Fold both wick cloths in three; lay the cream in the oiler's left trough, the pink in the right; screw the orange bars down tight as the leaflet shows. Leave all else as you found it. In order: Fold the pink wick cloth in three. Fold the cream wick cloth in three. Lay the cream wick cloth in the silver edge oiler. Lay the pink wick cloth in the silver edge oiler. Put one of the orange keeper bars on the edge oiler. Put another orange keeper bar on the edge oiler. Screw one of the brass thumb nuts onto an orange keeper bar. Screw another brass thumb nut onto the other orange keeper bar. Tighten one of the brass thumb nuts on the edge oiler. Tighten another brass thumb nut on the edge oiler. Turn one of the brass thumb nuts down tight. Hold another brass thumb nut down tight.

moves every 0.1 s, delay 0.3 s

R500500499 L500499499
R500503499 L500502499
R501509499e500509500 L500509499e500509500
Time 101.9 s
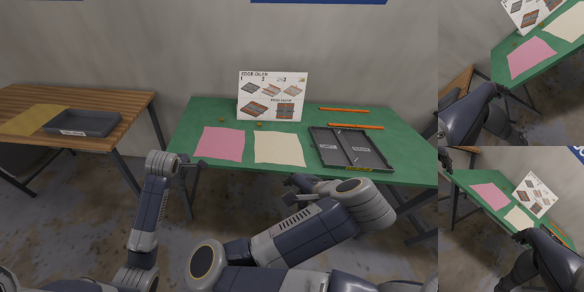C545 R559618310500600500501500600096t515488623i521606624m504606625r487607622l472604602e500604264 L469637347500600500499500400096t515512623i521394624m504394625r487393622l472396602e452632261

R501516499e500517501 L500517499e500518500
R500520499e500521501 L501521499e500521501
R500518499e500520502 L501518499e500520502
R500512499e500514503 L500512499e500515502
hold
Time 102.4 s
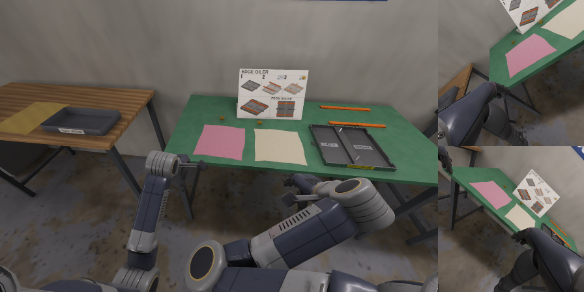C545 R559619310500600500501500600096t515488623i521606624m504606625r487607622l472604602e500603264 L469638347500600500499500400096t515512623i521394624m504394625r487393622l472396602e452631260

hold
R501500498
hold
hold
B501499500
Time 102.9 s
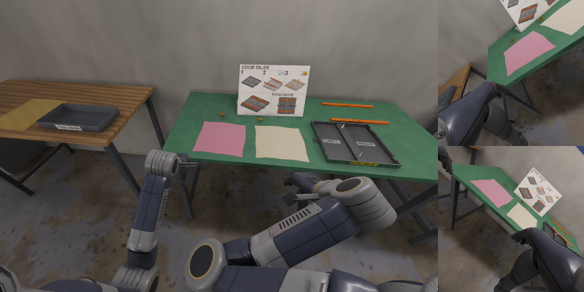C545 R559618310500600500501500600096t515488623i521606624m504606625r487607622l472604602e500604264 L469637347500600500499500400096t515512623i521394624m504394625r487393622l472396602e452632261

B506497499
B513494498
B521490497
B528486496
B535482495
B541479494
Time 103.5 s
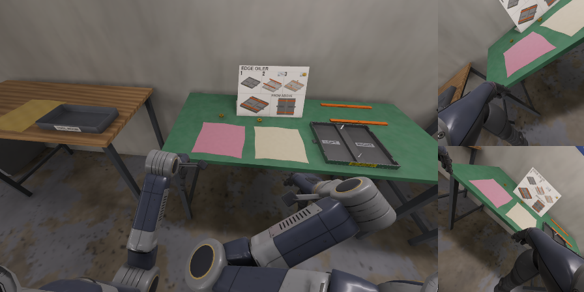C545 R559618311500600500501500600096t515488623i521606624m504606625r487607622l472604602e501604266 L469637347500600500499500400096t515512623i521394624m504394625r487393622l472396602e453632263

B546476494
B550474493
B554473492
B557472492
B558470492
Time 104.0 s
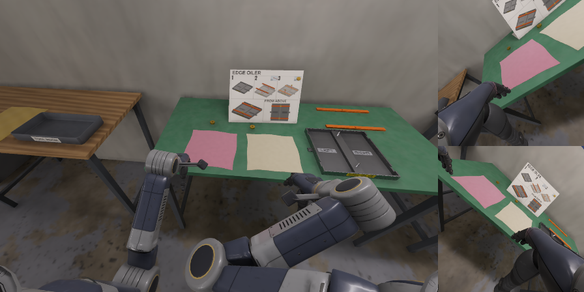C545 R559618311500600500501500600096t515488623i521606624m504606625r487607622l472604602e500604265 L469637347500600500499500400096t515512623i521394624m504394625r487393622l472396602e452632261

B559470492
B558471492
B556471492
B554472492
B551475493
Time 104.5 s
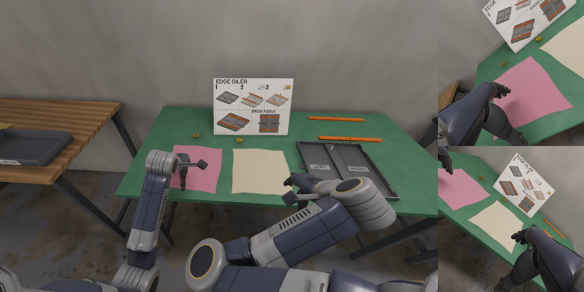C545 R559618310500600500501500600096t515488623i521606624m504606625r487607622l472604602e500604264 L469637347500600500499500400096t515512623i521394624m504394625r487393622l472396602e452632261

B546477493
B540479494
B534483495
B528486496
B521489497
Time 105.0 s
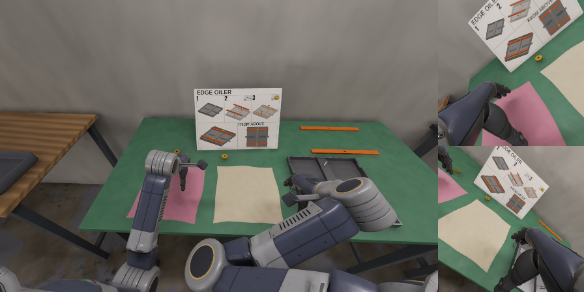C545 R559618310500600500501500600096t515488623i521606624m504606625r487607622l472604602e500604263 L469637346500600500499500400096t515512623i521394624m504394625r487393622l472396602e451632260

B513493499
hold
hold
hold
hold
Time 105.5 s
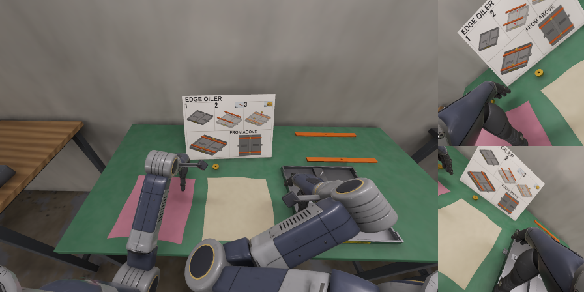C545 R559618309500600500501500600096t515488623i521606624m504606625r487607622l472604602e499604263 L469637346500600500499500400096t515512623i521394624m504394625r487393622l472396602e451632259

hold
hold
hold
hold
hold
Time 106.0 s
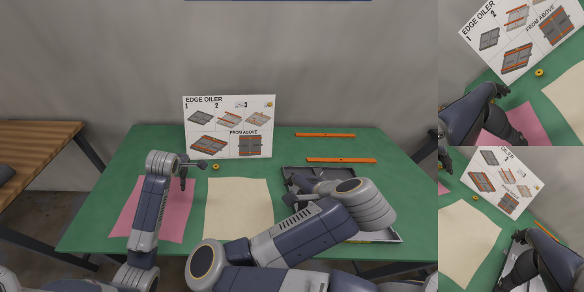C545 R559618310500600500501500600096t515488623i521606624m504606625r487607622l472604602e500604264 L469637347500600500499500400096t515512623i521394624m504394625r487393622l472396602e452632261

hold
hold
R501499501
R501497504502499499500
R502493508504498498500e505504504
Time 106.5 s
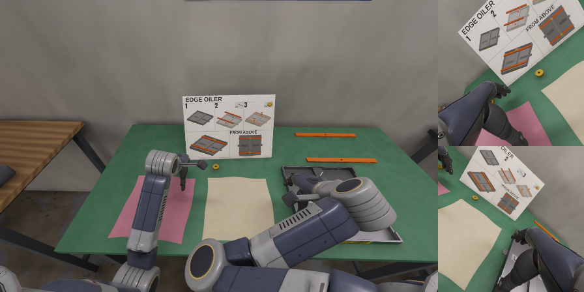C545 R559618310500600500501500600096t515488623i521606624m504606625r487607622l472604602e500604264 L469637347500600500499500400096t515512623i521394624m504394625r487393622l472396602e452632261

R503490512506496498500e509506508
R503487517507495497500e513507510
R503484521508494496500e515509511
R503481523509492494500e518510513
R503479525510490493500e521511514
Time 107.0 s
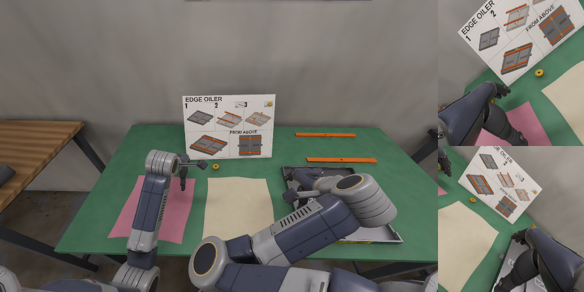C545 R560615314502600505497495600096t515488623i521606624m504606625r487607622l472604602e502606266 L469637347500600500499500400096t515512623i521394624m504394625r487393622l472396602e452632261

R501479525510489493500e524512513
R499480524510487492500e527514512
R497482523508485490500e530515511
R494485521506484490500e532515509
R491491518505483490500e534515506
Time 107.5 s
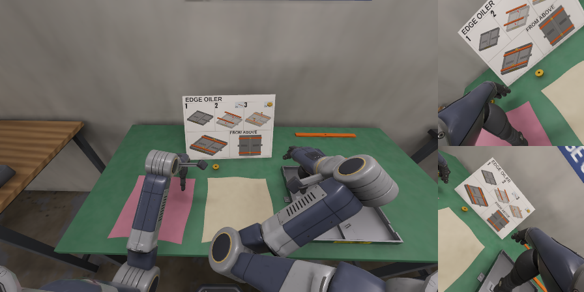C545 R561605328511597522479480596096t515488623i521606624m504606625r487607622l472604602e513611273 L469637347500600500499500400096t515512623i521394624m504394625r487393622l472396602e452632261

R489498515503482490500e535515503
R487504512500481490500e536514500
R485509508498480491500e535512498
R483514504496479493500e533511496
R481519501494479494500e532509495
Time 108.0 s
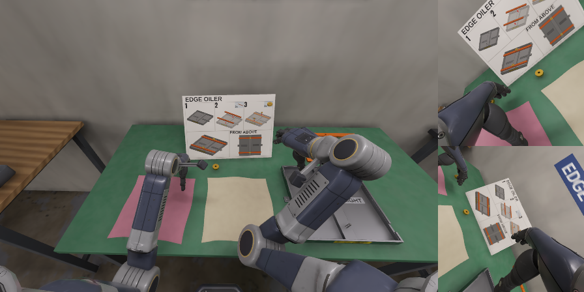C545 R557598340520591537447478582096t515488623i521606624m504606625r487607622l472604602e530619278 L469637347500600500499500400096t515512623i521394624m504394625r487393622l472396602e451632261

R481523497493480495500e530509492
R483527492491481497500e528508490
R484530487490482499500e526507489
R485531484489483500500e523507488
R487530482488484501500e520505488
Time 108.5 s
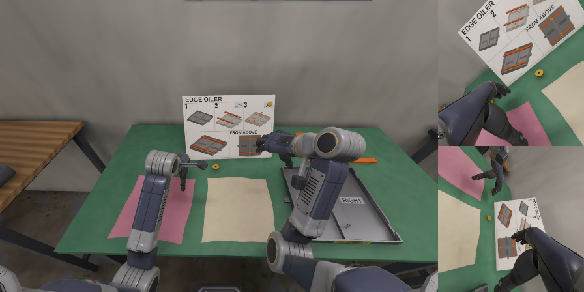C545 R549606343519591537420493559096t515488623i521606624m504606625r487607622l472604602e548625275 L469637347500600500499500400096t515512623i521394624m504394625r487393622l472396602e451632261

R488528480488486502500e518504488
R489526479488488503500e515505487
R491523479489490504500e512504489
R492520480490491504500e510503489
R493516482492492503500e508502491
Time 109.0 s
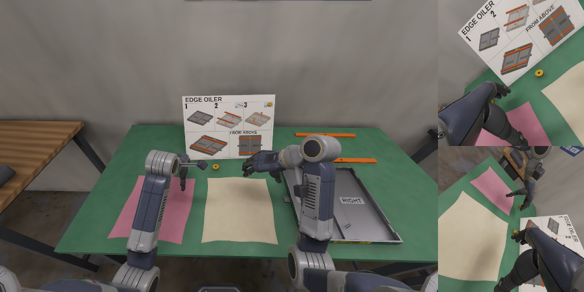C545 R540623335511597522405504530096t515488623i521606624m504606625r487607622l472604602e560628268 L469637347500600500499500400096t515512623i521394624m504394625r487393622l472396602e451632261

R494513485493494503500e506502493
R495509488494496503500e505501495
R497506492496497502500e503500497
R499503496e501500499
R499501498e501500500
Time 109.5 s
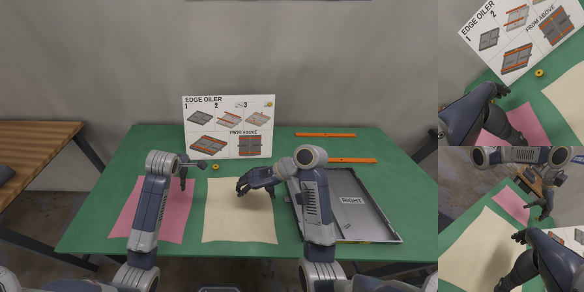C545 R535635323502600504401501511096t515488623i521606624m504606625r487607622l472604602e565630263 L469637347500600500499500400096t515512623i521394624m504394625r487393622l472396602e451632261

hold
R500499499
hold
hold
hold
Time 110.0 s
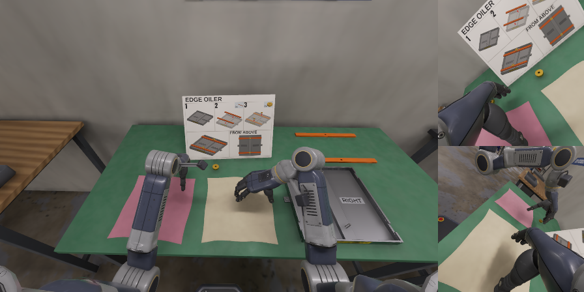C545 R534637321500600500400500508096t515488623i521606624m504606625r487607622l472604602e566630262 L469637347500600500499500400096t515512623i521394624m504394625r487393622l472396602e451632261

R500499498
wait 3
Le496500502
Le489499503
Le486499504
Le485498505
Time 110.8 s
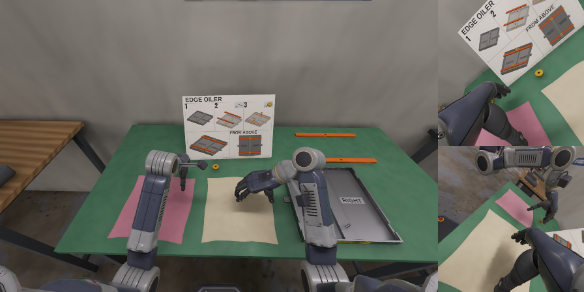C545 R534637321500600500400500509096t515488623i521606624m504606625r487607622l472604602e566630262 L469637347500600500499500400096t515512623i521394624m504394625r487393622l472396602e451632261

Le484498505
Le483497505
L500499499e483496505
Le483495506
Le481495506
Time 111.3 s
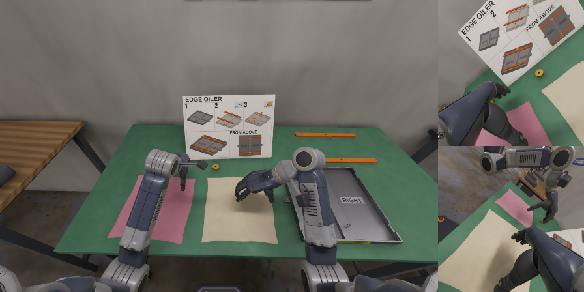C545 R534637321500600500400500509096t515488623i521606624m504606625r487607622l472604602e566630262 L469637347500600500499500400096t515512623i521394624m504394625r487393622l472396602e444631262

Le480494507
Rt500501500i500499500m500499500r500499500 Lt500499500i500501500m500501500r500501500e479492507
R491499497t500509501i500491501m500491500r500491500l500493504 L497499500500504500500t500491501i500509501m500509500r500509500l500507504e482494503
R477499494t500511501i500487501m500488500r500488500l500491505 L494499500500511500500t500489501i500513501m500512500r500512500l500509505e488497498
R462499491t500515501i500486501m500488500r500488500l501491504 L490500500500519500500t500485501i500514501m500512500r500512500l501509504e489499496
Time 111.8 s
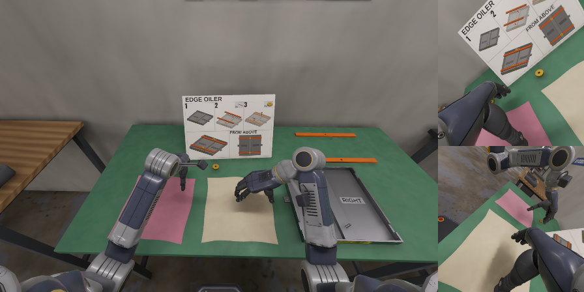C545 R534637321500600500400500509096t515488623i521606624m504606625r487607622l472604602e566630262 L469637347500600500499500400096t515512623i521394624m504394625r487393622l472396602e434629265

R451499489t500513500i500488500m500488500r500488500l501490504 L486500502500525499500t500487500i500512500m500512500r500512500l501510504
R445500487t500513500i500488500m500488500r500488500l500492503 L485499502500527499500t500487500i500512500m500512500r500512500l500508503
R444500487t500512500i500489500m500488500r500488500l500490502 L485499502501528500500t500488500i500511500m500512500r500512500l500510502
R445499487t500506500i500495500m500490500r500494500l500494500 L485499502501528500500t500494500i500505500m500506500r500506500l500506500
R445499487t500504500i500496500m500495500r500495500l500496500 L485499502500528499500t500496500i500504500m500505500r500505500l500504500
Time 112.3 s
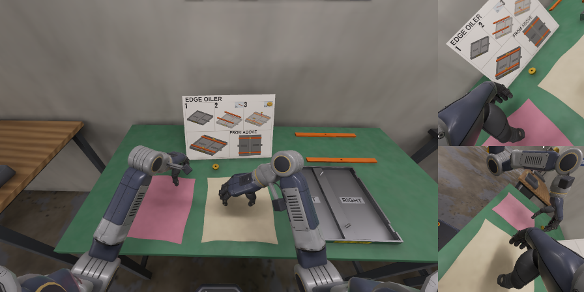C545 R519637318500600500400500508072t515504624i521589626m504592625r488592622l473594607e563631261 L465637348500600500473500404072t515496624i521411626m504408625r488408622l473406607e426626265

R445500488t500499500i500499500m500500499r500497500l500496500 L486500502500528499500t500501500i500501500m500501500r500504500l500504500
R445500488t500510499i500493499m500498499r500497500 L486500502500528500500t500490499i500507499m500503499r500503500
R446499488t500502500i500499500m500499500l500497500 L486499502500528500500t500498500i500501500m500502500l500503500
R446499487t501510499i500494499m500496500 L486499502500528500500t501488498i500507499m500504499
R445499487t500497500i500502500m500499500 L486499501501528500500t500503500i500498500m500501500e483477518
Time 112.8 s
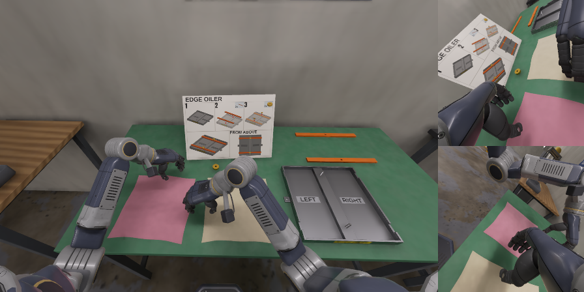C545 R485637310501600500400501508050t515514624i521579626m504580625r488579622l472582610e557629267 L456637349501600500424501435051t515486624i521421626m504420625r488421622l472418610e418622268

R445499488i500502500 L486499501501528500500i500498500e485476519
R446501488m500501501 L485500502500527500500m500499501e491477521
R447503488 L485502502500526500500
R454508490 L482508503500520500500
R463514492 L481515503500511500500
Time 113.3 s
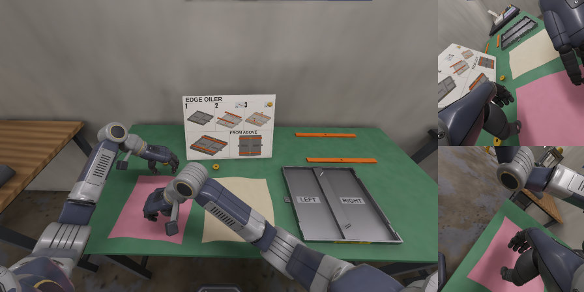C545 R457637304501600500400501508043t515518624i521576625m504577625r488578622l472580609e544623277 L449637351501600500403501478043t515481624i521424625m504423625r488421622l472420609e410611277

R473518494 L482518502500505500500
R481518495 L484518502
R487515497 L486515502
R490512498 L489512501
R494507498 L494507500
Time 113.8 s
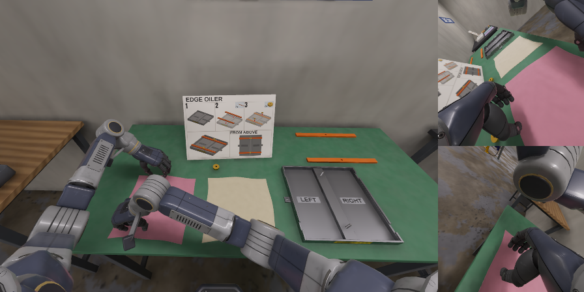C545 R433644299501600500400501508046t515516624i521577625m504578626r488578622l472580609e531617280 L438644353502600499400502509046t515484624i521423625m504422626r488421622l472420609e409604284

L498502499
hold
hold
R501500500
hold
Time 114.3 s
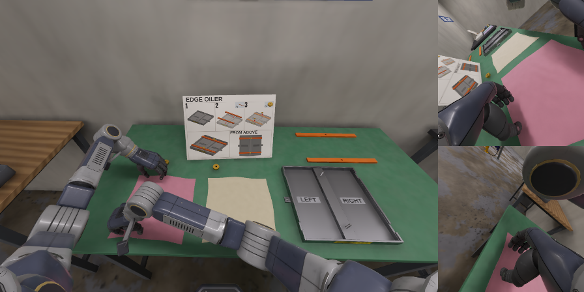C545 R429648298500600500400500508046t515516624i521577625m504578626r488578622l472580609e528616279 L434649353502600500400502508046t515484624i521423625m504422626r488421622l472420609e409603284

R501499499500500501500
L502498499
hold
hold
hold
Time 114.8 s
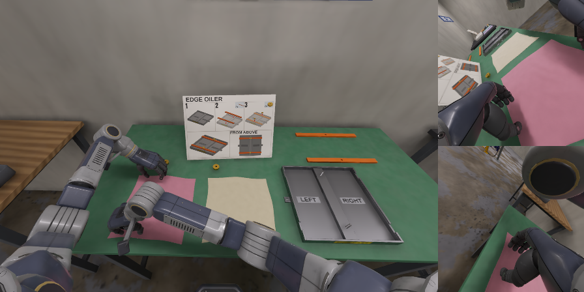C545 R429649298499600500400499508046t515516624i521577625m504578626r488578622l472580609e528617279 L433649353501600500400501508046t515484624i521423625m504422626r488421622l472420609e409603284

R501507503 L502507502500501500500
R501514507500501500500 L503514505
R501515505 L502514504
R501512501 L501511501
R501508499 L501508499
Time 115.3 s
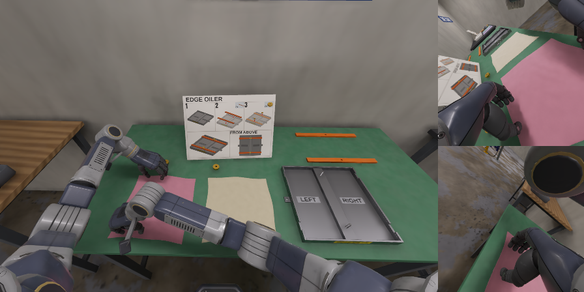C545 R429651300499600500400499509046t515516624i521577625m504578626r488578622l472580609e528617279 L434651354502600499400502509046t515484624i521423625m504422626r488421622l472420609e410603285

R501505499 L501504499
L501505499
R502505499t500500501m500501500
Lt500500501
hold
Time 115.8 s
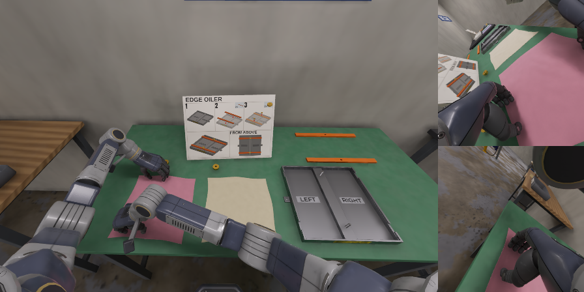C545 R428655301499600500400499509047t515516624i521577625m504577625r488578622l472580609e528617279 L434655356501600500400501509047t515484624i521423625m504422625r488421622l472420609e411603287

Rt500504500i500496500m500496500r500496500l500497500 Lt500496501i500504500m500504500r500504500l500503500
Rt500505500m500495500r500495500l500496500 L501503498t500495500i500505500m500505500r500505500l500504500
R501504499i500495500m500495500r500495500l500496500 L501502498m500505500r500505500l500504500
R501503499i500496500m500495500r500495500l500496500 Lt500495500i500505500m500505500r500505500l500504500
Rt500505500i500496500m500495500r500495500l500496500 Lt500495500i500504500m500505500r500505500l500504500
R502502499t501505500i500496500m500495500r500495500l500496500 L501501499t500495500i500504500m500505500r500505500l500504500
Rt501505500i500496500m500495500r500495500l500495500 Lt500494500i500504500m500505500r500505500l500505500
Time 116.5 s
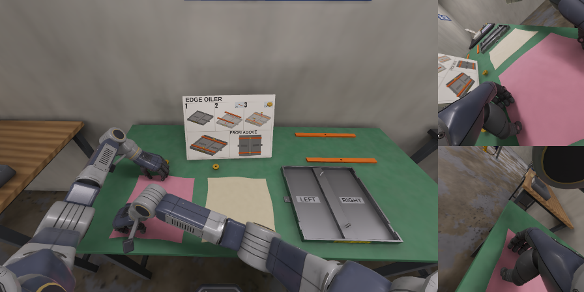C545 R428655301499600500400499509041t515518625i521574625m504574625r488574622l472577609e528617279 L434655356501600500400501509041t515482625i521427625m504427625r488426622l472423609e411603287

Rt501506500i500496500m500495500r500495500l500495500 Li500504500m500505500r500505500l500505500
Rt500506500i500496500m500495500r500495500l500495500 L501502498t500494500i500504500m500505500r500505500l500505500
Rt500506500i500496500m500495500r500495500l500495500 Lt500494500i500504500m500505500r500505500l500505500
Rt500506500i500496500m500495500r500495500l500494500 Lt500494500i500504500m500505500r500505500l500506500
Rt500506500i500495500m500495500r500495500l500494500 Lt500494500i500505500m500505500r500505500l500506500
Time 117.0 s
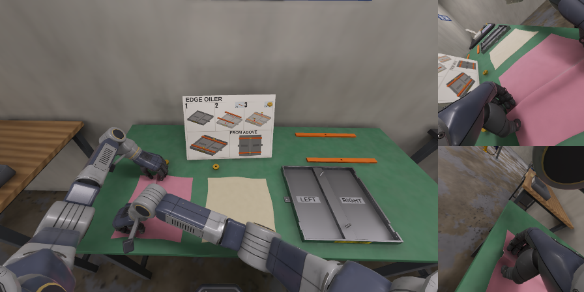C545 R429654301499600500400499509030t515522625i521568625m504566625r488566622l472570609e528617279 L434654356501600500400501509029t515477625i521433625m504434625r488433622l472430609e411603287

R501503499t501507500i500495500m500495500r500494500l501494500 L502503499t500494500i500505500m500505500r500505500l501506500
Rt501507500i500495500m500495500r500494500l501494500 Lt500494500i500505500m500505500r500505500l501506500
Rt501507500i500495500m500495500r500494500l500494500 Lt501493500i500505500m500505500r500505500l500506500
Rt500507500i500495500m500494500r500494500l500494500 L501502498t501493500i500505500m500505500r500505500l500506500
Rt500507500i500495500m500494500r500494500l500494500 Lt501493500i500505500m500505500r500506500l500506500
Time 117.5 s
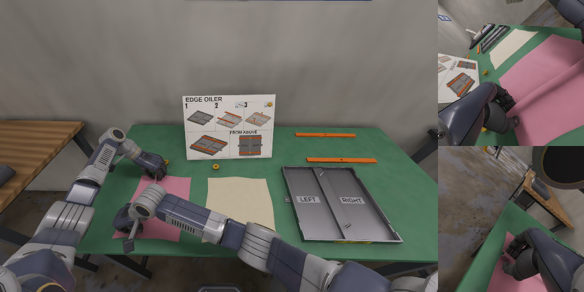C545 R429654301499600500400499509018t514528625i521562625m504559626r488560622l472562609e528617279 L434654356501600500400501509016t514471625i521439625m504441625r488440622l472438609e411603287

Rt500507500i500495500m500494500r500494500l500494500 L501503498t500493500i500505500m500505500r500506500l500506500
Rt500508499i500494499m500494499l500495500 Lt500493500i500506500m500506500r500506500l500505500
Rt501503499i500493499 Lt501496499i500506499
R502503499i500493499 L501503499t501487496i499506498m500504498
Rt501505499m500497499 Lt503469488i498514494m501509495
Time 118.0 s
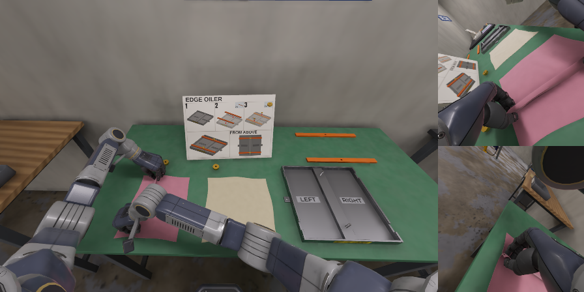C545 R428654301499600500400499509002t514537626i521555626m504551626r487549622l472552610e528617279 L434654356501600500400501509001t514463626i521447626m504448626r487449622l472448610e411603287

Rt502522493i499491496m501494497 Lt506456478i498521490m501512493
Rt504537483i498484492m501490494 Lt507452473i498524487m501514492
Rt507547474i497477488m502486492 L501502499
Rm502486492
Li497525488
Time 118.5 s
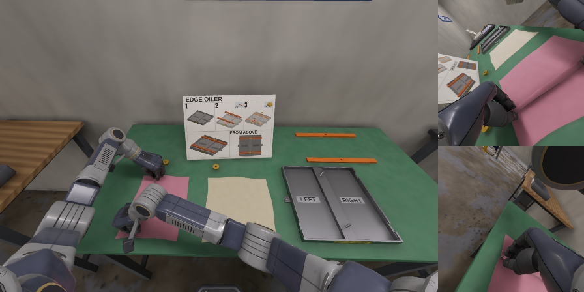C545 R428654301499600500400499509000t515535626i521551626m503549626r488547622l472549610e528617279 L434654356502600500400502509000t514463626i520449626m505449626r488453622l472451610e411603287

Rt506545474
R501503498
L501502499
R502498498 L503497499
R503492498 L506491498
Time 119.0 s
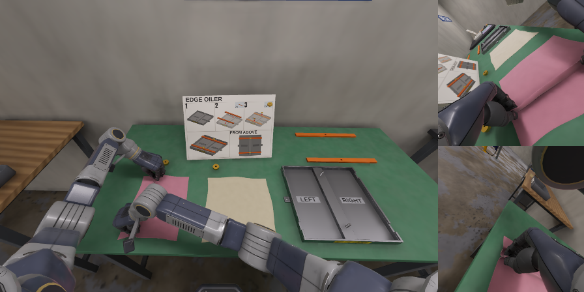C545 R429654301499600500400499509000t515539625i522553626m504550626r488547622l472549610e528617279 L434654356502600500400502509000t514462626i522448626m504448626r488453622l472451610e411603287

R505484498 L510483498501500501500
R508478497 L514478497
R514478496 L519478497
R521480496 L524480497
R526485497 L528484497
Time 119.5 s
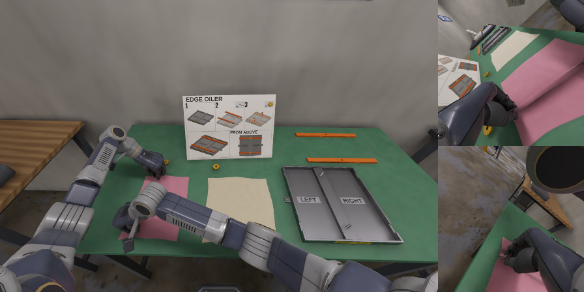C545 R430652300499600500400499509000t515539625i522553626m504550626r488547622l472549610e529617279 L436652355501600500400501509000t514462626i521449626m503448626r488453622l472451610e411604286

R529490497 L529489497
R530497496 L530497496
R530504495 L530504496
R528512495 L529511496e508505501
R526516496 L526516497
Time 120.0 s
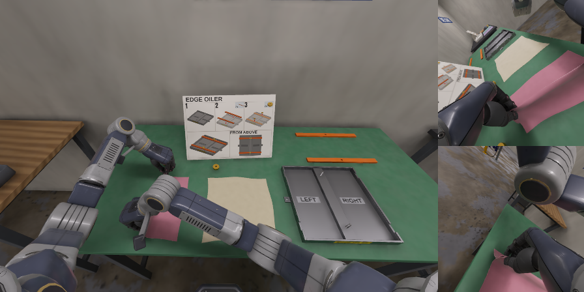C545 R441642299499600500400499510000t515539625i522553626m504550626r488547622l472549610e536621278 L449641354500600500400500509000t514462626i521449626m503448626r488453622l472451610e413605286

R521518497 L521518498
R515518498 L515518498
R511516498 L511515498
R508512498 L508511498
R505507498 L505506499
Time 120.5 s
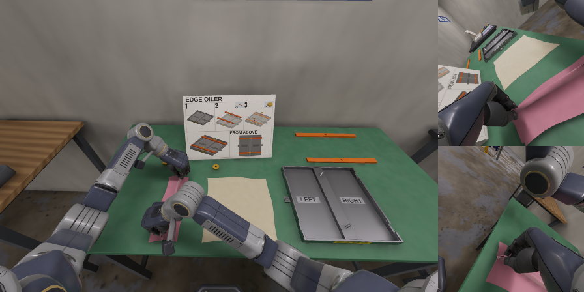C545 R454647298499600500400499510000t515539625i522553626m504550626r488547622l472549610e546628269 L462647353500600500400500509000t514462626i521449626m503448626r488453622l472451610e418609286

L502502499
hold
hold
L501499499t507454474
R503500498t504535482i498483492m501492495r499505501l499505501 L503498499t505464482i498514494m501508495r499494501l499495501
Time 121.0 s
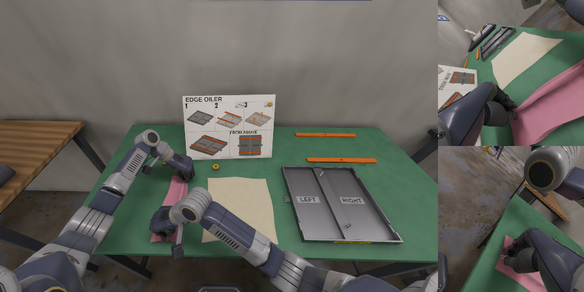C545 R458653298499600500400499509000t515539625i522553626m504550627r488547622l472549610e549630265 L467653352501600500400501509000t514462626i521449626m503448626r488453622l472451610e420611286

R504500498t501507496i499507500m500511500r499514501l498514501 L504498499t502492495i499496499m500490499r499486501l498486501
R504500499t500482499i501520500m500520499r499524500l499527500 L504499499t500518499i500478500m500474501r498472500l499473500
R505500499t500474499i503522499m500523499r500523500l501526499 L504499499t500525499i500475499m501477500r500478500l501475499
R505498499t500472501i502520499r501514499 L505498499t500528500i500477499m501484499r501487499l502484499
R506496499t500487500i501509499m500511499r501510499 L506497498t500513499i500490499m501494498r502492499l502492499
R507494499t500497500i500502500m500505500 L507494498t500503500r501495499
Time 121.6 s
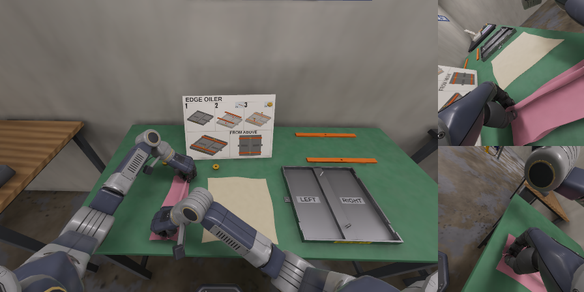C545 R460653297499600500400499509004t515541623i519560626m504560626r486560623l470562611e550630264 L468653352501600500400501509004t515460623i521443626m503439626r486440623l470438611e420611286

R509490498m500502500 L509490498
R511485498 L512484498
R516479498 L516479498
R520478498 L519477497
R525485498500499499500 L523485498
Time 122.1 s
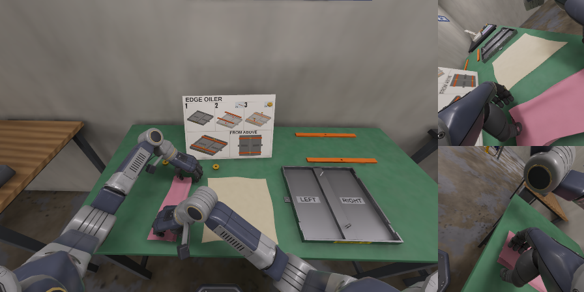C545 R463651297499600500400499509048t515516624i521578625m504578625r487578622l472580609e551631263 L471651352501600500400501509048t515485624i521422625m504422625r488422622l473420609e421611286

R530494499500498499500 L526493499500499500500
R539497500500498500500 L532497500500498500500
R547498499500498500500 L538497500500497500500e514496510
R550498499500497500500 L542498500500497500500e516495511
R548501499 L541500500500498500500e518496510
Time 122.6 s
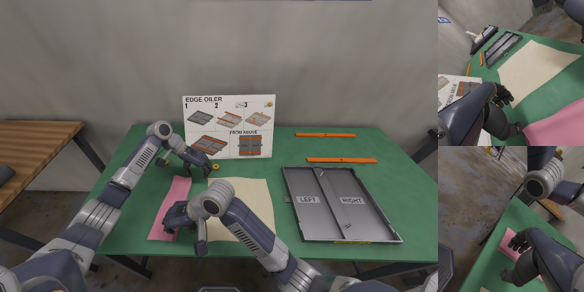C545 R473643297499600500400499508047t515516624i521578626m504578625r487579622l472580609e554632260 L480642351501600500400501509047t515484624i521422625m505422625r488422621l473420609e425609290

R541506500500498499500 L535506499500498500500
R533510500 L529510499
R525512500 L522512500
R519511499 L517511500501500499500
R514509499 L513508499
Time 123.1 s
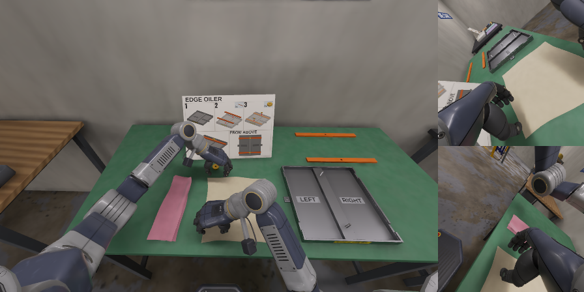C545 R497642297499600500400498505047t515516624i521577626m504578625r487579622l472580609e558635244 L501642352500600500400500505047t515484624i521422625m505422625r488422621l473420609e433607296

R510507499 L509506499
R506504500 L505503499
hold
hold
hold
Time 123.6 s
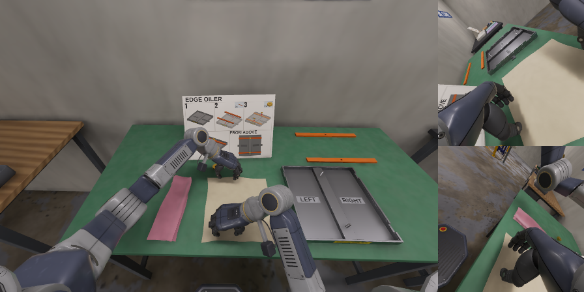C545 R509648297499600500400499504047t515516624i521577626m504578625r487579622l472580609e557635237 L512648352501600500400501504047t515484624i521422625m505422625r488422621l473420609e439608297

hold
hold
L499500499
hold
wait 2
R501507500 L500507500
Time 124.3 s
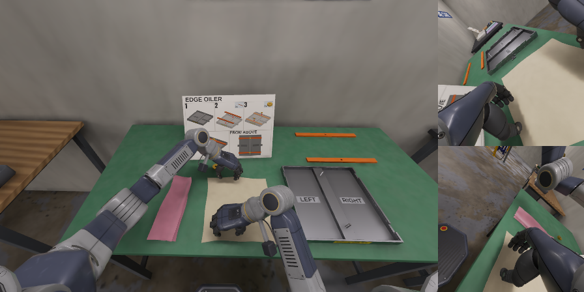C545 R510649297500600500400500504047t515516624i521577626m504578625r487579622l472580609e557635236 L512648352501600500400501504047t515484624i521422625m505422625r488422621l473420609e439608296

R501514502 L500513502
R501514501 L500514501
R500511500 L500511500
R500508499 L500508499
R500505499 L500505499
hold
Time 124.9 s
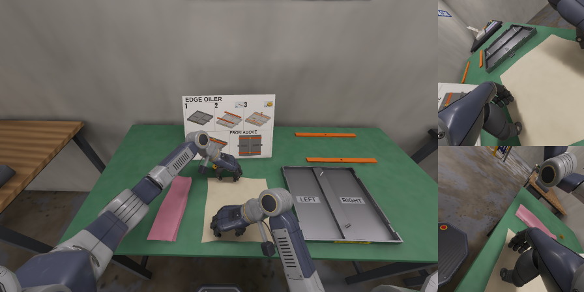C545 R510653298500600500400500504047t515516624i521577626m504578625r487579622l472580609e556635234 L512653353501600500400501504047t515484624i521422625m505422625r488422621l473420609e440608296

R500505500499499500500
Ri501501500 Lm499500501
Rt500501501 Li500501501
Rt500505500i500496500m500496500r500496500l500497500 Lt500495501i500504501m499503501r500504500l500503500
R500504499i500495500m500495500r500495500l500496500 Lt500495500i500505500m500505500r500505500l500504500
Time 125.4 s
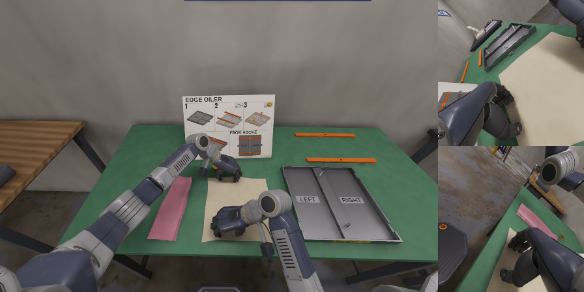C545 R510655299499600501400499504047t515515624i520577625m504577625r487579622l472580609e556635235 L512655354501600501400501504048t515484624i521422625m505422625r488422621l473420609e441609297

R500503499r500495500 L499504499i500506500m500505500r500505500
R501502499t500505500i500495500m500495500r500495500l501496500 Lt500495500i500507500m500505500r500505500l500504500
R501501499i500495500m500495500r500495500l501495500 L500503499t500495500m500505500r500505500l500504500
Rt500504500i500495500m500495500r500495500 Li500506500m500505500r500505500l500504500
Rt500504500i500495500m500495500r500495500l500496500 L499503498t500495500i500507500m500505500r500505500l500504500
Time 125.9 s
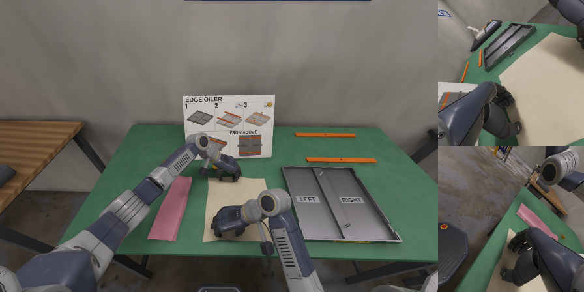C545 R510655299500600500400500503041t515517624i521574625m504573625r487574622l472576609e556635235 L512655354501600501400501504041t515483624i521426625m504427625r488426622l473423609e441609297

Rt500504500i500495500m500495500r500495500l500495500 Lt500495500i500507500m500505500r500505500l500505500
Rt500504500i500495500m500495500r500495500 Lt500495500i500507500m500505500r500505500l500505500
Rt500505500i500495500m500495500r500495500l500495500 Lt500494500i500507500m500505500r500505500l500505500
Rt500505500i500495500m500495500r500495500l500495500 Lt500494500i500507500m500505500r500505500l500505500
Rt500505500i500495500m500495500r500495500l500494500 Lt500494500i500507499m500505500r500505500l500506500
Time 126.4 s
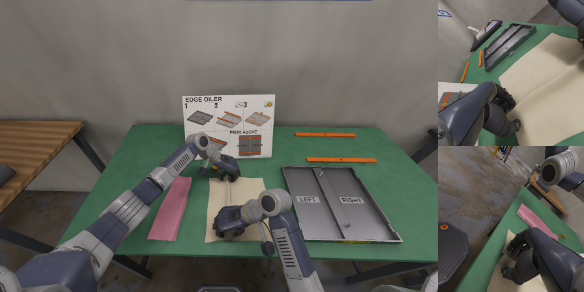C545 R510654298500600500400500503030t515522624i521567625m504566625r487567622l473570609e556635235 L512654354501600500400501504028t515478625i521435626m504434625r488434622l472429609e441609296

Rt500505500i500495500m500495500r500495500l500494500 Lt500494500i500507499m500505500r500505500l500506500
Rt501505500i500495500m500495500r500495500l500494500 Lt500494500i500507500m500505500r500505500l500506500
Rt501506500i500495500m500495500r500495500l500494500 Lt500494500m500505500r500505500l500506500
Rt501506500i500494500m500495500r500494500l500494500 L500504499t500493500i500506499m500505500r500505500l500506500
Rt500506500i500494500m500495500r500494500l500494500 Lt500493499i500506498m500505500r500505500l500506500
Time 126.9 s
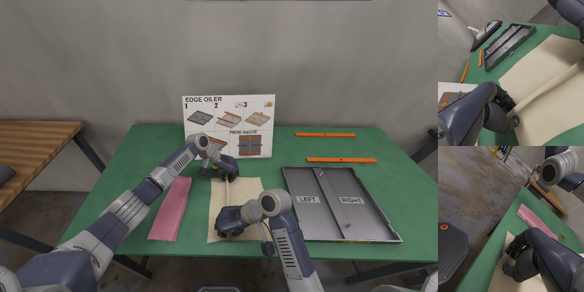C545 R510654298499600500400499503017t514527624i521559625m504558625r487559622l472561610e556635235 L512655354501600500400501504012t515470625i521445625m504442625r488441622l472438609e441609296

Rt500506500i500494500m500495500r500494500l500494500 Lt500497499m500505500r500505500l501506500
Rt500506500i500494499m500495500r500495500l500495500 L500503499m500505500r500505500l501506500
Rt500507500m500496500 Lt501488497i500504499m500502499r500504500
Rt501510498i500494498m500497499 L500504499t503472490i499512495m500505497
Rt503526490i499484494m501493496 Lt505458479i498520490m501508494
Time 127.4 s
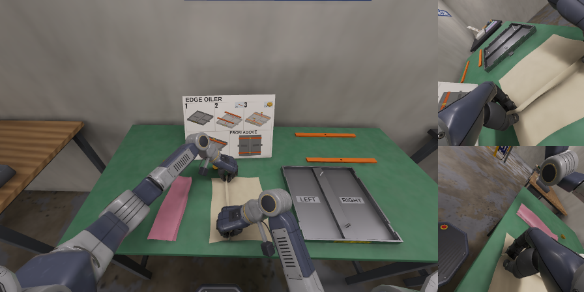C545 R510654298499600500400499503003t515534625i521552626m504551626r487551622l472553610e556635235 L512654354501600500400501504002t515466625i521451625m504448626r488448622l472446610e441609296

Rt505540479i497476488m501488493 L500503499t506455475i496522488m501511493
R500501499t507544475i498473486m501486492
hold
Lt506456476
Rt506542476
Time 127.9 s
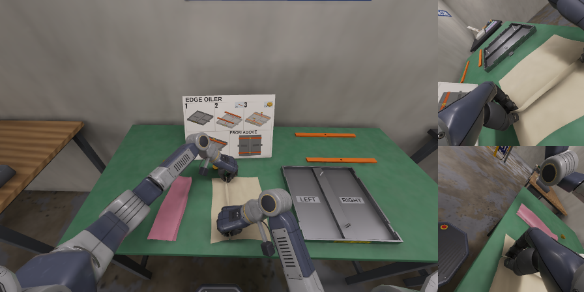C545 R510654298499600500400499503000t514536625i518551626m504549626r487547622l472549610e556635235 L512655354501600500400501504000t515465625i522452625m504450625r487453622l473451610e441609296

R500501499
hold
L500502499
R501496499 L502497499
R501490499 L505491499
R503484499 L509484499
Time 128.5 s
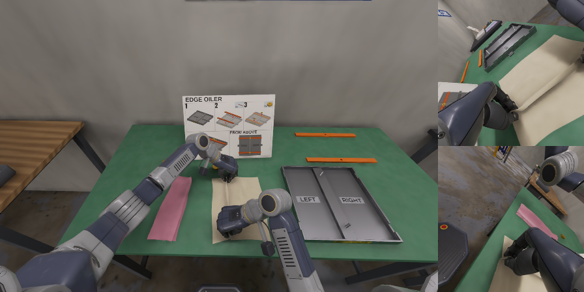C545 R510654298499600500400499503000t514538625i522550626m505549626r487547622l472549610e556635235 L512655353501600500400501504000t515464625i522451625m505449625r487453622l473451610e441609296

R506479499500501500500 L512478499500499500500
R512479498 L517477498
R519481498 L523479498
R525485499 L527485498
R528489499 L528490498
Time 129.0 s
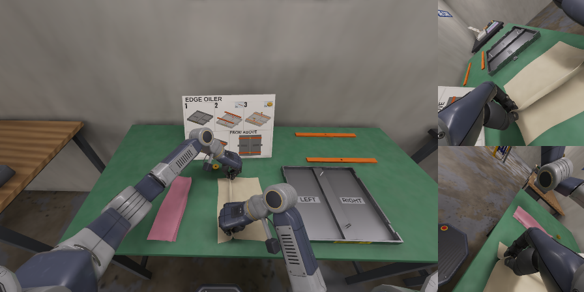C545 R512647298499600500400499504000t513538625i522550626m505550626r487547622l472549610e557635237 L516647353501600500400501503000t515464625i522450625m505450625r487453622l473451610e442607297

R529497498 L529497498
R528504498 L529503498
R523508498 L523507498
R517510498 L516509498
R514511498 L513510498
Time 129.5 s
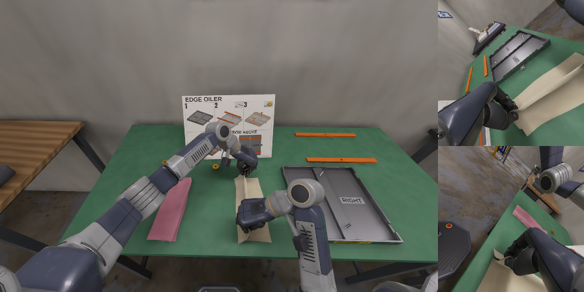C545 R527642298499600500400499504000t513538625i522550626m505550626r487547622l472549610e556635239 L532642352500600500400500503000t515464625i522450625m505450625r487453622l473451610e451602302

R513511499 L513511499
R513514499 L513514499
R511516498 L511516498
R508514498 L508514498
R506510499 L505509498
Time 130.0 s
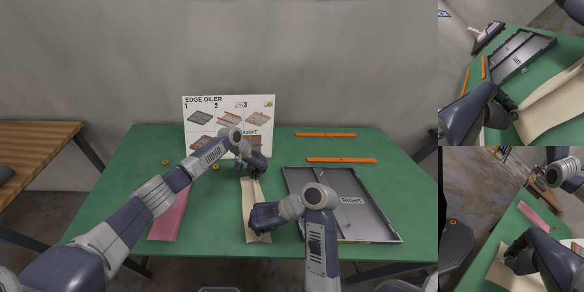C545 R536647297499600500400499504000t513538625i522550626m505550626r487547622l472549610e555635236 L541648352501600500400501503000t515464625i522450625m505450625r487453622l473451610e460600302

L502504499
Ri496475487
R499500499
hold
Rt507538479i496478489m500488493r500501500l500501500 L500499499t505460478i496522489m500510495r500499500l499499500
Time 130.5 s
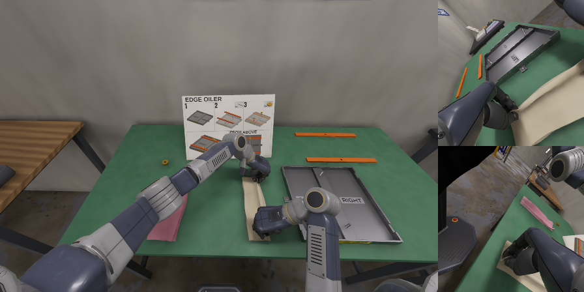C545 R540653297499600500400499504000t513538624i522550625m505550626r487547622l472549610e553635234 L544653352501600500400501503000t515464625i522450625m505450625r487453622l473451610e464600301

R500499499t504521490i499496498m499500497r499508501l498510501 L501499499t502477489i498507496m499498498r499491501l498492501
R502499499t502495499i500515501m498515500r499518501l499522501 L502498499t500503498i499486500m500488500r499481501l498478501
R503499499t501481500i499523501m499523500r500526500l501526500 L502499499t500519500i500478500m500474501r500471501l500473500
R502499499t502475501i499522500m499522500l502518499 L502499499t500525501i499478499m501477501r500480500l501484499
R502499499t500481501i499516499m500514499r501511499l501509498 L502498499t500519501i500484499r501489499l502493499
R502499499t500493500i499506499m499505499r501504499l501503499 L502498499t500507500i500494499m500496500l501496499
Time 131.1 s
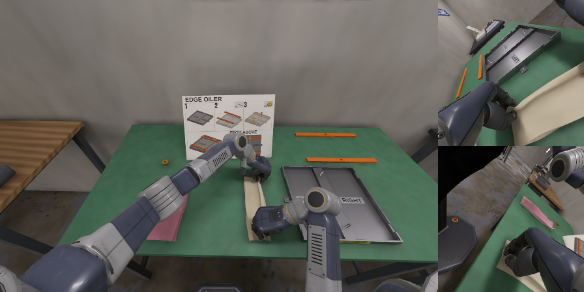C545 R540653297499600500400499504000t514540623i522553626m505554625r487555623l470558611e553635234 L545653352501600500400501503000t515460623i521446626m504446624r487445623l471443611e465600301

R502499500 L502498499i500499500
R502497501501500500500t500501500 L503498498t500499501
R503496501e509500502 L503497498
R503496499500500500500e513500500 L502497499
R506494497e522499499 L504494499
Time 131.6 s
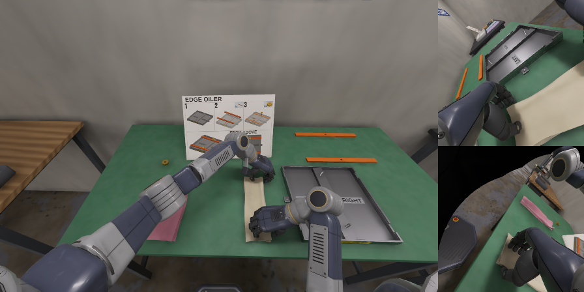C545 R542653297499600500400499504043t515518624i521575625m504575625r488575622l473577609e553635234 L547653352501600500400501503043t515483624i521425625m504425625r487424622l472423609e466599301

R511489495e534498500 L507488498
R517482493498500500500 L512481498
R522476491e556493501 L517477498
R512480494e544491502 L508479497
R491487499e525494505 L488486496
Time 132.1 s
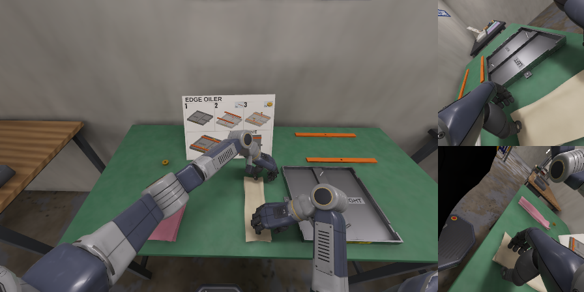C545 R544649299499600502400499504042t515518624i521575625m504575625r488575621l473577609e558635236 L550649352501600500400501503042t515482625i521425625m504425625r487424622l472422609e468597302

R476494501e515496504 L471494496
R471499502e511497504 L465500496
R476505502e508497501 L471505496
R484511501e506498497 L480511496
R491513500e504498495 L487512497
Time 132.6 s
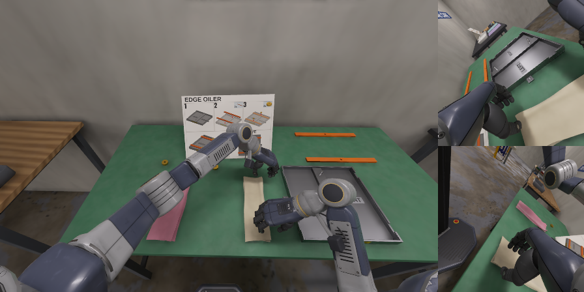C545 R544641297499600499400499504042t515518624i521575625m504575625r488575621l473577609e576631237 L547641351501600500400500503042t515482625i521425625m504425625r487424622l472422609e464597303

R493511499e503499496 L491511497
R494507499e503499497 L494508498
R497503499
hold
L499499499
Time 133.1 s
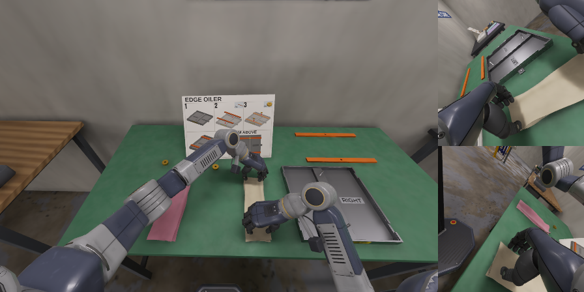C545 R535647298499600499400499504042t515518624i521575625m504575625r488575621l473577609e580630236 L537647349501600500400501503042t515482625i521425625m504425625r487424622l472422609e456603301

hold
hold
R502507501500502500500 L505506498500502500500
R504514502500504500500e502499492 L509513498500504500500
R503515501e507497492 L507515498
R501512499e508497495 L503512499
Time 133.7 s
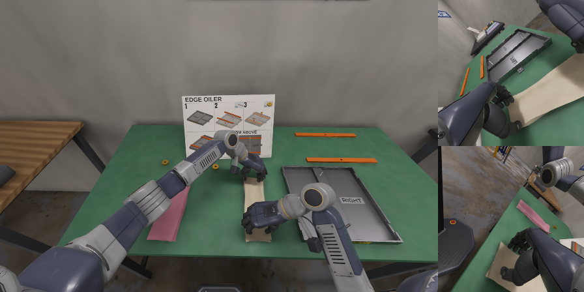C545 R535648298499600500400499504042t515518624i521575625m504575625r488575621l473577609e580630236 L537648349501600500400501503042t515482625i521425625m504425625r487424622l472422609e455604300

R500509499e505498497 L499509499
R499506499 L499506499
R499504499
hold
Ri501500500 Lt500500499
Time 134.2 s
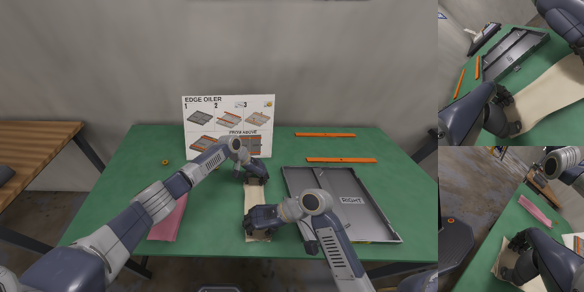C545 R537654299499600499400499507042t515518624i521575625m504575625r488575621l473577609e582629232 L540654349501600500400501507042t515482625i521425625m504425625r487424622l472422609e459604300

Li500499501
Rt501504500i501496500m500496500r500496500l500496500 L498504499t500495500i500503501m500503501r500505500l500504500
R499502500i500495500r500495500 Lt500495500i500504500m500504500r500506500l500505500
R499501500m500495500l500496500 Li500506500m500505500l500505500
Rt500504500i500495500m500496500r500495500l500495500 Lt500496500i500506500m500505500r500506500l500505500
R500501499t500504500i500495500m500496500r500495500 Lt500496500i500505500m500504500r500506500l500505500
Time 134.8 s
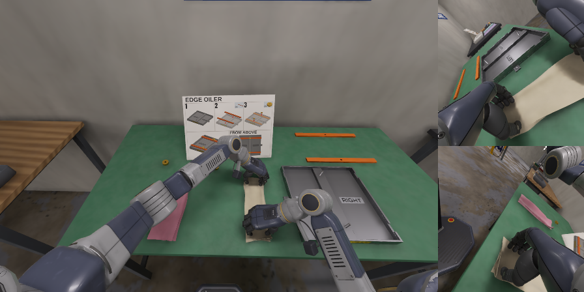C545 R537654299499600500400499507041t515518624i521573625m504574625r488573621l473575609e583629233 L540654350501600500400501506040t515481624i521426626m504426625r488427622l472424609e460604300

Rt500504500i500495500m500496500l500495500 Lt500496500i500506500m500504500r500506500l500505500
Rt500504500i500495500m500496500r500495500l500495500 Lt500495500i500506500m500505500r500506500l500505500
R499501500t500504500i500495500m500496500r500495500l500495500 Li500506500r500506500l500505500
Rt500505500i500495500m500495500l500495500 Lt500495500i500506499m500504500r500506500l500505500
Rt500505500i500494500m500495500r500495500l500495500 L498503499t500495500i500507499m500504500r500506499l500505500
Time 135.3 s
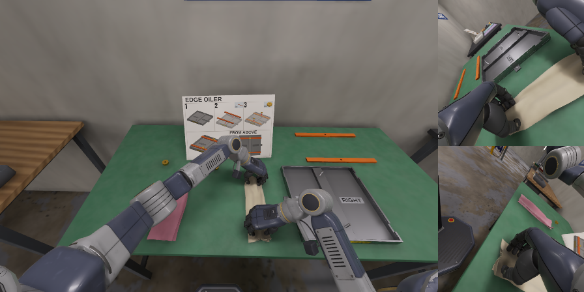C545 R537654299499600500400499507030t515522624i521566625m504567625r488566621l473569609e583629233 L540654350501600500400501506028t515477624i521434626m504433625r488436622l472432609e460604300

Rt500505500i500494500m500495500r500495500l500495500 Lt500495500i500506500m500504500r500506499l501505500
Rt500505500i500494500m500495500r500495500l500495500 L498504499t500494500m500504500r500506500l501505500
Rt500505500i500494500m500495500r500495500l500495500 Lt500494500i500505500m500504501r500505500l500505500
Rt500506500i500493500m500495500r500495500l500495500 Lt500494500i500506500m500504501r500505500l500505500
Rt501506500i500493499m500495500r500495500l500495500 Lt500493499i500507499m500505500r500506500l500505500
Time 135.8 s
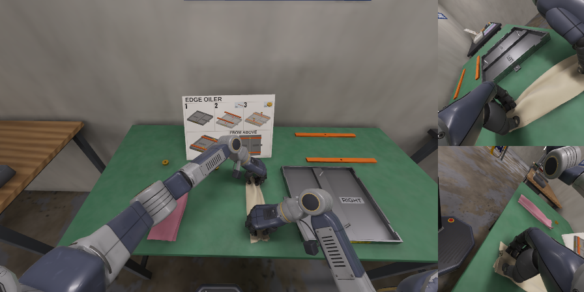C545 R537654299499600500400499507018t515526624i521559626m504560625r488559622l472561609e583629233 L540654350501600500400501506015t515471625i521442626m504440625r487445621l472440609e460604300

Rt501507500i500492498m500495500r500495500l500495500 Lt500497499i500507499m500506500l500505500
Rt501508500i500493498m500495500r500495500l500494500 Lm500506500l500505500
R499501499t501503499m500495500r500495500 Li500503499m500506499l500504500
Rm500495500 Lt499494499i500504499m500501499
R499501500t502515496i499494498m500497499 Lt501479494i499511496m500504497
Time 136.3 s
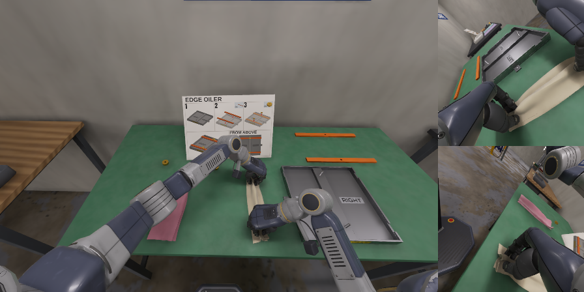C545 R537654299499600500400499507007t514530625i521551626m504553625r488552622l472553609e583629233 L540654350501600500400501506009t516470625i521447626m504445626r487452622l472447609e460604300

Rt504531489i498486494m501495496 Lt503465485i498519491m501508495
Rt506544480i497479490m501491494 Lt505457477i497524488m501511494
R500501499t507545476i496477488m501489493 L499503498
hold
Ri496476487 Lt504459478m500511495
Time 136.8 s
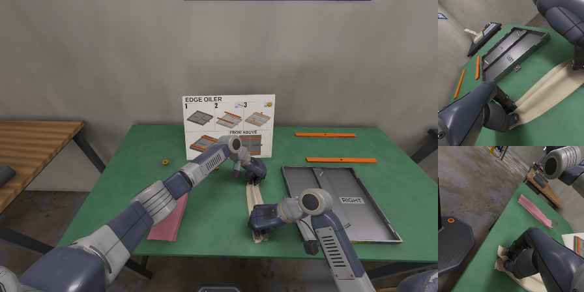C545 R537654299499600500400499507002t514533625i522549625m504550626r488548622l472549609e583629233 L540654350501600500400501506002t516466625i521450625m504449625r487453622l472451609e460604300

Rt508543477m502487493 Li497524488
Li497524487m500512494
R500500500 L498503499t504458477i497525487
R499495501 L496497500500501500500
R497488503 L494489502
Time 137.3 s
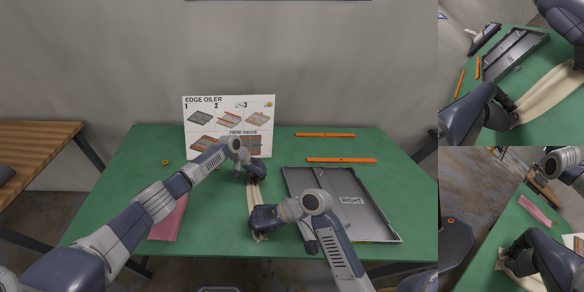C545 R537654299499600500400499507000t513536624i522550625m503551626r488548622l472549609e583629233 L540654350501600500400501506000t516465624i521450626m505449625r487453622l472451609e460604300

R495480504501500500500 L493480505
R495474505 L491473506
R494469507500498500500 L489468508500498500500
R492468508500496500500 L488466509500496500500
R492472508500496500500 L489471508500496500500
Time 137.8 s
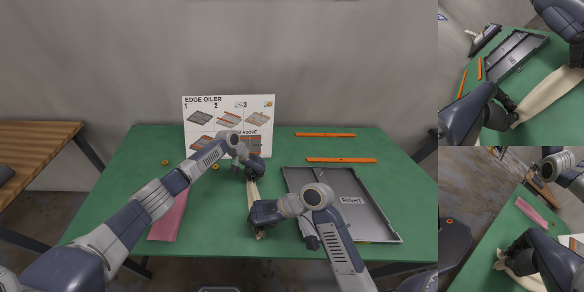C545 R536649301499600500400499507000t513537624i522550626m501551626r488548622l472549609e583629236 L538650350501600500400501507000t517465624i521450626m507450625r487453622l472451609e458602301

R494478506500497500500 L491478506500497500500
R497488503 L495488503
R499496500 L498496500
hold
hold
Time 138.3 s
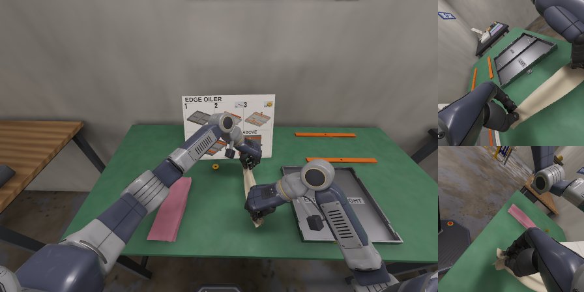C545 R532633305499600500400499502000t513537624i522551626m501551626r488548622l472549609e592623252 L532634355501600500400501502000t517465624i521450626m507450625r487453622l472451609e455598304

R499500499
hold
R498500499
hold
hold
R499500499
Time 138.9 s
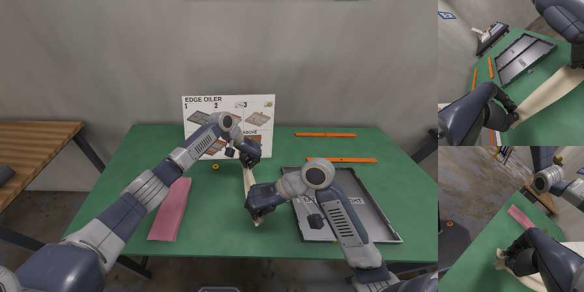C545 R532633305499600500400499502000t513537624i522551626m501551626r488548622l472549609e592623254 L532633356501600500400501502000t517465624i521450626m507450625r487453622l472451609e455598304

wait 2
B500497500
B500489500
B501477499
B501465499
L505500499 B501455499
B501447499
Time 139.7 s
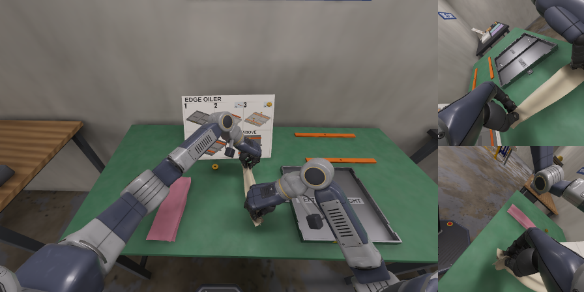C545 R533633305499600500400499502000t513537624i522551626m501551626r488547622l472549609e594623254 L533633356501600500400501502000t517465624i521450626m507450625r487453622l472451609e456598304

B501443499
B501443499
B501444499
B501448499
B501455499
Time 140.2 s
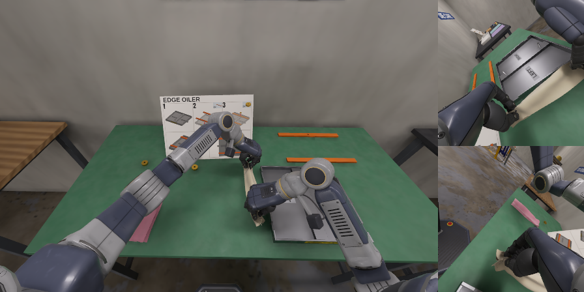C545 R532633305499600500400499502000t513537624i522551626m501551626r488547622l472549609e592623254 L532633355501600500400501502000t517465624i521450626m507450625r487453622l472451609e454598304

B501465499
B501475499
B501487499
hold
hold
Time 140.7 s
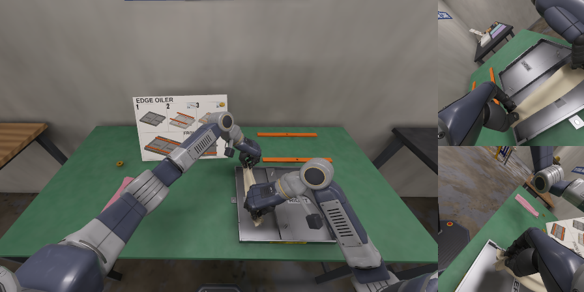C545 R531633305498600500400498502000t513537624i522551626m501551626r488547622l472549609e592623254 L532634356501600500400501502000t517465624i521450626m507450625r487453622l472451609e454598304

hold
hold
hold
hold
hold
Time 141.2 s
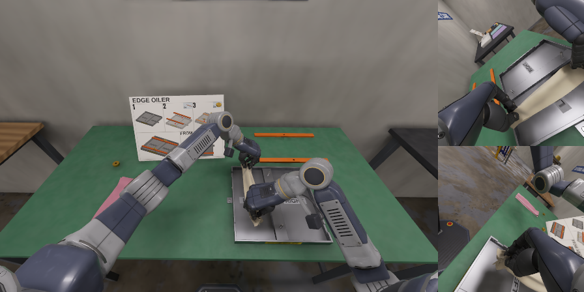C545 R532633305499600500400499502000t513537624i522551626m501551626r488547622l472549609e593623254 L532633356501600500400501502000t517465624i521450626m507450625r487453622l472451609e455598304

hold
hold
hold
R501508499 L501508499
R502518498 L502517499
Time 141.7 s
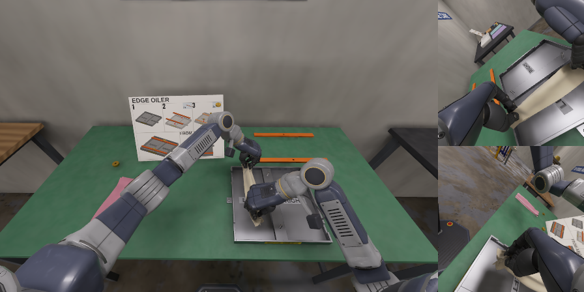C545 R532633305499600500400499502000t513537624i522551626m501551626r488547622l472549609e592623254 L532634355501600500400501502000t517465624i521450626m507450625r487453622l472451609e454598304

R501526498 L502524498
R500529498 L501528499500499500500
R500526499 L500526499
R500521499 L499521499
R499516499 L499516499
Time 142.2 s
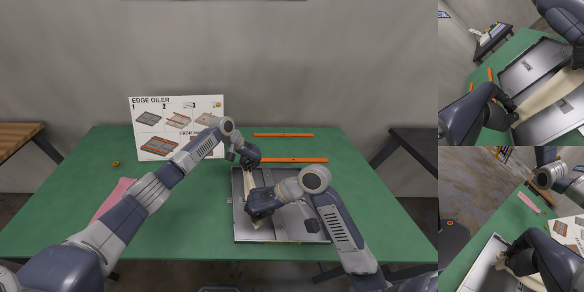C545 R533638305499600500400499502000t513537624i522551626m501551626r488547622l472549609e589626248 L533638356501600500400501502000t517465624i521450626m507450625r487453622l472451609e456600303

R499512499 L499511499
L499506499
hold
hold
R500500499500499500500
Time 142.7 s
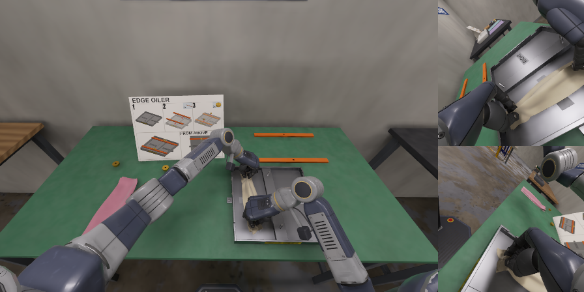C545 R533651305499600500400499502000t513537624i522551626m501551626r488547622l472549609e583629242 L533651356501600500400501501000t517465624i521450626m507450625r487453622l472451609e457603301

hold
hold
hold
hold
hold
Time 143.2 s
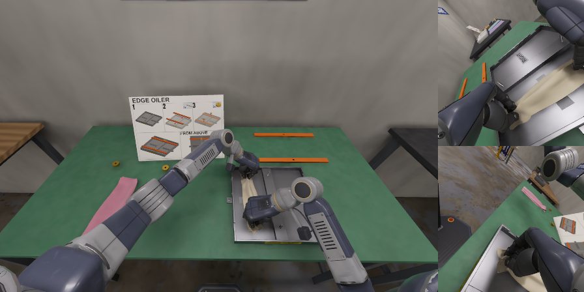C545 R533652305499600500400499501000t513537624i522551626m501551626r488548622l472549609e584629242 L534652356501600500400501501000t517465624i521450626m507450625r487453622l472451609e457603301

R500501498
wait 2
R499499499t508541478i496475487m504487493 L499499499t504459479i497524487
Rt506528487i498486493m503494496r499505500l499506501 Lt502471487i498513494m497504497r499493501l499494501
R500499499t503502498i499508501m502511500r498519502l498518501 L499498499t499496498i500493500m498490500r499483501l498482501
R500498499t502482500i500521500m501521501r499523500l500522501 Lt498516500i500480500m499478500r500475500l500478501
Rt502478501i497520500m501517500r500521500l501518500 L499497499t499521501i502477499m499480500r500482500l501482500
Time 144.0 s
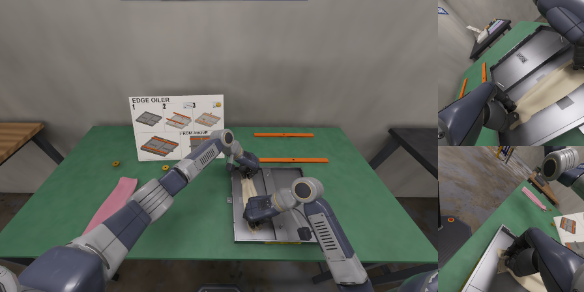C545 R533652305499600500400499501000t513537624i522551626m501551626r488548622l472549609e584629242 L534652356501600500400501501000t517465624i521449626m507450625r487453622l472451609e457603301

R499496499t501478501i497520498m501516499r502511498l501509499 L499496499t499520501i501480499m499483500r501491499l502488499
R499492499t500492500i498509499m501507499r501507499l501507499 L499492499t500508500i500491499m499493500r501493499l501493499
R499486499t500499500i500504500l501505499 L500486499i500498500r501495499
R499475499i501500500r500502500 L500474499t500499500l500498499
R498467498 L497466498i500501500r500499500
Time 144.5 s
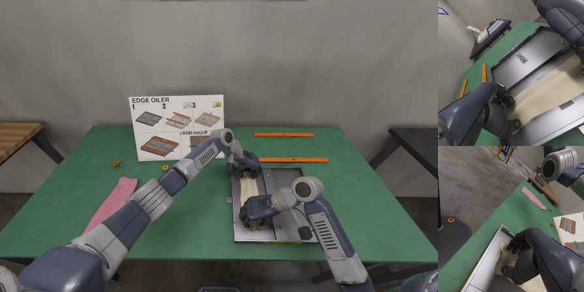C545 R533651305499600500400499501037t515519624i521572626m503571626r487573622l472573610e584629242 L533651356501600500400501501039t515481625i521426625m505427625r487429622l472427610e457603301

R487476495500501500500i500499500e509494516 L487475496500501500500i500501500
R473491492500502500500 L476491492500502500500e480505498
R460498489500502500500 L465498489500502500500e472510493
R452498486500503500500 L458497488499503499500
R453497486 L458498488499503500500
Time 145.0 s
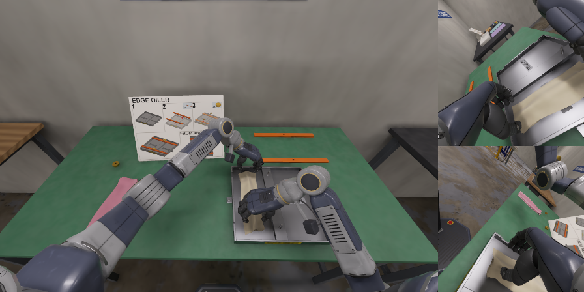C545 R531639304499600500400499502042t515518624i521575625m504575625r488576621l473577609e588626249 L531639355501600500400501501042t515482624i521425625m504424625r488424622l472423609e454601302

R459497488501502500500 L463498490500503500500
R468498491501502500500 L471498492
R477499492500502501500 L479498493
R488499495 L489499495499501501500
R496499498
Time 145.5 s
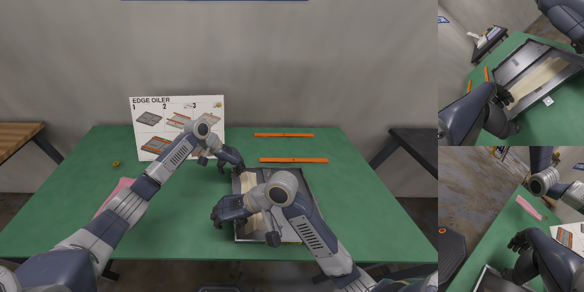C545 R510638299499600500400499506042t515518624i521575625m504575625r488576621l473577609e582627256 L513638350501600500400501506042t515482624i521425625m504424625r488424622l472423609e440608296

L500500499
hold
hold
hold
B500502500
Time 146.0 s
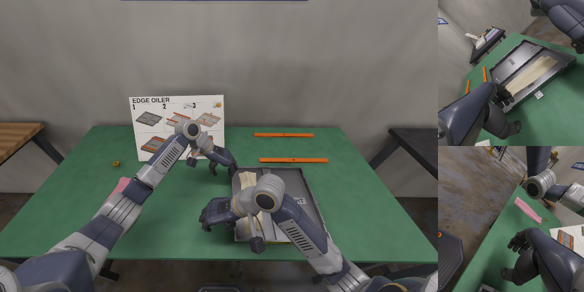C545 R502637297499600500400499508042t515518624i521575625m504575625r488576621l473577609e580628259 L506637348501600500400501508042t515482624i521425625m504424625r488424622l472423609e436609295

B500509500
B500518500
B500527500
B500536500
B500545500
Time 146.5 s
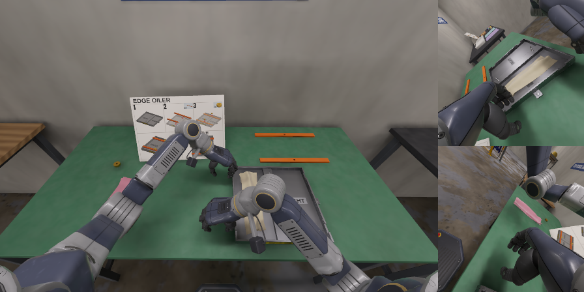C545 R501637297498600500400498508042t515518624i521575625m504575625r488576621l473577609e579628258 L505638348501600500400501508042t515482624i521425625m504424625r488424622l472423609e435609295

L498499499 B500551500
B500556501
B500561501
B499565500
B499567500
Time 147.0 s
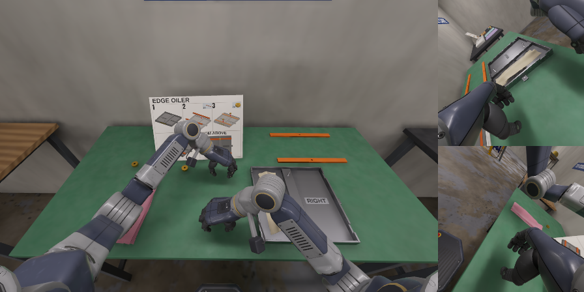C545 R501637297499600500400499508042t515518624i521575625m504575625r488576621l473577609e583628259 L505638348501600500400501508042t515482624i521425625m504424625r488424622l472423609e439609294

B500567501
B500566501
B500564501
R501500499 B500561500
B500556500
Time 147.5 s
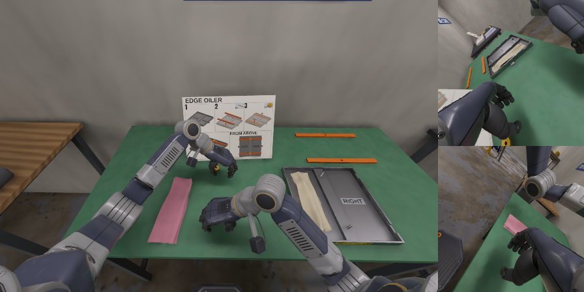C545 R502637297499600500400499508042t515518624i521575625m504575625r488576621l473577609e584628259 L506637348501600500400501508042t515482624i521425625m504424625r488424622l472423609e440609295

B499549500
B499542501
B500535500
B500527500
R502500500500500500500 B500517500
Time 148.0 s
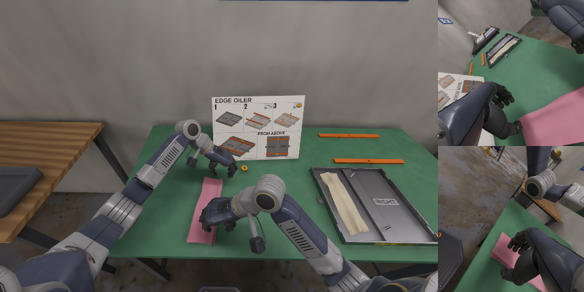C545 R502638297499600500400499508042t515518624i521575625m504575625r488576621l473577609e583628258 L506638348501600500400501508042t515482624i521425625m504424625r488424622l472423609e440609294

B500508500
hold
hold
hold
hold
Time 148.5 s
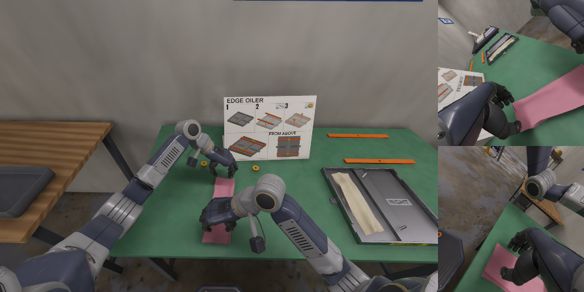C545 R502638297499600500400499508042t515518624i521575625m504575625r488576621l473577609e581628259 L506638348501600500400501508042t515482624i521425625m504424625r488424622l472423609e438609295

hold
R495505500500503500500 L502505499500503500500
R494511501500506500500 L505511500500506500500
R496516501500505500500 L505516500501505500500
R497518500 L503518499
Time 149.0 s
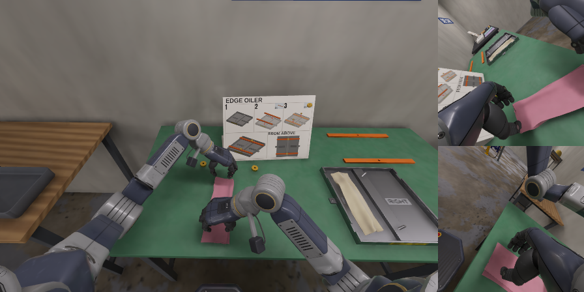C545 R502638297499600500400499508042t515518624i521575625m504575625r488576621l473577609e580628259 L506638348501600500400501508042t515482624i521425625m504424625r488424622l472423609e437609295

R498516499 L500516498
R499512499 L500512499
R499507499 L500507499
hold
hold
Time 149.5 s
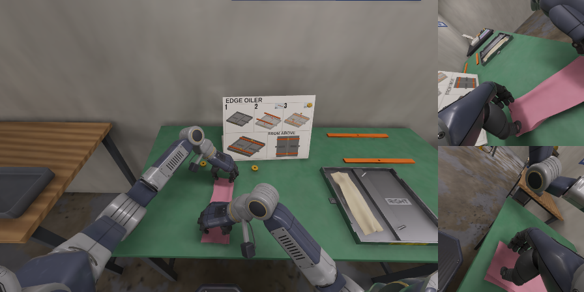C545 R499646297499600500401499514042t515518624i521575625m504575625r488576621l473577609e576631251 L507646348501600500401501514042t515482624i521425625m504424625r488424622l472423609e438610294

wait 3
R501499499
hold
R501500499
hold
hold
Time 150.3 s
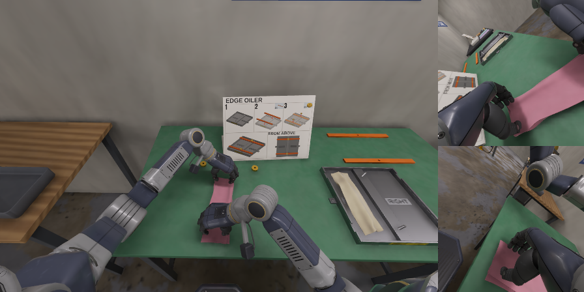C545 R499647298499600500401499514042t515518624i521575625m504575625r488576621l473577609e576631250 L507648348501600500401501514042t515482624i521425625m504424625r488424622l472423609e439611293

R501507499 L500506499
R502514499 L500513499
R501515499 L500515499
R500512499 L500513499
R500509499 L500510499
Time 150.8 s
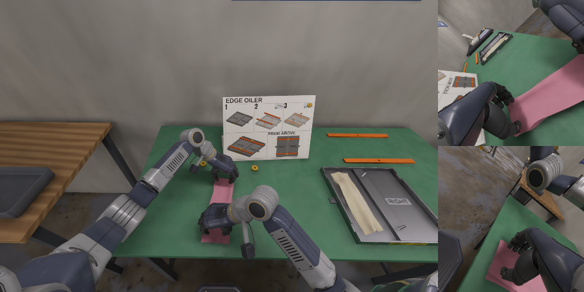C545 R500649298499600500401499514042t515518624i521575625m504575625r488576621l473577609e575631248 L507649348501600500401501514042t515482624i521425625m504424625r488424622l472423609e439611293

R500506499 L500506499
R501504498 L500503499
R501503499
Lm499500501
hold
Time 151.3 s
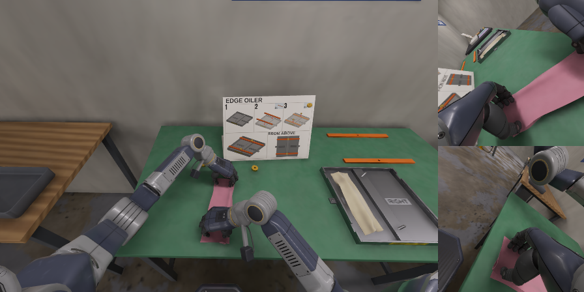C545 R500655298499600500401499514042t515518624i521575625m504575625r488576621l473577609e574632244 L507655349501600500401501514042t515482624i521425625m504425625r488424622l472423609e440612292

Rt501504500i500496500m500496500r500496500l500496500 Lt500496500i500503500m500503500r500504500l500505500
Ri500495500m500495500r500495500 Lt500495500i500504500m500505500r500505500l500506500
R500502500t501505500i500495500m500495500r500495500l500496500 L499502499i500504500r500505500l500506500
Ri500495500m500495500r500495500l500496500 L499502499499499500500t500495500i500504500m500504500r500505500l500506500
Rt500504500i500495500m500495500r500495500l500495500 Lt500495500i500504500m500504500r500505500l500505500
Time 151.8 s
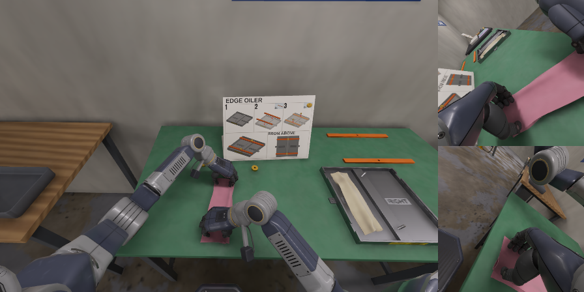C545 R500655298499600500401499514041t514519624i521575625m504575625r488575621l473577609e574632245 L507655349501600501401501514042t515482624i521426625m504425625r488425622l472423609e440612293

Rt500504500i500495500m500495500r500495500l500495500 Li500504500m500504500r500505500l500505500
Rt500505500i500495500m500495500r500495500l500495500 Lt500495500i500504500m500504500r500505500l500505500
Rt500505500i500495500m500495500r500495500l500495500 Lt501495500i500504500m500504500r500505500l500505500
Rt500505500i500494500m500495500r500495500l500495500 Lt501495500i500504500m500504500r500505500l501505500
Rt500505500i500494500m500495500r500495500l500495500 Lt500494500i500504500m500504501r500505500l501505500
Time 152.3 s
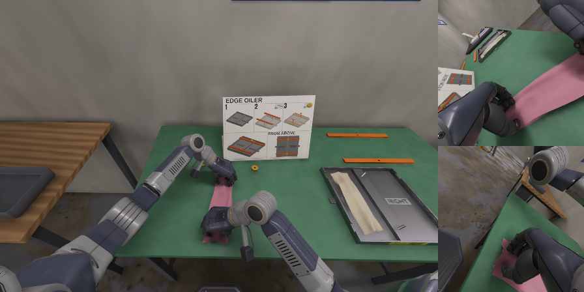C545 R500654298499600500401499514030t515523624i521567626m504567625r488567621l472569609e574632245 L507655349501600500401501513030t514476625i521431625m504432625r488433622l472433609e440612292

R501502499t501505500i500494500m500495500r500495500l500495500 L500503499t500494500i500505500m500504501r500505500l500505500
Rt501506500i500494500m500495500r500495500l500494500 Lt500494500i500505500m500504500r500505500l500505500
Rt501506500i500494500m500495500r500495500l500494500 Lt500494500i500505500m500505500r500505500l500505500
Rt501506500i500493500m500494500r500495500l500494500 L499503499t500494500i500505500m500505500r500505500l500505500
Rt500507500i500492499m500494500r500495500l500494500 Lt500493499i500506500m500505500r500505500l500505500
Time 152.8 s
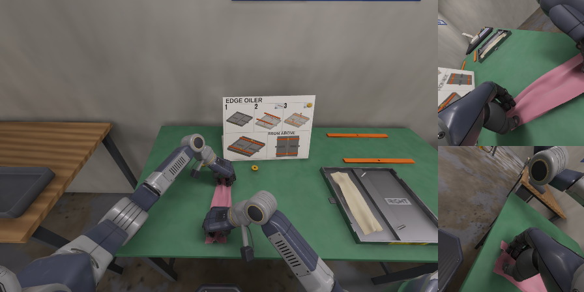C545 R500654298499600500401499514016t514528625i521559626m504560625r488559622l472562609e574632244 L507655349501600500401501513018t515470625i521437625m504438625r488441622l473441609e440612293

Rt500508500i500491498m500494500r500495500l500494500 Lt500492499i500506500m500505500r500505500l500505500
Rt500504499m500493499r500495500l501495500 Lt500496499i500507500m500506500r500505500l500504500
Rt501513496i499492497m501496498r500495500 L499503499i500508499m500506500r500505500
R500503500t503530488i498484493m501491495 Li500509498m500501499
R500502500t506543479i497477489m502488493 Lt501487496i499508497m500503498
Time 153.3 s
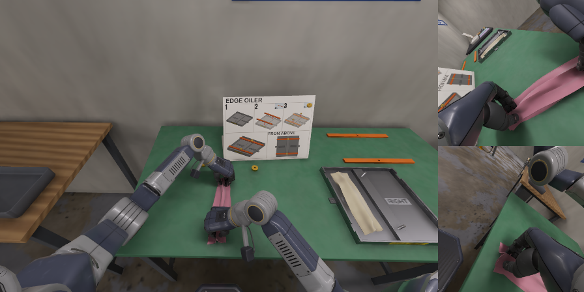C545 R500654298498600500401498514006t514532626i521553626m503553626r488552622l472552610e574632245 L507654349501600500401501513008t515466625i521443626m504444626r488448622l472448609e440612293

Rt506547475i497475487m501487493 Lt503470489i498515494m501507496
Lt505458479i498522489m501512494
Lt506456476i498524488m501512494
Li499525487
hold
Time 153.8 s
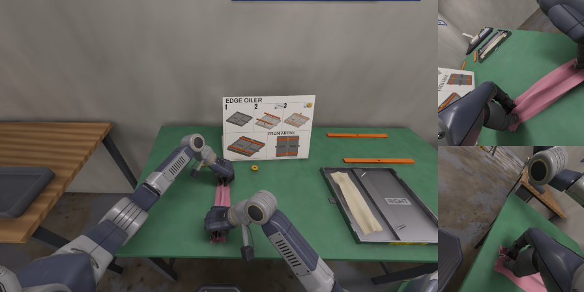C545 R500654298499600500401499514001t515534625i521549625m508551626r487547622l473549610e574632245 L507654349501600500401501513003t515465625i521448626m504446625r487453622l472451609e439612292

L500503499
hold
Lt506460477i498525488r500500499
L501503499500501501500t504472486i499514493m499504496r499494500l499494501
Lt501498497i500492500m499489500r499484501l498483502
L501502499t500517500i500482500m499485499r500475500l499478501
L501501499t500523501i499479499m500481500r500482500l501479499
L500500499t499523501i499479498m500482500r501491499
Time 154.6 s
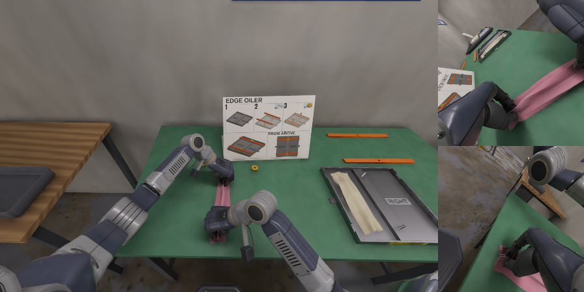C545 R500654298499600501401499514001t515534625i521549625m508551626r487547622l473549610e574632245 L507654349501600500401501513001t515462624i521446626m505446625r487451622l472450609e440612293

L500498499t500510500i499484498m501486500r501494499l502493499
Lt500504500i499490498m501491500
L500497499t500499501i500501501m500498501
L499497499t500491500i501502502r500499500
L499497499t501479497i501509501m500506500
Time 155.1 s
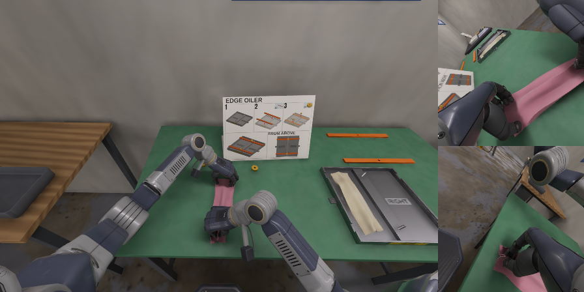C545 R500654298499600500401499514001t515534625i521549625m508551626r487547622l473549610e574632244 L508654349501600500401501514046t515483624i520422624m504422625r487428622l472424609e440612293

L500497499t503467490i500515498m500509498r500501500
L500497499t500506500i500503500m500504500r500499500
L500497499r500499500
hold
hold
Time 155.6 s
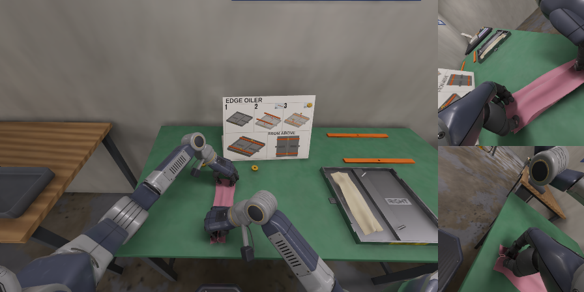C545 R500654298499600500401499514001t515534625i521549625m508551626r487547622l473549610e574632244 L508653348501600500401501514024t516465622i521427625m504424625r488425622l473423609e440612293

hold
hold
L504503499
L508507499
L507508499
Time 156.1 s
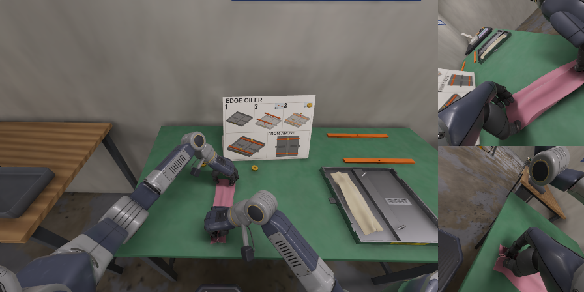C545 R500654298499600500401499514001t515534625i521549625m508551626r487547622l473549610e574632244 L508652348501600500401501514041t515481624i521425625m504425625r488424622l473423609e440612293

L503506499
hold
L499504499
Lt500500501i500499500
hold
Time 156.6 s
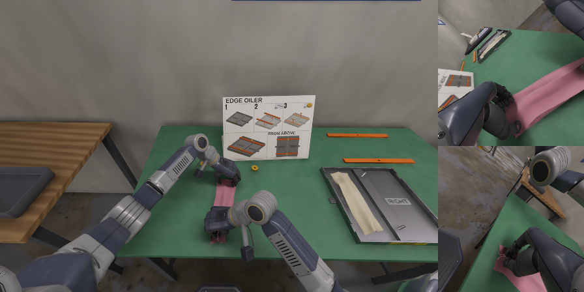C545 R500654298499600500401499514001t515534625i521549625m508551626r487547622l473549610e574632245 L510655349501600500401501514041t515481624i521426625m504426625r488424622l473423609e441612293

Lt500496500i500503500m500503500r500504500l500503500
Lt500495500i500504500m500504501r500505500l500504500
L499503498t500494500r500505500
Li500504500m500504500r500505500l500504500
Lt500495500i500504500m500505500r500505500l500504500
L499503499t500495500i500504500m500505500r500505500l500504500
Lt500495500i500504500m500504500r500505500l500505500
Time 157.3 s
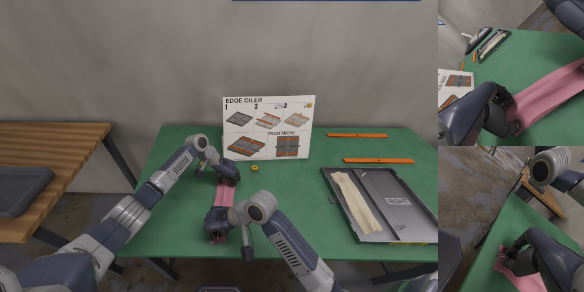C545 R500654298499600500401499514001t515534625i521549625m508551626r487547622l473549610e574632245 L510655349501600500401501514036t515479624i521428625m504429625r488428622l473426609e442612294

Lt500495500i500504500m500504500r500505500l500505500
Lt500494499i500504500m500504500r500505500l500506500
Li500505500m500504500r500505500l500506500
Lt500495500i500505500m500504500r500505500l500506500
Li500505500m500504500r500505500l500506500
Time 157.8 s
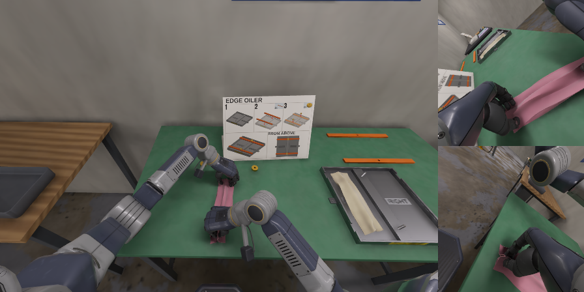C545 R500654298499600500401499514001t515534625i521549625m508551626r487547622l473549610e574632245 L510654349501600500401501514023t515473625i521434625m504436625r488436622l472433610e441612293

Lt500496500i500505500m500504500r500505500l500506500
Lt500494500i500505500m500504501r500505500l500506500
Lt500493500i500506500m500504501r500505500l500506500
Lt500493499i500507499m500505500r500505500l500506500
Lt500497499i500507499m500506499r500505500l501505500
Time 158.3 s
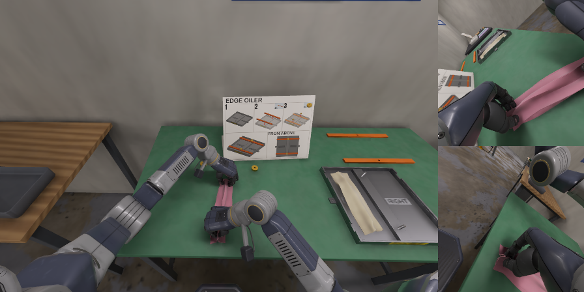C545 R500654298499600500401499514001t515534625i521549625m508551626r487547622l473549610e574632245 L510654349501600500401501514013t515469625i521440626m504441625r488443622l472442610e441612293

Li500506499m500506499r500506500
Li500506499m500506499
Li500506499m500500499
Lt501486496i499505498m500502498
Lt503470489i498512494m500507496
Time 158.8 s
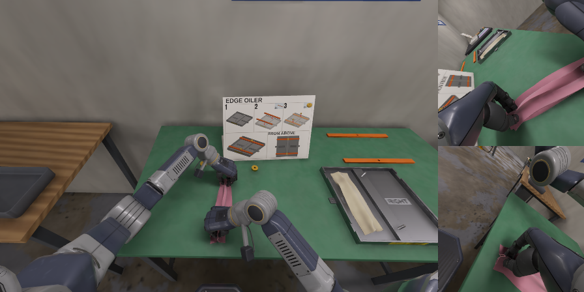C545 R500654298499600500401499514001t515534625i521549625m508551626r487547622l473549610e574632245 L510654349501600500401501514006t515467625i521447626m504446626r487450622l472450610e441612294

Lt506458479i497519490m501511495
L499503499t507456477i498520489m501512495
Lt507456477i498521489m501511495
hold
Lt506458477m500512494
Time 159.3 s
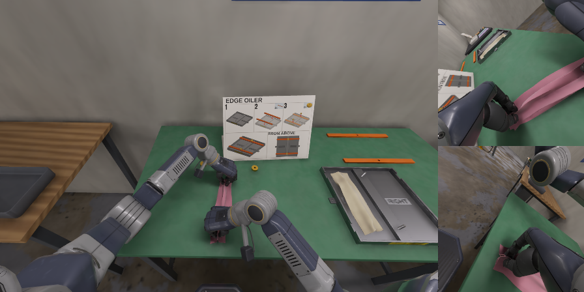C545 R500654298499600500401499514001t515534625i521549625m508551626r487547622l473549610e574632245 L510654349501600500401501514001t514466625i521451625m504449624r487453622l473451610e442612294

Li498524488
hold
R500502499 L500502499t507458476i498525487
R501496499 L499496499t507457476
R501488499500499499500 L498488500
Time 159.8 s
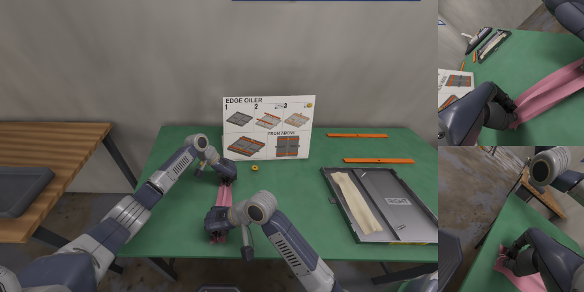C545 R500654298499600500401499514001t515534625i521549625m508551626r487547622l473549610e574632245 L510654349501600500401501514000t514464625i521448626m502449625r487453622l473451610e441612294

R502479499 L498478500
R504472499 L498472499
R510468501500499500500 L503468501500499500500
R518468504499497500500 L510467505500498499500
R532476509499496500500 L522475510500496500500
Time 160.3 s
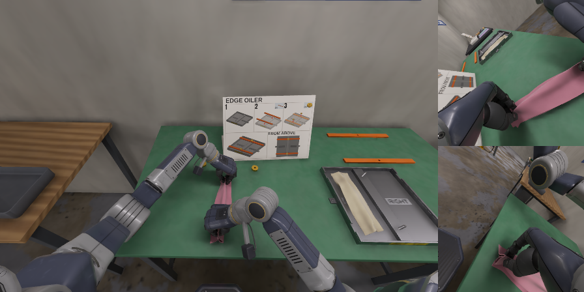C545 R501649298500600500401500513000t515534625i521549625m509551626r487547622l473549610e575631248 L510649348501600500401501514000t514463625i521448626m502449625r487453622l473451610e441611294

R544486512500494500500 L532485513500494500500
R546492512500494500500 L534491513500494500500
R540495511500495500500 L530494511501495500500
R532497509500496500500e516492501 L524496508501496500500
R524497506500496500500 L518497506500497500500
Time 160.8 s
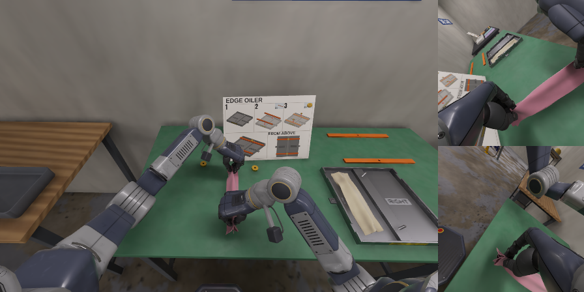C545 R515635302500600500400500507000t516534625i521549625m509551626r487547622l473549610e584627256 L518635353501600500400501508000t514463625i521448626m502449625r487453622l473451610e446604300

R513498503 L509498504500498500500
L502499501
R499500499
L499499498501500499500
hold
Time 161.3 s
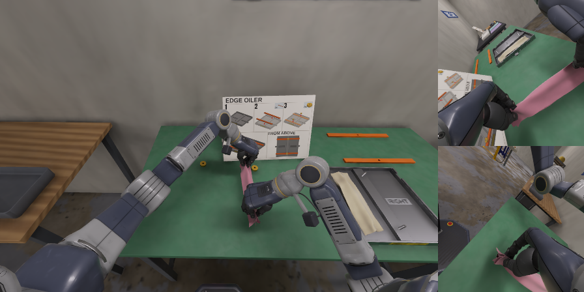C545 R530633306499600500400499500000t516535625i521549625m509551626r487547622l473549610e590624256 L530633358500600499400500501000t514463625i521448626m502449625r487453622l473451610e455598304

L499500499
hold
hold
R499500499
R498500499
hold
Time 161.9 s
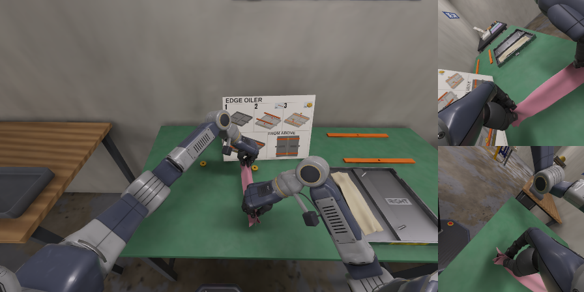C545 R530633306499600500400499500000t516535625i521549625m509551626r487547622l473549610e590624256 L530634358501600500400501501000t514463625i521448626m502449625r487453622l473451610e455598304

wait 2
B500499500
B500495500
B500488500
B500481500
B500475500
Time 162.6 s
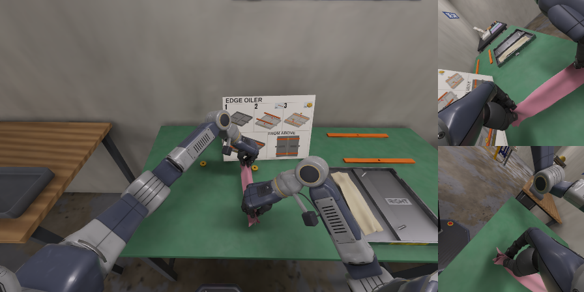C545 R530633306499600500400499500000t516535625i521549625m509551626r487547622l473549610e590624256 L530633358501600500400501501000t514463625i521448626m502449625r487453622l473451610e455598304

B500469500
B499463500
B499458500
B500454500
B500449500
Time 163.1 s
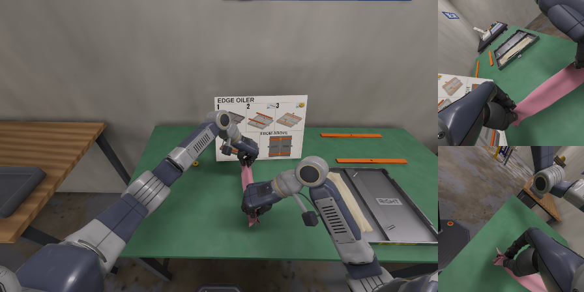C545 R530633306499600500400499500000t516535625i521549625m509551626r487547622l473549610e591624256 L531633358502600500400501501000t514463625i521448626m502449625r487453622l473451610e456598304

B499445499
B499442499
B500439500
B500436500
B499434500
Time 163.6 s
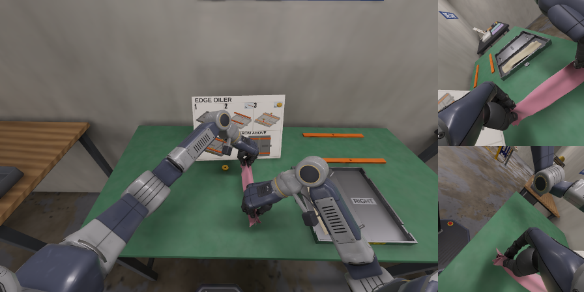C545 R530633306499600500400499500000t516535625i521549625m509551626r487547622l473549610e594624256 L531634358501600500400501501000t514463625i521448626m502449625r487453622l473451610e459598304

B499434500
B499434500
B500434499
B500434500
B499436500
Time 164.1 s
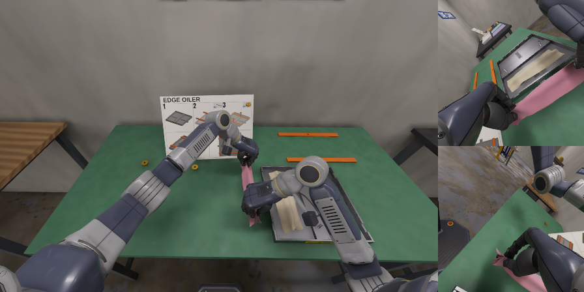C545 R530633306499600500400499500000t516535625i521549625m509551626r487547622l473549610e590624256 L530634358501600500400501501000t514463625i521448626m502449625r487453622l473451610e455598304

B499438500
B499441500
B500445500
B500449500
B500453500
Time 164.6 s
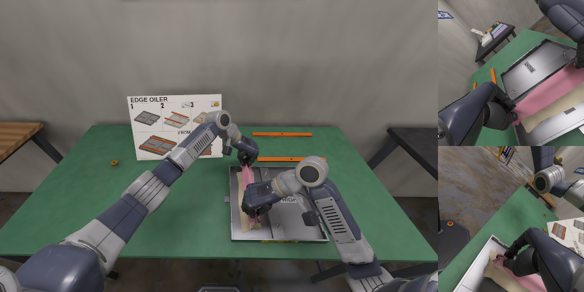C545 R530633306499600500400499500000t516535625i521549625m509551626r487547622l473549610e590624256 L530634358501600500400501501000t514463625i521448626m502449625r487453622l473451610e455598304

B499458500
B499463499
B500469499
B500475500
B500481500
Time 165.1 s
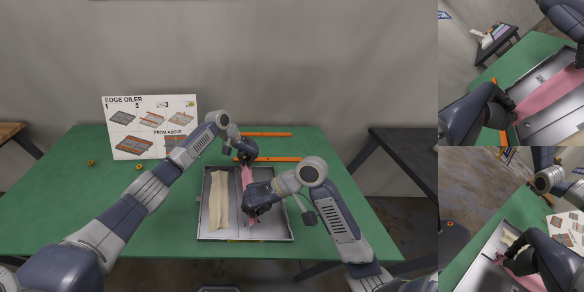C545 R530633306499600500400499500000t516535625i521549625m509551626r487547622l473549610e589624256 L530634358501600500400501501000t514463625i521448626m502449625r487453622l473451610e454598304

B500488500
B500495500
hold
hold
hold
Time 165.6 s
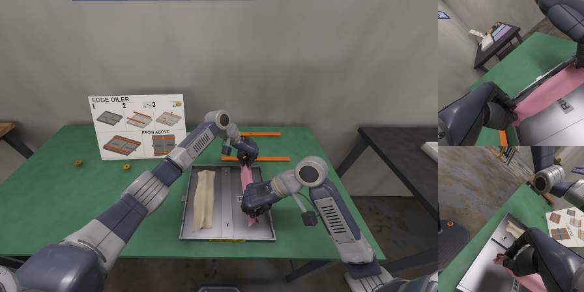C545 R529633306499600500400499500000t516535625i521549625m509551626r487547622l473549610e589624256 L530634358501600500400501501000t514463625i521448626m502449625r487453622l473451610e454598304

hold
hold
hold
hold
R501508498 L501508498
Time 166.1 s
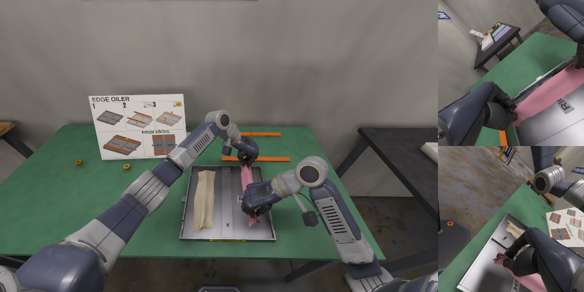C545 R530633306499600500400499500000t516535625i521549625m509551626r487547622l473549610e590624256 L531634358501600500400501501000t514463625i521448626m502449625r487453622l473451610e455598304

R503517498500501500500 L504517498
R504525498 L504525498
R503529498500501500500 L503528498
R501527498 L501526498
R500521499 L500521499
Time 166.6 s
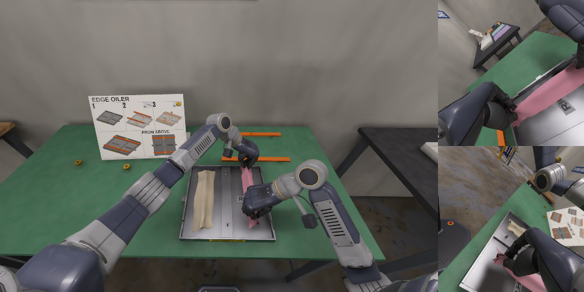C545 R531637306499600500400499501000t516535625i522549625m509551626r487547622l473549610e588625252 L532637357501600500400501501000t514463625i521448626m502449625r487453622l473451610e456599303

R499515499 L499516499
R499511499 L499511499
R499507498 L499506499
hold
hold
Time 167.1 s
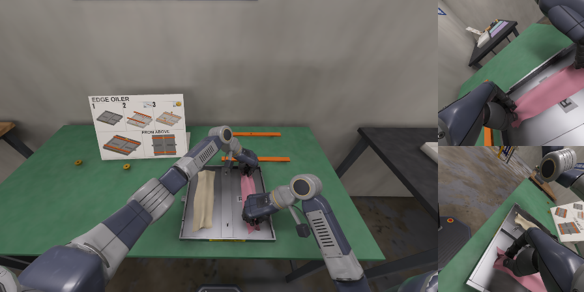C545 R532650306499600500400499501000t516535625i522549625m509551626r488547622l473549610e581630244 L533650357501600500400501501000t514463625i521448626m502449625r487453622l473451610e458602301

hold
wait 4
R500500499t505540479i497481490m496489494r500502500l499502500 L499499500500501500500t506462480i498521490m503508496r500497500l499498500
R500499499t502519492i499498498m496502498r500508500l497511501 Lt503482492i500504497m502497499r499489501l498489501
Rt500494499i500518501m498517500r498527502l497522501 L499498499t501508499i500485500m501485500r500480501l498475501
R500499499t500483500i499523500m501523501r499526500l501525500 Lt501519500i499482499m501477500r500477501l500478500
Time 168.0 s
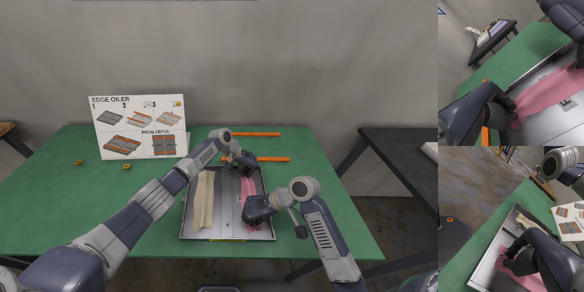C545 R532652306499600500400499501000t516535625i522549625m508551626r487547622l473549610e580630243 L532652357501600500400501501000t514463625i521448626m502449625r487453622l473451610e458603301

R499498499t500478500i499520499m500520499r501519499l503513499 L499497499t501524501i499478499m501479500r501486499
R499496499t500485500i500514499m500511499l502508499 L499496498t500516501i500486499m501488500r501492498l502493498
R499492499t500495500i500505500l501504499 L499492498t500505500i500494500m501497500r500495499l501495499
R500486499m500501500r500501500 L499487499m500501500
R499475498 L500474499t500498500r500497500
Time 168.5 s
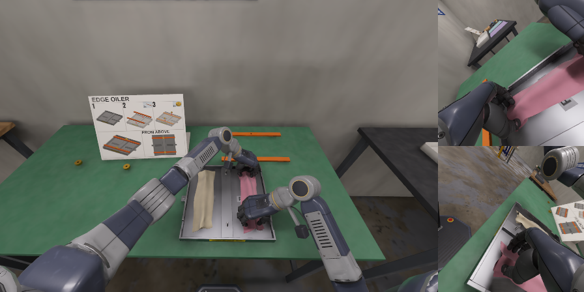C545 R532651306499600500400499501033t515523625i521570626m504572626r487573622l472574610e581630243 L532651358501600500400501502033t515477624i521431625m504427625r487430623l471427610e459602301

R500467500501501500500t500501500 L497465498t500499500
R502475510500508500500e515490518 L485472494500499500500
R504487522500516500500 L470485489500498500500e472510495
R506494536500523500500 L454491484500496500500
R507496546500528500500 L445490481499495500500
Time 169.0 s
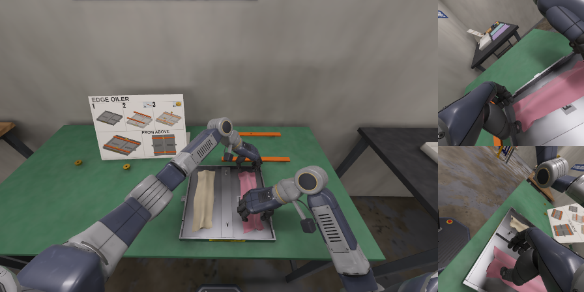C545 R532640307499600500400499503043t515518624i521575626m504576625r488576622l473578609e585627249 L531639357501600500400501501042t515482624i521425625m504425625r488424622l472422609e457600302

R509497550500530500500 L449490482499495500500
R511498553501531500500 L459491485499496501500
R512499554501532500500 L469494488499497501500
R511500554500532499500e502488526 L477496491500497501500
R511500554500531499500e501486529 L487497495
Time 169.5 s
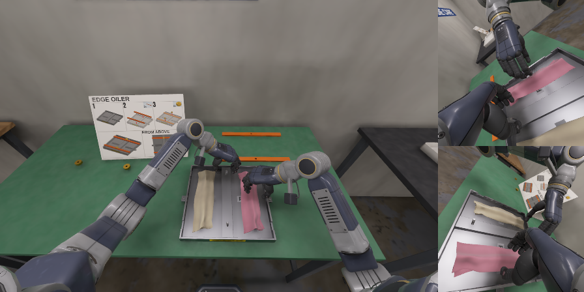C545 R537637330499600499413500550042t515518624i521575626m504576625r488576622l473578609e589624258 L507634349502600501400502493042t515482624i521425625m504425625r488424622l472422609e439610294

R511499554501531499500e496487530 L495499498
R511499554501531499500e492486532
R511499553501530499500e490483533
R509499546501527499500e489484529
R508499537502522499500e489485525
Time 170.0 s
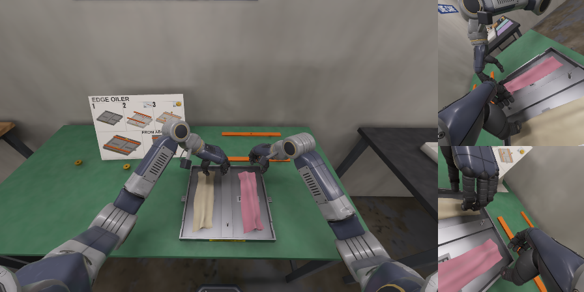C545 R543636360500600499456501590042t515518624i521575626m504576625r488576622l473578609e589617273 L498632346500600501401500490042t515482624i521425625m504425625r488424622l472422609e433614289

R506499528501517499500
R505499520501513500500
R503500510501507500500
R502500503
hold
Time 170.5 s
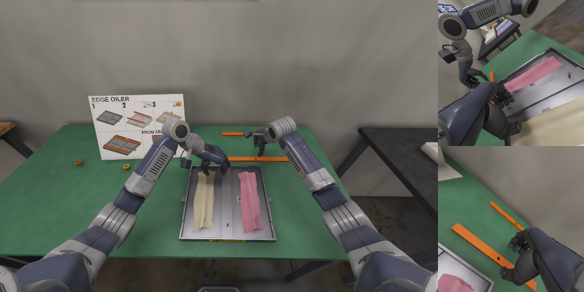C545 R547636382500600499496501600042t515518624i521575626m504576625r488576622l473578609e583608288 L499632346500600500400500490042t515482624i521425625m504425625r488424622l472422609e433613289

hold
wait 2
Lt500501500i500498500
Lt500507501i501491502m500495501r500506498l500501500
Lt500518502i502482502m501485502r501522487l503516497
Lt500526500i503474499m502475501r502533467l506535481
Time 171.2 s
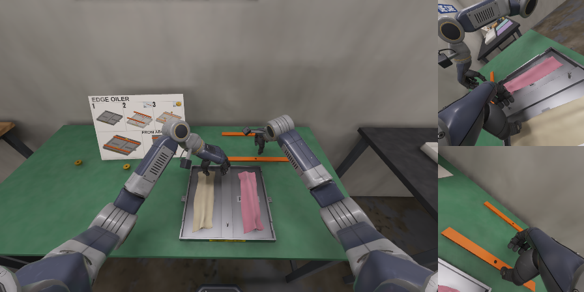C545 R548636384500600500500500600042t515518624i521575626m504576625r488576622l473578609e582607290 L499632346500600500400500490042t515482624i521425625m504425625r488424622l472422609e433613289

Lt500523497i502481498m502475499r502529453l506536463
Lt500514497i501487497m502483498r502513460l505522457
Lr501502477l502506472
hold
Lm500499500
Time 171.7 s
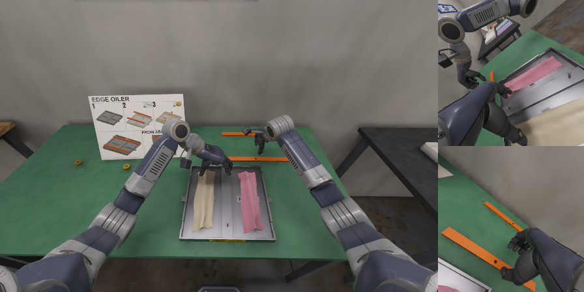C545 R548636384500600500500500600042t515518624i521575626m504576625r488576622l473578609e582607290 L499632346500600500400500490096t515509624i524397625m506398626r490460581l479460582e433613289

Rt500499500i500501500 Lr500500499l500500498
Rt500493501i501509501m500505501r500494498l500499500
Rt500482501i502520501m501515502r501478487l502484497 Ll500500498
Rt500474499i502523500m502524501r502466467l506465481
Rt500476498i502521498m502525500r502471453l506464463
Rm501517498r501487460l503478458 Ll500499499
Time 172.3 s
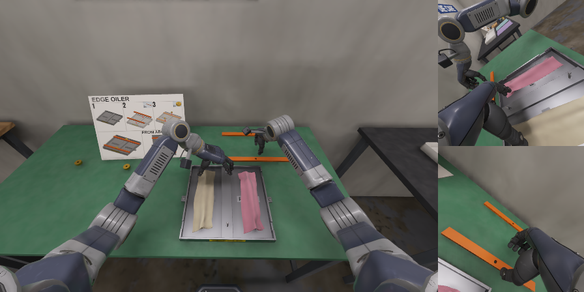C545 R548636384500600500500500600050t515515625i521580626m504578625r488572620l473577609e582607290 L499632346500600500400500490096t515512623i524394624m507393625r490460566l479462562e433613289

Rr501498477l500495471
Rl500500486
Ll500500499
R499503499t500512501i500493500m500492500r500500499l501500497 Lt500493501i500507501m500508500
R499512499t500517501i500489500m500487500 Lt500488501i500512501m500512500
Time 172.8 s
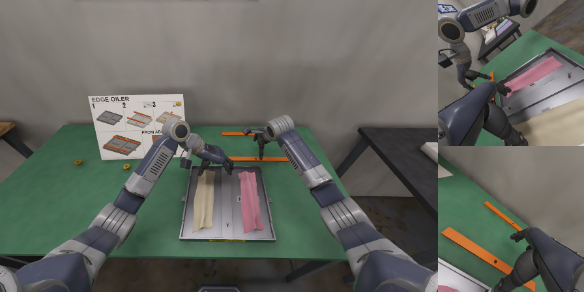C545 R548636384500600500500500600096t515488623i523604625m506606625r490540568l478539563e582607290 L499632346500600500400500490096t515512623i524394624m507393625r490460566l479461560e433613289

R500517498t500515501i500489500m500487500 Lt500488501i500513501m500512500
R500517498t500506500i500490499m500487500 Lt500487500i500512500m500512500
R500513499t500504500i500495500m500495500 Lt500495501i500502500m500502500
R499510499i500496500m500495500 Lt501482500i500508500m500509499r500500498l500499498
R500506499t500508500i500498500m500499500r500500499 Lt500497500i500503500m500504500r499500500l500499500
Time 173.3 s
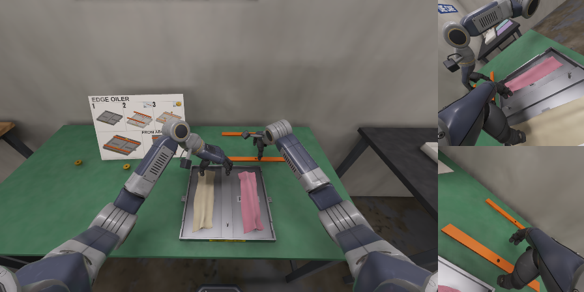C545 R548641383500600500500500600074t515504624i523592625m506593625r490540566l479539560e581609289 L499632346500600500400500490079t515500624i523407626m506405625r490460566l479461560e433613289

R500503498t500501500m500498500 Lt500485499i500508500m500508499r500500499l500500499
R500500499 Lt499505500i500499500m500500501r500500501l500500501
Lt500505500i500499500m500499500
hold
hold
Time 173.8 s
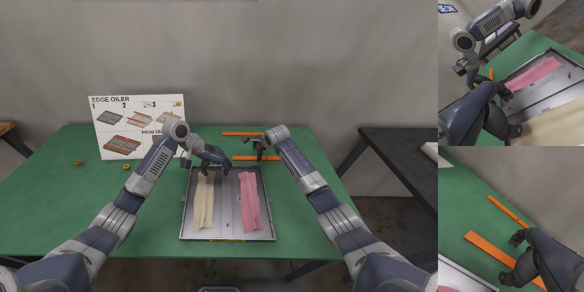C545 R547646383500600500500500600063t515509624i523586625m506587625r490540566l479539559e581611287 L499632346500600500400500490055t515485625i523416626m506415625r490460565l478461559e433613289

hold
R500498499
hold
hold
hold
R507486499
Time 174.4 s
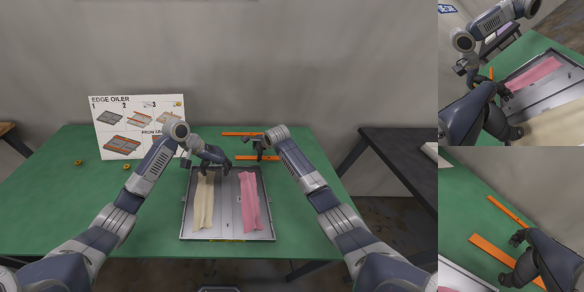C545 R548646384500600500500500600065t515507624i523586625m506587625r490540566l479539559e581611287 L499632346500600500400500490064t515493625i523414626m506413625r490460566l478461559e433613289

R516474500
R526479502500501500500
R532493503
R527507502e510498496
R518515501
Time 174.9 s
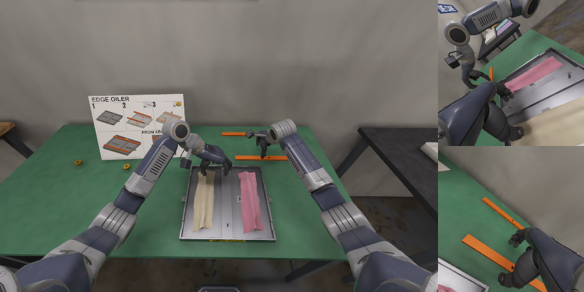C545 R551640384500600500500500600065t515507624i523586625m506587625r490540566l479539559e583609288 L499632346500600500400500490064t515493625i523414626m506413625r490460566l478461559e433613289

R511516500
R506513499
R503507499
hold
hold
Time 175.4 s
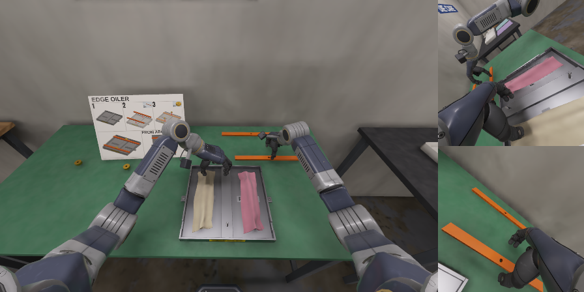C545 R563643385500600500501500600065t515507624i523586625m506587625r490540566l479539559e586609286 L498632346500600500400500490064t515493625i523414626m506413625r490460566l478461559e433613289

hold
R499510499t500505500i500494500m500495500
R499520499
R500521499t500505500i500494500m500495500
R500515499t500505500i500495500m500495500
R499510499t500504500i500495500m500495500
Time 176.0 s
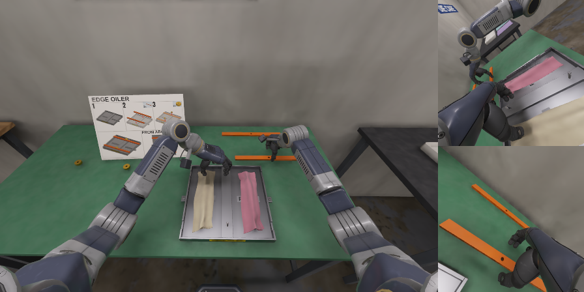C545 R564648386500600500501500600060t515509624i523583625m506585625r490540566l479539559e586610285 L499632346500600500400500490064t515493625i523414626m506413625r490460566l478461559e433613289

R499506498t500504500i500496500m500495500
Rt500504500i500496500m500495500
Rt500504500i500496500m500496500
R500501499t500504500i500496500m500496500
Rt500504500i500496500m500496500
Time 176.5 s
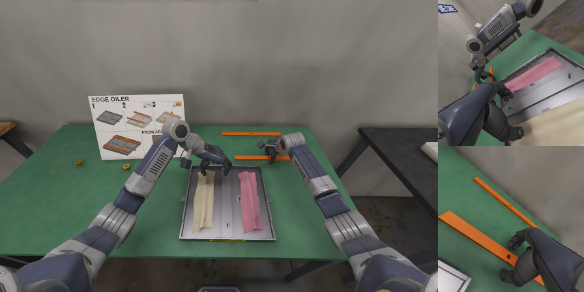C545 R564655386500600500501500600048t515515624i523576625m506578625r490540566l479539559e584612284 L499632346500600500400500490064t515493625i523414626m506413625r490460566l478461559e433613289

Rt500505500i500496500m500496500
Ri500496500m500496500
Rt500505500i500496500m500496500
Rt500506500i500496500m500496500
Ri500496500m500496500
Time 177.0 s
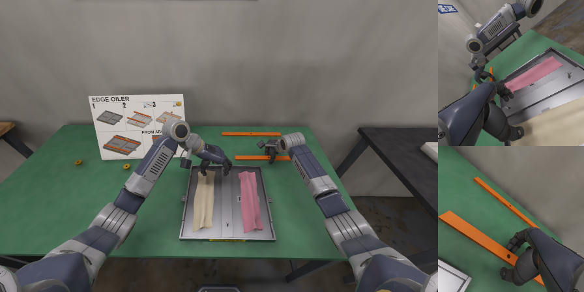C545 R564655386500600500501500600038t515517624i523570625m506571625r490540566l479539559e584612284 L499632346500600500400500490064t515493625i523414626m506413625r490460566l478461559e433613289

Rt500506500i500501500m500496500
Rt500507499m500496500
Rm501500500
Rt500507500
hold
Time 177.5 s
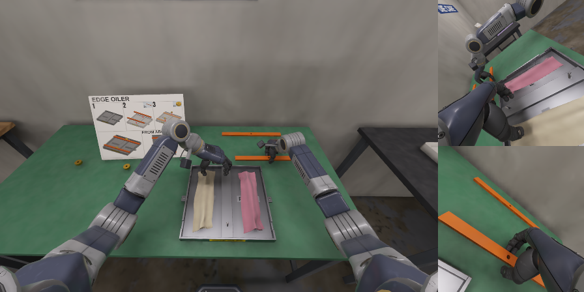C545 R564655386500600500501500600031t515520625i523566625m506566625r490540566l479539559e584612284 L499632346500600500400500490064t515493625i523414626m506413625r490460566l478461559e433613289

Rt500504500m500501500
Rt500506499
Rt500507499
Rt500506500
Rt500504499i500499500m500499500
Rt501511497i500496499m499495498r500501498l500501498
Rt502518494i499492498m499491497r500500497l501500497
Rt502519494i499492498m499491497r500500497l501500497
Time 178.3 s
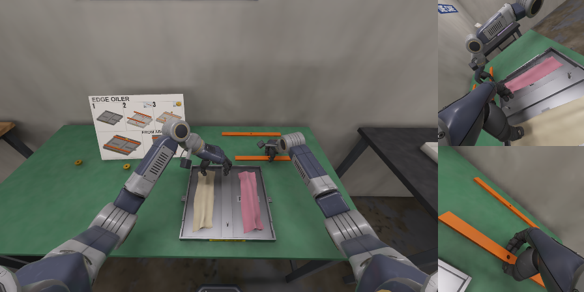C545 R564655386500600500501500600024t515529625i523568625m507566625r490540566l479539559e584612284 L499632346500600500400500490064t515493625i523414626m506413625r490460566l478461559e433613289

Rm500490496r500500497l501500498
R499500499i499493498r500500497l500500498 L499499499
R499495499r500500497l500500498 L494499497
R499488499r500500497l500500498 L487499495500499500500
R500478499 L480499492500498500500
R499472498t501518494r500501497l500501498 L475498490500497500500
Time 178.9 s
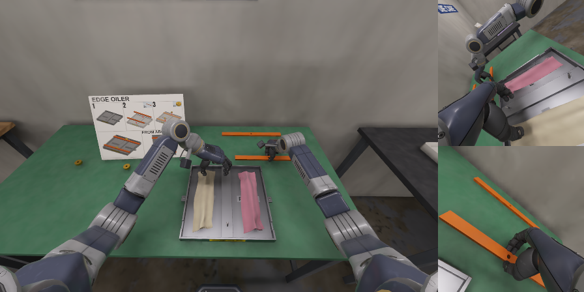C545 R564655386500600500501500600019t515531624i523566625m506565625r490540561l479539555e584612284 L498632346500600500400500490064t515493625i523414626m506413625r490460566l478461559e433613289

R491468495e505491506 L467498487500497500500
R482467490 L459499485500496500500
R468474483t500518494r499501499l500501499 L451499483499495500500e482509476
R456482478 L447498482499495500500e482508475
R449489475 L451498483500496500500
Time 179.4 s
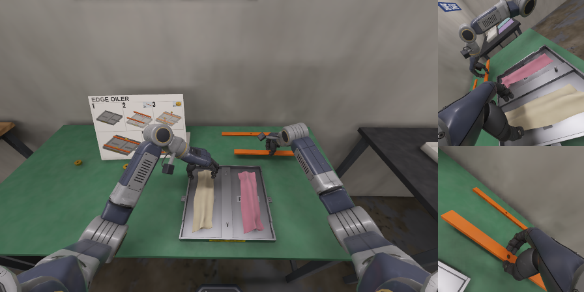C545 R563644385500600500501500600019t516531624i523566625m506565625r490541557l479540553e586610285 L487631342500600501401500486064t515493625i523414626m506413625r490460566l478461559e428617282

R448492474r500502499l500501499 L459499485500497500500
R448494474 L468499488499497501500
R450494474 L475499490499497501500
R456494477e484499508 L481499492
R462495480e486497508 L486499494
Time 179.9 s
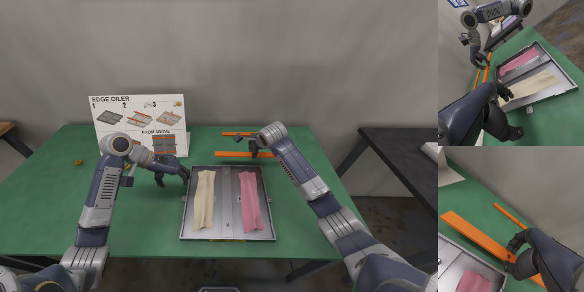C545 R537635372500600500501500600019t515531624i523566625m506565625r490542556l478542551e581612286 L460631333501600501403501477064t515493625i523414626m506413625r490460566l478461559e421622269

R470496485e487498507 L492499497500499500500
R477497487e488498506
R483497490e491498505
R487497493
R493498495
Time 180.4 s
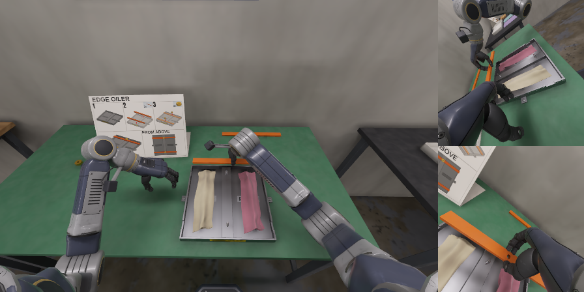C545 R516633362500600500501500600019t515531624i523566625m506565625r490543556l478542551e573613289 L451631330501600500403501474064t515493625i523414626m506413625r490460566l478461559e420623265

hold
hold
hold
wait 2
R501499499 L501499498
hold
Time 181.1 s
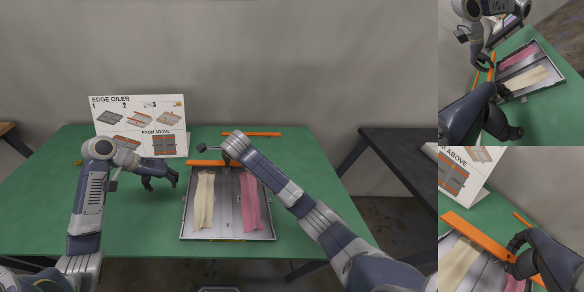C545 R511632359500600500501500600019t515531624i523566625m506565625r490543556l478542551e569612290 L451631330501600500403501474064t515493625i523414626m506413625r490460566l478461559e420623265

R501499499
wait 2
R501507498
R501516497
R501518497500499501500
R501515498
R501510499
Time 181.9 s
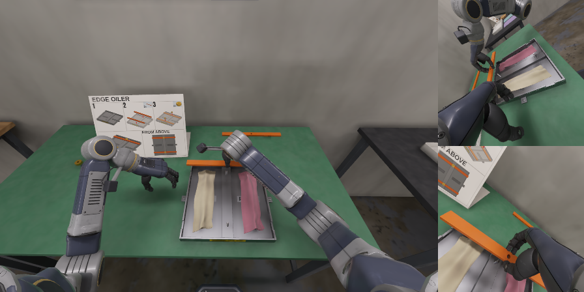C545 R511633359500600500501500600019t515531624i523566625m506565625r490543556l478542551e570613290 L452631330501600500403501474064t515493625i523414626m506413625r490460566l478461559e420623265

R501504499
hold
hold
hold
R500499499
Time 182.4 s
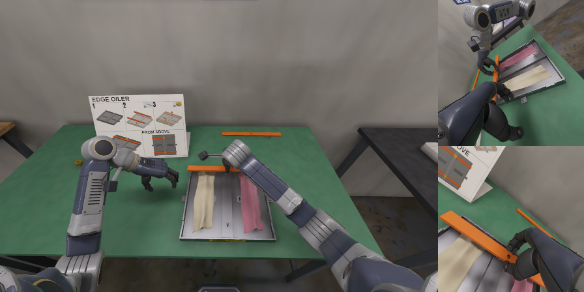C545 R511641359499600500500500600019t515531624i523566625m506565625r490543556l478542551e570616286 L452631330501600500403501474064t515493625i523414626m506413625r490460566l478461559e420623265

hold
R500500499500499500500
R500502499t500517494i500492498
R500504499
R500505499
R500505499
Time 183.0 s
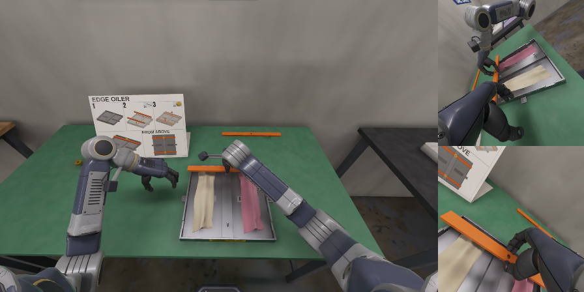C545 R511641359499600500499500600019t515531624i523566625m506565625r490543556l478542551e570616286 L452631330501600500403501474064t515493625i523414626m506413625r490460566l478461559e420623265

R501504499
R501504498
R501504498
R501505499
R500505499
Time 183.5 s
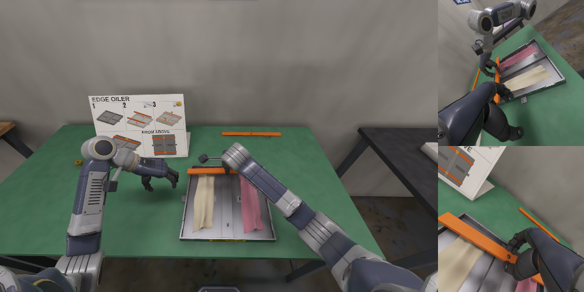C545 R511645359499600500499500600019t514531624i524565625m507565625r490543556l478542551e570617285 L452631330501600500403501474064t515493625i523414626m506413625r490460566l478461559e420623265

R500504499
R500504499
R501504499
R501505499
R501506499500500500500
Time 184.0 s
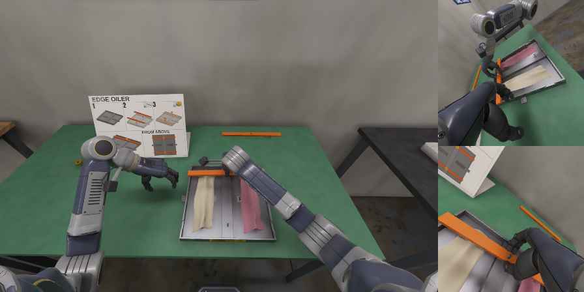C545 R511648359499600500499500600019t514531624i524565625m507565625r490543556l478542551e570618283 L452631330501600500403501474064t515493625i523414626m506413625r490460566l478461559e420623265

Rt502518494i499494498 L501500500
R501499499
hold
hold
hold
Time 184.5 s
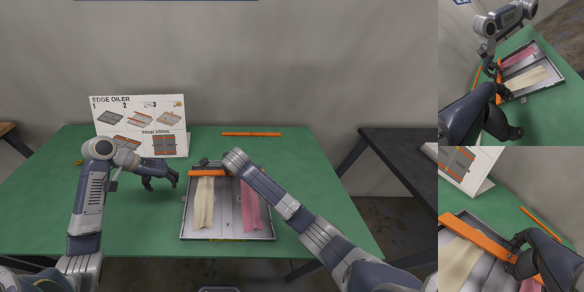C545 R511648360499600501499499600019t514531624i524564624m506564624r490543556l478542551e570619283 L452631330501600500403501474064t515493625i523414626m506413625r490460566l478461559e420623265

hold
hold
R500499498500502500500
R500498498500504500500
R500498499500503500500
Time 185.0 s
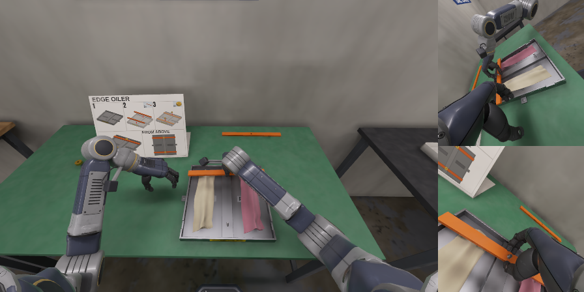C545 R511648359499600500499500600019t514531624i524565624m507565624r490543556l478542551e570619283 L452631330501600500403501474064t515493625i523414626m506413625r490460566l478461559e420623265

R501499499500502500500
Rt503517495i499493498m499490497
R501500499500501500500
R501502499
R501503499
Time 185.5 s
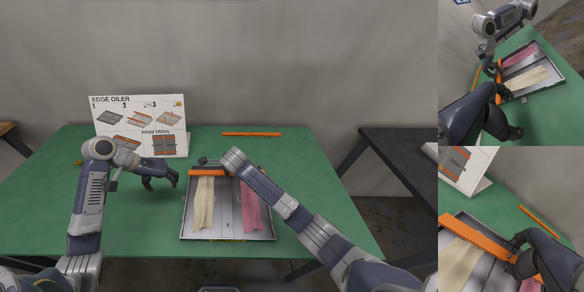C545 R511648359499600500504500600019t514531624i524565624m507565625r490543556l478542551e569619283 L452631330501600500403501474064t515493625i523414626m506413625r490460566l478461559e420623265

R501504499500499500500
R501504499500498500500
R501504499
hold
hold
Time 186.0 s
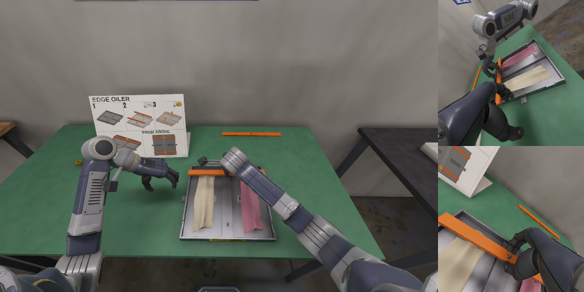C545 R511648359499600501503500600019t514531624i523564624m506565625r490543556l478542551e569619284 L452631330501600500403501474064t515493625i523414626m506413625r490460566l478461559e420623265

R501501499499502500500
R501499499
R501499499500502500500 L500499499
hold
R501500498500501500500
R501501498
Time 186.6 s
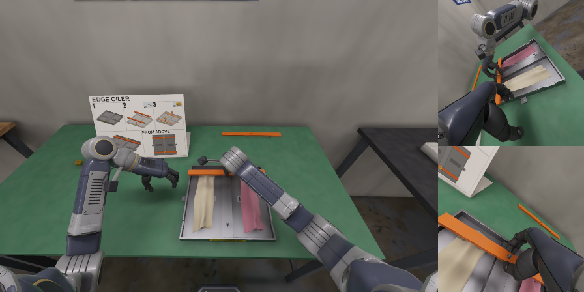C545 R511648359499600500504500600019t514531624i523564624m506565625r490543556l478542551e569619283 L452631330501600500403501474064t515493625i523414626m506413625r490460566l478461559e420623265

R500501499
R500501499
R500501499
R500501499500499501500
hold
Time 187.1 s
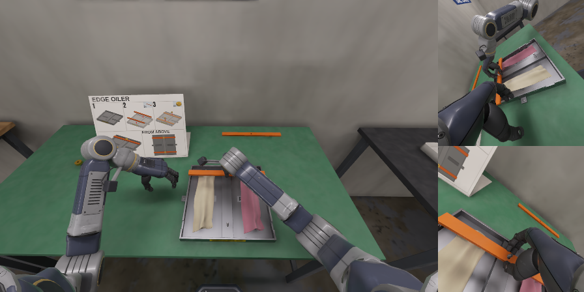C545 R511649359499600500505500600019t514531624i523565624m506565625r490543556l478542551e568619283 L452631330501600500403501474064t515493625i523414626m506413625r490460566l478461559e420623265

hold
R501499499t503513496i499495499m500492497
Rt501505499i500498500m500497499
Rt500499500i500501500m500501500
R501500499t500498500i500502500m500502500
Rt500497500i500503500m500503500
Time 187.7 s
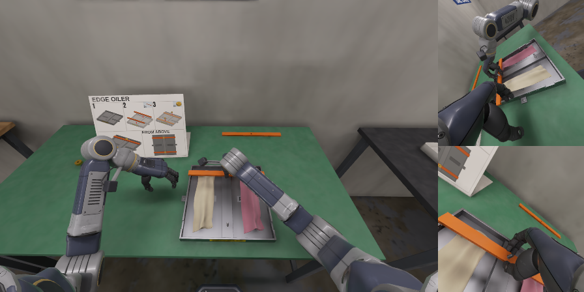C545 R511650359499600500504500600019t515531624i523565624m506565625r490543556l478542551e568619283 L452631330501600500403501474064t515493625i523414626m506413625r490460566l478461559e420623265

Rt500496500i500504500m500504500
Rt500485500i500513501m500514500r500498504l501498502
Rt500475499i500520500m500523499r500499504l500499503
Rt501474499i500515501m500524499r500498507l501498506
Rt500488500i500508500m500519499l500499503
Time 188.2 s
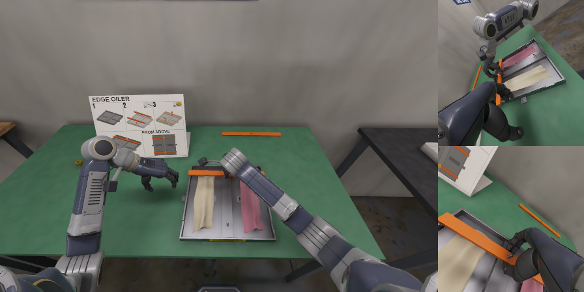C545 R511650359499600500504500600028t515526624i524569625m506569625r490543556l478542551e569619283 L452631330501600500403501474064t515493625i523414626m506413625r490460566l478461559e420623265

Rt500500501i500505500m500516500r500500504l501498503
Rt500505501i500504500m500514500r500500502l501499503
Rt500504500r500500502
R501500502i501504500m500513501l500500502
R502499502r500500502
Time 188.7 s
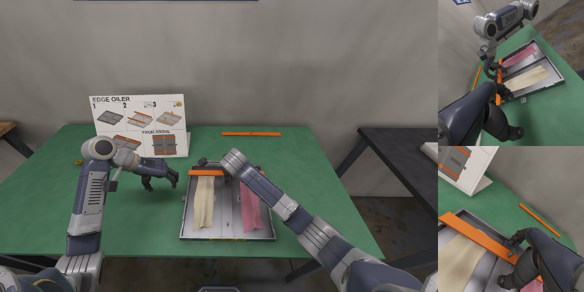C545 R511649359499600500504500600067t515504625i523585626m506586624r490541564l479539557e569619283 L452631330501600500403501474064t515493625i523414626m506413625r490460566l478461559e420623266

R502494503i501504499m500513501
R501487503i501504499
R501477503501500500500m500512501
R503473500i500499500m500496501
R515477502500502500500m500490500
R531486506500506500500i499497501m500489500e512496501
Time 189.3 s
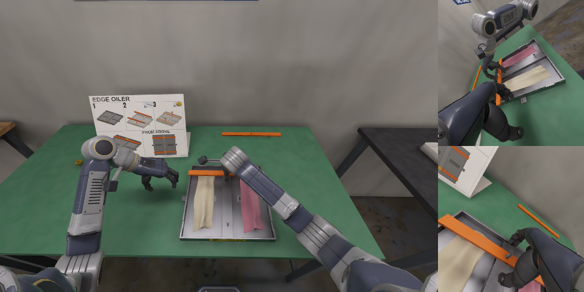C545 R511648359499600500504500600068t515507624i524587625m506592625r490541566l479539559e568618284 L452631330501600500403501474064t515493625i523414626m506413625r490460566l478461559e420623266

R547494511500508500500m500493500e519498496
R557497515500508500500
R561498516500508500500
R562498516500508500500
R562499516500508499500
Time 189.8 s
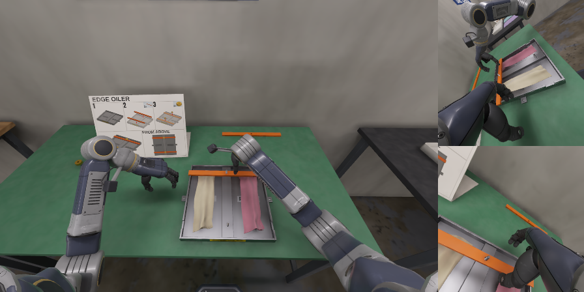C545 R520638361499600500510500599066t515507624i524587625m506589625r490541566l479539559e574616285 L452631330501600500403501474064t515493625i523414626m506413625r490460566l478461559e420623265

R561498516500508499500e519493497
R562498516500508500500e519491499
R562498516500508500500e516490500
R561499516500508499500e514489502
R559499515501508499500e514487504
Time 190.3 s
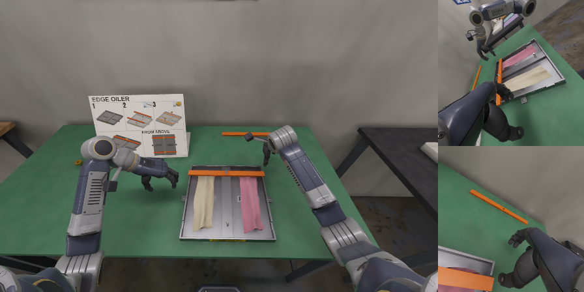C545 R557637372499600500527501596065t515507624i523586626m506587625r490541566l479539559e583615281 L452631330501600500403501474064t515493625i523414626m506413625r490460566l478461559e420623265

R552498513501507500500
R542498510500505500500
R532499508500504499500
R524499506501503499500
R513498503501502500500
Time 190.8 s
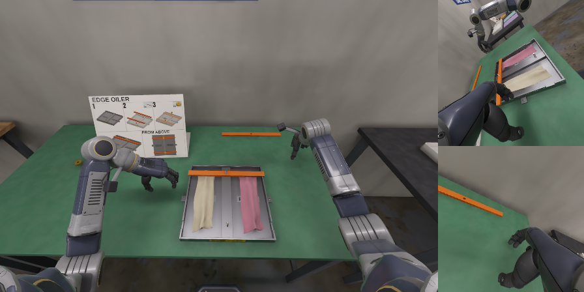C545 R589637380499600500540501592065t515507624i523586626m506587625r490541566l479539559e591609282 L451631330501600500403501474064t515493625i523414626m506413625r490460566l478461559e419624265

hold
hold
hold
hold
hold
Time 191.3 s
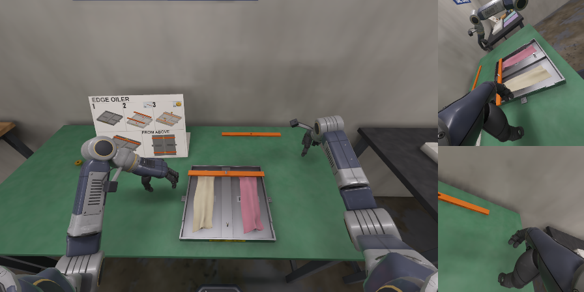C545 R600637384499600500545501590065t515507624i523586626m506587625r490541566l479539559e593606284 L451631330501600500403501474064t515493625i523414626m506413625r490460566l478461559e419624265

hold
hold
R499499498
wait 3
B501498504
B503492515
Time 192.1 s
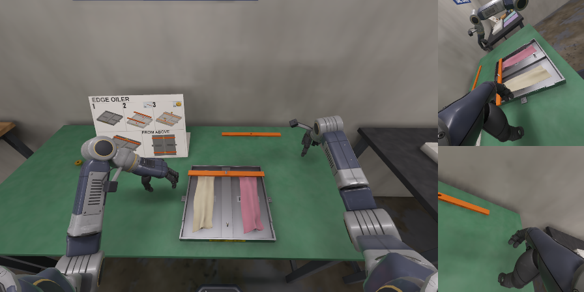C545 R600636383499600500544500590065t515507624i523586626m506587625r490541566l479539559e593606284 L451631330501600500403501474064t515493625i523414626m506413625r490460566l478461559e419624265

R500500500 B507485530
B511478544
B514472556
B517467564
B518465568
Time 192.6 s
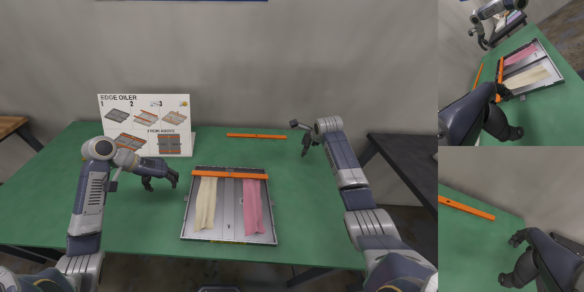C545 R600636384500600500545500590065t515507624i523586626m506587625r490541566l479539559e594606282 L452631330501600500403501474064t515493625i523414626m506413625r490460566l478461559e420624266

B518466569
B516468565
B514472557
B511477546
B508484532
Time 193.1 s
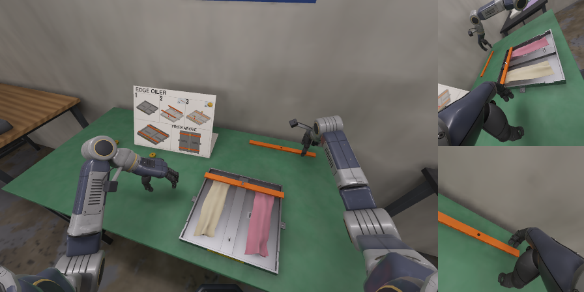C545 R600637384499600500544501590065t515507624i523586626m506587625r490541566l479539559e592606281 L451631330500600500403500474064t515493625i523414626m506413625r490460566l478461559e418623266

B504492516
hold
hold
hold
hold
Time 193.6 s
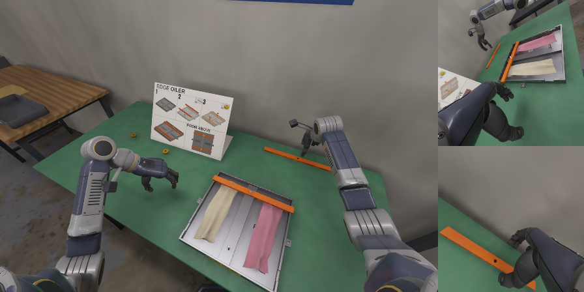C545 R599637383499600500545501590065t515507624i523586626m506587625r490541566l479539559e592606283 L451631330500600500403501474064t515493625i523414626m506413625r490460566l478461559e419624264

hold
hold
hold
hold
R498516500t500505500i500496500m500495500
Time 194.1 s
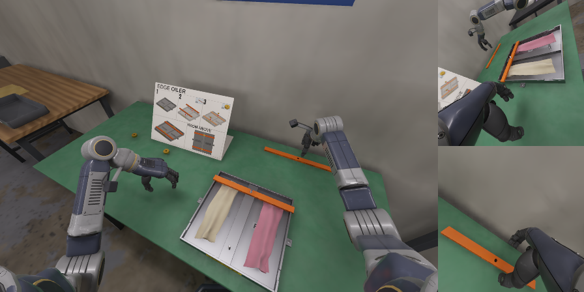C545 R600637384499600500545500590065t515507624i523586626m506587625r490541566l479539559e593606284 L451631330501600500403501474064t515493625i523414626m506413625r490460566l478461559e419624265

R498533501500499499500
R498537501t500505500m500495500
R499530500t500504500i500496500m500495500
R500521498t500504500i500496500m500495500
R500513498t500504500i500496500m500495500
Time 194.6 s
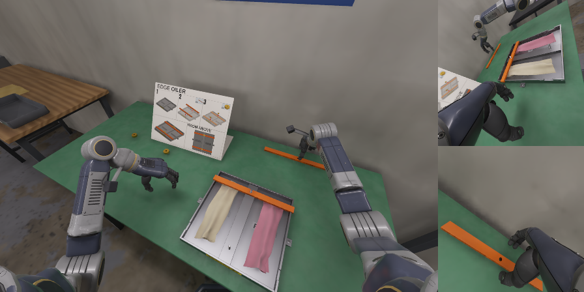C545 R599646384500600499544500590057t515511624i523583626m506582626r490541566l479539559e592608283 L451631330501600500403501474064t515493625i523414626m506413625r490460566l478461559e419624265

R500508499t500504500i500495500m500495500
R500504499t500504500i500495500m500495500
Rt500504500i500494500m500495500
R499502498t500504500i500494500m500495500
Rt500504500i500494500m501495500
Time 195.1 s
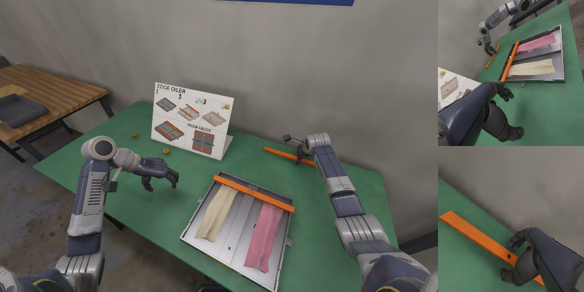C545 R599655384500600500544500590047t515516624i523578626m506576626r490541566l479539559e589611282 L451631330501600500403501474064t515493625i523414626m506413625r490460566l478461559e419624265

Rt500504500i500493500m501495500
Rt500504500i500493500m500495500
Rt500504500i500492499m500494500
Rt500504500i500492499m500499500
Rt500504500i500492499
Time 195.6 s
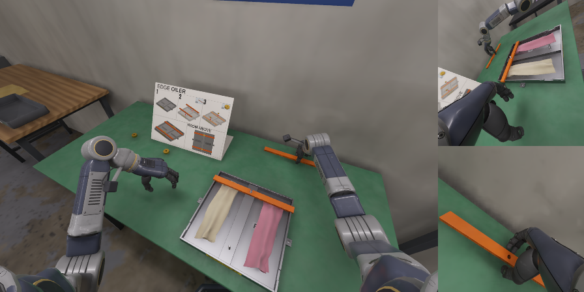C545 R599655385500600501544499590033t515522624i524571626m507568626r490541566l479539559e589611282 L452631330501600500403501474064t515493625i523414626m506413625r490460566l478461559e420624265

R500502498t500505500i500495500
Rt500505500i500501500
Rt500506500
Rt500505499i500497499m500497499
Rt501512497i499492498m499494498r500500497l500501499
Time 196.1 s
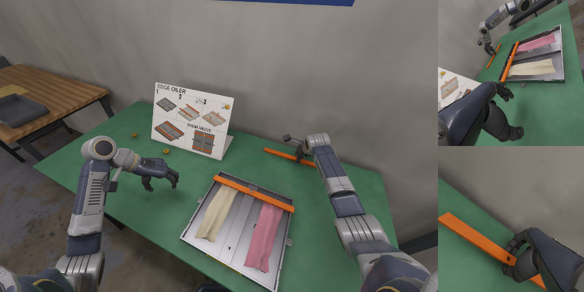C545 R599655385500600500544500590024t515525625i524563626m507566626r490541566l479539559e589611282 L452631330501600500403501474064t515493625i523414626m506413625r490460566l478461559e420624265

Rt502519494i498489497m499491496l501500497
R500501499t502521494i498489497m499492497r500500497l501501497
R500495499t502521493i498489497r500500497
R501487499r500500497l501501498
R501477499t502519494m500492497r500500497l500500498
R498471497i499487496r500500497l500500498
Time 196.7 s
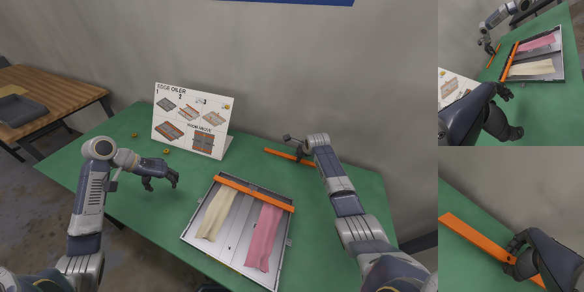C545 R599655384500600500544500590019t515528624i523562625m506562624r490541564l479539557e589611282 L452631330501600500403501474064t515493625i523414626m506413625r490460566l478461559e420623265

R491468492501498500500e507495500
R483468486500496500500r500501497l500501498
R471475476500494500500
R460484468500492500500
R455492464499491500500r499501498l500501498
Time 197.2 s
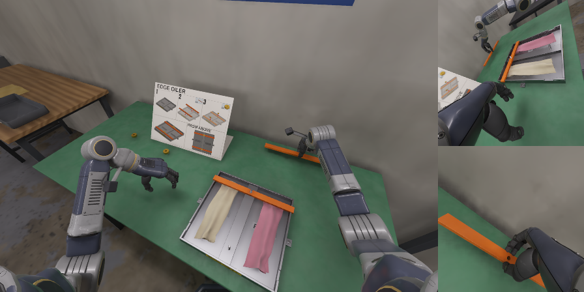C545 R598646383500600500543500590019t515529624i524562626m506563625r490541560l479540554e591609281 L451631330501600500403501474064t515493625i523414626m506413625r490460566l478461559e419623264

R454495463499492500500
R453496462500493500500e490517482
R453496462500492501500
R454497463499492501500
R454497463499492500500
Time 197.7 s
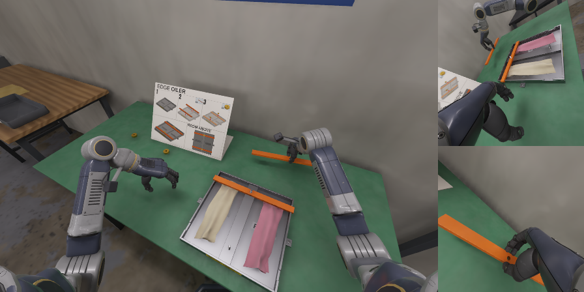C545 R577636367501600501530499595019t515529624i525562626m506563625r490542556l478541551e588618272 L451631330501600500403501474064t515493625i523414626m506413625r490460566l478461559e419624265

R454497463499492500500
R454497462499492500500
R454496462499493500500e488507492
R455496464499493500500e490505495
R461497468499493500500e490504497
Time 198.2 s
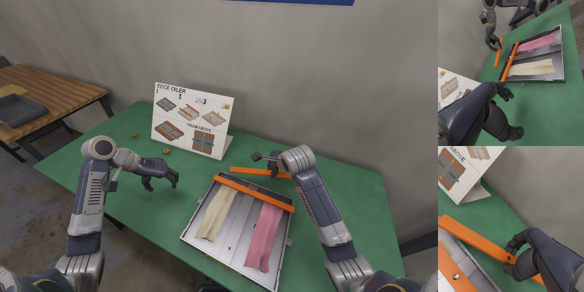C545 R555634349500600501517499598019t515529624i525562626m506563625r490542556l478542551e581626263 L452631330501600500403501474064t515493625i523414626m506413625r490460566l478461559e419623265

R468498474499494500500e492503499
R476498480500496501500e495502501
R482498485500497501500e496501502
R491499491
R497499496
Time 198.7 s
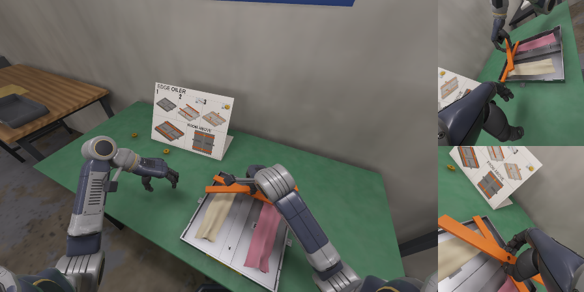C545 R530633329501600500503500600019t515529624i525562626m506563625r490542556l478542551e574629260 L452631330501600500403501474064t515493625i523414626m506413625r490460566l478461559e420624265

hold
hold
hold
Rt504519494i497487495r500501500
R501499499
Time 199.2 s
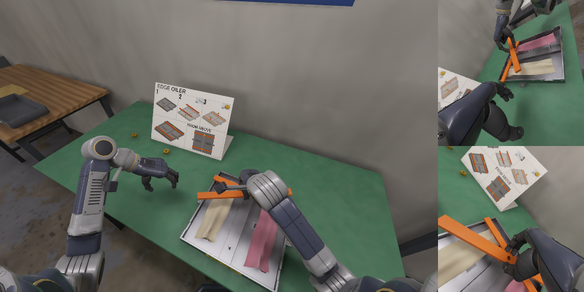C545 R525632325500600500501500600019t515529624i525562626m506563625r490542556l478542551e573630260 L452631330501600500403501474064t515493625i523414626m506413625r490460566l478461559e420623265

hold
R501499499
hold
hold
B498503497
B494511488
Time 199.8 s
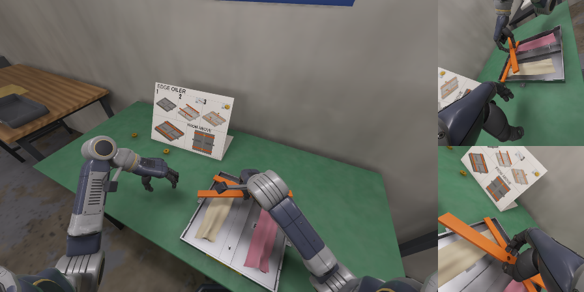C545 R525632325500600500500500600019t516528624i524562626m506562625r490543556l478542551e573630260 L452631330501600500403501474064t515493625i523414626m506413625r490460566l478461559e420623265

R500499498 B488522475
B483533462
B478542452
R496498498500500499500t502519495 B475549444
B473553439
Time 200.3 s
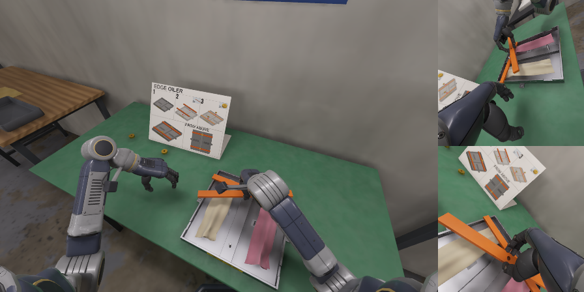C545 R525633325499600500500500600019t516528624i524562626m506562625r490543556l478542551e571630258 L451631329500600500403500474064t515493625i523414626m506413625r490460566l478461559e418623264

B472555437
B473554438
B475550442
B477544449
B481536459
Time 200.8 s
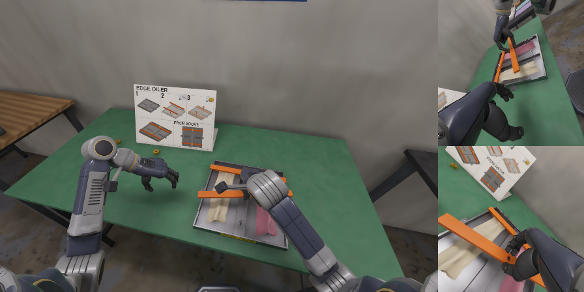C545 R525633326500600500501500600019t515528625i524561625m506562625r490543556l478542551e573629260 L452631330501600500403501474064t515493625i523414626m506413625r490460566l478461559e420624265

B487525471
B493514484
hold
hold
hold
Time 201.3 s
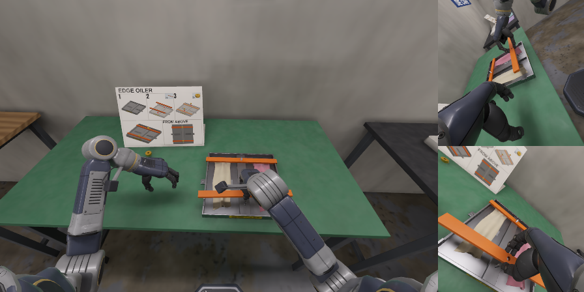C545 R526632326500600500501500600019t515528625i524561625m506562625r490543556l478542551e574629260 L452631331501600500403501474064t515493625i523414626m506413625r490460566l478461559e420623266

hold
hold
hold
hold
hold
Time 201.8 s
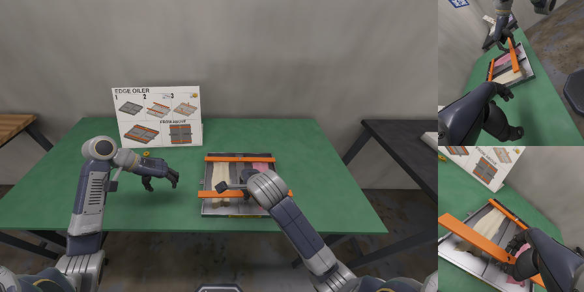C545 R525633325500600500501500600019t515528625i524561625m506562625r490543556l478542551e573629260 L451631330500600500403501474064t515493625i523414626m506413625r490460566l478461559e419623265

hold
hold
R502507498500501500500
R503515498500502500500
R504518498500502500500
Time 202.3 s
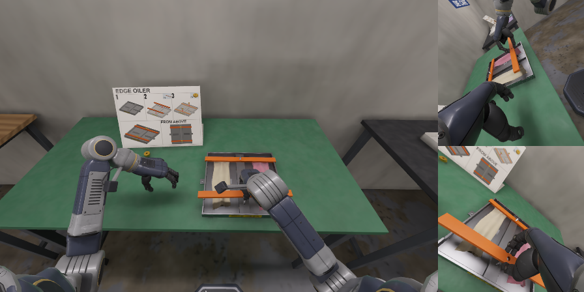C545 R525633325500600500501500600019t515528625i524561625m506562625r490543556l478542551e573629260 L452631330501600500403501474064t515493625i523414626m506413625r490460566l478461559e420623265

R503515499
R502510499500501500500
R501504499
hold
hold
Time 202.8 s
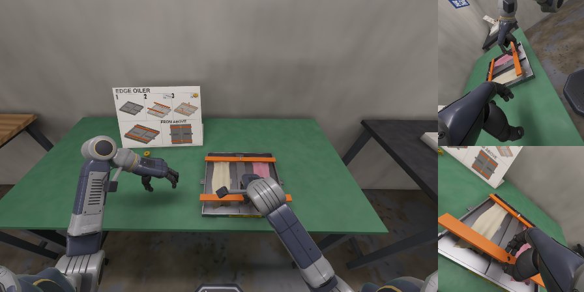C545 R526639325500600500503500600019t515528625i524561625m506562625r490543556l478542551e570632251 L452631330501600500403501474064t515493625i523414626m506413625r490460566l478461559e420623265

hold
R500500499
R500501499
R501502499
R501504498
R500505498
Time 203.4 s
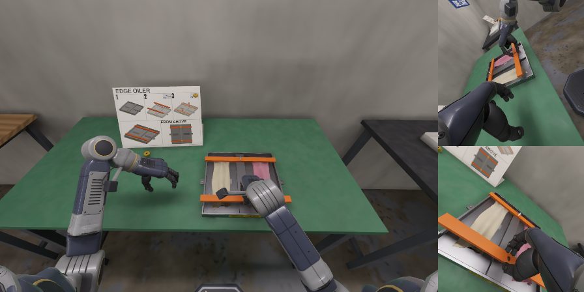C545 R527641325500600500503500600019t515528625i524561625m506562625r490543556l478542551e569633250 L452631330501600500403501474064t515493625i523414626m506413625r490460566l478461559e420623265

R500504499
R501504499
R501505499
R500505499
R500505499
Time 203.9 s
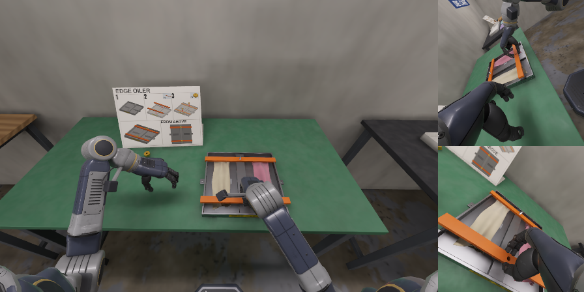C545 R527644325500600500503500600019t515528625i524561625m506562625r490543556l478542551e568633247 L452631330501600500403501474064t515493625i523414626m506413625r490460566l478461559e420623265

R501505499
R501504499
R500504498
R500505498
R501505499
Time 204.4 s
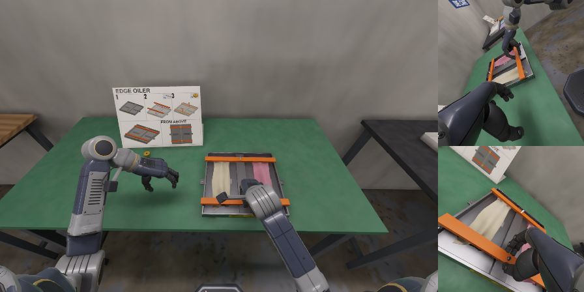C545 R527647325500600500504500600019t515528625i524561625m506562625r490543556l478542551e565634243 L452631330501600500403501474064t515493625i523414626m506413625r490460566l478461559e420623265

R501503499
R501501499
hold
hold
Rt501510498i499494498m500497499 L509501509500492500500
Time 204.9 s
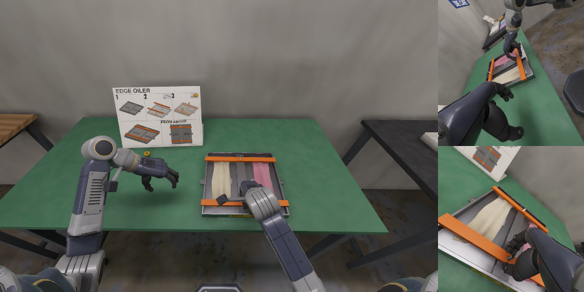C545 R527650325500600500503500600019t515528625i524561625m506562625r490543556l478542551e562634240 L452631330501600500403501474064t515493625i523414626m506413625r490460566l478461559e420623265

R500499499t500499500i500499500m500499500 L518503520500484500500
R500498499t500498500i500502500m500502500 L526504529500477500500
R501497499t500498500i500503500m500503500 L531505536500471501500
R501492499t500497500i500504500m500504500 L534506538500469501500
R501487499t500494499i500509500m500508500r500499502l500499501e515497517 L533506538501469500500
R501479499t500490499i500513500m500512500r500498504l501498505e521495527 L529505533502473500500
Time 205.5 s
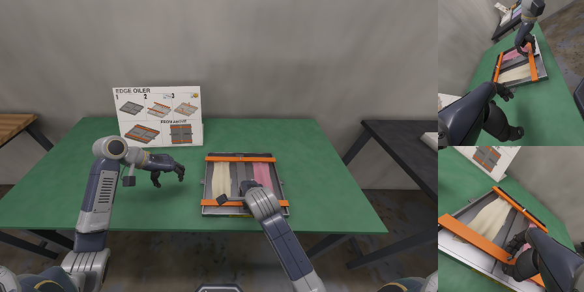C545 R527650326500600500504500600021t515526625i524562626m506562625r490543556l478542551e563634240 L457632336501600500409500459064t515493625i523414626m506413625r490460566l478461559e423624267

R501473499t500493500i500511500r500499503l500499504 L524503527502478500500
R500474499m500507500r500499506l500499503 L519502521501483500500
R499480498l500499504 L514501515501487500500
R499485498r500499505l501499504 L507500507501493500500
R500488499r500500502l501500504
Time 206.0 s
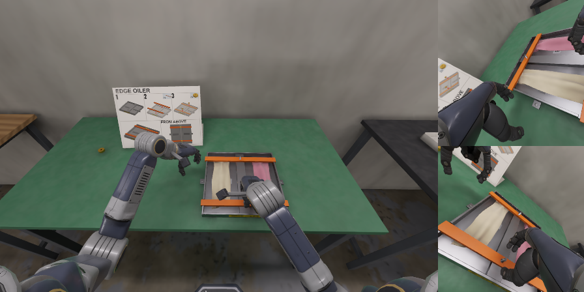C545 R527641325500600500504500600044t515517624i524575625m506575625r490541559l478540554e570632250 L474636357500600499446500416064t515493625i523414626m506413625r490460566l478461559e430622276

Rr500500502 L500499499
R500498499
hold
hold
L500500499 B501501501
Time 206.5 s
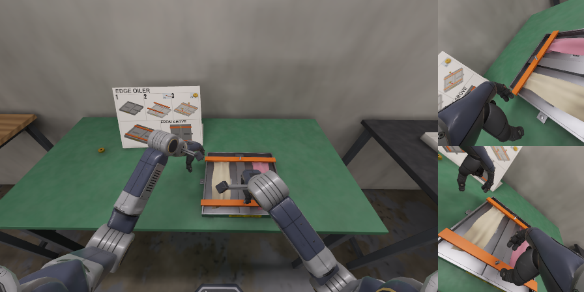C545 R526633325500600500503500600047t514516625i524577625m506578625r490541565l479539559e573630259 L478636362500600500456500410064t515493625i523414626m506413625r490460566l478461559e432621279

B506506507
B515517519
B524529532
R494501503500500499500 L494502503 B531537541
B534541545
B534541545
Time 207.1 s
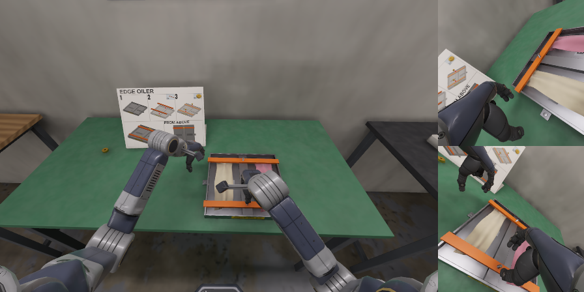C545 R526633326499600500503500600047t514516625i524577625m506578625r490541566l479539560e571630261 L477636362499600500456500410064t515493625i523414626m506413625r490460566l478461559e430621281

B530536540
B522527530
B512515517
B506507508
B511508512
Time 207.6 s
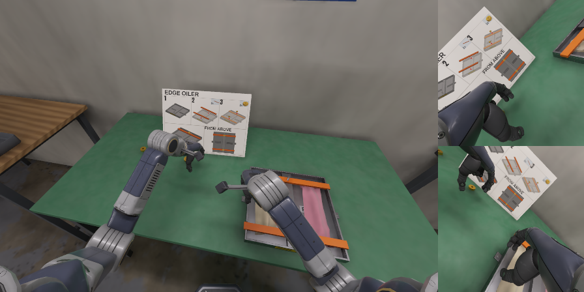C545 R527633325501600500503500600047t514516625i524577625m506578625r490541566l479539560e574630257 L478637361501600500456500410064t515493625i523414626m506413625r490460566l478461559e434621277

B523516524
B534525536
B541531544
B543533546
B540531543
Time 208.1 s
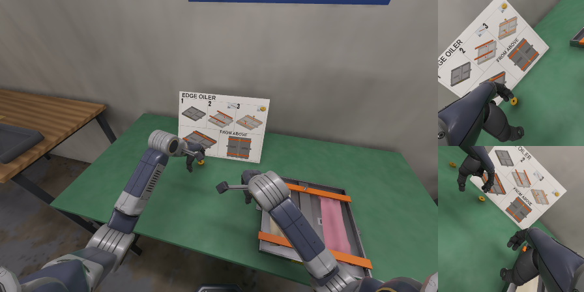C544 R525633326499600501504499600047t514516625i524577625m506578625r490541566l479539560e570630262 L477635363499600501456501410064t515493625i523414626m506413625r490460566l478461559e429621282

B532525536
B522517525
B510507511
hold
hold
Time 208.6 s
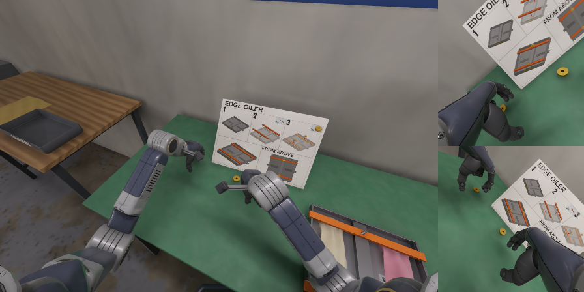C545 R527633324501600500503500600047t514516625i524577625m506578625r490541566l479539560e574630257 L478637361501600500456500410064t515493625i523414626m506413625r490460566l478461559e434621277

hold
hold
L497501502500499500500
hold
L501499498
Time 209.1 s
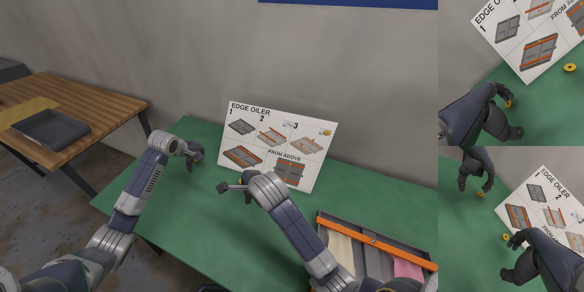C545 R526633325500600500504500600047t514516625i524577625m506578625r490541566l479539560e572630259 L478636362500600500456500410064t515493625i523414626m506413625r490460566l478461559e431621279

hold
hold
L499505511
L497511524
L496514530
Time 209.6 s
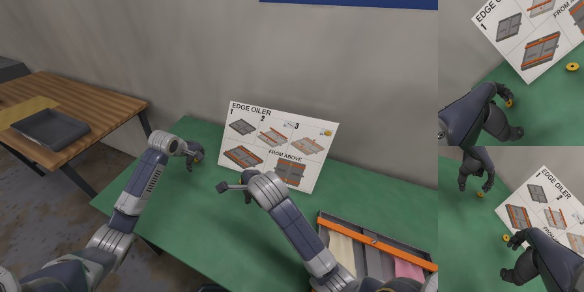C545 R526633325500600500503500600047t514516625i524577625m506578625r490541566l479539560e573630259 L478636362500600500457500410064t515493625i523414626m506413625r490460566l478461559e432621279

L496514530
L497511525
L498508520
L499506515
L498505511
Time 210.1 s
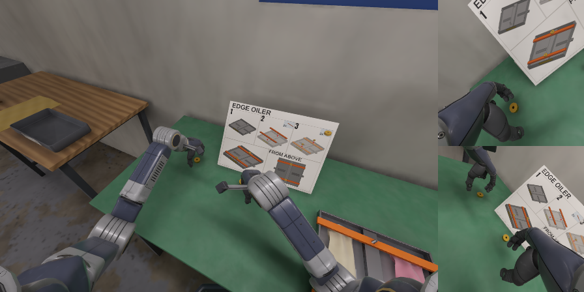C545 R527633325500600500503500600047t514516625i524577625m506578625r490541566l479539560e573630259 L476642374500600500457499410064t515493625i523414626m506413625r490460566l478461559e433617285

L499502505
hold
hold
hold
L500510499t500497500i500503500m500504500
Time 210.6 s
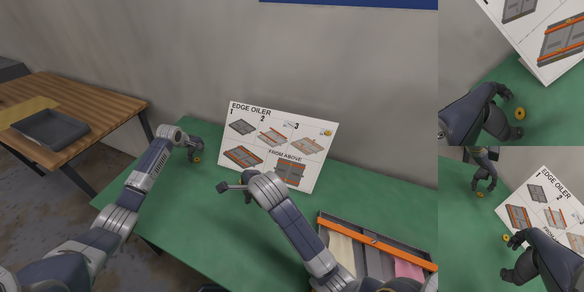C545 R526633325500600500503500600047t514516625i524577625m506578625r490541566l479539560e573630259 L475646382500600500457500410064t515493625i523414626m506413625r490460566l478461559e434614289

L501520499t500496500i500504500m500505500
L501521499i500504500m500505500
L500515500t500496500i500504500m500505500
L500509499t500497500i500505500m500505500
L500503498t500496500i500505500m500505500
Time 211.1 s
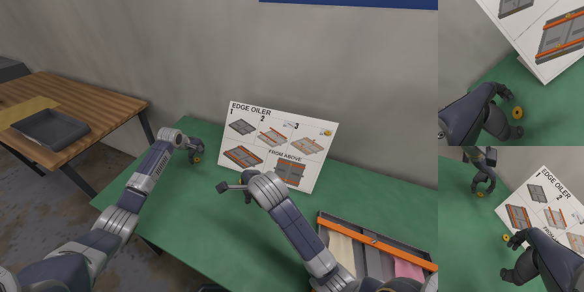C545 R526633325500600500503500600047t514516625i524577625m506578625r490541566l479539560e573630259 L476650382500600500457500410060t515491625i523416626m506416625r490460566l478461559e435615288

Lt500496500i500505500m500505500
Lt500496500i500505500m500505500
Lt500496500i500505500m500505500
Lt500496500i500506500m500505500
Lt499495500i500506500m500505500
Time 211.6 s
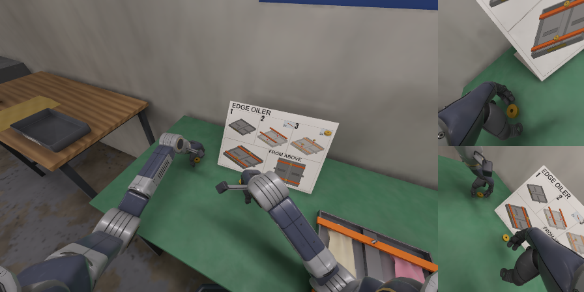C545 R527633325500600500503500600047t514516625i524577625m506578625r490541566l479539560e573630259 L476655382500600500457500410049t515486625i523422626m506423625r490460566l478461559e436616287

Lt499495500i500506500m500505500
Lt500495500i500506500m500505500
Lt500494500i500506500m500505500
Lt500494500i500506500m500505500
L500500499t500494500i500506500m500505500
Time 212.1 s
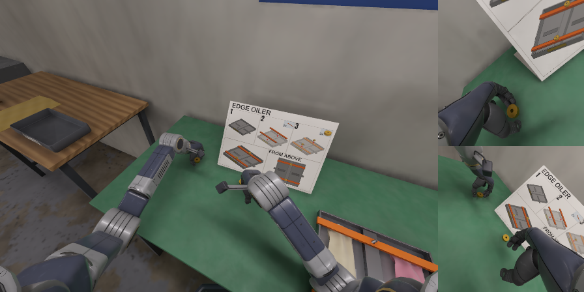C545 R526633325500600500503500600047t514516625i524577625m506578625r490541566l479539560e573630259 L476655382500600500457500410033t515479625i523432626m506431625r490460566l478461559e436616287

Lt500496499i500503499m500501499
L500500499t501489497i499505498m500503498r500500498l501500499
Lt502482495i499508497m500506497r500500497l501500497
Lt502481494i499509497m500508497
Rt501496500i500504500m500504501 L500498499t502481495i498511497r500500497
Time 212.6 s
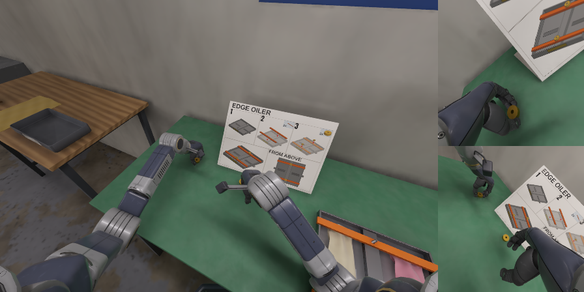C545 R526633325500600500503500600047t514516625i524577625m506578625r490541566l479539560e573630259 L476655382500600500457500410024t515475625i524437626m506436626r490460566l478461559e435616287

R500500501500497500500t501491500i500509500m500509501 L500494499m499508497r500500497l500500498
R500500503500493500500m500508500 L500488499t502482495l500500498
R501501505500490500500 L500482499r500500497l501499498
R501501507500487500500 L500477499r500500497l501499498
R501501509500482500500 L500472499
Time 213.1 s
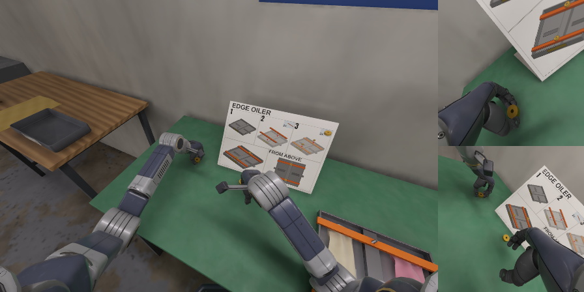C545 R526633325500600500502500600054t515512625i524581626m506582626r490541566l479539560e573630259 L476654382500600500457500410022t515473624i524437626m507436625r490460562l479460556e436616287

R501502511500478501500 L500469499r500499497l500500498
R501503514500475501500 L500472499e495489510
R501503515501473500500 L500478499
R501503516501471500500 L500483499i499511496r499499499l500499499
R501503516500471501500e520484519 L500487499
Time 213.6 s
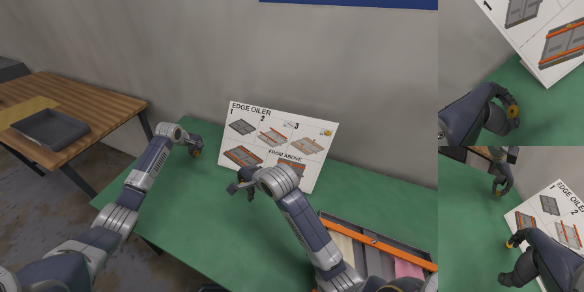C545 R527634330500600499472501596065t515507625i524586625m506587625r490541566l479539560e577629259 L476641382500600501457500410022t515473624i523437626m506437625r491460558l479459553e435613290

R501502516500471501500 L501493499
R501503515500472500500 Lr500498499l500499499
R501506515500477500500
R500509514500482501500
R500513513501488501500
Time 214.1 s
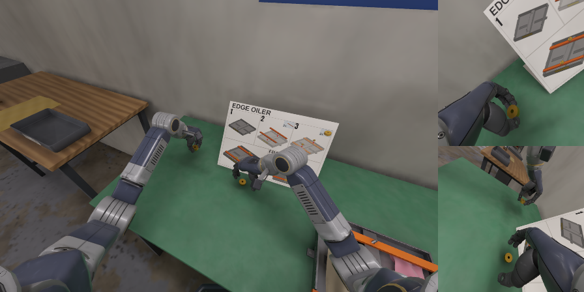C545 R527636340500600500427501568065t515507625i524586625m506587625r490541566l479539560e586621268 L476633382500600500457500410021t515473624i524437626m506437625r490459557l478459551e433610293

R501516512501493500500
R501515510500496500500
R500511508500498500500
R500506504
hold
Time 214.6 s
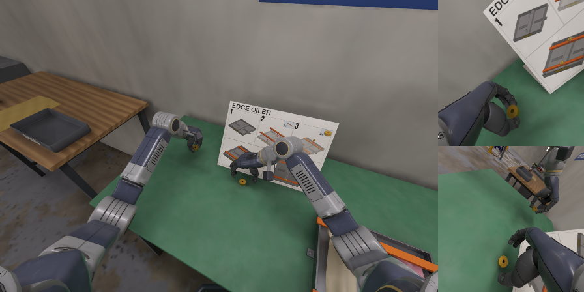C545 R528643348500600500409500543065t515507625i524586625m506587625r490541566l479539560e588616276 L476633382500600500457500410021t515473624i524437626m506437625r490457556l478458551e433610292

hold
hold
hold
hold
R499499499
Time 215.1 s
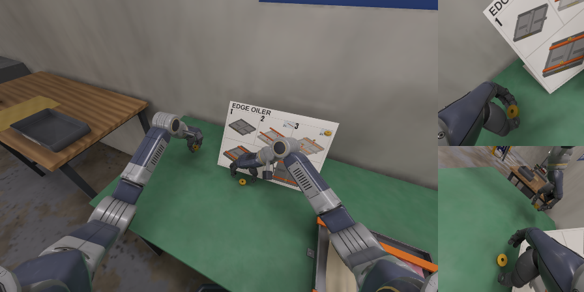C545 R528646350500600500409500541065t515507625i524586625m506587625r490541566l479539560e587616277 L476633382500600500457500410021t515473624i524437626m506437625r490457556l478458551e433610292

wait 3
R500510499t500504500i500495500m500495500
R500520499
R500521499i500495500m500495500
R500516499t499503500i500495500m500495500
R499509499t499503500i500495500m500495500
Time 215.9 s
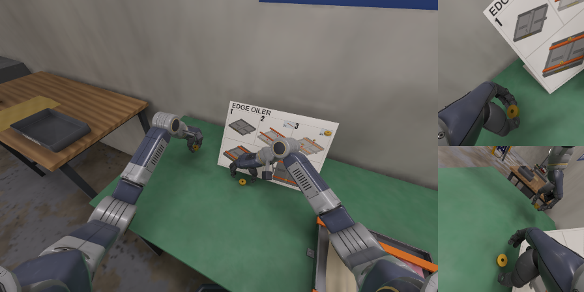C545 R528646350500600500409500541065t515507625i524586625m506587625r490541566l479539560e586616277 L476633382500600500457500410021t515473624i524437626m506437625r490457556l478458551e433610293

R500503499t500503500i500495500m500495500
R500500499t500504500i500495500m500495500
Rt500504500i500495500m500495500
Rt500504500i500495500m500495500
Rt500505500i500495500m500495500
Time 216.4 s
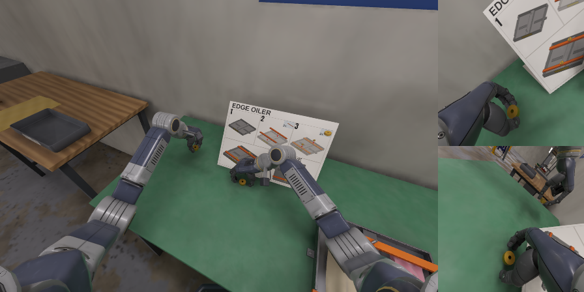C545 R528655350500600500409500541050t515513625i524577626m506577625r490541566l479539560e585618274 L476633382500600500457500410021t515473624i524437626m506437625r490457556l478458551e433610293

Rt500505500i500495500m500495500
Rt500506500i500494500m500495500
Rt500506500i500494500m500495500
Rt500506500i500494500m500495500
Rt500506500i500494500m500495500 Li498512496m500507498
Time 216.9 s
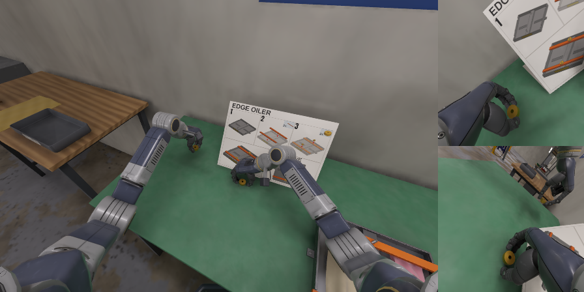C545 R528655350500600500409500541037t515518625i524570626m506571625r490541566l479539560e585618274 L476633382500600500457500410021t515473624i524437626m506437625r490457556l478458551e433610292

Rt500506500i500494500m500495500
Rt500505499i499498499m500499499
Rt501512497i499496498m500496498r500500498l500500498
Rt501518495i498493497m500494497r500500497
Rt501519495i499491497m500492497l501500497
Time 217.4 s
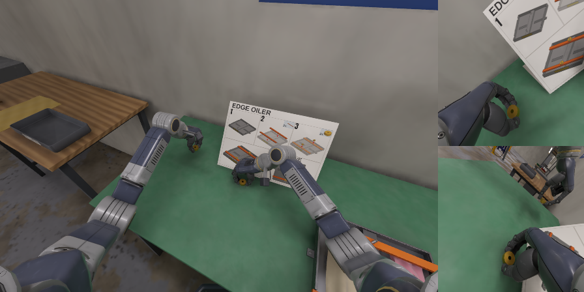C545 R527655351500600500409500541023t515525625i524562626m506564626r490541566l479539560e585618275 L476633382500600500457500410021t515473624i524437626m506437625r490457556l478458551e433610293

R500498499i498489497m500490497r500500497 L500498497
R500493499t501518495m499490496r500500497l501501497 L502498491500499500500
R500486499i498490497 L505499484
R500480498r500500497l500500498e506493507 L509500477500498500500
R501476497l500500498e507491508 L511500472500498500500
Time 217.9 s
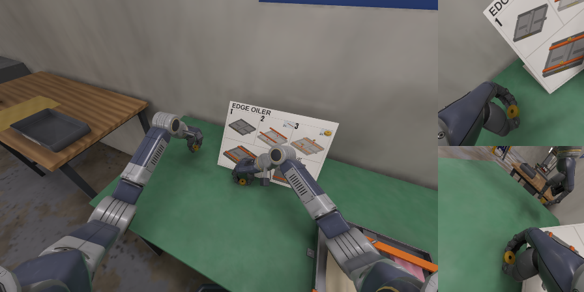C545 R528655350500600500409500541021t515527625i524562625m507564625r490540563l479539557e585618274 L476633381500600500457500410021t515473624i524437626m506437625r490457556l478458551e433610292

R508472495 L515500463500498500500
R516471490r500501497l500501498 L518500454500497500500
R529476482 L522500445499496500500
R540481477 L524500440499496500500
R545485474r500501499l500501499 L525501438500495500500
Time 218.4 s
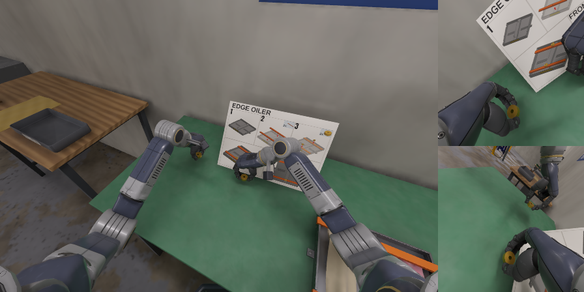C545 R528646350500600500409500541021t515527625i524561626m505563625r490540559l479540554e588615277 L480633370500600501459501409021t515473624i524437626m506437625r490457556l478458551e434617285

R545488474e515503475 L525501438500495501500
R538491477e513501479 L525501439499496501500
R531493481r499501499 L524501441499496500500
R524495486 L521501448499496500500
R518496489 L517501457499497500500
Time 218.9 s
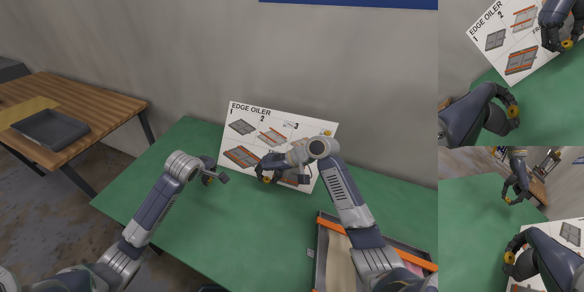C545 R547635340500600500409500541021t515527625i524561626m505563625r490542557l478541552e595617265 L492634340500600501467501406021t515473624i524437626m506437625r490457556l478458551e439629267

R509497494 L512501467499498500500e503502493
L509500475
L504500486
L501500495
hold
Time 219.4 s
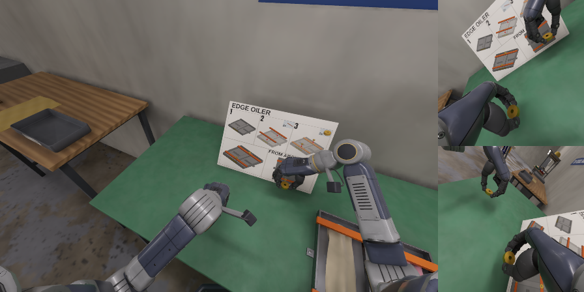C545 R562631332500600500409500541021t515527625i524561626m505563625r489543556l478542551e598618259 L504634311500600501474501403021t515473624i524437626m506437625r490457556l478458551e444633257

hold
hold
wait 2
L498500499
hold
L499499499500499500500
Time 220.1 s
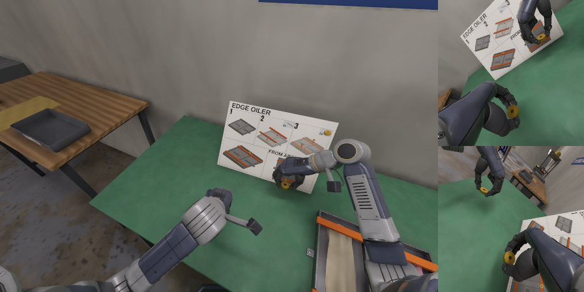C545 R562631332500600500409500541021t515527625i524561626m505563625r489543556l478542551e598617259 L506634308500600500474500403021t515473624i524437626m506437625r490457556l478458551e444633256

L499499499
hold
Lt503482495i497512496 B498497497
B491489489
B482477478
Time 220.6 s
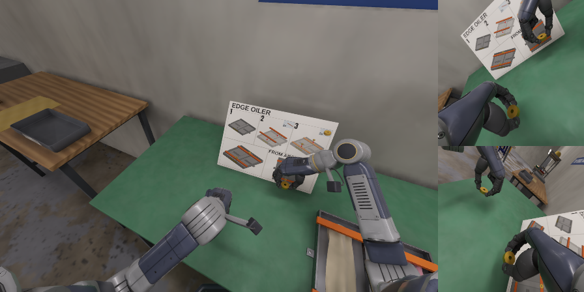C545 R562631332500600500409500541021t515527625i524561626m505563625r489543556l478542551e598617259 L506634308500600500475500403021t515473624i524437626m506437625r490457556l478458551e444633256

B473466468
B467459462
B464457458
B465458459
B469462463
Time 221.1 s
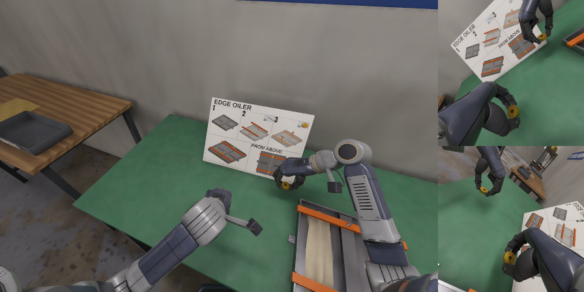C545 R563631331501600500409501541021t515527625i524561626m505563625r489543556l478542551e597617261 L506634307501600499475500403022t516473624i523437626m506437625r490457556l478458551e443633256

B475470471
B484481481
B493491491
R496499501 B496491492
B492481483
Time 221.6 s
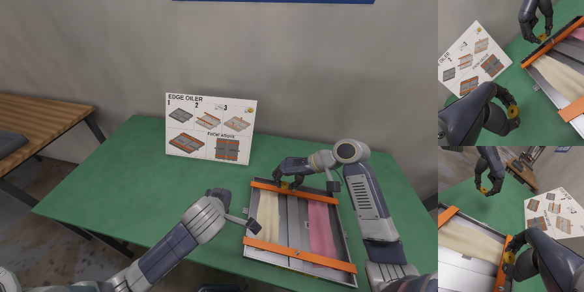C545 R561631332500600500409500541021t515527625i524561626m505563625r489543556l478542551e595618262 L505634308500600500475500403022t516473624i523437626m506437625r490457556l478458551e441633258

B485467471
B479457462
Lt501482495m500507497 B476450457
B475449456
B477453459
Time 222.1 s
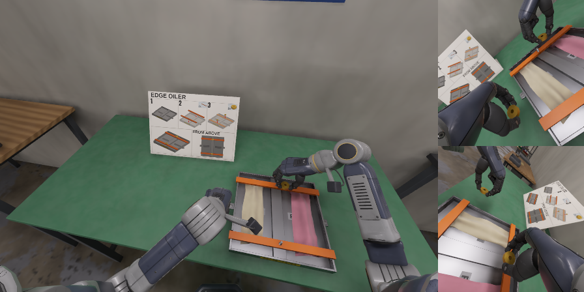C545 R563631331501600499409501541021t515527625i524561626m505563625r489543556l478542551e598617260 L507635307501600499475499403022t516473624i523437626m506437625r490457556l478458551e444632255

B481461465
B487472475
B493486487
hold
hold
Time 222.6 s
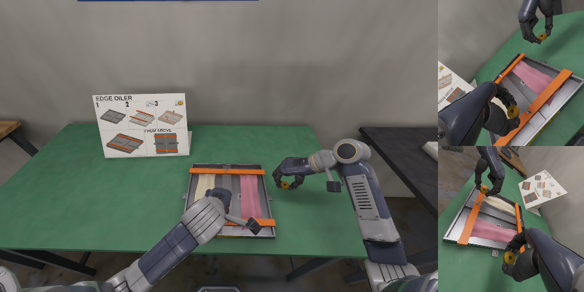C545 R561631332500600500409500541021t515527625i524561626m505563625r489543556l478542551e595618261 L505634308500600500475500403022t515473624i523437626m506437625r490457556l478458551e441633257

hold
hold
hold
hold
hold
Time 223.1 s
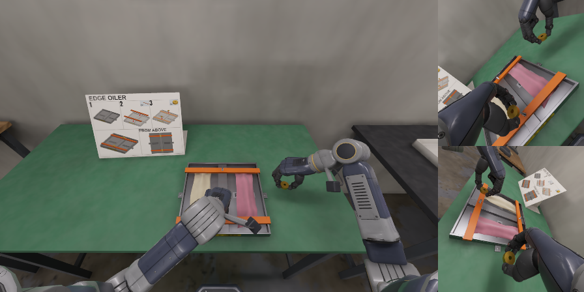C545 R562631332501600500409501541021t515527625i524561626m505563625r489543556l478542551e599617259 L506634308500600500475500403022t515473624i523437626m506437625r490457556l478458551e445633256

hold
hold
L499501499
L499508500t500482495
L499515501
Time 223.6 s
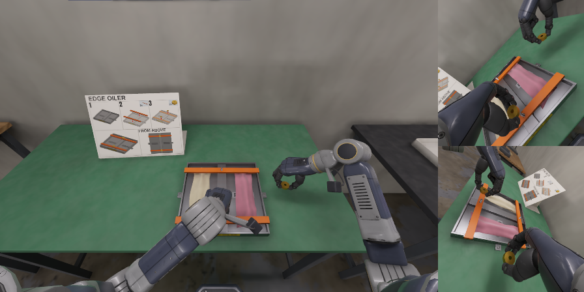C545 R562631332500600500409500541021t515527625i524561626m505563625r489543556l478542551e598617259 L506634308500600500475500403022t515473624i523437626m506437625r490457556l478458551e444633256

L499516502
L499513501
L498507500
hold
Rt500519495 L499500499
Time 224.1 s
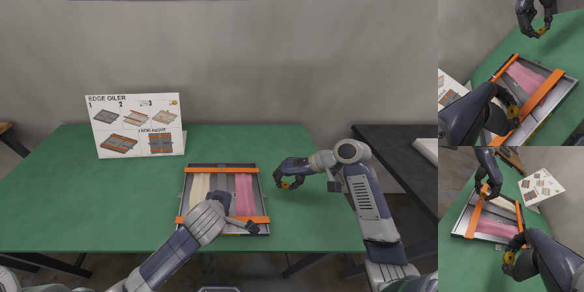C545 R562631332500600500409500541021t515527625i524561626m505563625r489543556l478542551e598617259 L506640309500600500475500403022t514473624i523437626m506437625r490457556l478458551e444634250

hold
hold
hold
hold
L500500499
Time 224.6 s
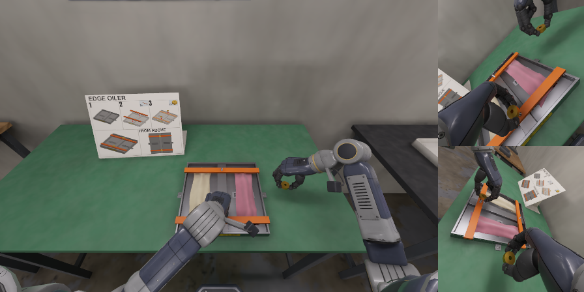C545 R562631332500600500409500541021t514527625i524561626m505563625r489543556l478542551e598617259 L505642309500600500475500403022t514473624i523437626m506437625r490457556l478458551e444634247

L500501499
L500502499
L499503499t503482495
L499504499
L499505499
L499505499
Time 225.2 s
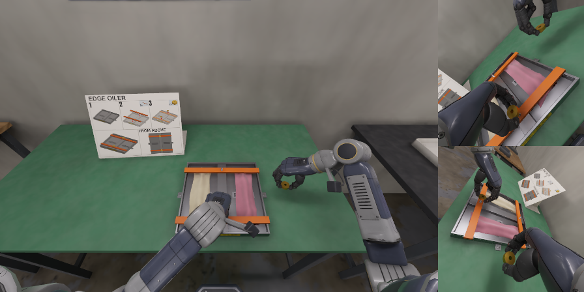C545 R562631332500600500409500541021t514527625i524561625m505563625r489543556l478542551e598617259 L506643309500600500475500403022t514473624i523437626m506437625r490457556l478458551e444634247

L499505499
L499505499
L499503499
Rt502519494 L499501499
hold
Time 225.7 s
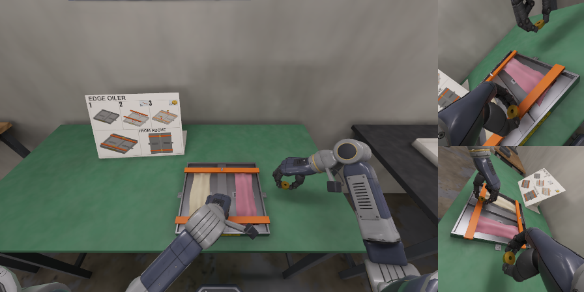C545 R562631332500600500409500541021t514527625i524561625m505563625r489543556l478542551e598617259 L506646309500600500475500403022t515473624i523437626m506437625r490457556l478458551e445634243

hold
R486500506500497500500
R472501515500494500500
R459501522500492500500
R451501526500491500500
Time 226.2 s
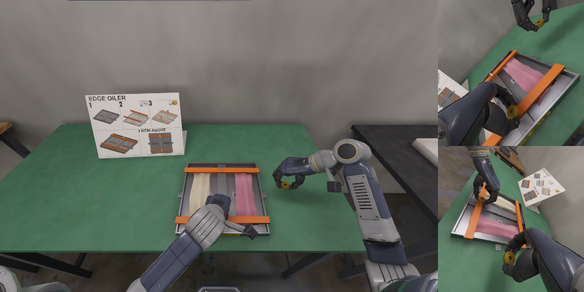C545 R561631332500600500409500541021t514527624i524561625m505563625r489543556l478542551e598617259 L505646309500600500475500403022t515474624i523437625m506437625r490457556l478458551e445635242

R447502528501490500500
R447502528501489500500
R447502528501489500500e478480542
R448501528501490501500e474478540
R454501524501491501500e472480534
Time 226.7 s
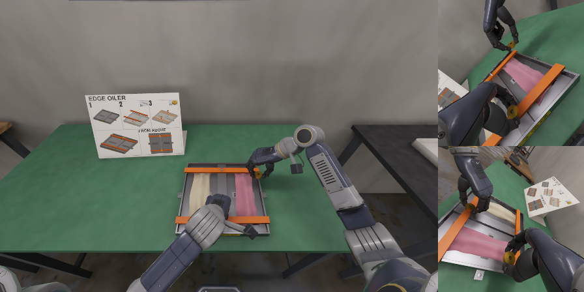C545 R540633344500600499404501527021t514527624i524561626m505563625r489543556l478542551e593612277 L506646309500600500475500403022t515474624i523437625m506437625r490457556l478458551e445635242

R461501520501493500500
R470501516501494500500
R477500512501495501500
R482500509501497501500
R487500507501498500500
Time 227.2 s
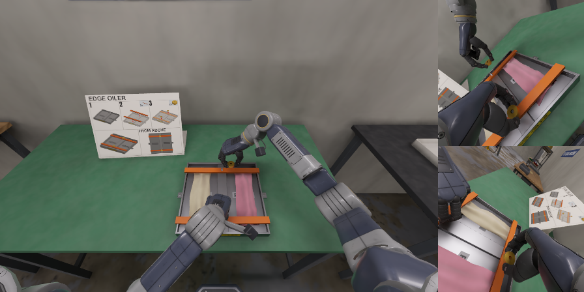C545 R513634359501600499400501507021t514527624i524561626m505563625r489543556l478542551e579601297 L506646309500600500475500403022t515474624i523437625m506437625r490457556l478458551e445635242

R493499503
hold
hold
Rt503519495
R500501499
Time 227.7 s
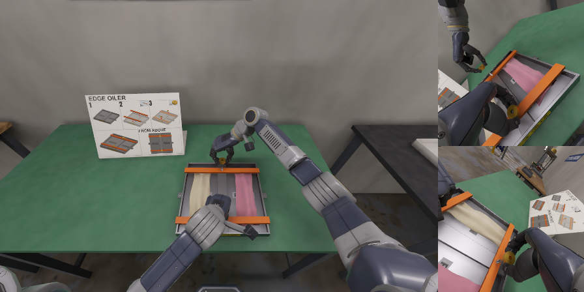C545 R505634363500600500400500503021t514527624i524561626m505563625r489543556l478542551e571597302 L506646309500600500475500403022t515474624i523437625m506437625r490457556l478458551e445635242

R499508499
R499514498
R499515498
R500513498
R500507498
R500502499
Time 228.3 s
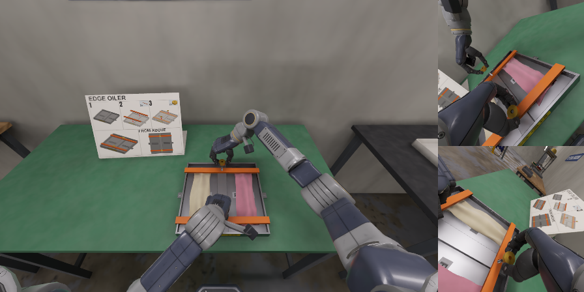C545 R505638363500600500400500503021t515527625i524561626m505563625r489543556l478542551e571598301 L506646309500600500475500403022t515474624i523437625m506437625r490457556l478458551e445635242

hold
hold
hold
hold
hold
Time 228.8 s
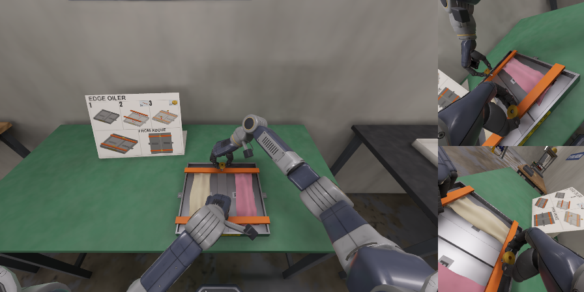C545 R505642363500600500400500503021t515527625i524561626m505563625r489543556l478542551e570600301 L506646309500600500475500403022t515474624i523437625m506437625r490457556l478458551e445635242

R499501499
R499502499
R500503499
R500504499t501519495m501492497 Lt501482495i499511496
R500505499
R500505499
R500505499
R499505499
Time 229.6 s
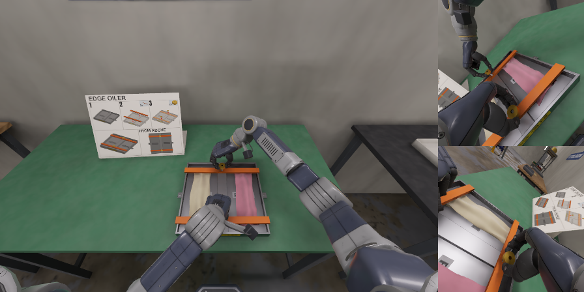C545 R505643363500600500400500503021t515527625i524561626m506563625r489543556l478542551e570600300 L506646309500600500475500403022t515474624i523437625m506437625r490457556l478458551e445635242

R499503499
hold
hold
R500500500500501500500 L499500498500502500500
R501499500500503500500 L498498498500504500500
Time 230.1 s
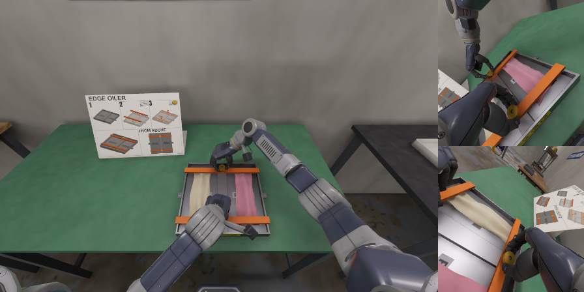C545 R505646363500600500400500503021t515526625i524561625m507563625r489543556l478542551e569601300 L506646309500600500475500403021t515474624i524437625m506437625r490457556l478458551e445635242

R501498500500505500500 L498498498500505500500
R501499500500509500500 L499499498500508500500
R501499500500524500500e513511488 L499499498500520500500
R501499500500540499500 L499499498500532500500
R501499499500547499500 L499499498500538500500
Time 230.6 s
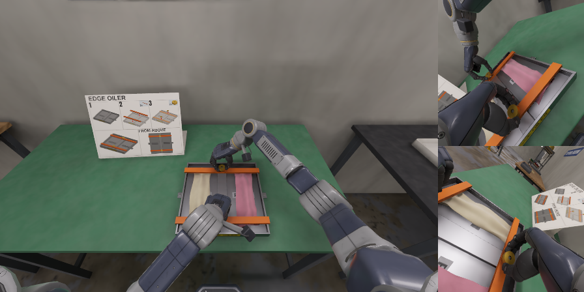C545 R505646363500600500400500508021t515527625i524561626m507564625r489543556l478542551e570602299 L505646308500600500469500405021t516473624i524437625m506437625r490457556l478458551e445635240

R500500499501548500500 L499499499500539500500
R500500499501548500500t503517495m499489496 L498499499500539500500
R500499499500548500500 L498499499500539499500
R500500499500549499500 L498499499500539499500
R500500499500549499500e474501507 L498499499500539500500e482492542
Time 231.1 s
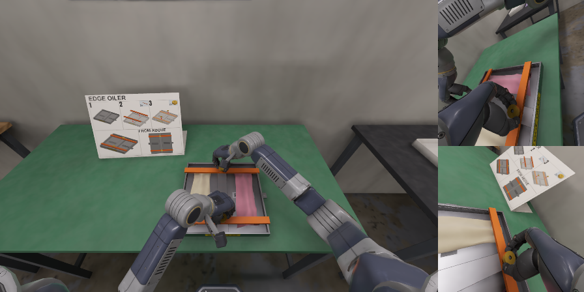C545 R505646363500600500434500575021t514527625i524562626m507564626r489543556l478542551e575611290 L506646308499600500420499441021t515473624i524436625m506437625r490457556l478458551e445635240

R500499498500548499500 L498499499500539500500
R500499498500545499500 L498499499500537500500
R500499498500528499500 L498499499500523500500
R500499498500510500500 L499499499500508500500
R500499497
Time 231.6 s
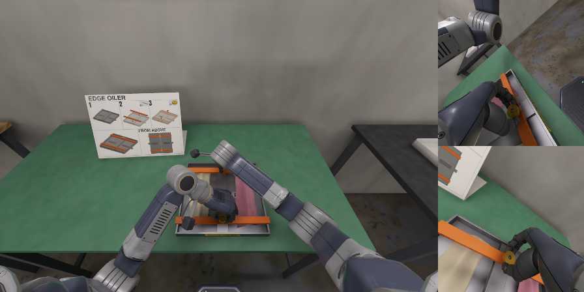C545 R505646364500600500518500598021t516527625i524562626m507564625r489543556l478542551e564614290 L506646308500600500400500509021t515473624i524436625m506436625r490457556l478458551e438631259

hold
R499500498499498499500t501514496i499492497m499493497 L499499500500499500500t501488497i498510497m500507497
R500500500499492499500t500505499i500497499m500497499 L501499499500493500500t500496499i499503499m500502499
R501500502500486500500t500499500i500501500m500501500 L503500499500486500500t500501500i500499500m500499500
R501500505500483501500t500498500i500503500m500503500 L506500500501483500500t500501500i500497500m500497500
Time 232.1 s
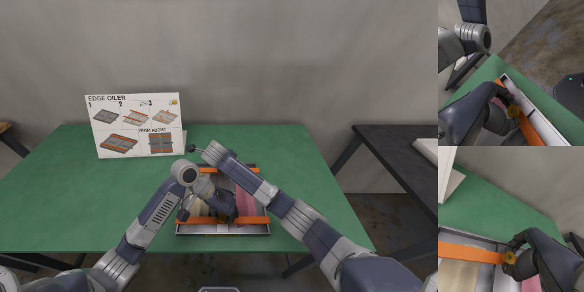C545 R505646363500600501535499594021t516527625i524562626m507564626r489543556l478542551e558613291 L506646308500600500403500523022t515473624i524436625m506436625r490457556l478458551e437629265

R500500507500483500500t500498499i500504500m500504500e512497501 L508500501500483500500t501502500i500496500m500496500
R497500507500483500500t500498499i500505500m500505500 L507500504500484500500t501501499i500495500m500495500
R493501506500483500500i500507500m500505500r500500503l501498502 L505500508500483500500
R492500505500483500500t499504499r500499504l500499503 L505500509500483500500
R492499506501483501500t499506500r500498507l501498506 L506500508501483500500t501495499
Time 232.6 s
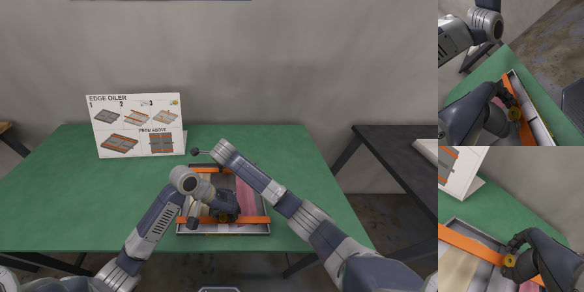C545 R506646366500600500512500599030t516520625i524564625m507566625r489543556l478542551e563613292 L508646309500600500400500499031t514480625i524434625m507434625r490457556l478458551e439631261

R493498507501483501500t499508499r500499504 L508499506501483499500t501494499
R496498508501483500500t499510499r500500504l500500503 L509499505501483499500t501492499
R500499508501483500500t499511499r500500502l500500502 L509500502500483500500t503490499
R503499508500483501500t497511499r500500502 L510500498500483500500t505489499
R506499506500482501500t495508499r500500502 L509499495500483500500t507489500
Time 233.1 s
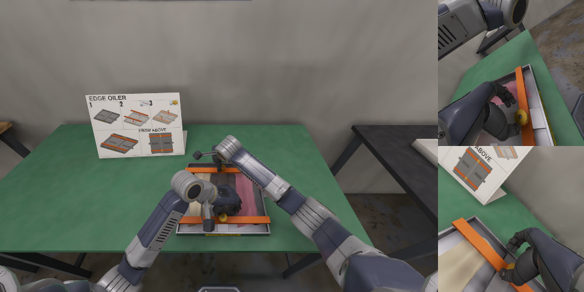C545 R501646369500600500476500597040t517516625i524571625m507571625r490541562l479539557e565612293 L510646314500600500407500464039t512484624i524431625m507431625r490457556l478458551e441632257

R509499504501482500500t492505499l501500501 L507499493500483500500t509492500
R510499500501483500500t491500500r500499501e511495502 L506500490500483500500t512495500
R510500496500483500500t492495501 L505500487500483500500t514499501
R509500492500482500500t494491501r500499501 L500500487500483500500t514506502
R505501489500482500500t496488502 L494501490500483500500t509512503
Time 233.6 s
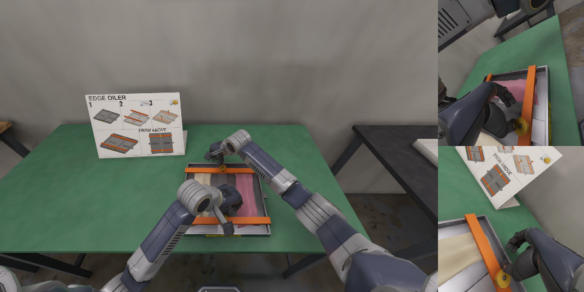C545 R501646371500600500449500586025t519531623i524571625m507571625r490541565l478539559e569609293 L512646314500600500421500439028t507474623i524431625m507431625r490457556l478458551e444633252

R502501488499483500500t500486502 L490501494500483500500t503514503
R499501488499484500500t502487502 L488501497500484500500t498515502
R497501488500490500500t506489501 L488501499500490500500t497513502
R496500488t508493501 L489501500500496501500t495510501
R494500490t509497501 L490500503t494506501
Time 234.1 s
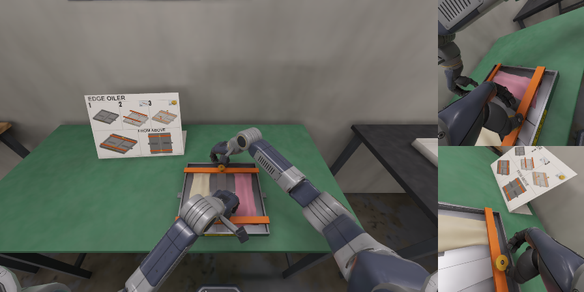C545 R504646368500600500422500563032t507524623i524571625m507571625r490540566l479539559e572608294 L510646311501600500447501415028t525473624i524431625m507431625r490457556l478458551e445634245

R491500493t508501501 L492499506t493502500
R490500496t505504500 L496499508t492498499
R490499499t503507500 L499500509t492496499
R491499503t501507499 L501500510t492492499
R491499506t499508499 L505499509t495490499
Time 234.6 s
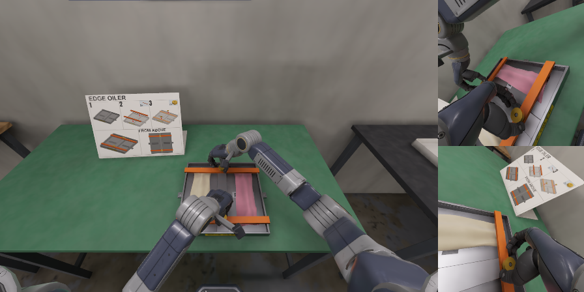C545 R502647365500600501419500559043t515513625i524571625m507571625r490540566l479539559e573609293 L505646312500600500452500412041t521486625i524431625m507431625r490457556l478458551e446635242

R495499509t498510499 L508499506t498488499
R499499511t496510499 L511500502t502488499
R504499511t493509499 L512500498t505488499
R509500510t491506499 L513500494t509490500
R513500508t489501500 L513500490t511492500
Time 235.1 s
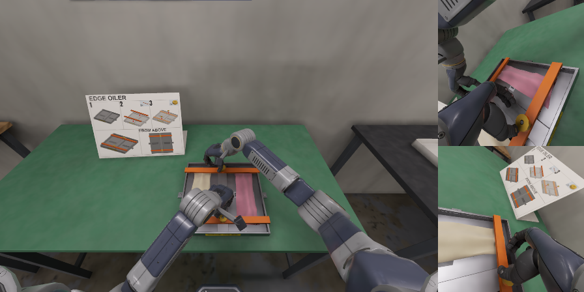C545 R497647366500600500419500559038t522518625i524571625m507571625r490540566l479539559e570608295 L507647317499600500452500412039t508485624i524431625m507431625r490457556l478458551e445634248

R515500504t489496500 L511500487t514497501
R515501498t491492501 L506501484t514504502
R513501493t495489501e509502496 L501502483t512510503
R509501489t499487502 L496502486t509516503
R504500488t502488502 L491502490t503520504
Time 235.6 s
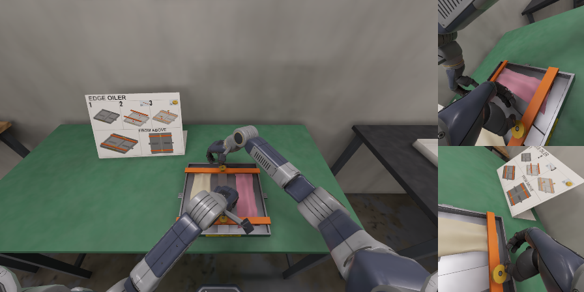C545 R501646370500600500419500559023t513533622i524571625m507571625r490540566l479539559e570606296 L511646315500600501452501412018t512464621i524431625m507431625r490457556l478458551e445634249

R500500488t505490502 L489502495t497520503
R497500489499500500500t507494501 L489501499t496517502
R494501491t509497501 L490500503t495511501
R491500493t509501501 L492500506t494505500
R490500496t506504500 L495500507t493495500
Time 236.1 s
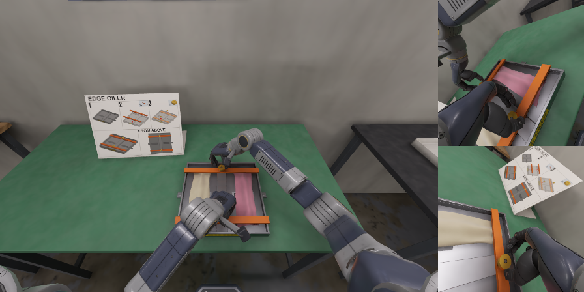C545 R503646366500600501419500559038t508518624i524571625m507571625r490540566l479539559e573608293 L508647311500600500452500412035t525480624i524431625m507431625r490457556l478458551e445635243

R490500499t504507500 L498500508t494491499
R490499502t503510499 L502500509t495488499
R491499505t501511499 L505500509t498488499
R495499509t499512499 L508499506t500486499
R500499511t497511499 L511499502t503486499
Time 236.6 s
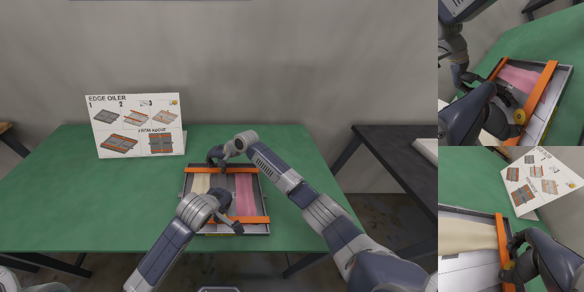C545 R499647364500600500419500559043t517513625i524571625m507571625r490540566l479539559e572609294 L505647315500600500452500412042t515488625i524431625m507431625r490457556l478458551e445635243

R504499511t495509499 L513500498t506488499
R509500510t493505499 L514500493t509491499e498499508
R512500507t491500500 L512500489t510496500
R514500504t491496500 L509501487t511503501
R515500499t492492501 L504502485t509509502
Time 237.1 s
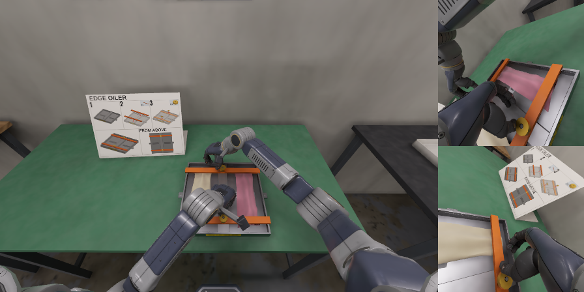C545 R498647369500600500419500559027t521529624i524571625m507571625r490540566l479539559e570606296 L509647317500600501452500412026t508472623i524431625m507431625r490457556l478458551e446634249

R513501494t494488502 L499502485t507513503
R509501490t497485502 L495502487t503517504
R505501487t501484502 L491502491t499520504
R501501487t505486502 L488501495t495519503
R497501488t507491502 L488501499t493515501
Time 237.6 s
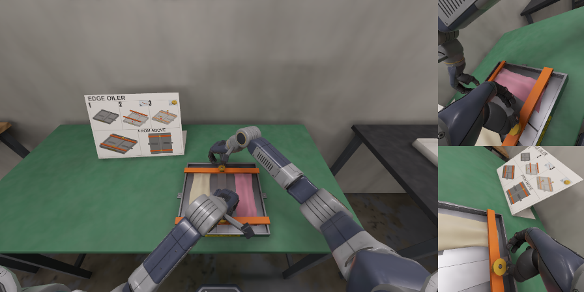C545 R502646369500600500419500559025t509531622i524571625m507571625r490540566l479539559e571606295 L511646312500600500452500412019t523465621i524431625m507431625r490457556l478458551e445634247

R494501491t509496501 L489501503t492509500
R492500494t508501501 L492500506t491503500
R491500497t505504500e499497503 L496500508t496494500
R490500498t504507500 L499500508t498491499i500499500m500499500
R491499502t502509499 L502499508t501490499r500501502l500501501
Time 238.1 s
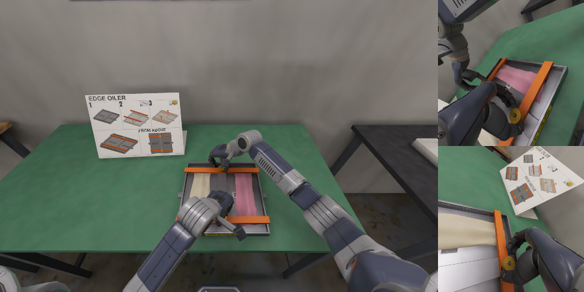C545 R502647365500600500419500559043t513513625i524571625m507571625r490540566l479539559e573609293 L506647312500600500452500412042t518488625i524431625m507431625r490457556l478458551e446635241

R492499505t500509499 L505499508t501488499
R495499509t498510499 L508499506t503487499
R500499511t496510499 L512499502t505486499r500500502l500500501
R505499511t494509499 L514500497t507488499l501500501
R509499510t492506499 L514500493t510490499l501500501
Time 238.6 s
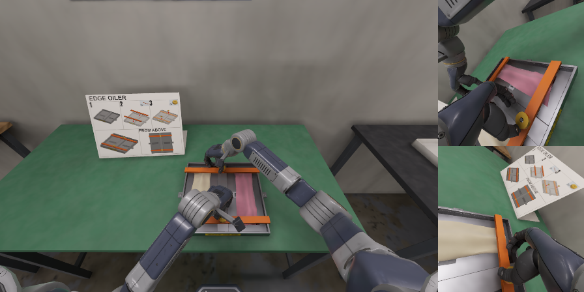C545 R497647366500600499419500559039t520516625i524571625m507571625r490540566l479539559e571608295 L506647317499600500452500412040t510485624i524430625m507430625r490458557l478459552e445634247

R513500507t490501499 L512500489t511496500l501500501
R514501503t491496500 L509501486t511502501
R514501498t492492501 L504501485t508508502
R513501493t495488502 L498501486t505512503
R509501490t498486503 L494501489t501514503
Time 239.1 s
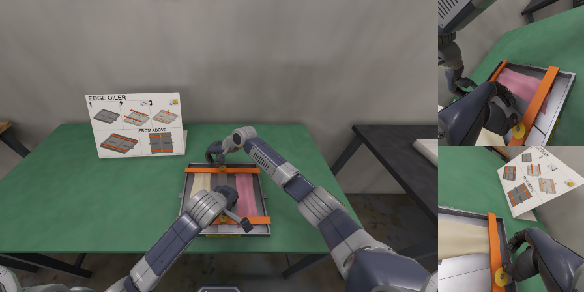C545 R499647370500600500419500559023t517533622i524571625m507571625r490540566l479539559e570605296 L511646315500600501452501412020t515464621i524430625m507430625r490458559l479459553e445634250

R505501488t501485503 L491502491t497516503
R501501487t505487502 L489501495t494517503
R498500488t507491501 L488501498t493514502
R500500490t509495501 L489500497t492509501
R504500493t507500500 L492500494t491503500
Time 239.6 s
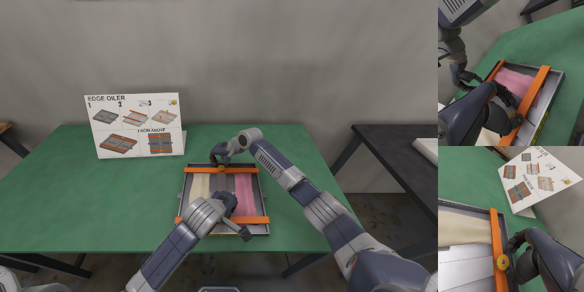C545 R503647368500600500419500559033t507523624i524571625m507571625r490540566l479539559e572607294 L509647311500600500452500412027t525471623i524430625m507430625r490458559l479459553e445634244

R506500495t502506500 L496499493t495496499r500501501l500501501
R505499496t500508500 L498499495t498493499r500500502l500502503
Rt499507500 Lt500493499r500500502l500501502
L500500498r500500502
Lt500497500r500500502l500500502
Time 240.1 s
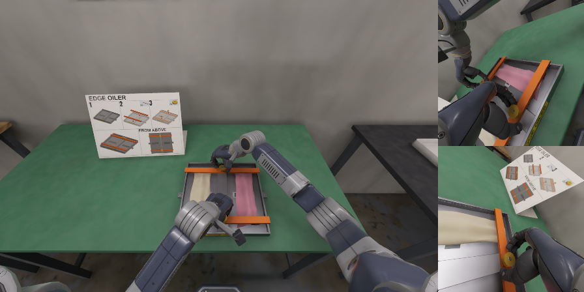C545 R505647364500600500419500559038t516517625i524571625m507571625r490540566l479539559e575610291 L505647309500600500452500412039t515483625i524430625m507430625r490458560l479459554e446635237

hold
Lr500500502
Lr500500502l500500502
hold
L501499499r500501501
Lr500501501l501500501
hold
Lr500501501
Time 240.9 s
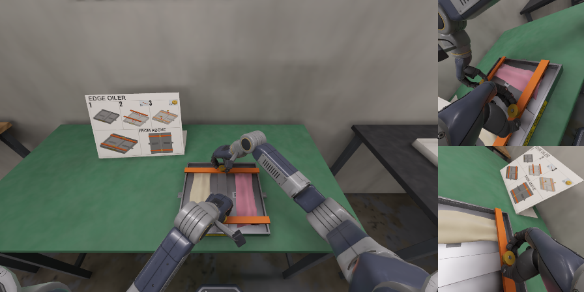C545 R505647363500600500419500559033t515523625i524571625m507571625r490540566l479539559e575610291 L505647308500600500452500412032t515477624i524430625m507430625r490458564l478460558e446635236

hold
R499500500 L500500500
R497500501 L501500502
R495500502 L502500504
R494500503 L503500505
R493499502 L502500506
R492499498t500505499 L498500507
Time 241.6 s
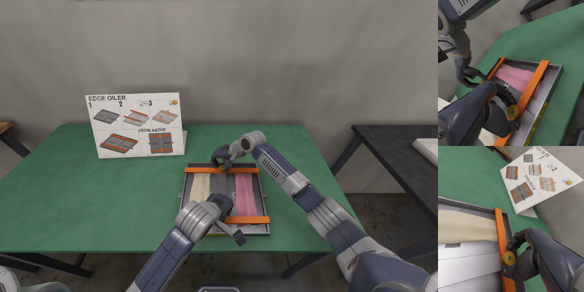C545 R505647364500600500419500559033t515523625i524571625m507571625r490540566l479539559e575610291 L506647309500600500452500412032t515477624i524430625m507430625r490460566l479460559e446635238

R490500497t501508499 L495500509t501493499
R488500498t502510498 L496500511t500490499
R488500501t502512498 L499500511t499488498
R489500505t501514498 L502500511t500485498
R492499509t499514498 L507500510t502483498
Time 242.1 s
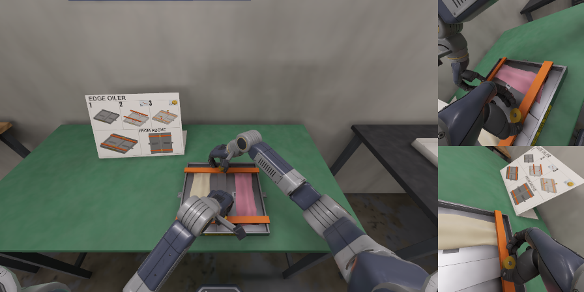C545 R501647364500600500419500559040t513516625i524571625m507571625r490540566l479539559e572609293 L506647312500600500452500412040t516485625i524430625m507430625r490460566l479460559e445635243

R498499511t497512498 L511500506t505484498
R503499511t495507499 L513499499t507487498
R507499509t494502500 L513500494t508493499
R509498506t494498501 L511500491t508499501
R511499504t495494501 L508500489t507504502
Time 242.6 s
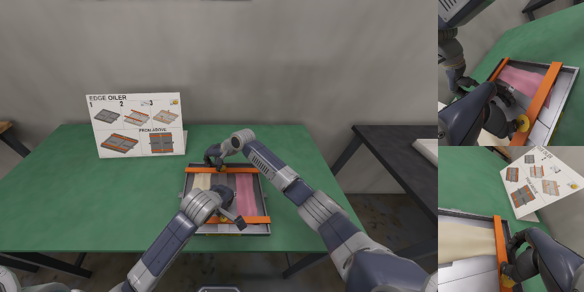C545 R497647366500600499419500559029t519527624i524571625m507571625r490540566l479539559e570607296 L507647317500600500452500412032t510477624i524430625m507430625r490460566l479460559e445634249

R511500500t497492501e507498500 L504500488t505507502
R511501496t498489502 L499500488t501509502
R509501492t499486502 L495500490t499511502
R506501489t502485503 L492500492t497513502
R503501487t504485502 L489501495t494514502
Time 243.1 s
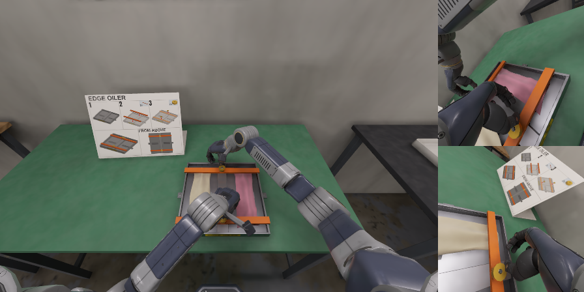C545 R501647370500600500419500559021t513535622i524571625m507571625r490540566l479539559e570606296 L512647314500600500452500412021t520466623i524430625m507430625r490460566l479460559e445634249

R498500486t507488502 L488500498t492513502
R494500488t509493501 L487500502t490510501
R491500491t508498501 L488500506t489506500
R490500495t505502500 L491500509t490501499
R490500499t502505500 L496500511t494497499
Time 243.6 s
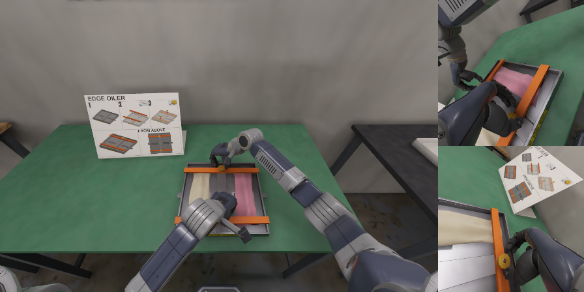C545 R503647366500600500419500559038t510517624i524571625m507571625r490540566l479539559e573608293 L508647310500600500452500412034t522478625i524430625m507430625r490460566l479460559e445635242

R491500501t500507499 L500499510t497494499
R492499504t498510499 L503499508t500493500
R494499507t497510499 L506499506t503492500
R497499510t495510499i499500500 L509499504t505490500
R501499511t494511499 L512500501t507488500
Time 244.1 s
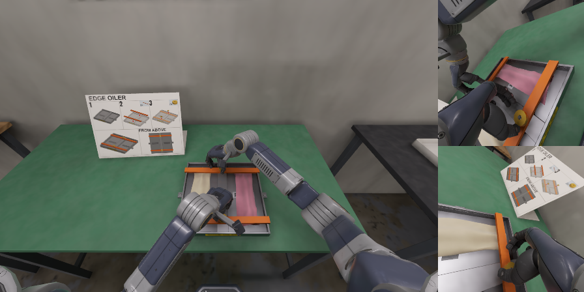C545 R499647364500600500419500559041t519515625i524571625m507571625r490540566l479539559e572608294 L506647315500600500452500412040t509485624i524430625m507430625r490460566l479460559e445634244

R506499512t492510499 L513500497t510487499
R510499512t489511498 L513499493t514485499e498499506
R514499510t487511498 L513500490t518483499
R516500503t488503499 L512500488t521483499
R515500496t494498500 L510499485t524482499
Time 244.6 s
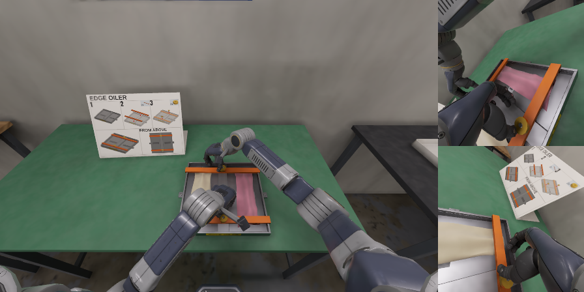C545 R498647368500600499419501559036t524520625i523571625m507571625r490540566l479539559e570606297 L509647317499600500452500412040t502485624i524430625m507430625r490460566l479460559e446634250

R512499491t497495501 L507499483t526482499
R508498489t500493501 L504499484t528483499
R505499488t503491502 L503499487t529487498
R502500486t505488502 L502499490t530490498
R503500485t507484503 L502499489t530494498
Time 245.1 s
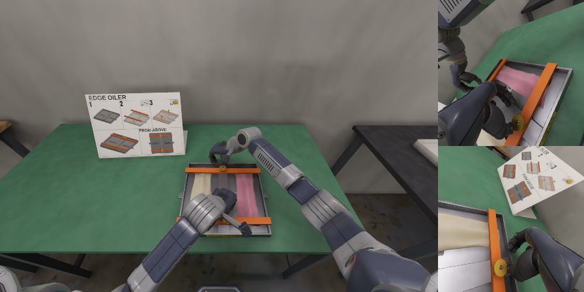C545 R503647369500600500419500559023t508533622i523571625m507571625r490540566l479539559e573607294 L509647313499600501452500412031t499476622i524430625m507430625r490460566l479460559e446634245

R506500485t509481504 L503498485t529496498
R508500486t511477505 L505498482t526499499
R508500486t513473506 L508497483t524503499
Rt516470506 L510497485t523505500
Rt519469505 Lt517499498
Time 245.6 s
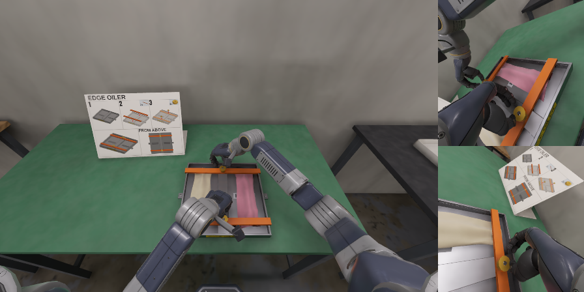C545 R505646365500600501419499558017t503539619i523571625m507571625r490540566l479539559e575609290 L505647311499600501452500412020t512465622i524430625m507430625r490460566l479460559e447634237

Rt510494501 L501501500t494504502
Rt499509500 Lt483506502
Rt495514499 Lt482505502
Rt495511499 Lt488503501
hold
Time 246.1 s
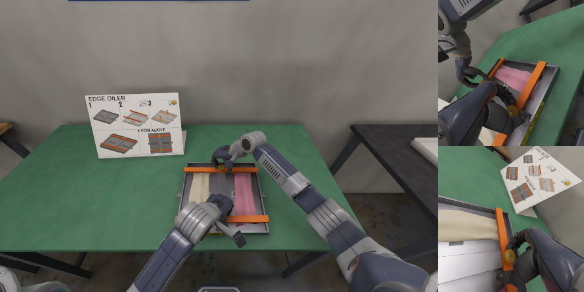C545 R505647364500600500419500559048t521509625i523571625m507571625r490540566l479539559e574610292 L505647309500600500452500412027t534472622i524430625m507430625r490460566l479460559e446635238

R500497497t499502500 L500499497
L499499498t499500500
hold
hold
hold
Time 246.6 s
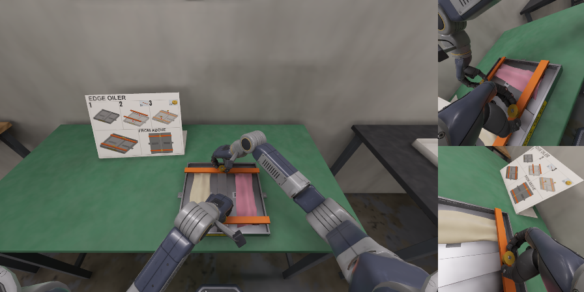C545 R505647364500600500419500559033t516523624i523571625m507571625r490540566l479539559e575610291 L506647308500600500452500412033t516477625i524430625m507430625r490460566l479460559e446635236

Rt500504500i500496500m500496500 L500500499500501500500t500495500i500504500m500504500
R500499499500501500500t500505500i500495500m500495500 Li500505500
R500499499500502500500t500505500m500495500 L500499499500502500500t500495500i500505500m500504500
R500500499500503500500t499500500i500495500m500495500 L500499499500503500500t500495500i499500500m500505500
R499500499500504500500i500495500m500495500 L499500499500504500500t500499500i500502500m500501500
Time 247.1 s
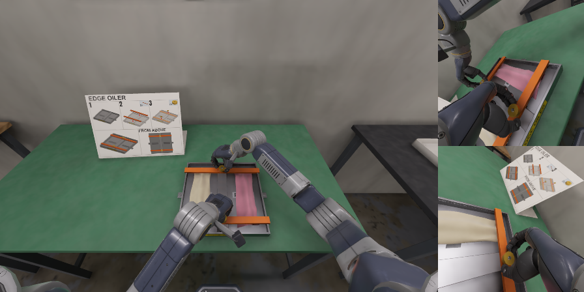C545 R505646363500600500419500559032t515523625i523570625m507570625r490540566l479539559e575610291 L505647308500600500451500413031t515476625i524430625m507430625r490460566l479460559e447635236

R499499499501507500500i500495500m500497500e502500499 L499500499500507500500t501487496i499507498m500505498r500500499l500500499
R500500499500513500500t500504499i500499500m500499499 L500500499500514500500t502477491i499514496m499510495r500500497l500500497
R501500499500520500500t502517496i499496498m499494497r500501498l500500499 L500500499500520500500t501478492i498513496
R500500498500523500500t503528491i499490496m499488495r500500497l500500497 L500499499500523499500t501478492i498513496m499511496r500500497
R500499499500524500500i498489496m499487495 L500499499500523499500t501478492r500500497l501499498
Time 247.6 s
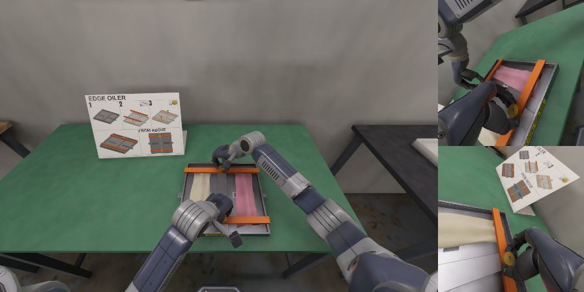C545 R505646363500600500424500565025t515523625i523563626m507564626r490540566l479539559e575611290 L505647308500600500445500416024t516472625i524433626m507433625r490460566l479460559e447635236

R500499500500523500500t504523493r500500497 L500499499500522500500t501477492i498513496l501499498
R501499500500521499500t507525492i498490497m499485494r500500497l501501498 L500499499500521500500i498514496r500500497l501499498
R501499500500520499500t509529489i498489496m499483492l501501498 L500499499500520500500t501476492m501511496r500500497l500500498
R502499499500519500500t511532488i498488496m499481492r500500497l501501498 L500499499500519500500t501476491l500500498
R502499499500518500500t512532488l500500498 L500499498500517500500t501475490i498515495m500512495r499499497l500500498
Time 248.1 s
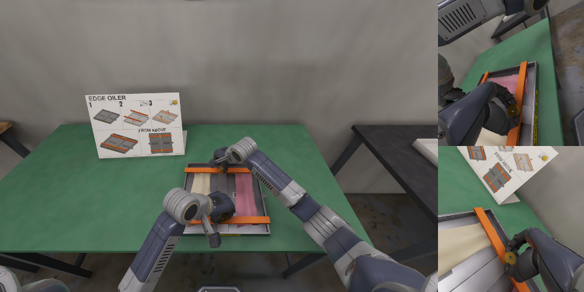C545 R505647363499600500456500590020t511528624i523561625m507565626r490540563l479539557e572614287 L505647308500600500416500445021t516470624i524434625m505435625r490460561l479460555e446635241

R502499499500517499500t513531488m498481491r500501497l500500498 L500499498500516500500l500499498
R502499499500516499500t514532488m497480491r500501497l500500498 L500499498500514500500t502473489i497516495m500514494
R503499499500514500500 L501499498500512500500t503471489i497517495m500515494r500499499l500499499
R503499499500509500500t515532487r500501498l500501498e497497505 L501499499500508500500t503471488i497517494r500498499
hold
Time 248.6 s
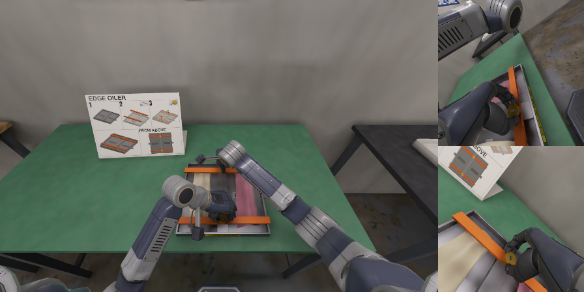C545 R505647363499600500485500599019t509528624i524559625m508565626r490540560l479540554e567616287 L505647308500600500403500474020t515470624i525434625m506434625r490459558l479459552e443634249

Rt516531487i497488495r500501499
L500499498
Rt513524492i498490496m501485493r500501500 Lt502477492i497512496m500511496
R504499499499500499500t504508498i499497499m501495498 L500499498500498500500t501492498i499504499m500504499
R505500499499498499500t500499500i500501500m500501500r500499500 L500499498500496500500t500501500i500499500m500499500
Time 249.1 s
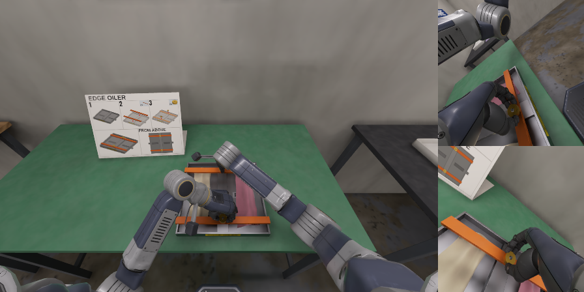C545 R505646363500600501500499600018t509529624i524560625m504565626r490542556l478541551e565615289 L505647308501600500401501489020t515470624i525435625m506435625r490457556l478458551e442633253

R505500500499496499500t499498500i499502500m499502500r500499500 L500499499500495501500t501502500i500498500m500498500
R505500499499492499500t500497500i499503500m499503500 L501499499500492501500t501503500i500497500m500498500
R504500499500480500500t500496500i499503500m499504500 L501500499500480500500t501504500i500497500m500497500
R503500499500468500500t503496500i499506500m501503500r500499502l500499504 L501500499500468500500
R502500499500463500500t504497501i499506500r500499506l500499503 L501499499500462500500t500503500i500499500m500499500r500501501l500501501
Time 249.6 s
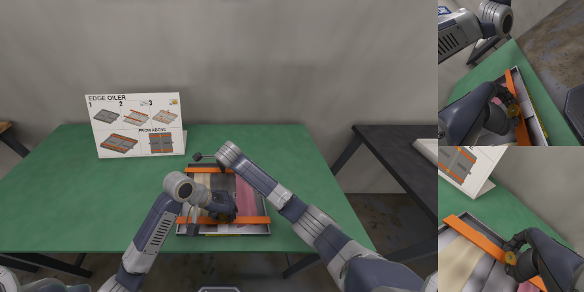C545 R505646363500600500496500600023t509527624i525562625m504567626r490541556l478541551e566615289 L505646308500600500401500485024t514471624i525433626m506432626r490457556l478458551e443633252

R501499499500461500500t504499501i499506500m502500500r500499505l501498506 L501499499501461501500i499500500r500501502l500500503
R500499499500461501500t503500500i499502500m501500499l500500503e514486509 L500500499501462501500m501501500r500502506l500501504
R499499500500464501500t502501500r500500502l500500503 L499500499501465500500r500501504l501503504
R499499500500477501500i500498500r500500502l500500502 L500499499501478499500l501502505
L500499499500492500500r500500502
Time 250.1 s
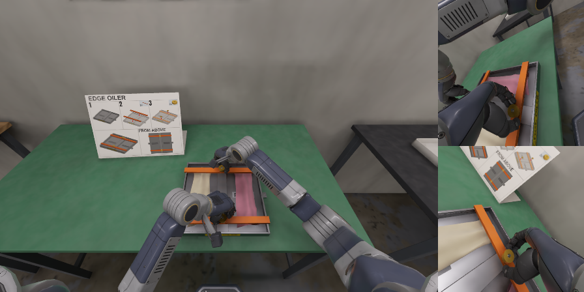C545 R506647363502600500444501583033t513523624i524571625m505571626r490540561l478540555e573613288 L505646308500600500425500433031t515475624i525430626m506430626r490458557l478459552e446635239

Rr500500502
R500499498r500500502l500500501 Lr500500502l500500502
Lr500500502
Rr500500502 Lr500500502
R500500499l501499501 L500500500r500500502
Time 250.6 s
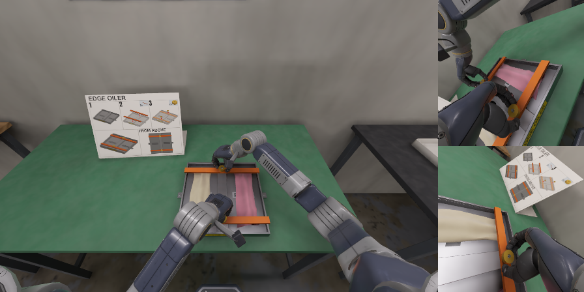C545 R506647364501600500420501559032t514524624i524570625m506570625r490540564l478540558e576610291 L505647308500600500452500412031t515476624i524430626m507430626r490459562l479461558e447635236

R501501499 L500501500r500500502
hold
hold
hold
R498499499t501505500i500495500m501496500 Lt500496501i500506500m500506500
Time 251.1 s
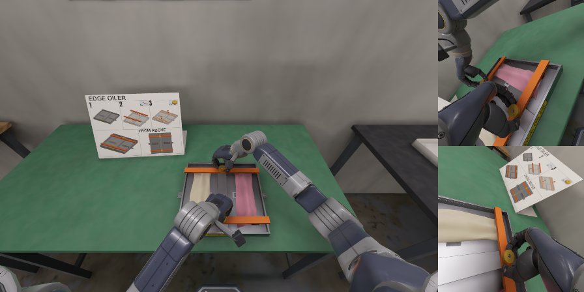C545 R506647363501600500420501559032t514524624i524570625m506570625r491540566l479539560e576610291 L505647308500600500452500412031t515476624i524430626m507430626r490459565l478461560e446635236

R497499499 L500499499500501500500
R498498499501502500500t500505500i500495500m500495500 L500499499500502500500t500496500i500506500m500506500
R499499499501503500500t500499500i500500499m500495500 L500500499500503500500t500497500i499501500m500501500
R500499499500504501500i500501500m500495500 L500500499500505500500t501486496i498507498m499507497r500500499l501500499
R500499499500507500500t501508498i499495499m500498499r500500499 L500500498500507500500t503473490i498514495m499512494r500500497l501500497
R500499499500516500500t502521494i499489498m499492496r500500497l500500498 L500499499501513500500t504464485i498519493m499517492
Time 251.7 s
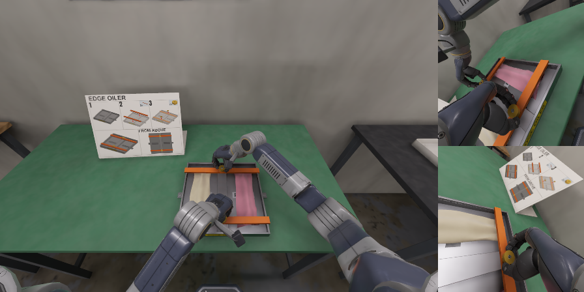C545 R506647363501600500420500560025t515527625i524566626m507567625r491540566l479539560e576610291 L505647308500600500451500413024t515473625i524434626m507435626r490459566l478461560e446635236

R500499498500524500500t502523493i499488497m499491496l501500497 L500499499500520499500t504466485r500500497
R499499498500527500500t503523493i498489497m500491496r500500497 L500499499500523499500i497519493r500500497l501500497
R499499499500527500500t506526491i498487496m500489495r500500497l501500497 L500499499500524500500
R500499500500525500500t509529489i497487495m499487494 L501499499500523500500t502473490i496515495m500512495r500500497
R501499500500523499500t513532487i497486495m499485493r500500497l500500497e490501502 L501499499500521500500t501476492i497514496m500511496r500500497l500500498
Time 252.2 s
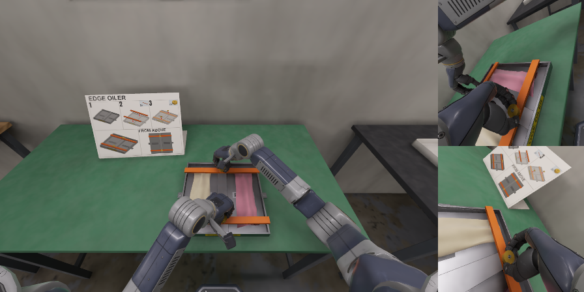C545 R506647363500600500437500578021t512529624i524564625m506564625r491540564l479539558e575613288 L505647308500600500434500425020t515471624i525435625m506437625r490460563l479461557e447635237

R501499499500522499500t515533486i497486495m499484493r499500497 L500499499500520500500l500500498e492499519
R502499500500521500500t518533486l500500498 L500499498500519500500t500474490i498516495m500512495r500499497
R502498500500520500500t520533486m498483492r500501497l500501498 L500499498500517500500t501471488i497518494m500513494l500499498
R502498499500519499500 L501499498500516500500t500469487i496520493m500515493
R502499499500518499500t523533486i496487495m498482492 L501499498500515500500t500467486m500516493r499499499
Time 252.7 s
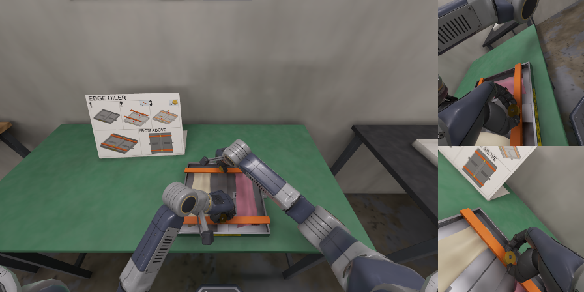C545 R505647363500600500473500596018t505530623i524561625m507565625r491540560l479539555e570615287 L506647308500600500410500455020t516471624i524434626m505437625r490460559l479461554e445634245

R500499499500515500500t523532486i496485494m499484494r499501499l500501499 L501499498500513500500l500499499
R500498499500509500500t524533486i495484494m500485494 L501499498500508500500m501515493r499498499
Rt524533485i495484493r499501499l500501499
R502499500 Lt498467485l500499500
hold
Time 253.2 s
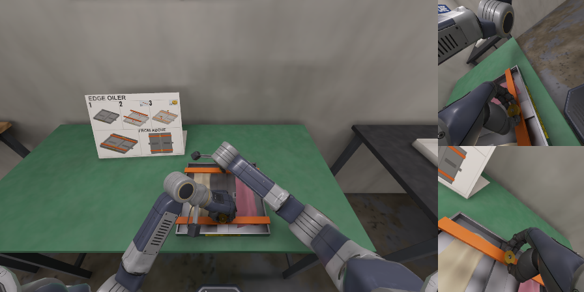C545 R505647363500600500509500600017t504531623i526562625m506564624r491541557l479540552e564615289 L506647308500600500401500487019t518470624i523435626m504438625r490459556l479459551e442633253

Rt513526490i497488496m500487495r500501500l500501500 L500499498t497474490i498515495m501511495
Rt504509498i499496499m500496499l500501500 Lt499491498i499505499m500504499
R502498500t499499500i500501500m500501500r500499500l500499500 Lt500501500i500499500m500499500l500501500
Rt500498500i500502500m500502500r500499500l500499500 Lt500502500i500498500m500498500
R502497499t500497500i499504500m500503500 L501497498t500503500i500497500m500497500
R501493498t500497500i500504500m500505500 L501493498t499504500i500497500m500496500
R500487498t502489500i500512500m500512500r500500502l500500503 L500487498t498512499i500490499m501488499r500502503l501501504
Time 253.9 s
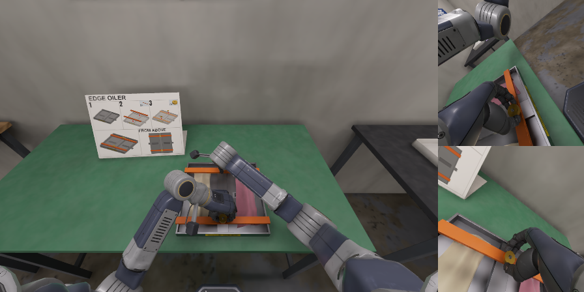C545 R505647363500600500511500599021t512528624i526563625m506566625r490542556l478542551e563615289 L506647308500600500401500489022t518471625i523433626m504437626r490457556l478458551e442633254

R499479498i499511500m500509500r500500505l501499503e500491510 L499479499t498512499m501488499r501503504l501501503
R501473499r500499505l501499506e501489511 L497474500t498508500m501491500r500501505l501501506
R513473496t501498500e508493505 L486472504i500498500m501497500r500501503
R527475492500498500500t501500500m501500500r500501504l501499504 L472474508500498499500
R542482488500493500500r500501504 L457481511501495496500t499499500r500500502l500500502
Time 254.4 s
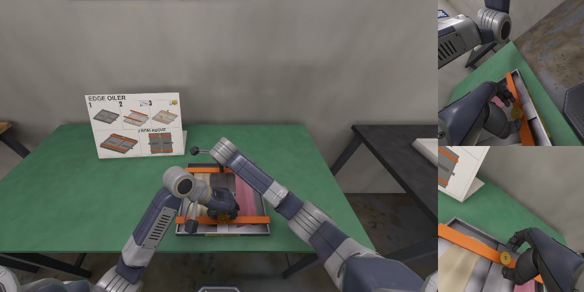C545 R506641363500600500512500599043t513518624i525574625m506576625r490541559l478540553e563613291 L505641308500600500401500489043t517482624i524424625m505425625r490459558l478460553e441632258

R552489485500487500500l500500502 L445489513501492494500r500500502l500500502
R556494483499484500500r500500502l500500501 L440494514501491493500r500500502
R556496484499483500500e534511467 L439497515502490493500r500500502
R552497486500484500500e529507470 L443498514502490494500r500500502
R545497487500486500500 L451499512501492494500r500500502
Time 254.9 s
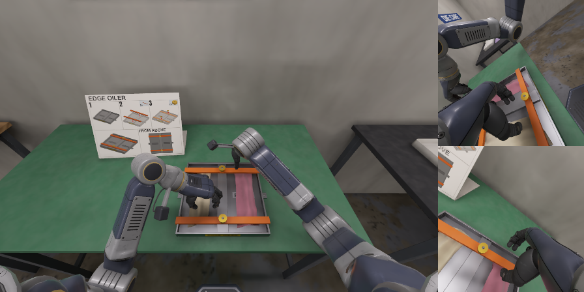C545 R523630359500600501501499600047t515516624i524577625m507577625r490541565l479539559e575615285 L487630313506600502402506482047t515484624i524422625m506422625r490459563l478460558e437631259

R536497489500489499500 L461499510501494495500
R528498492500492499500 L470499507501495497500
R515499495500495500500 L483499504500497499500
hold
hold
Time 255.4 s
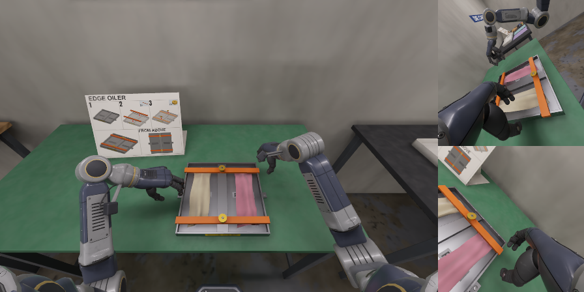C545 R549628352500600501474499597047t515516624i524577625m507577625r490541566l479539559e588620270 L460628321518598506407519467047t515484624i524422625m506422625r490460566l478460559e434631255

R500499500
hold
hold
hold
hold
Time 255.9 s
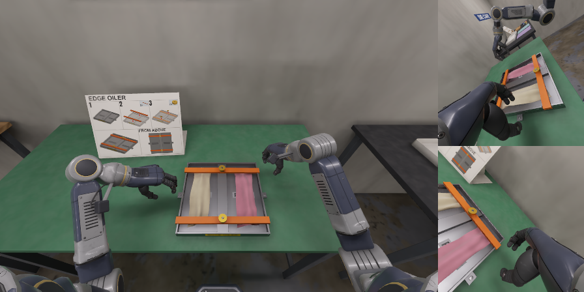C545 R553628351500600501470499595047t515516624i524577625m507577625r490541566l479539559e589620268 L455628322519598507409520465047t515484624i524422625m506422625r490460566l478460559e433631255

hold
hold
hold
hold
hold
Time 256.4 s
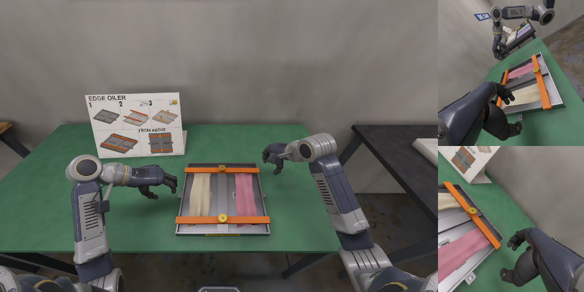C545 R553628351500600501470500595047t515516624i524577625m507577625r490541566l479539559e589620268 L455628322519598507408520465047t515484624i524422625m506422625r490460566l478460559e433631255

hold
hold
hold
hold
hold
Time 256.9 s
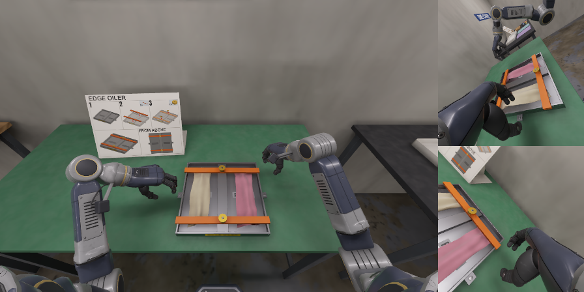C545 R553628351500600501470500595047t515516624i524577625m507577625r490541566l479539559e589620268 L455628322519598507408520465047t515484624i524422625m506422625r490460566l478460559e433631255

done
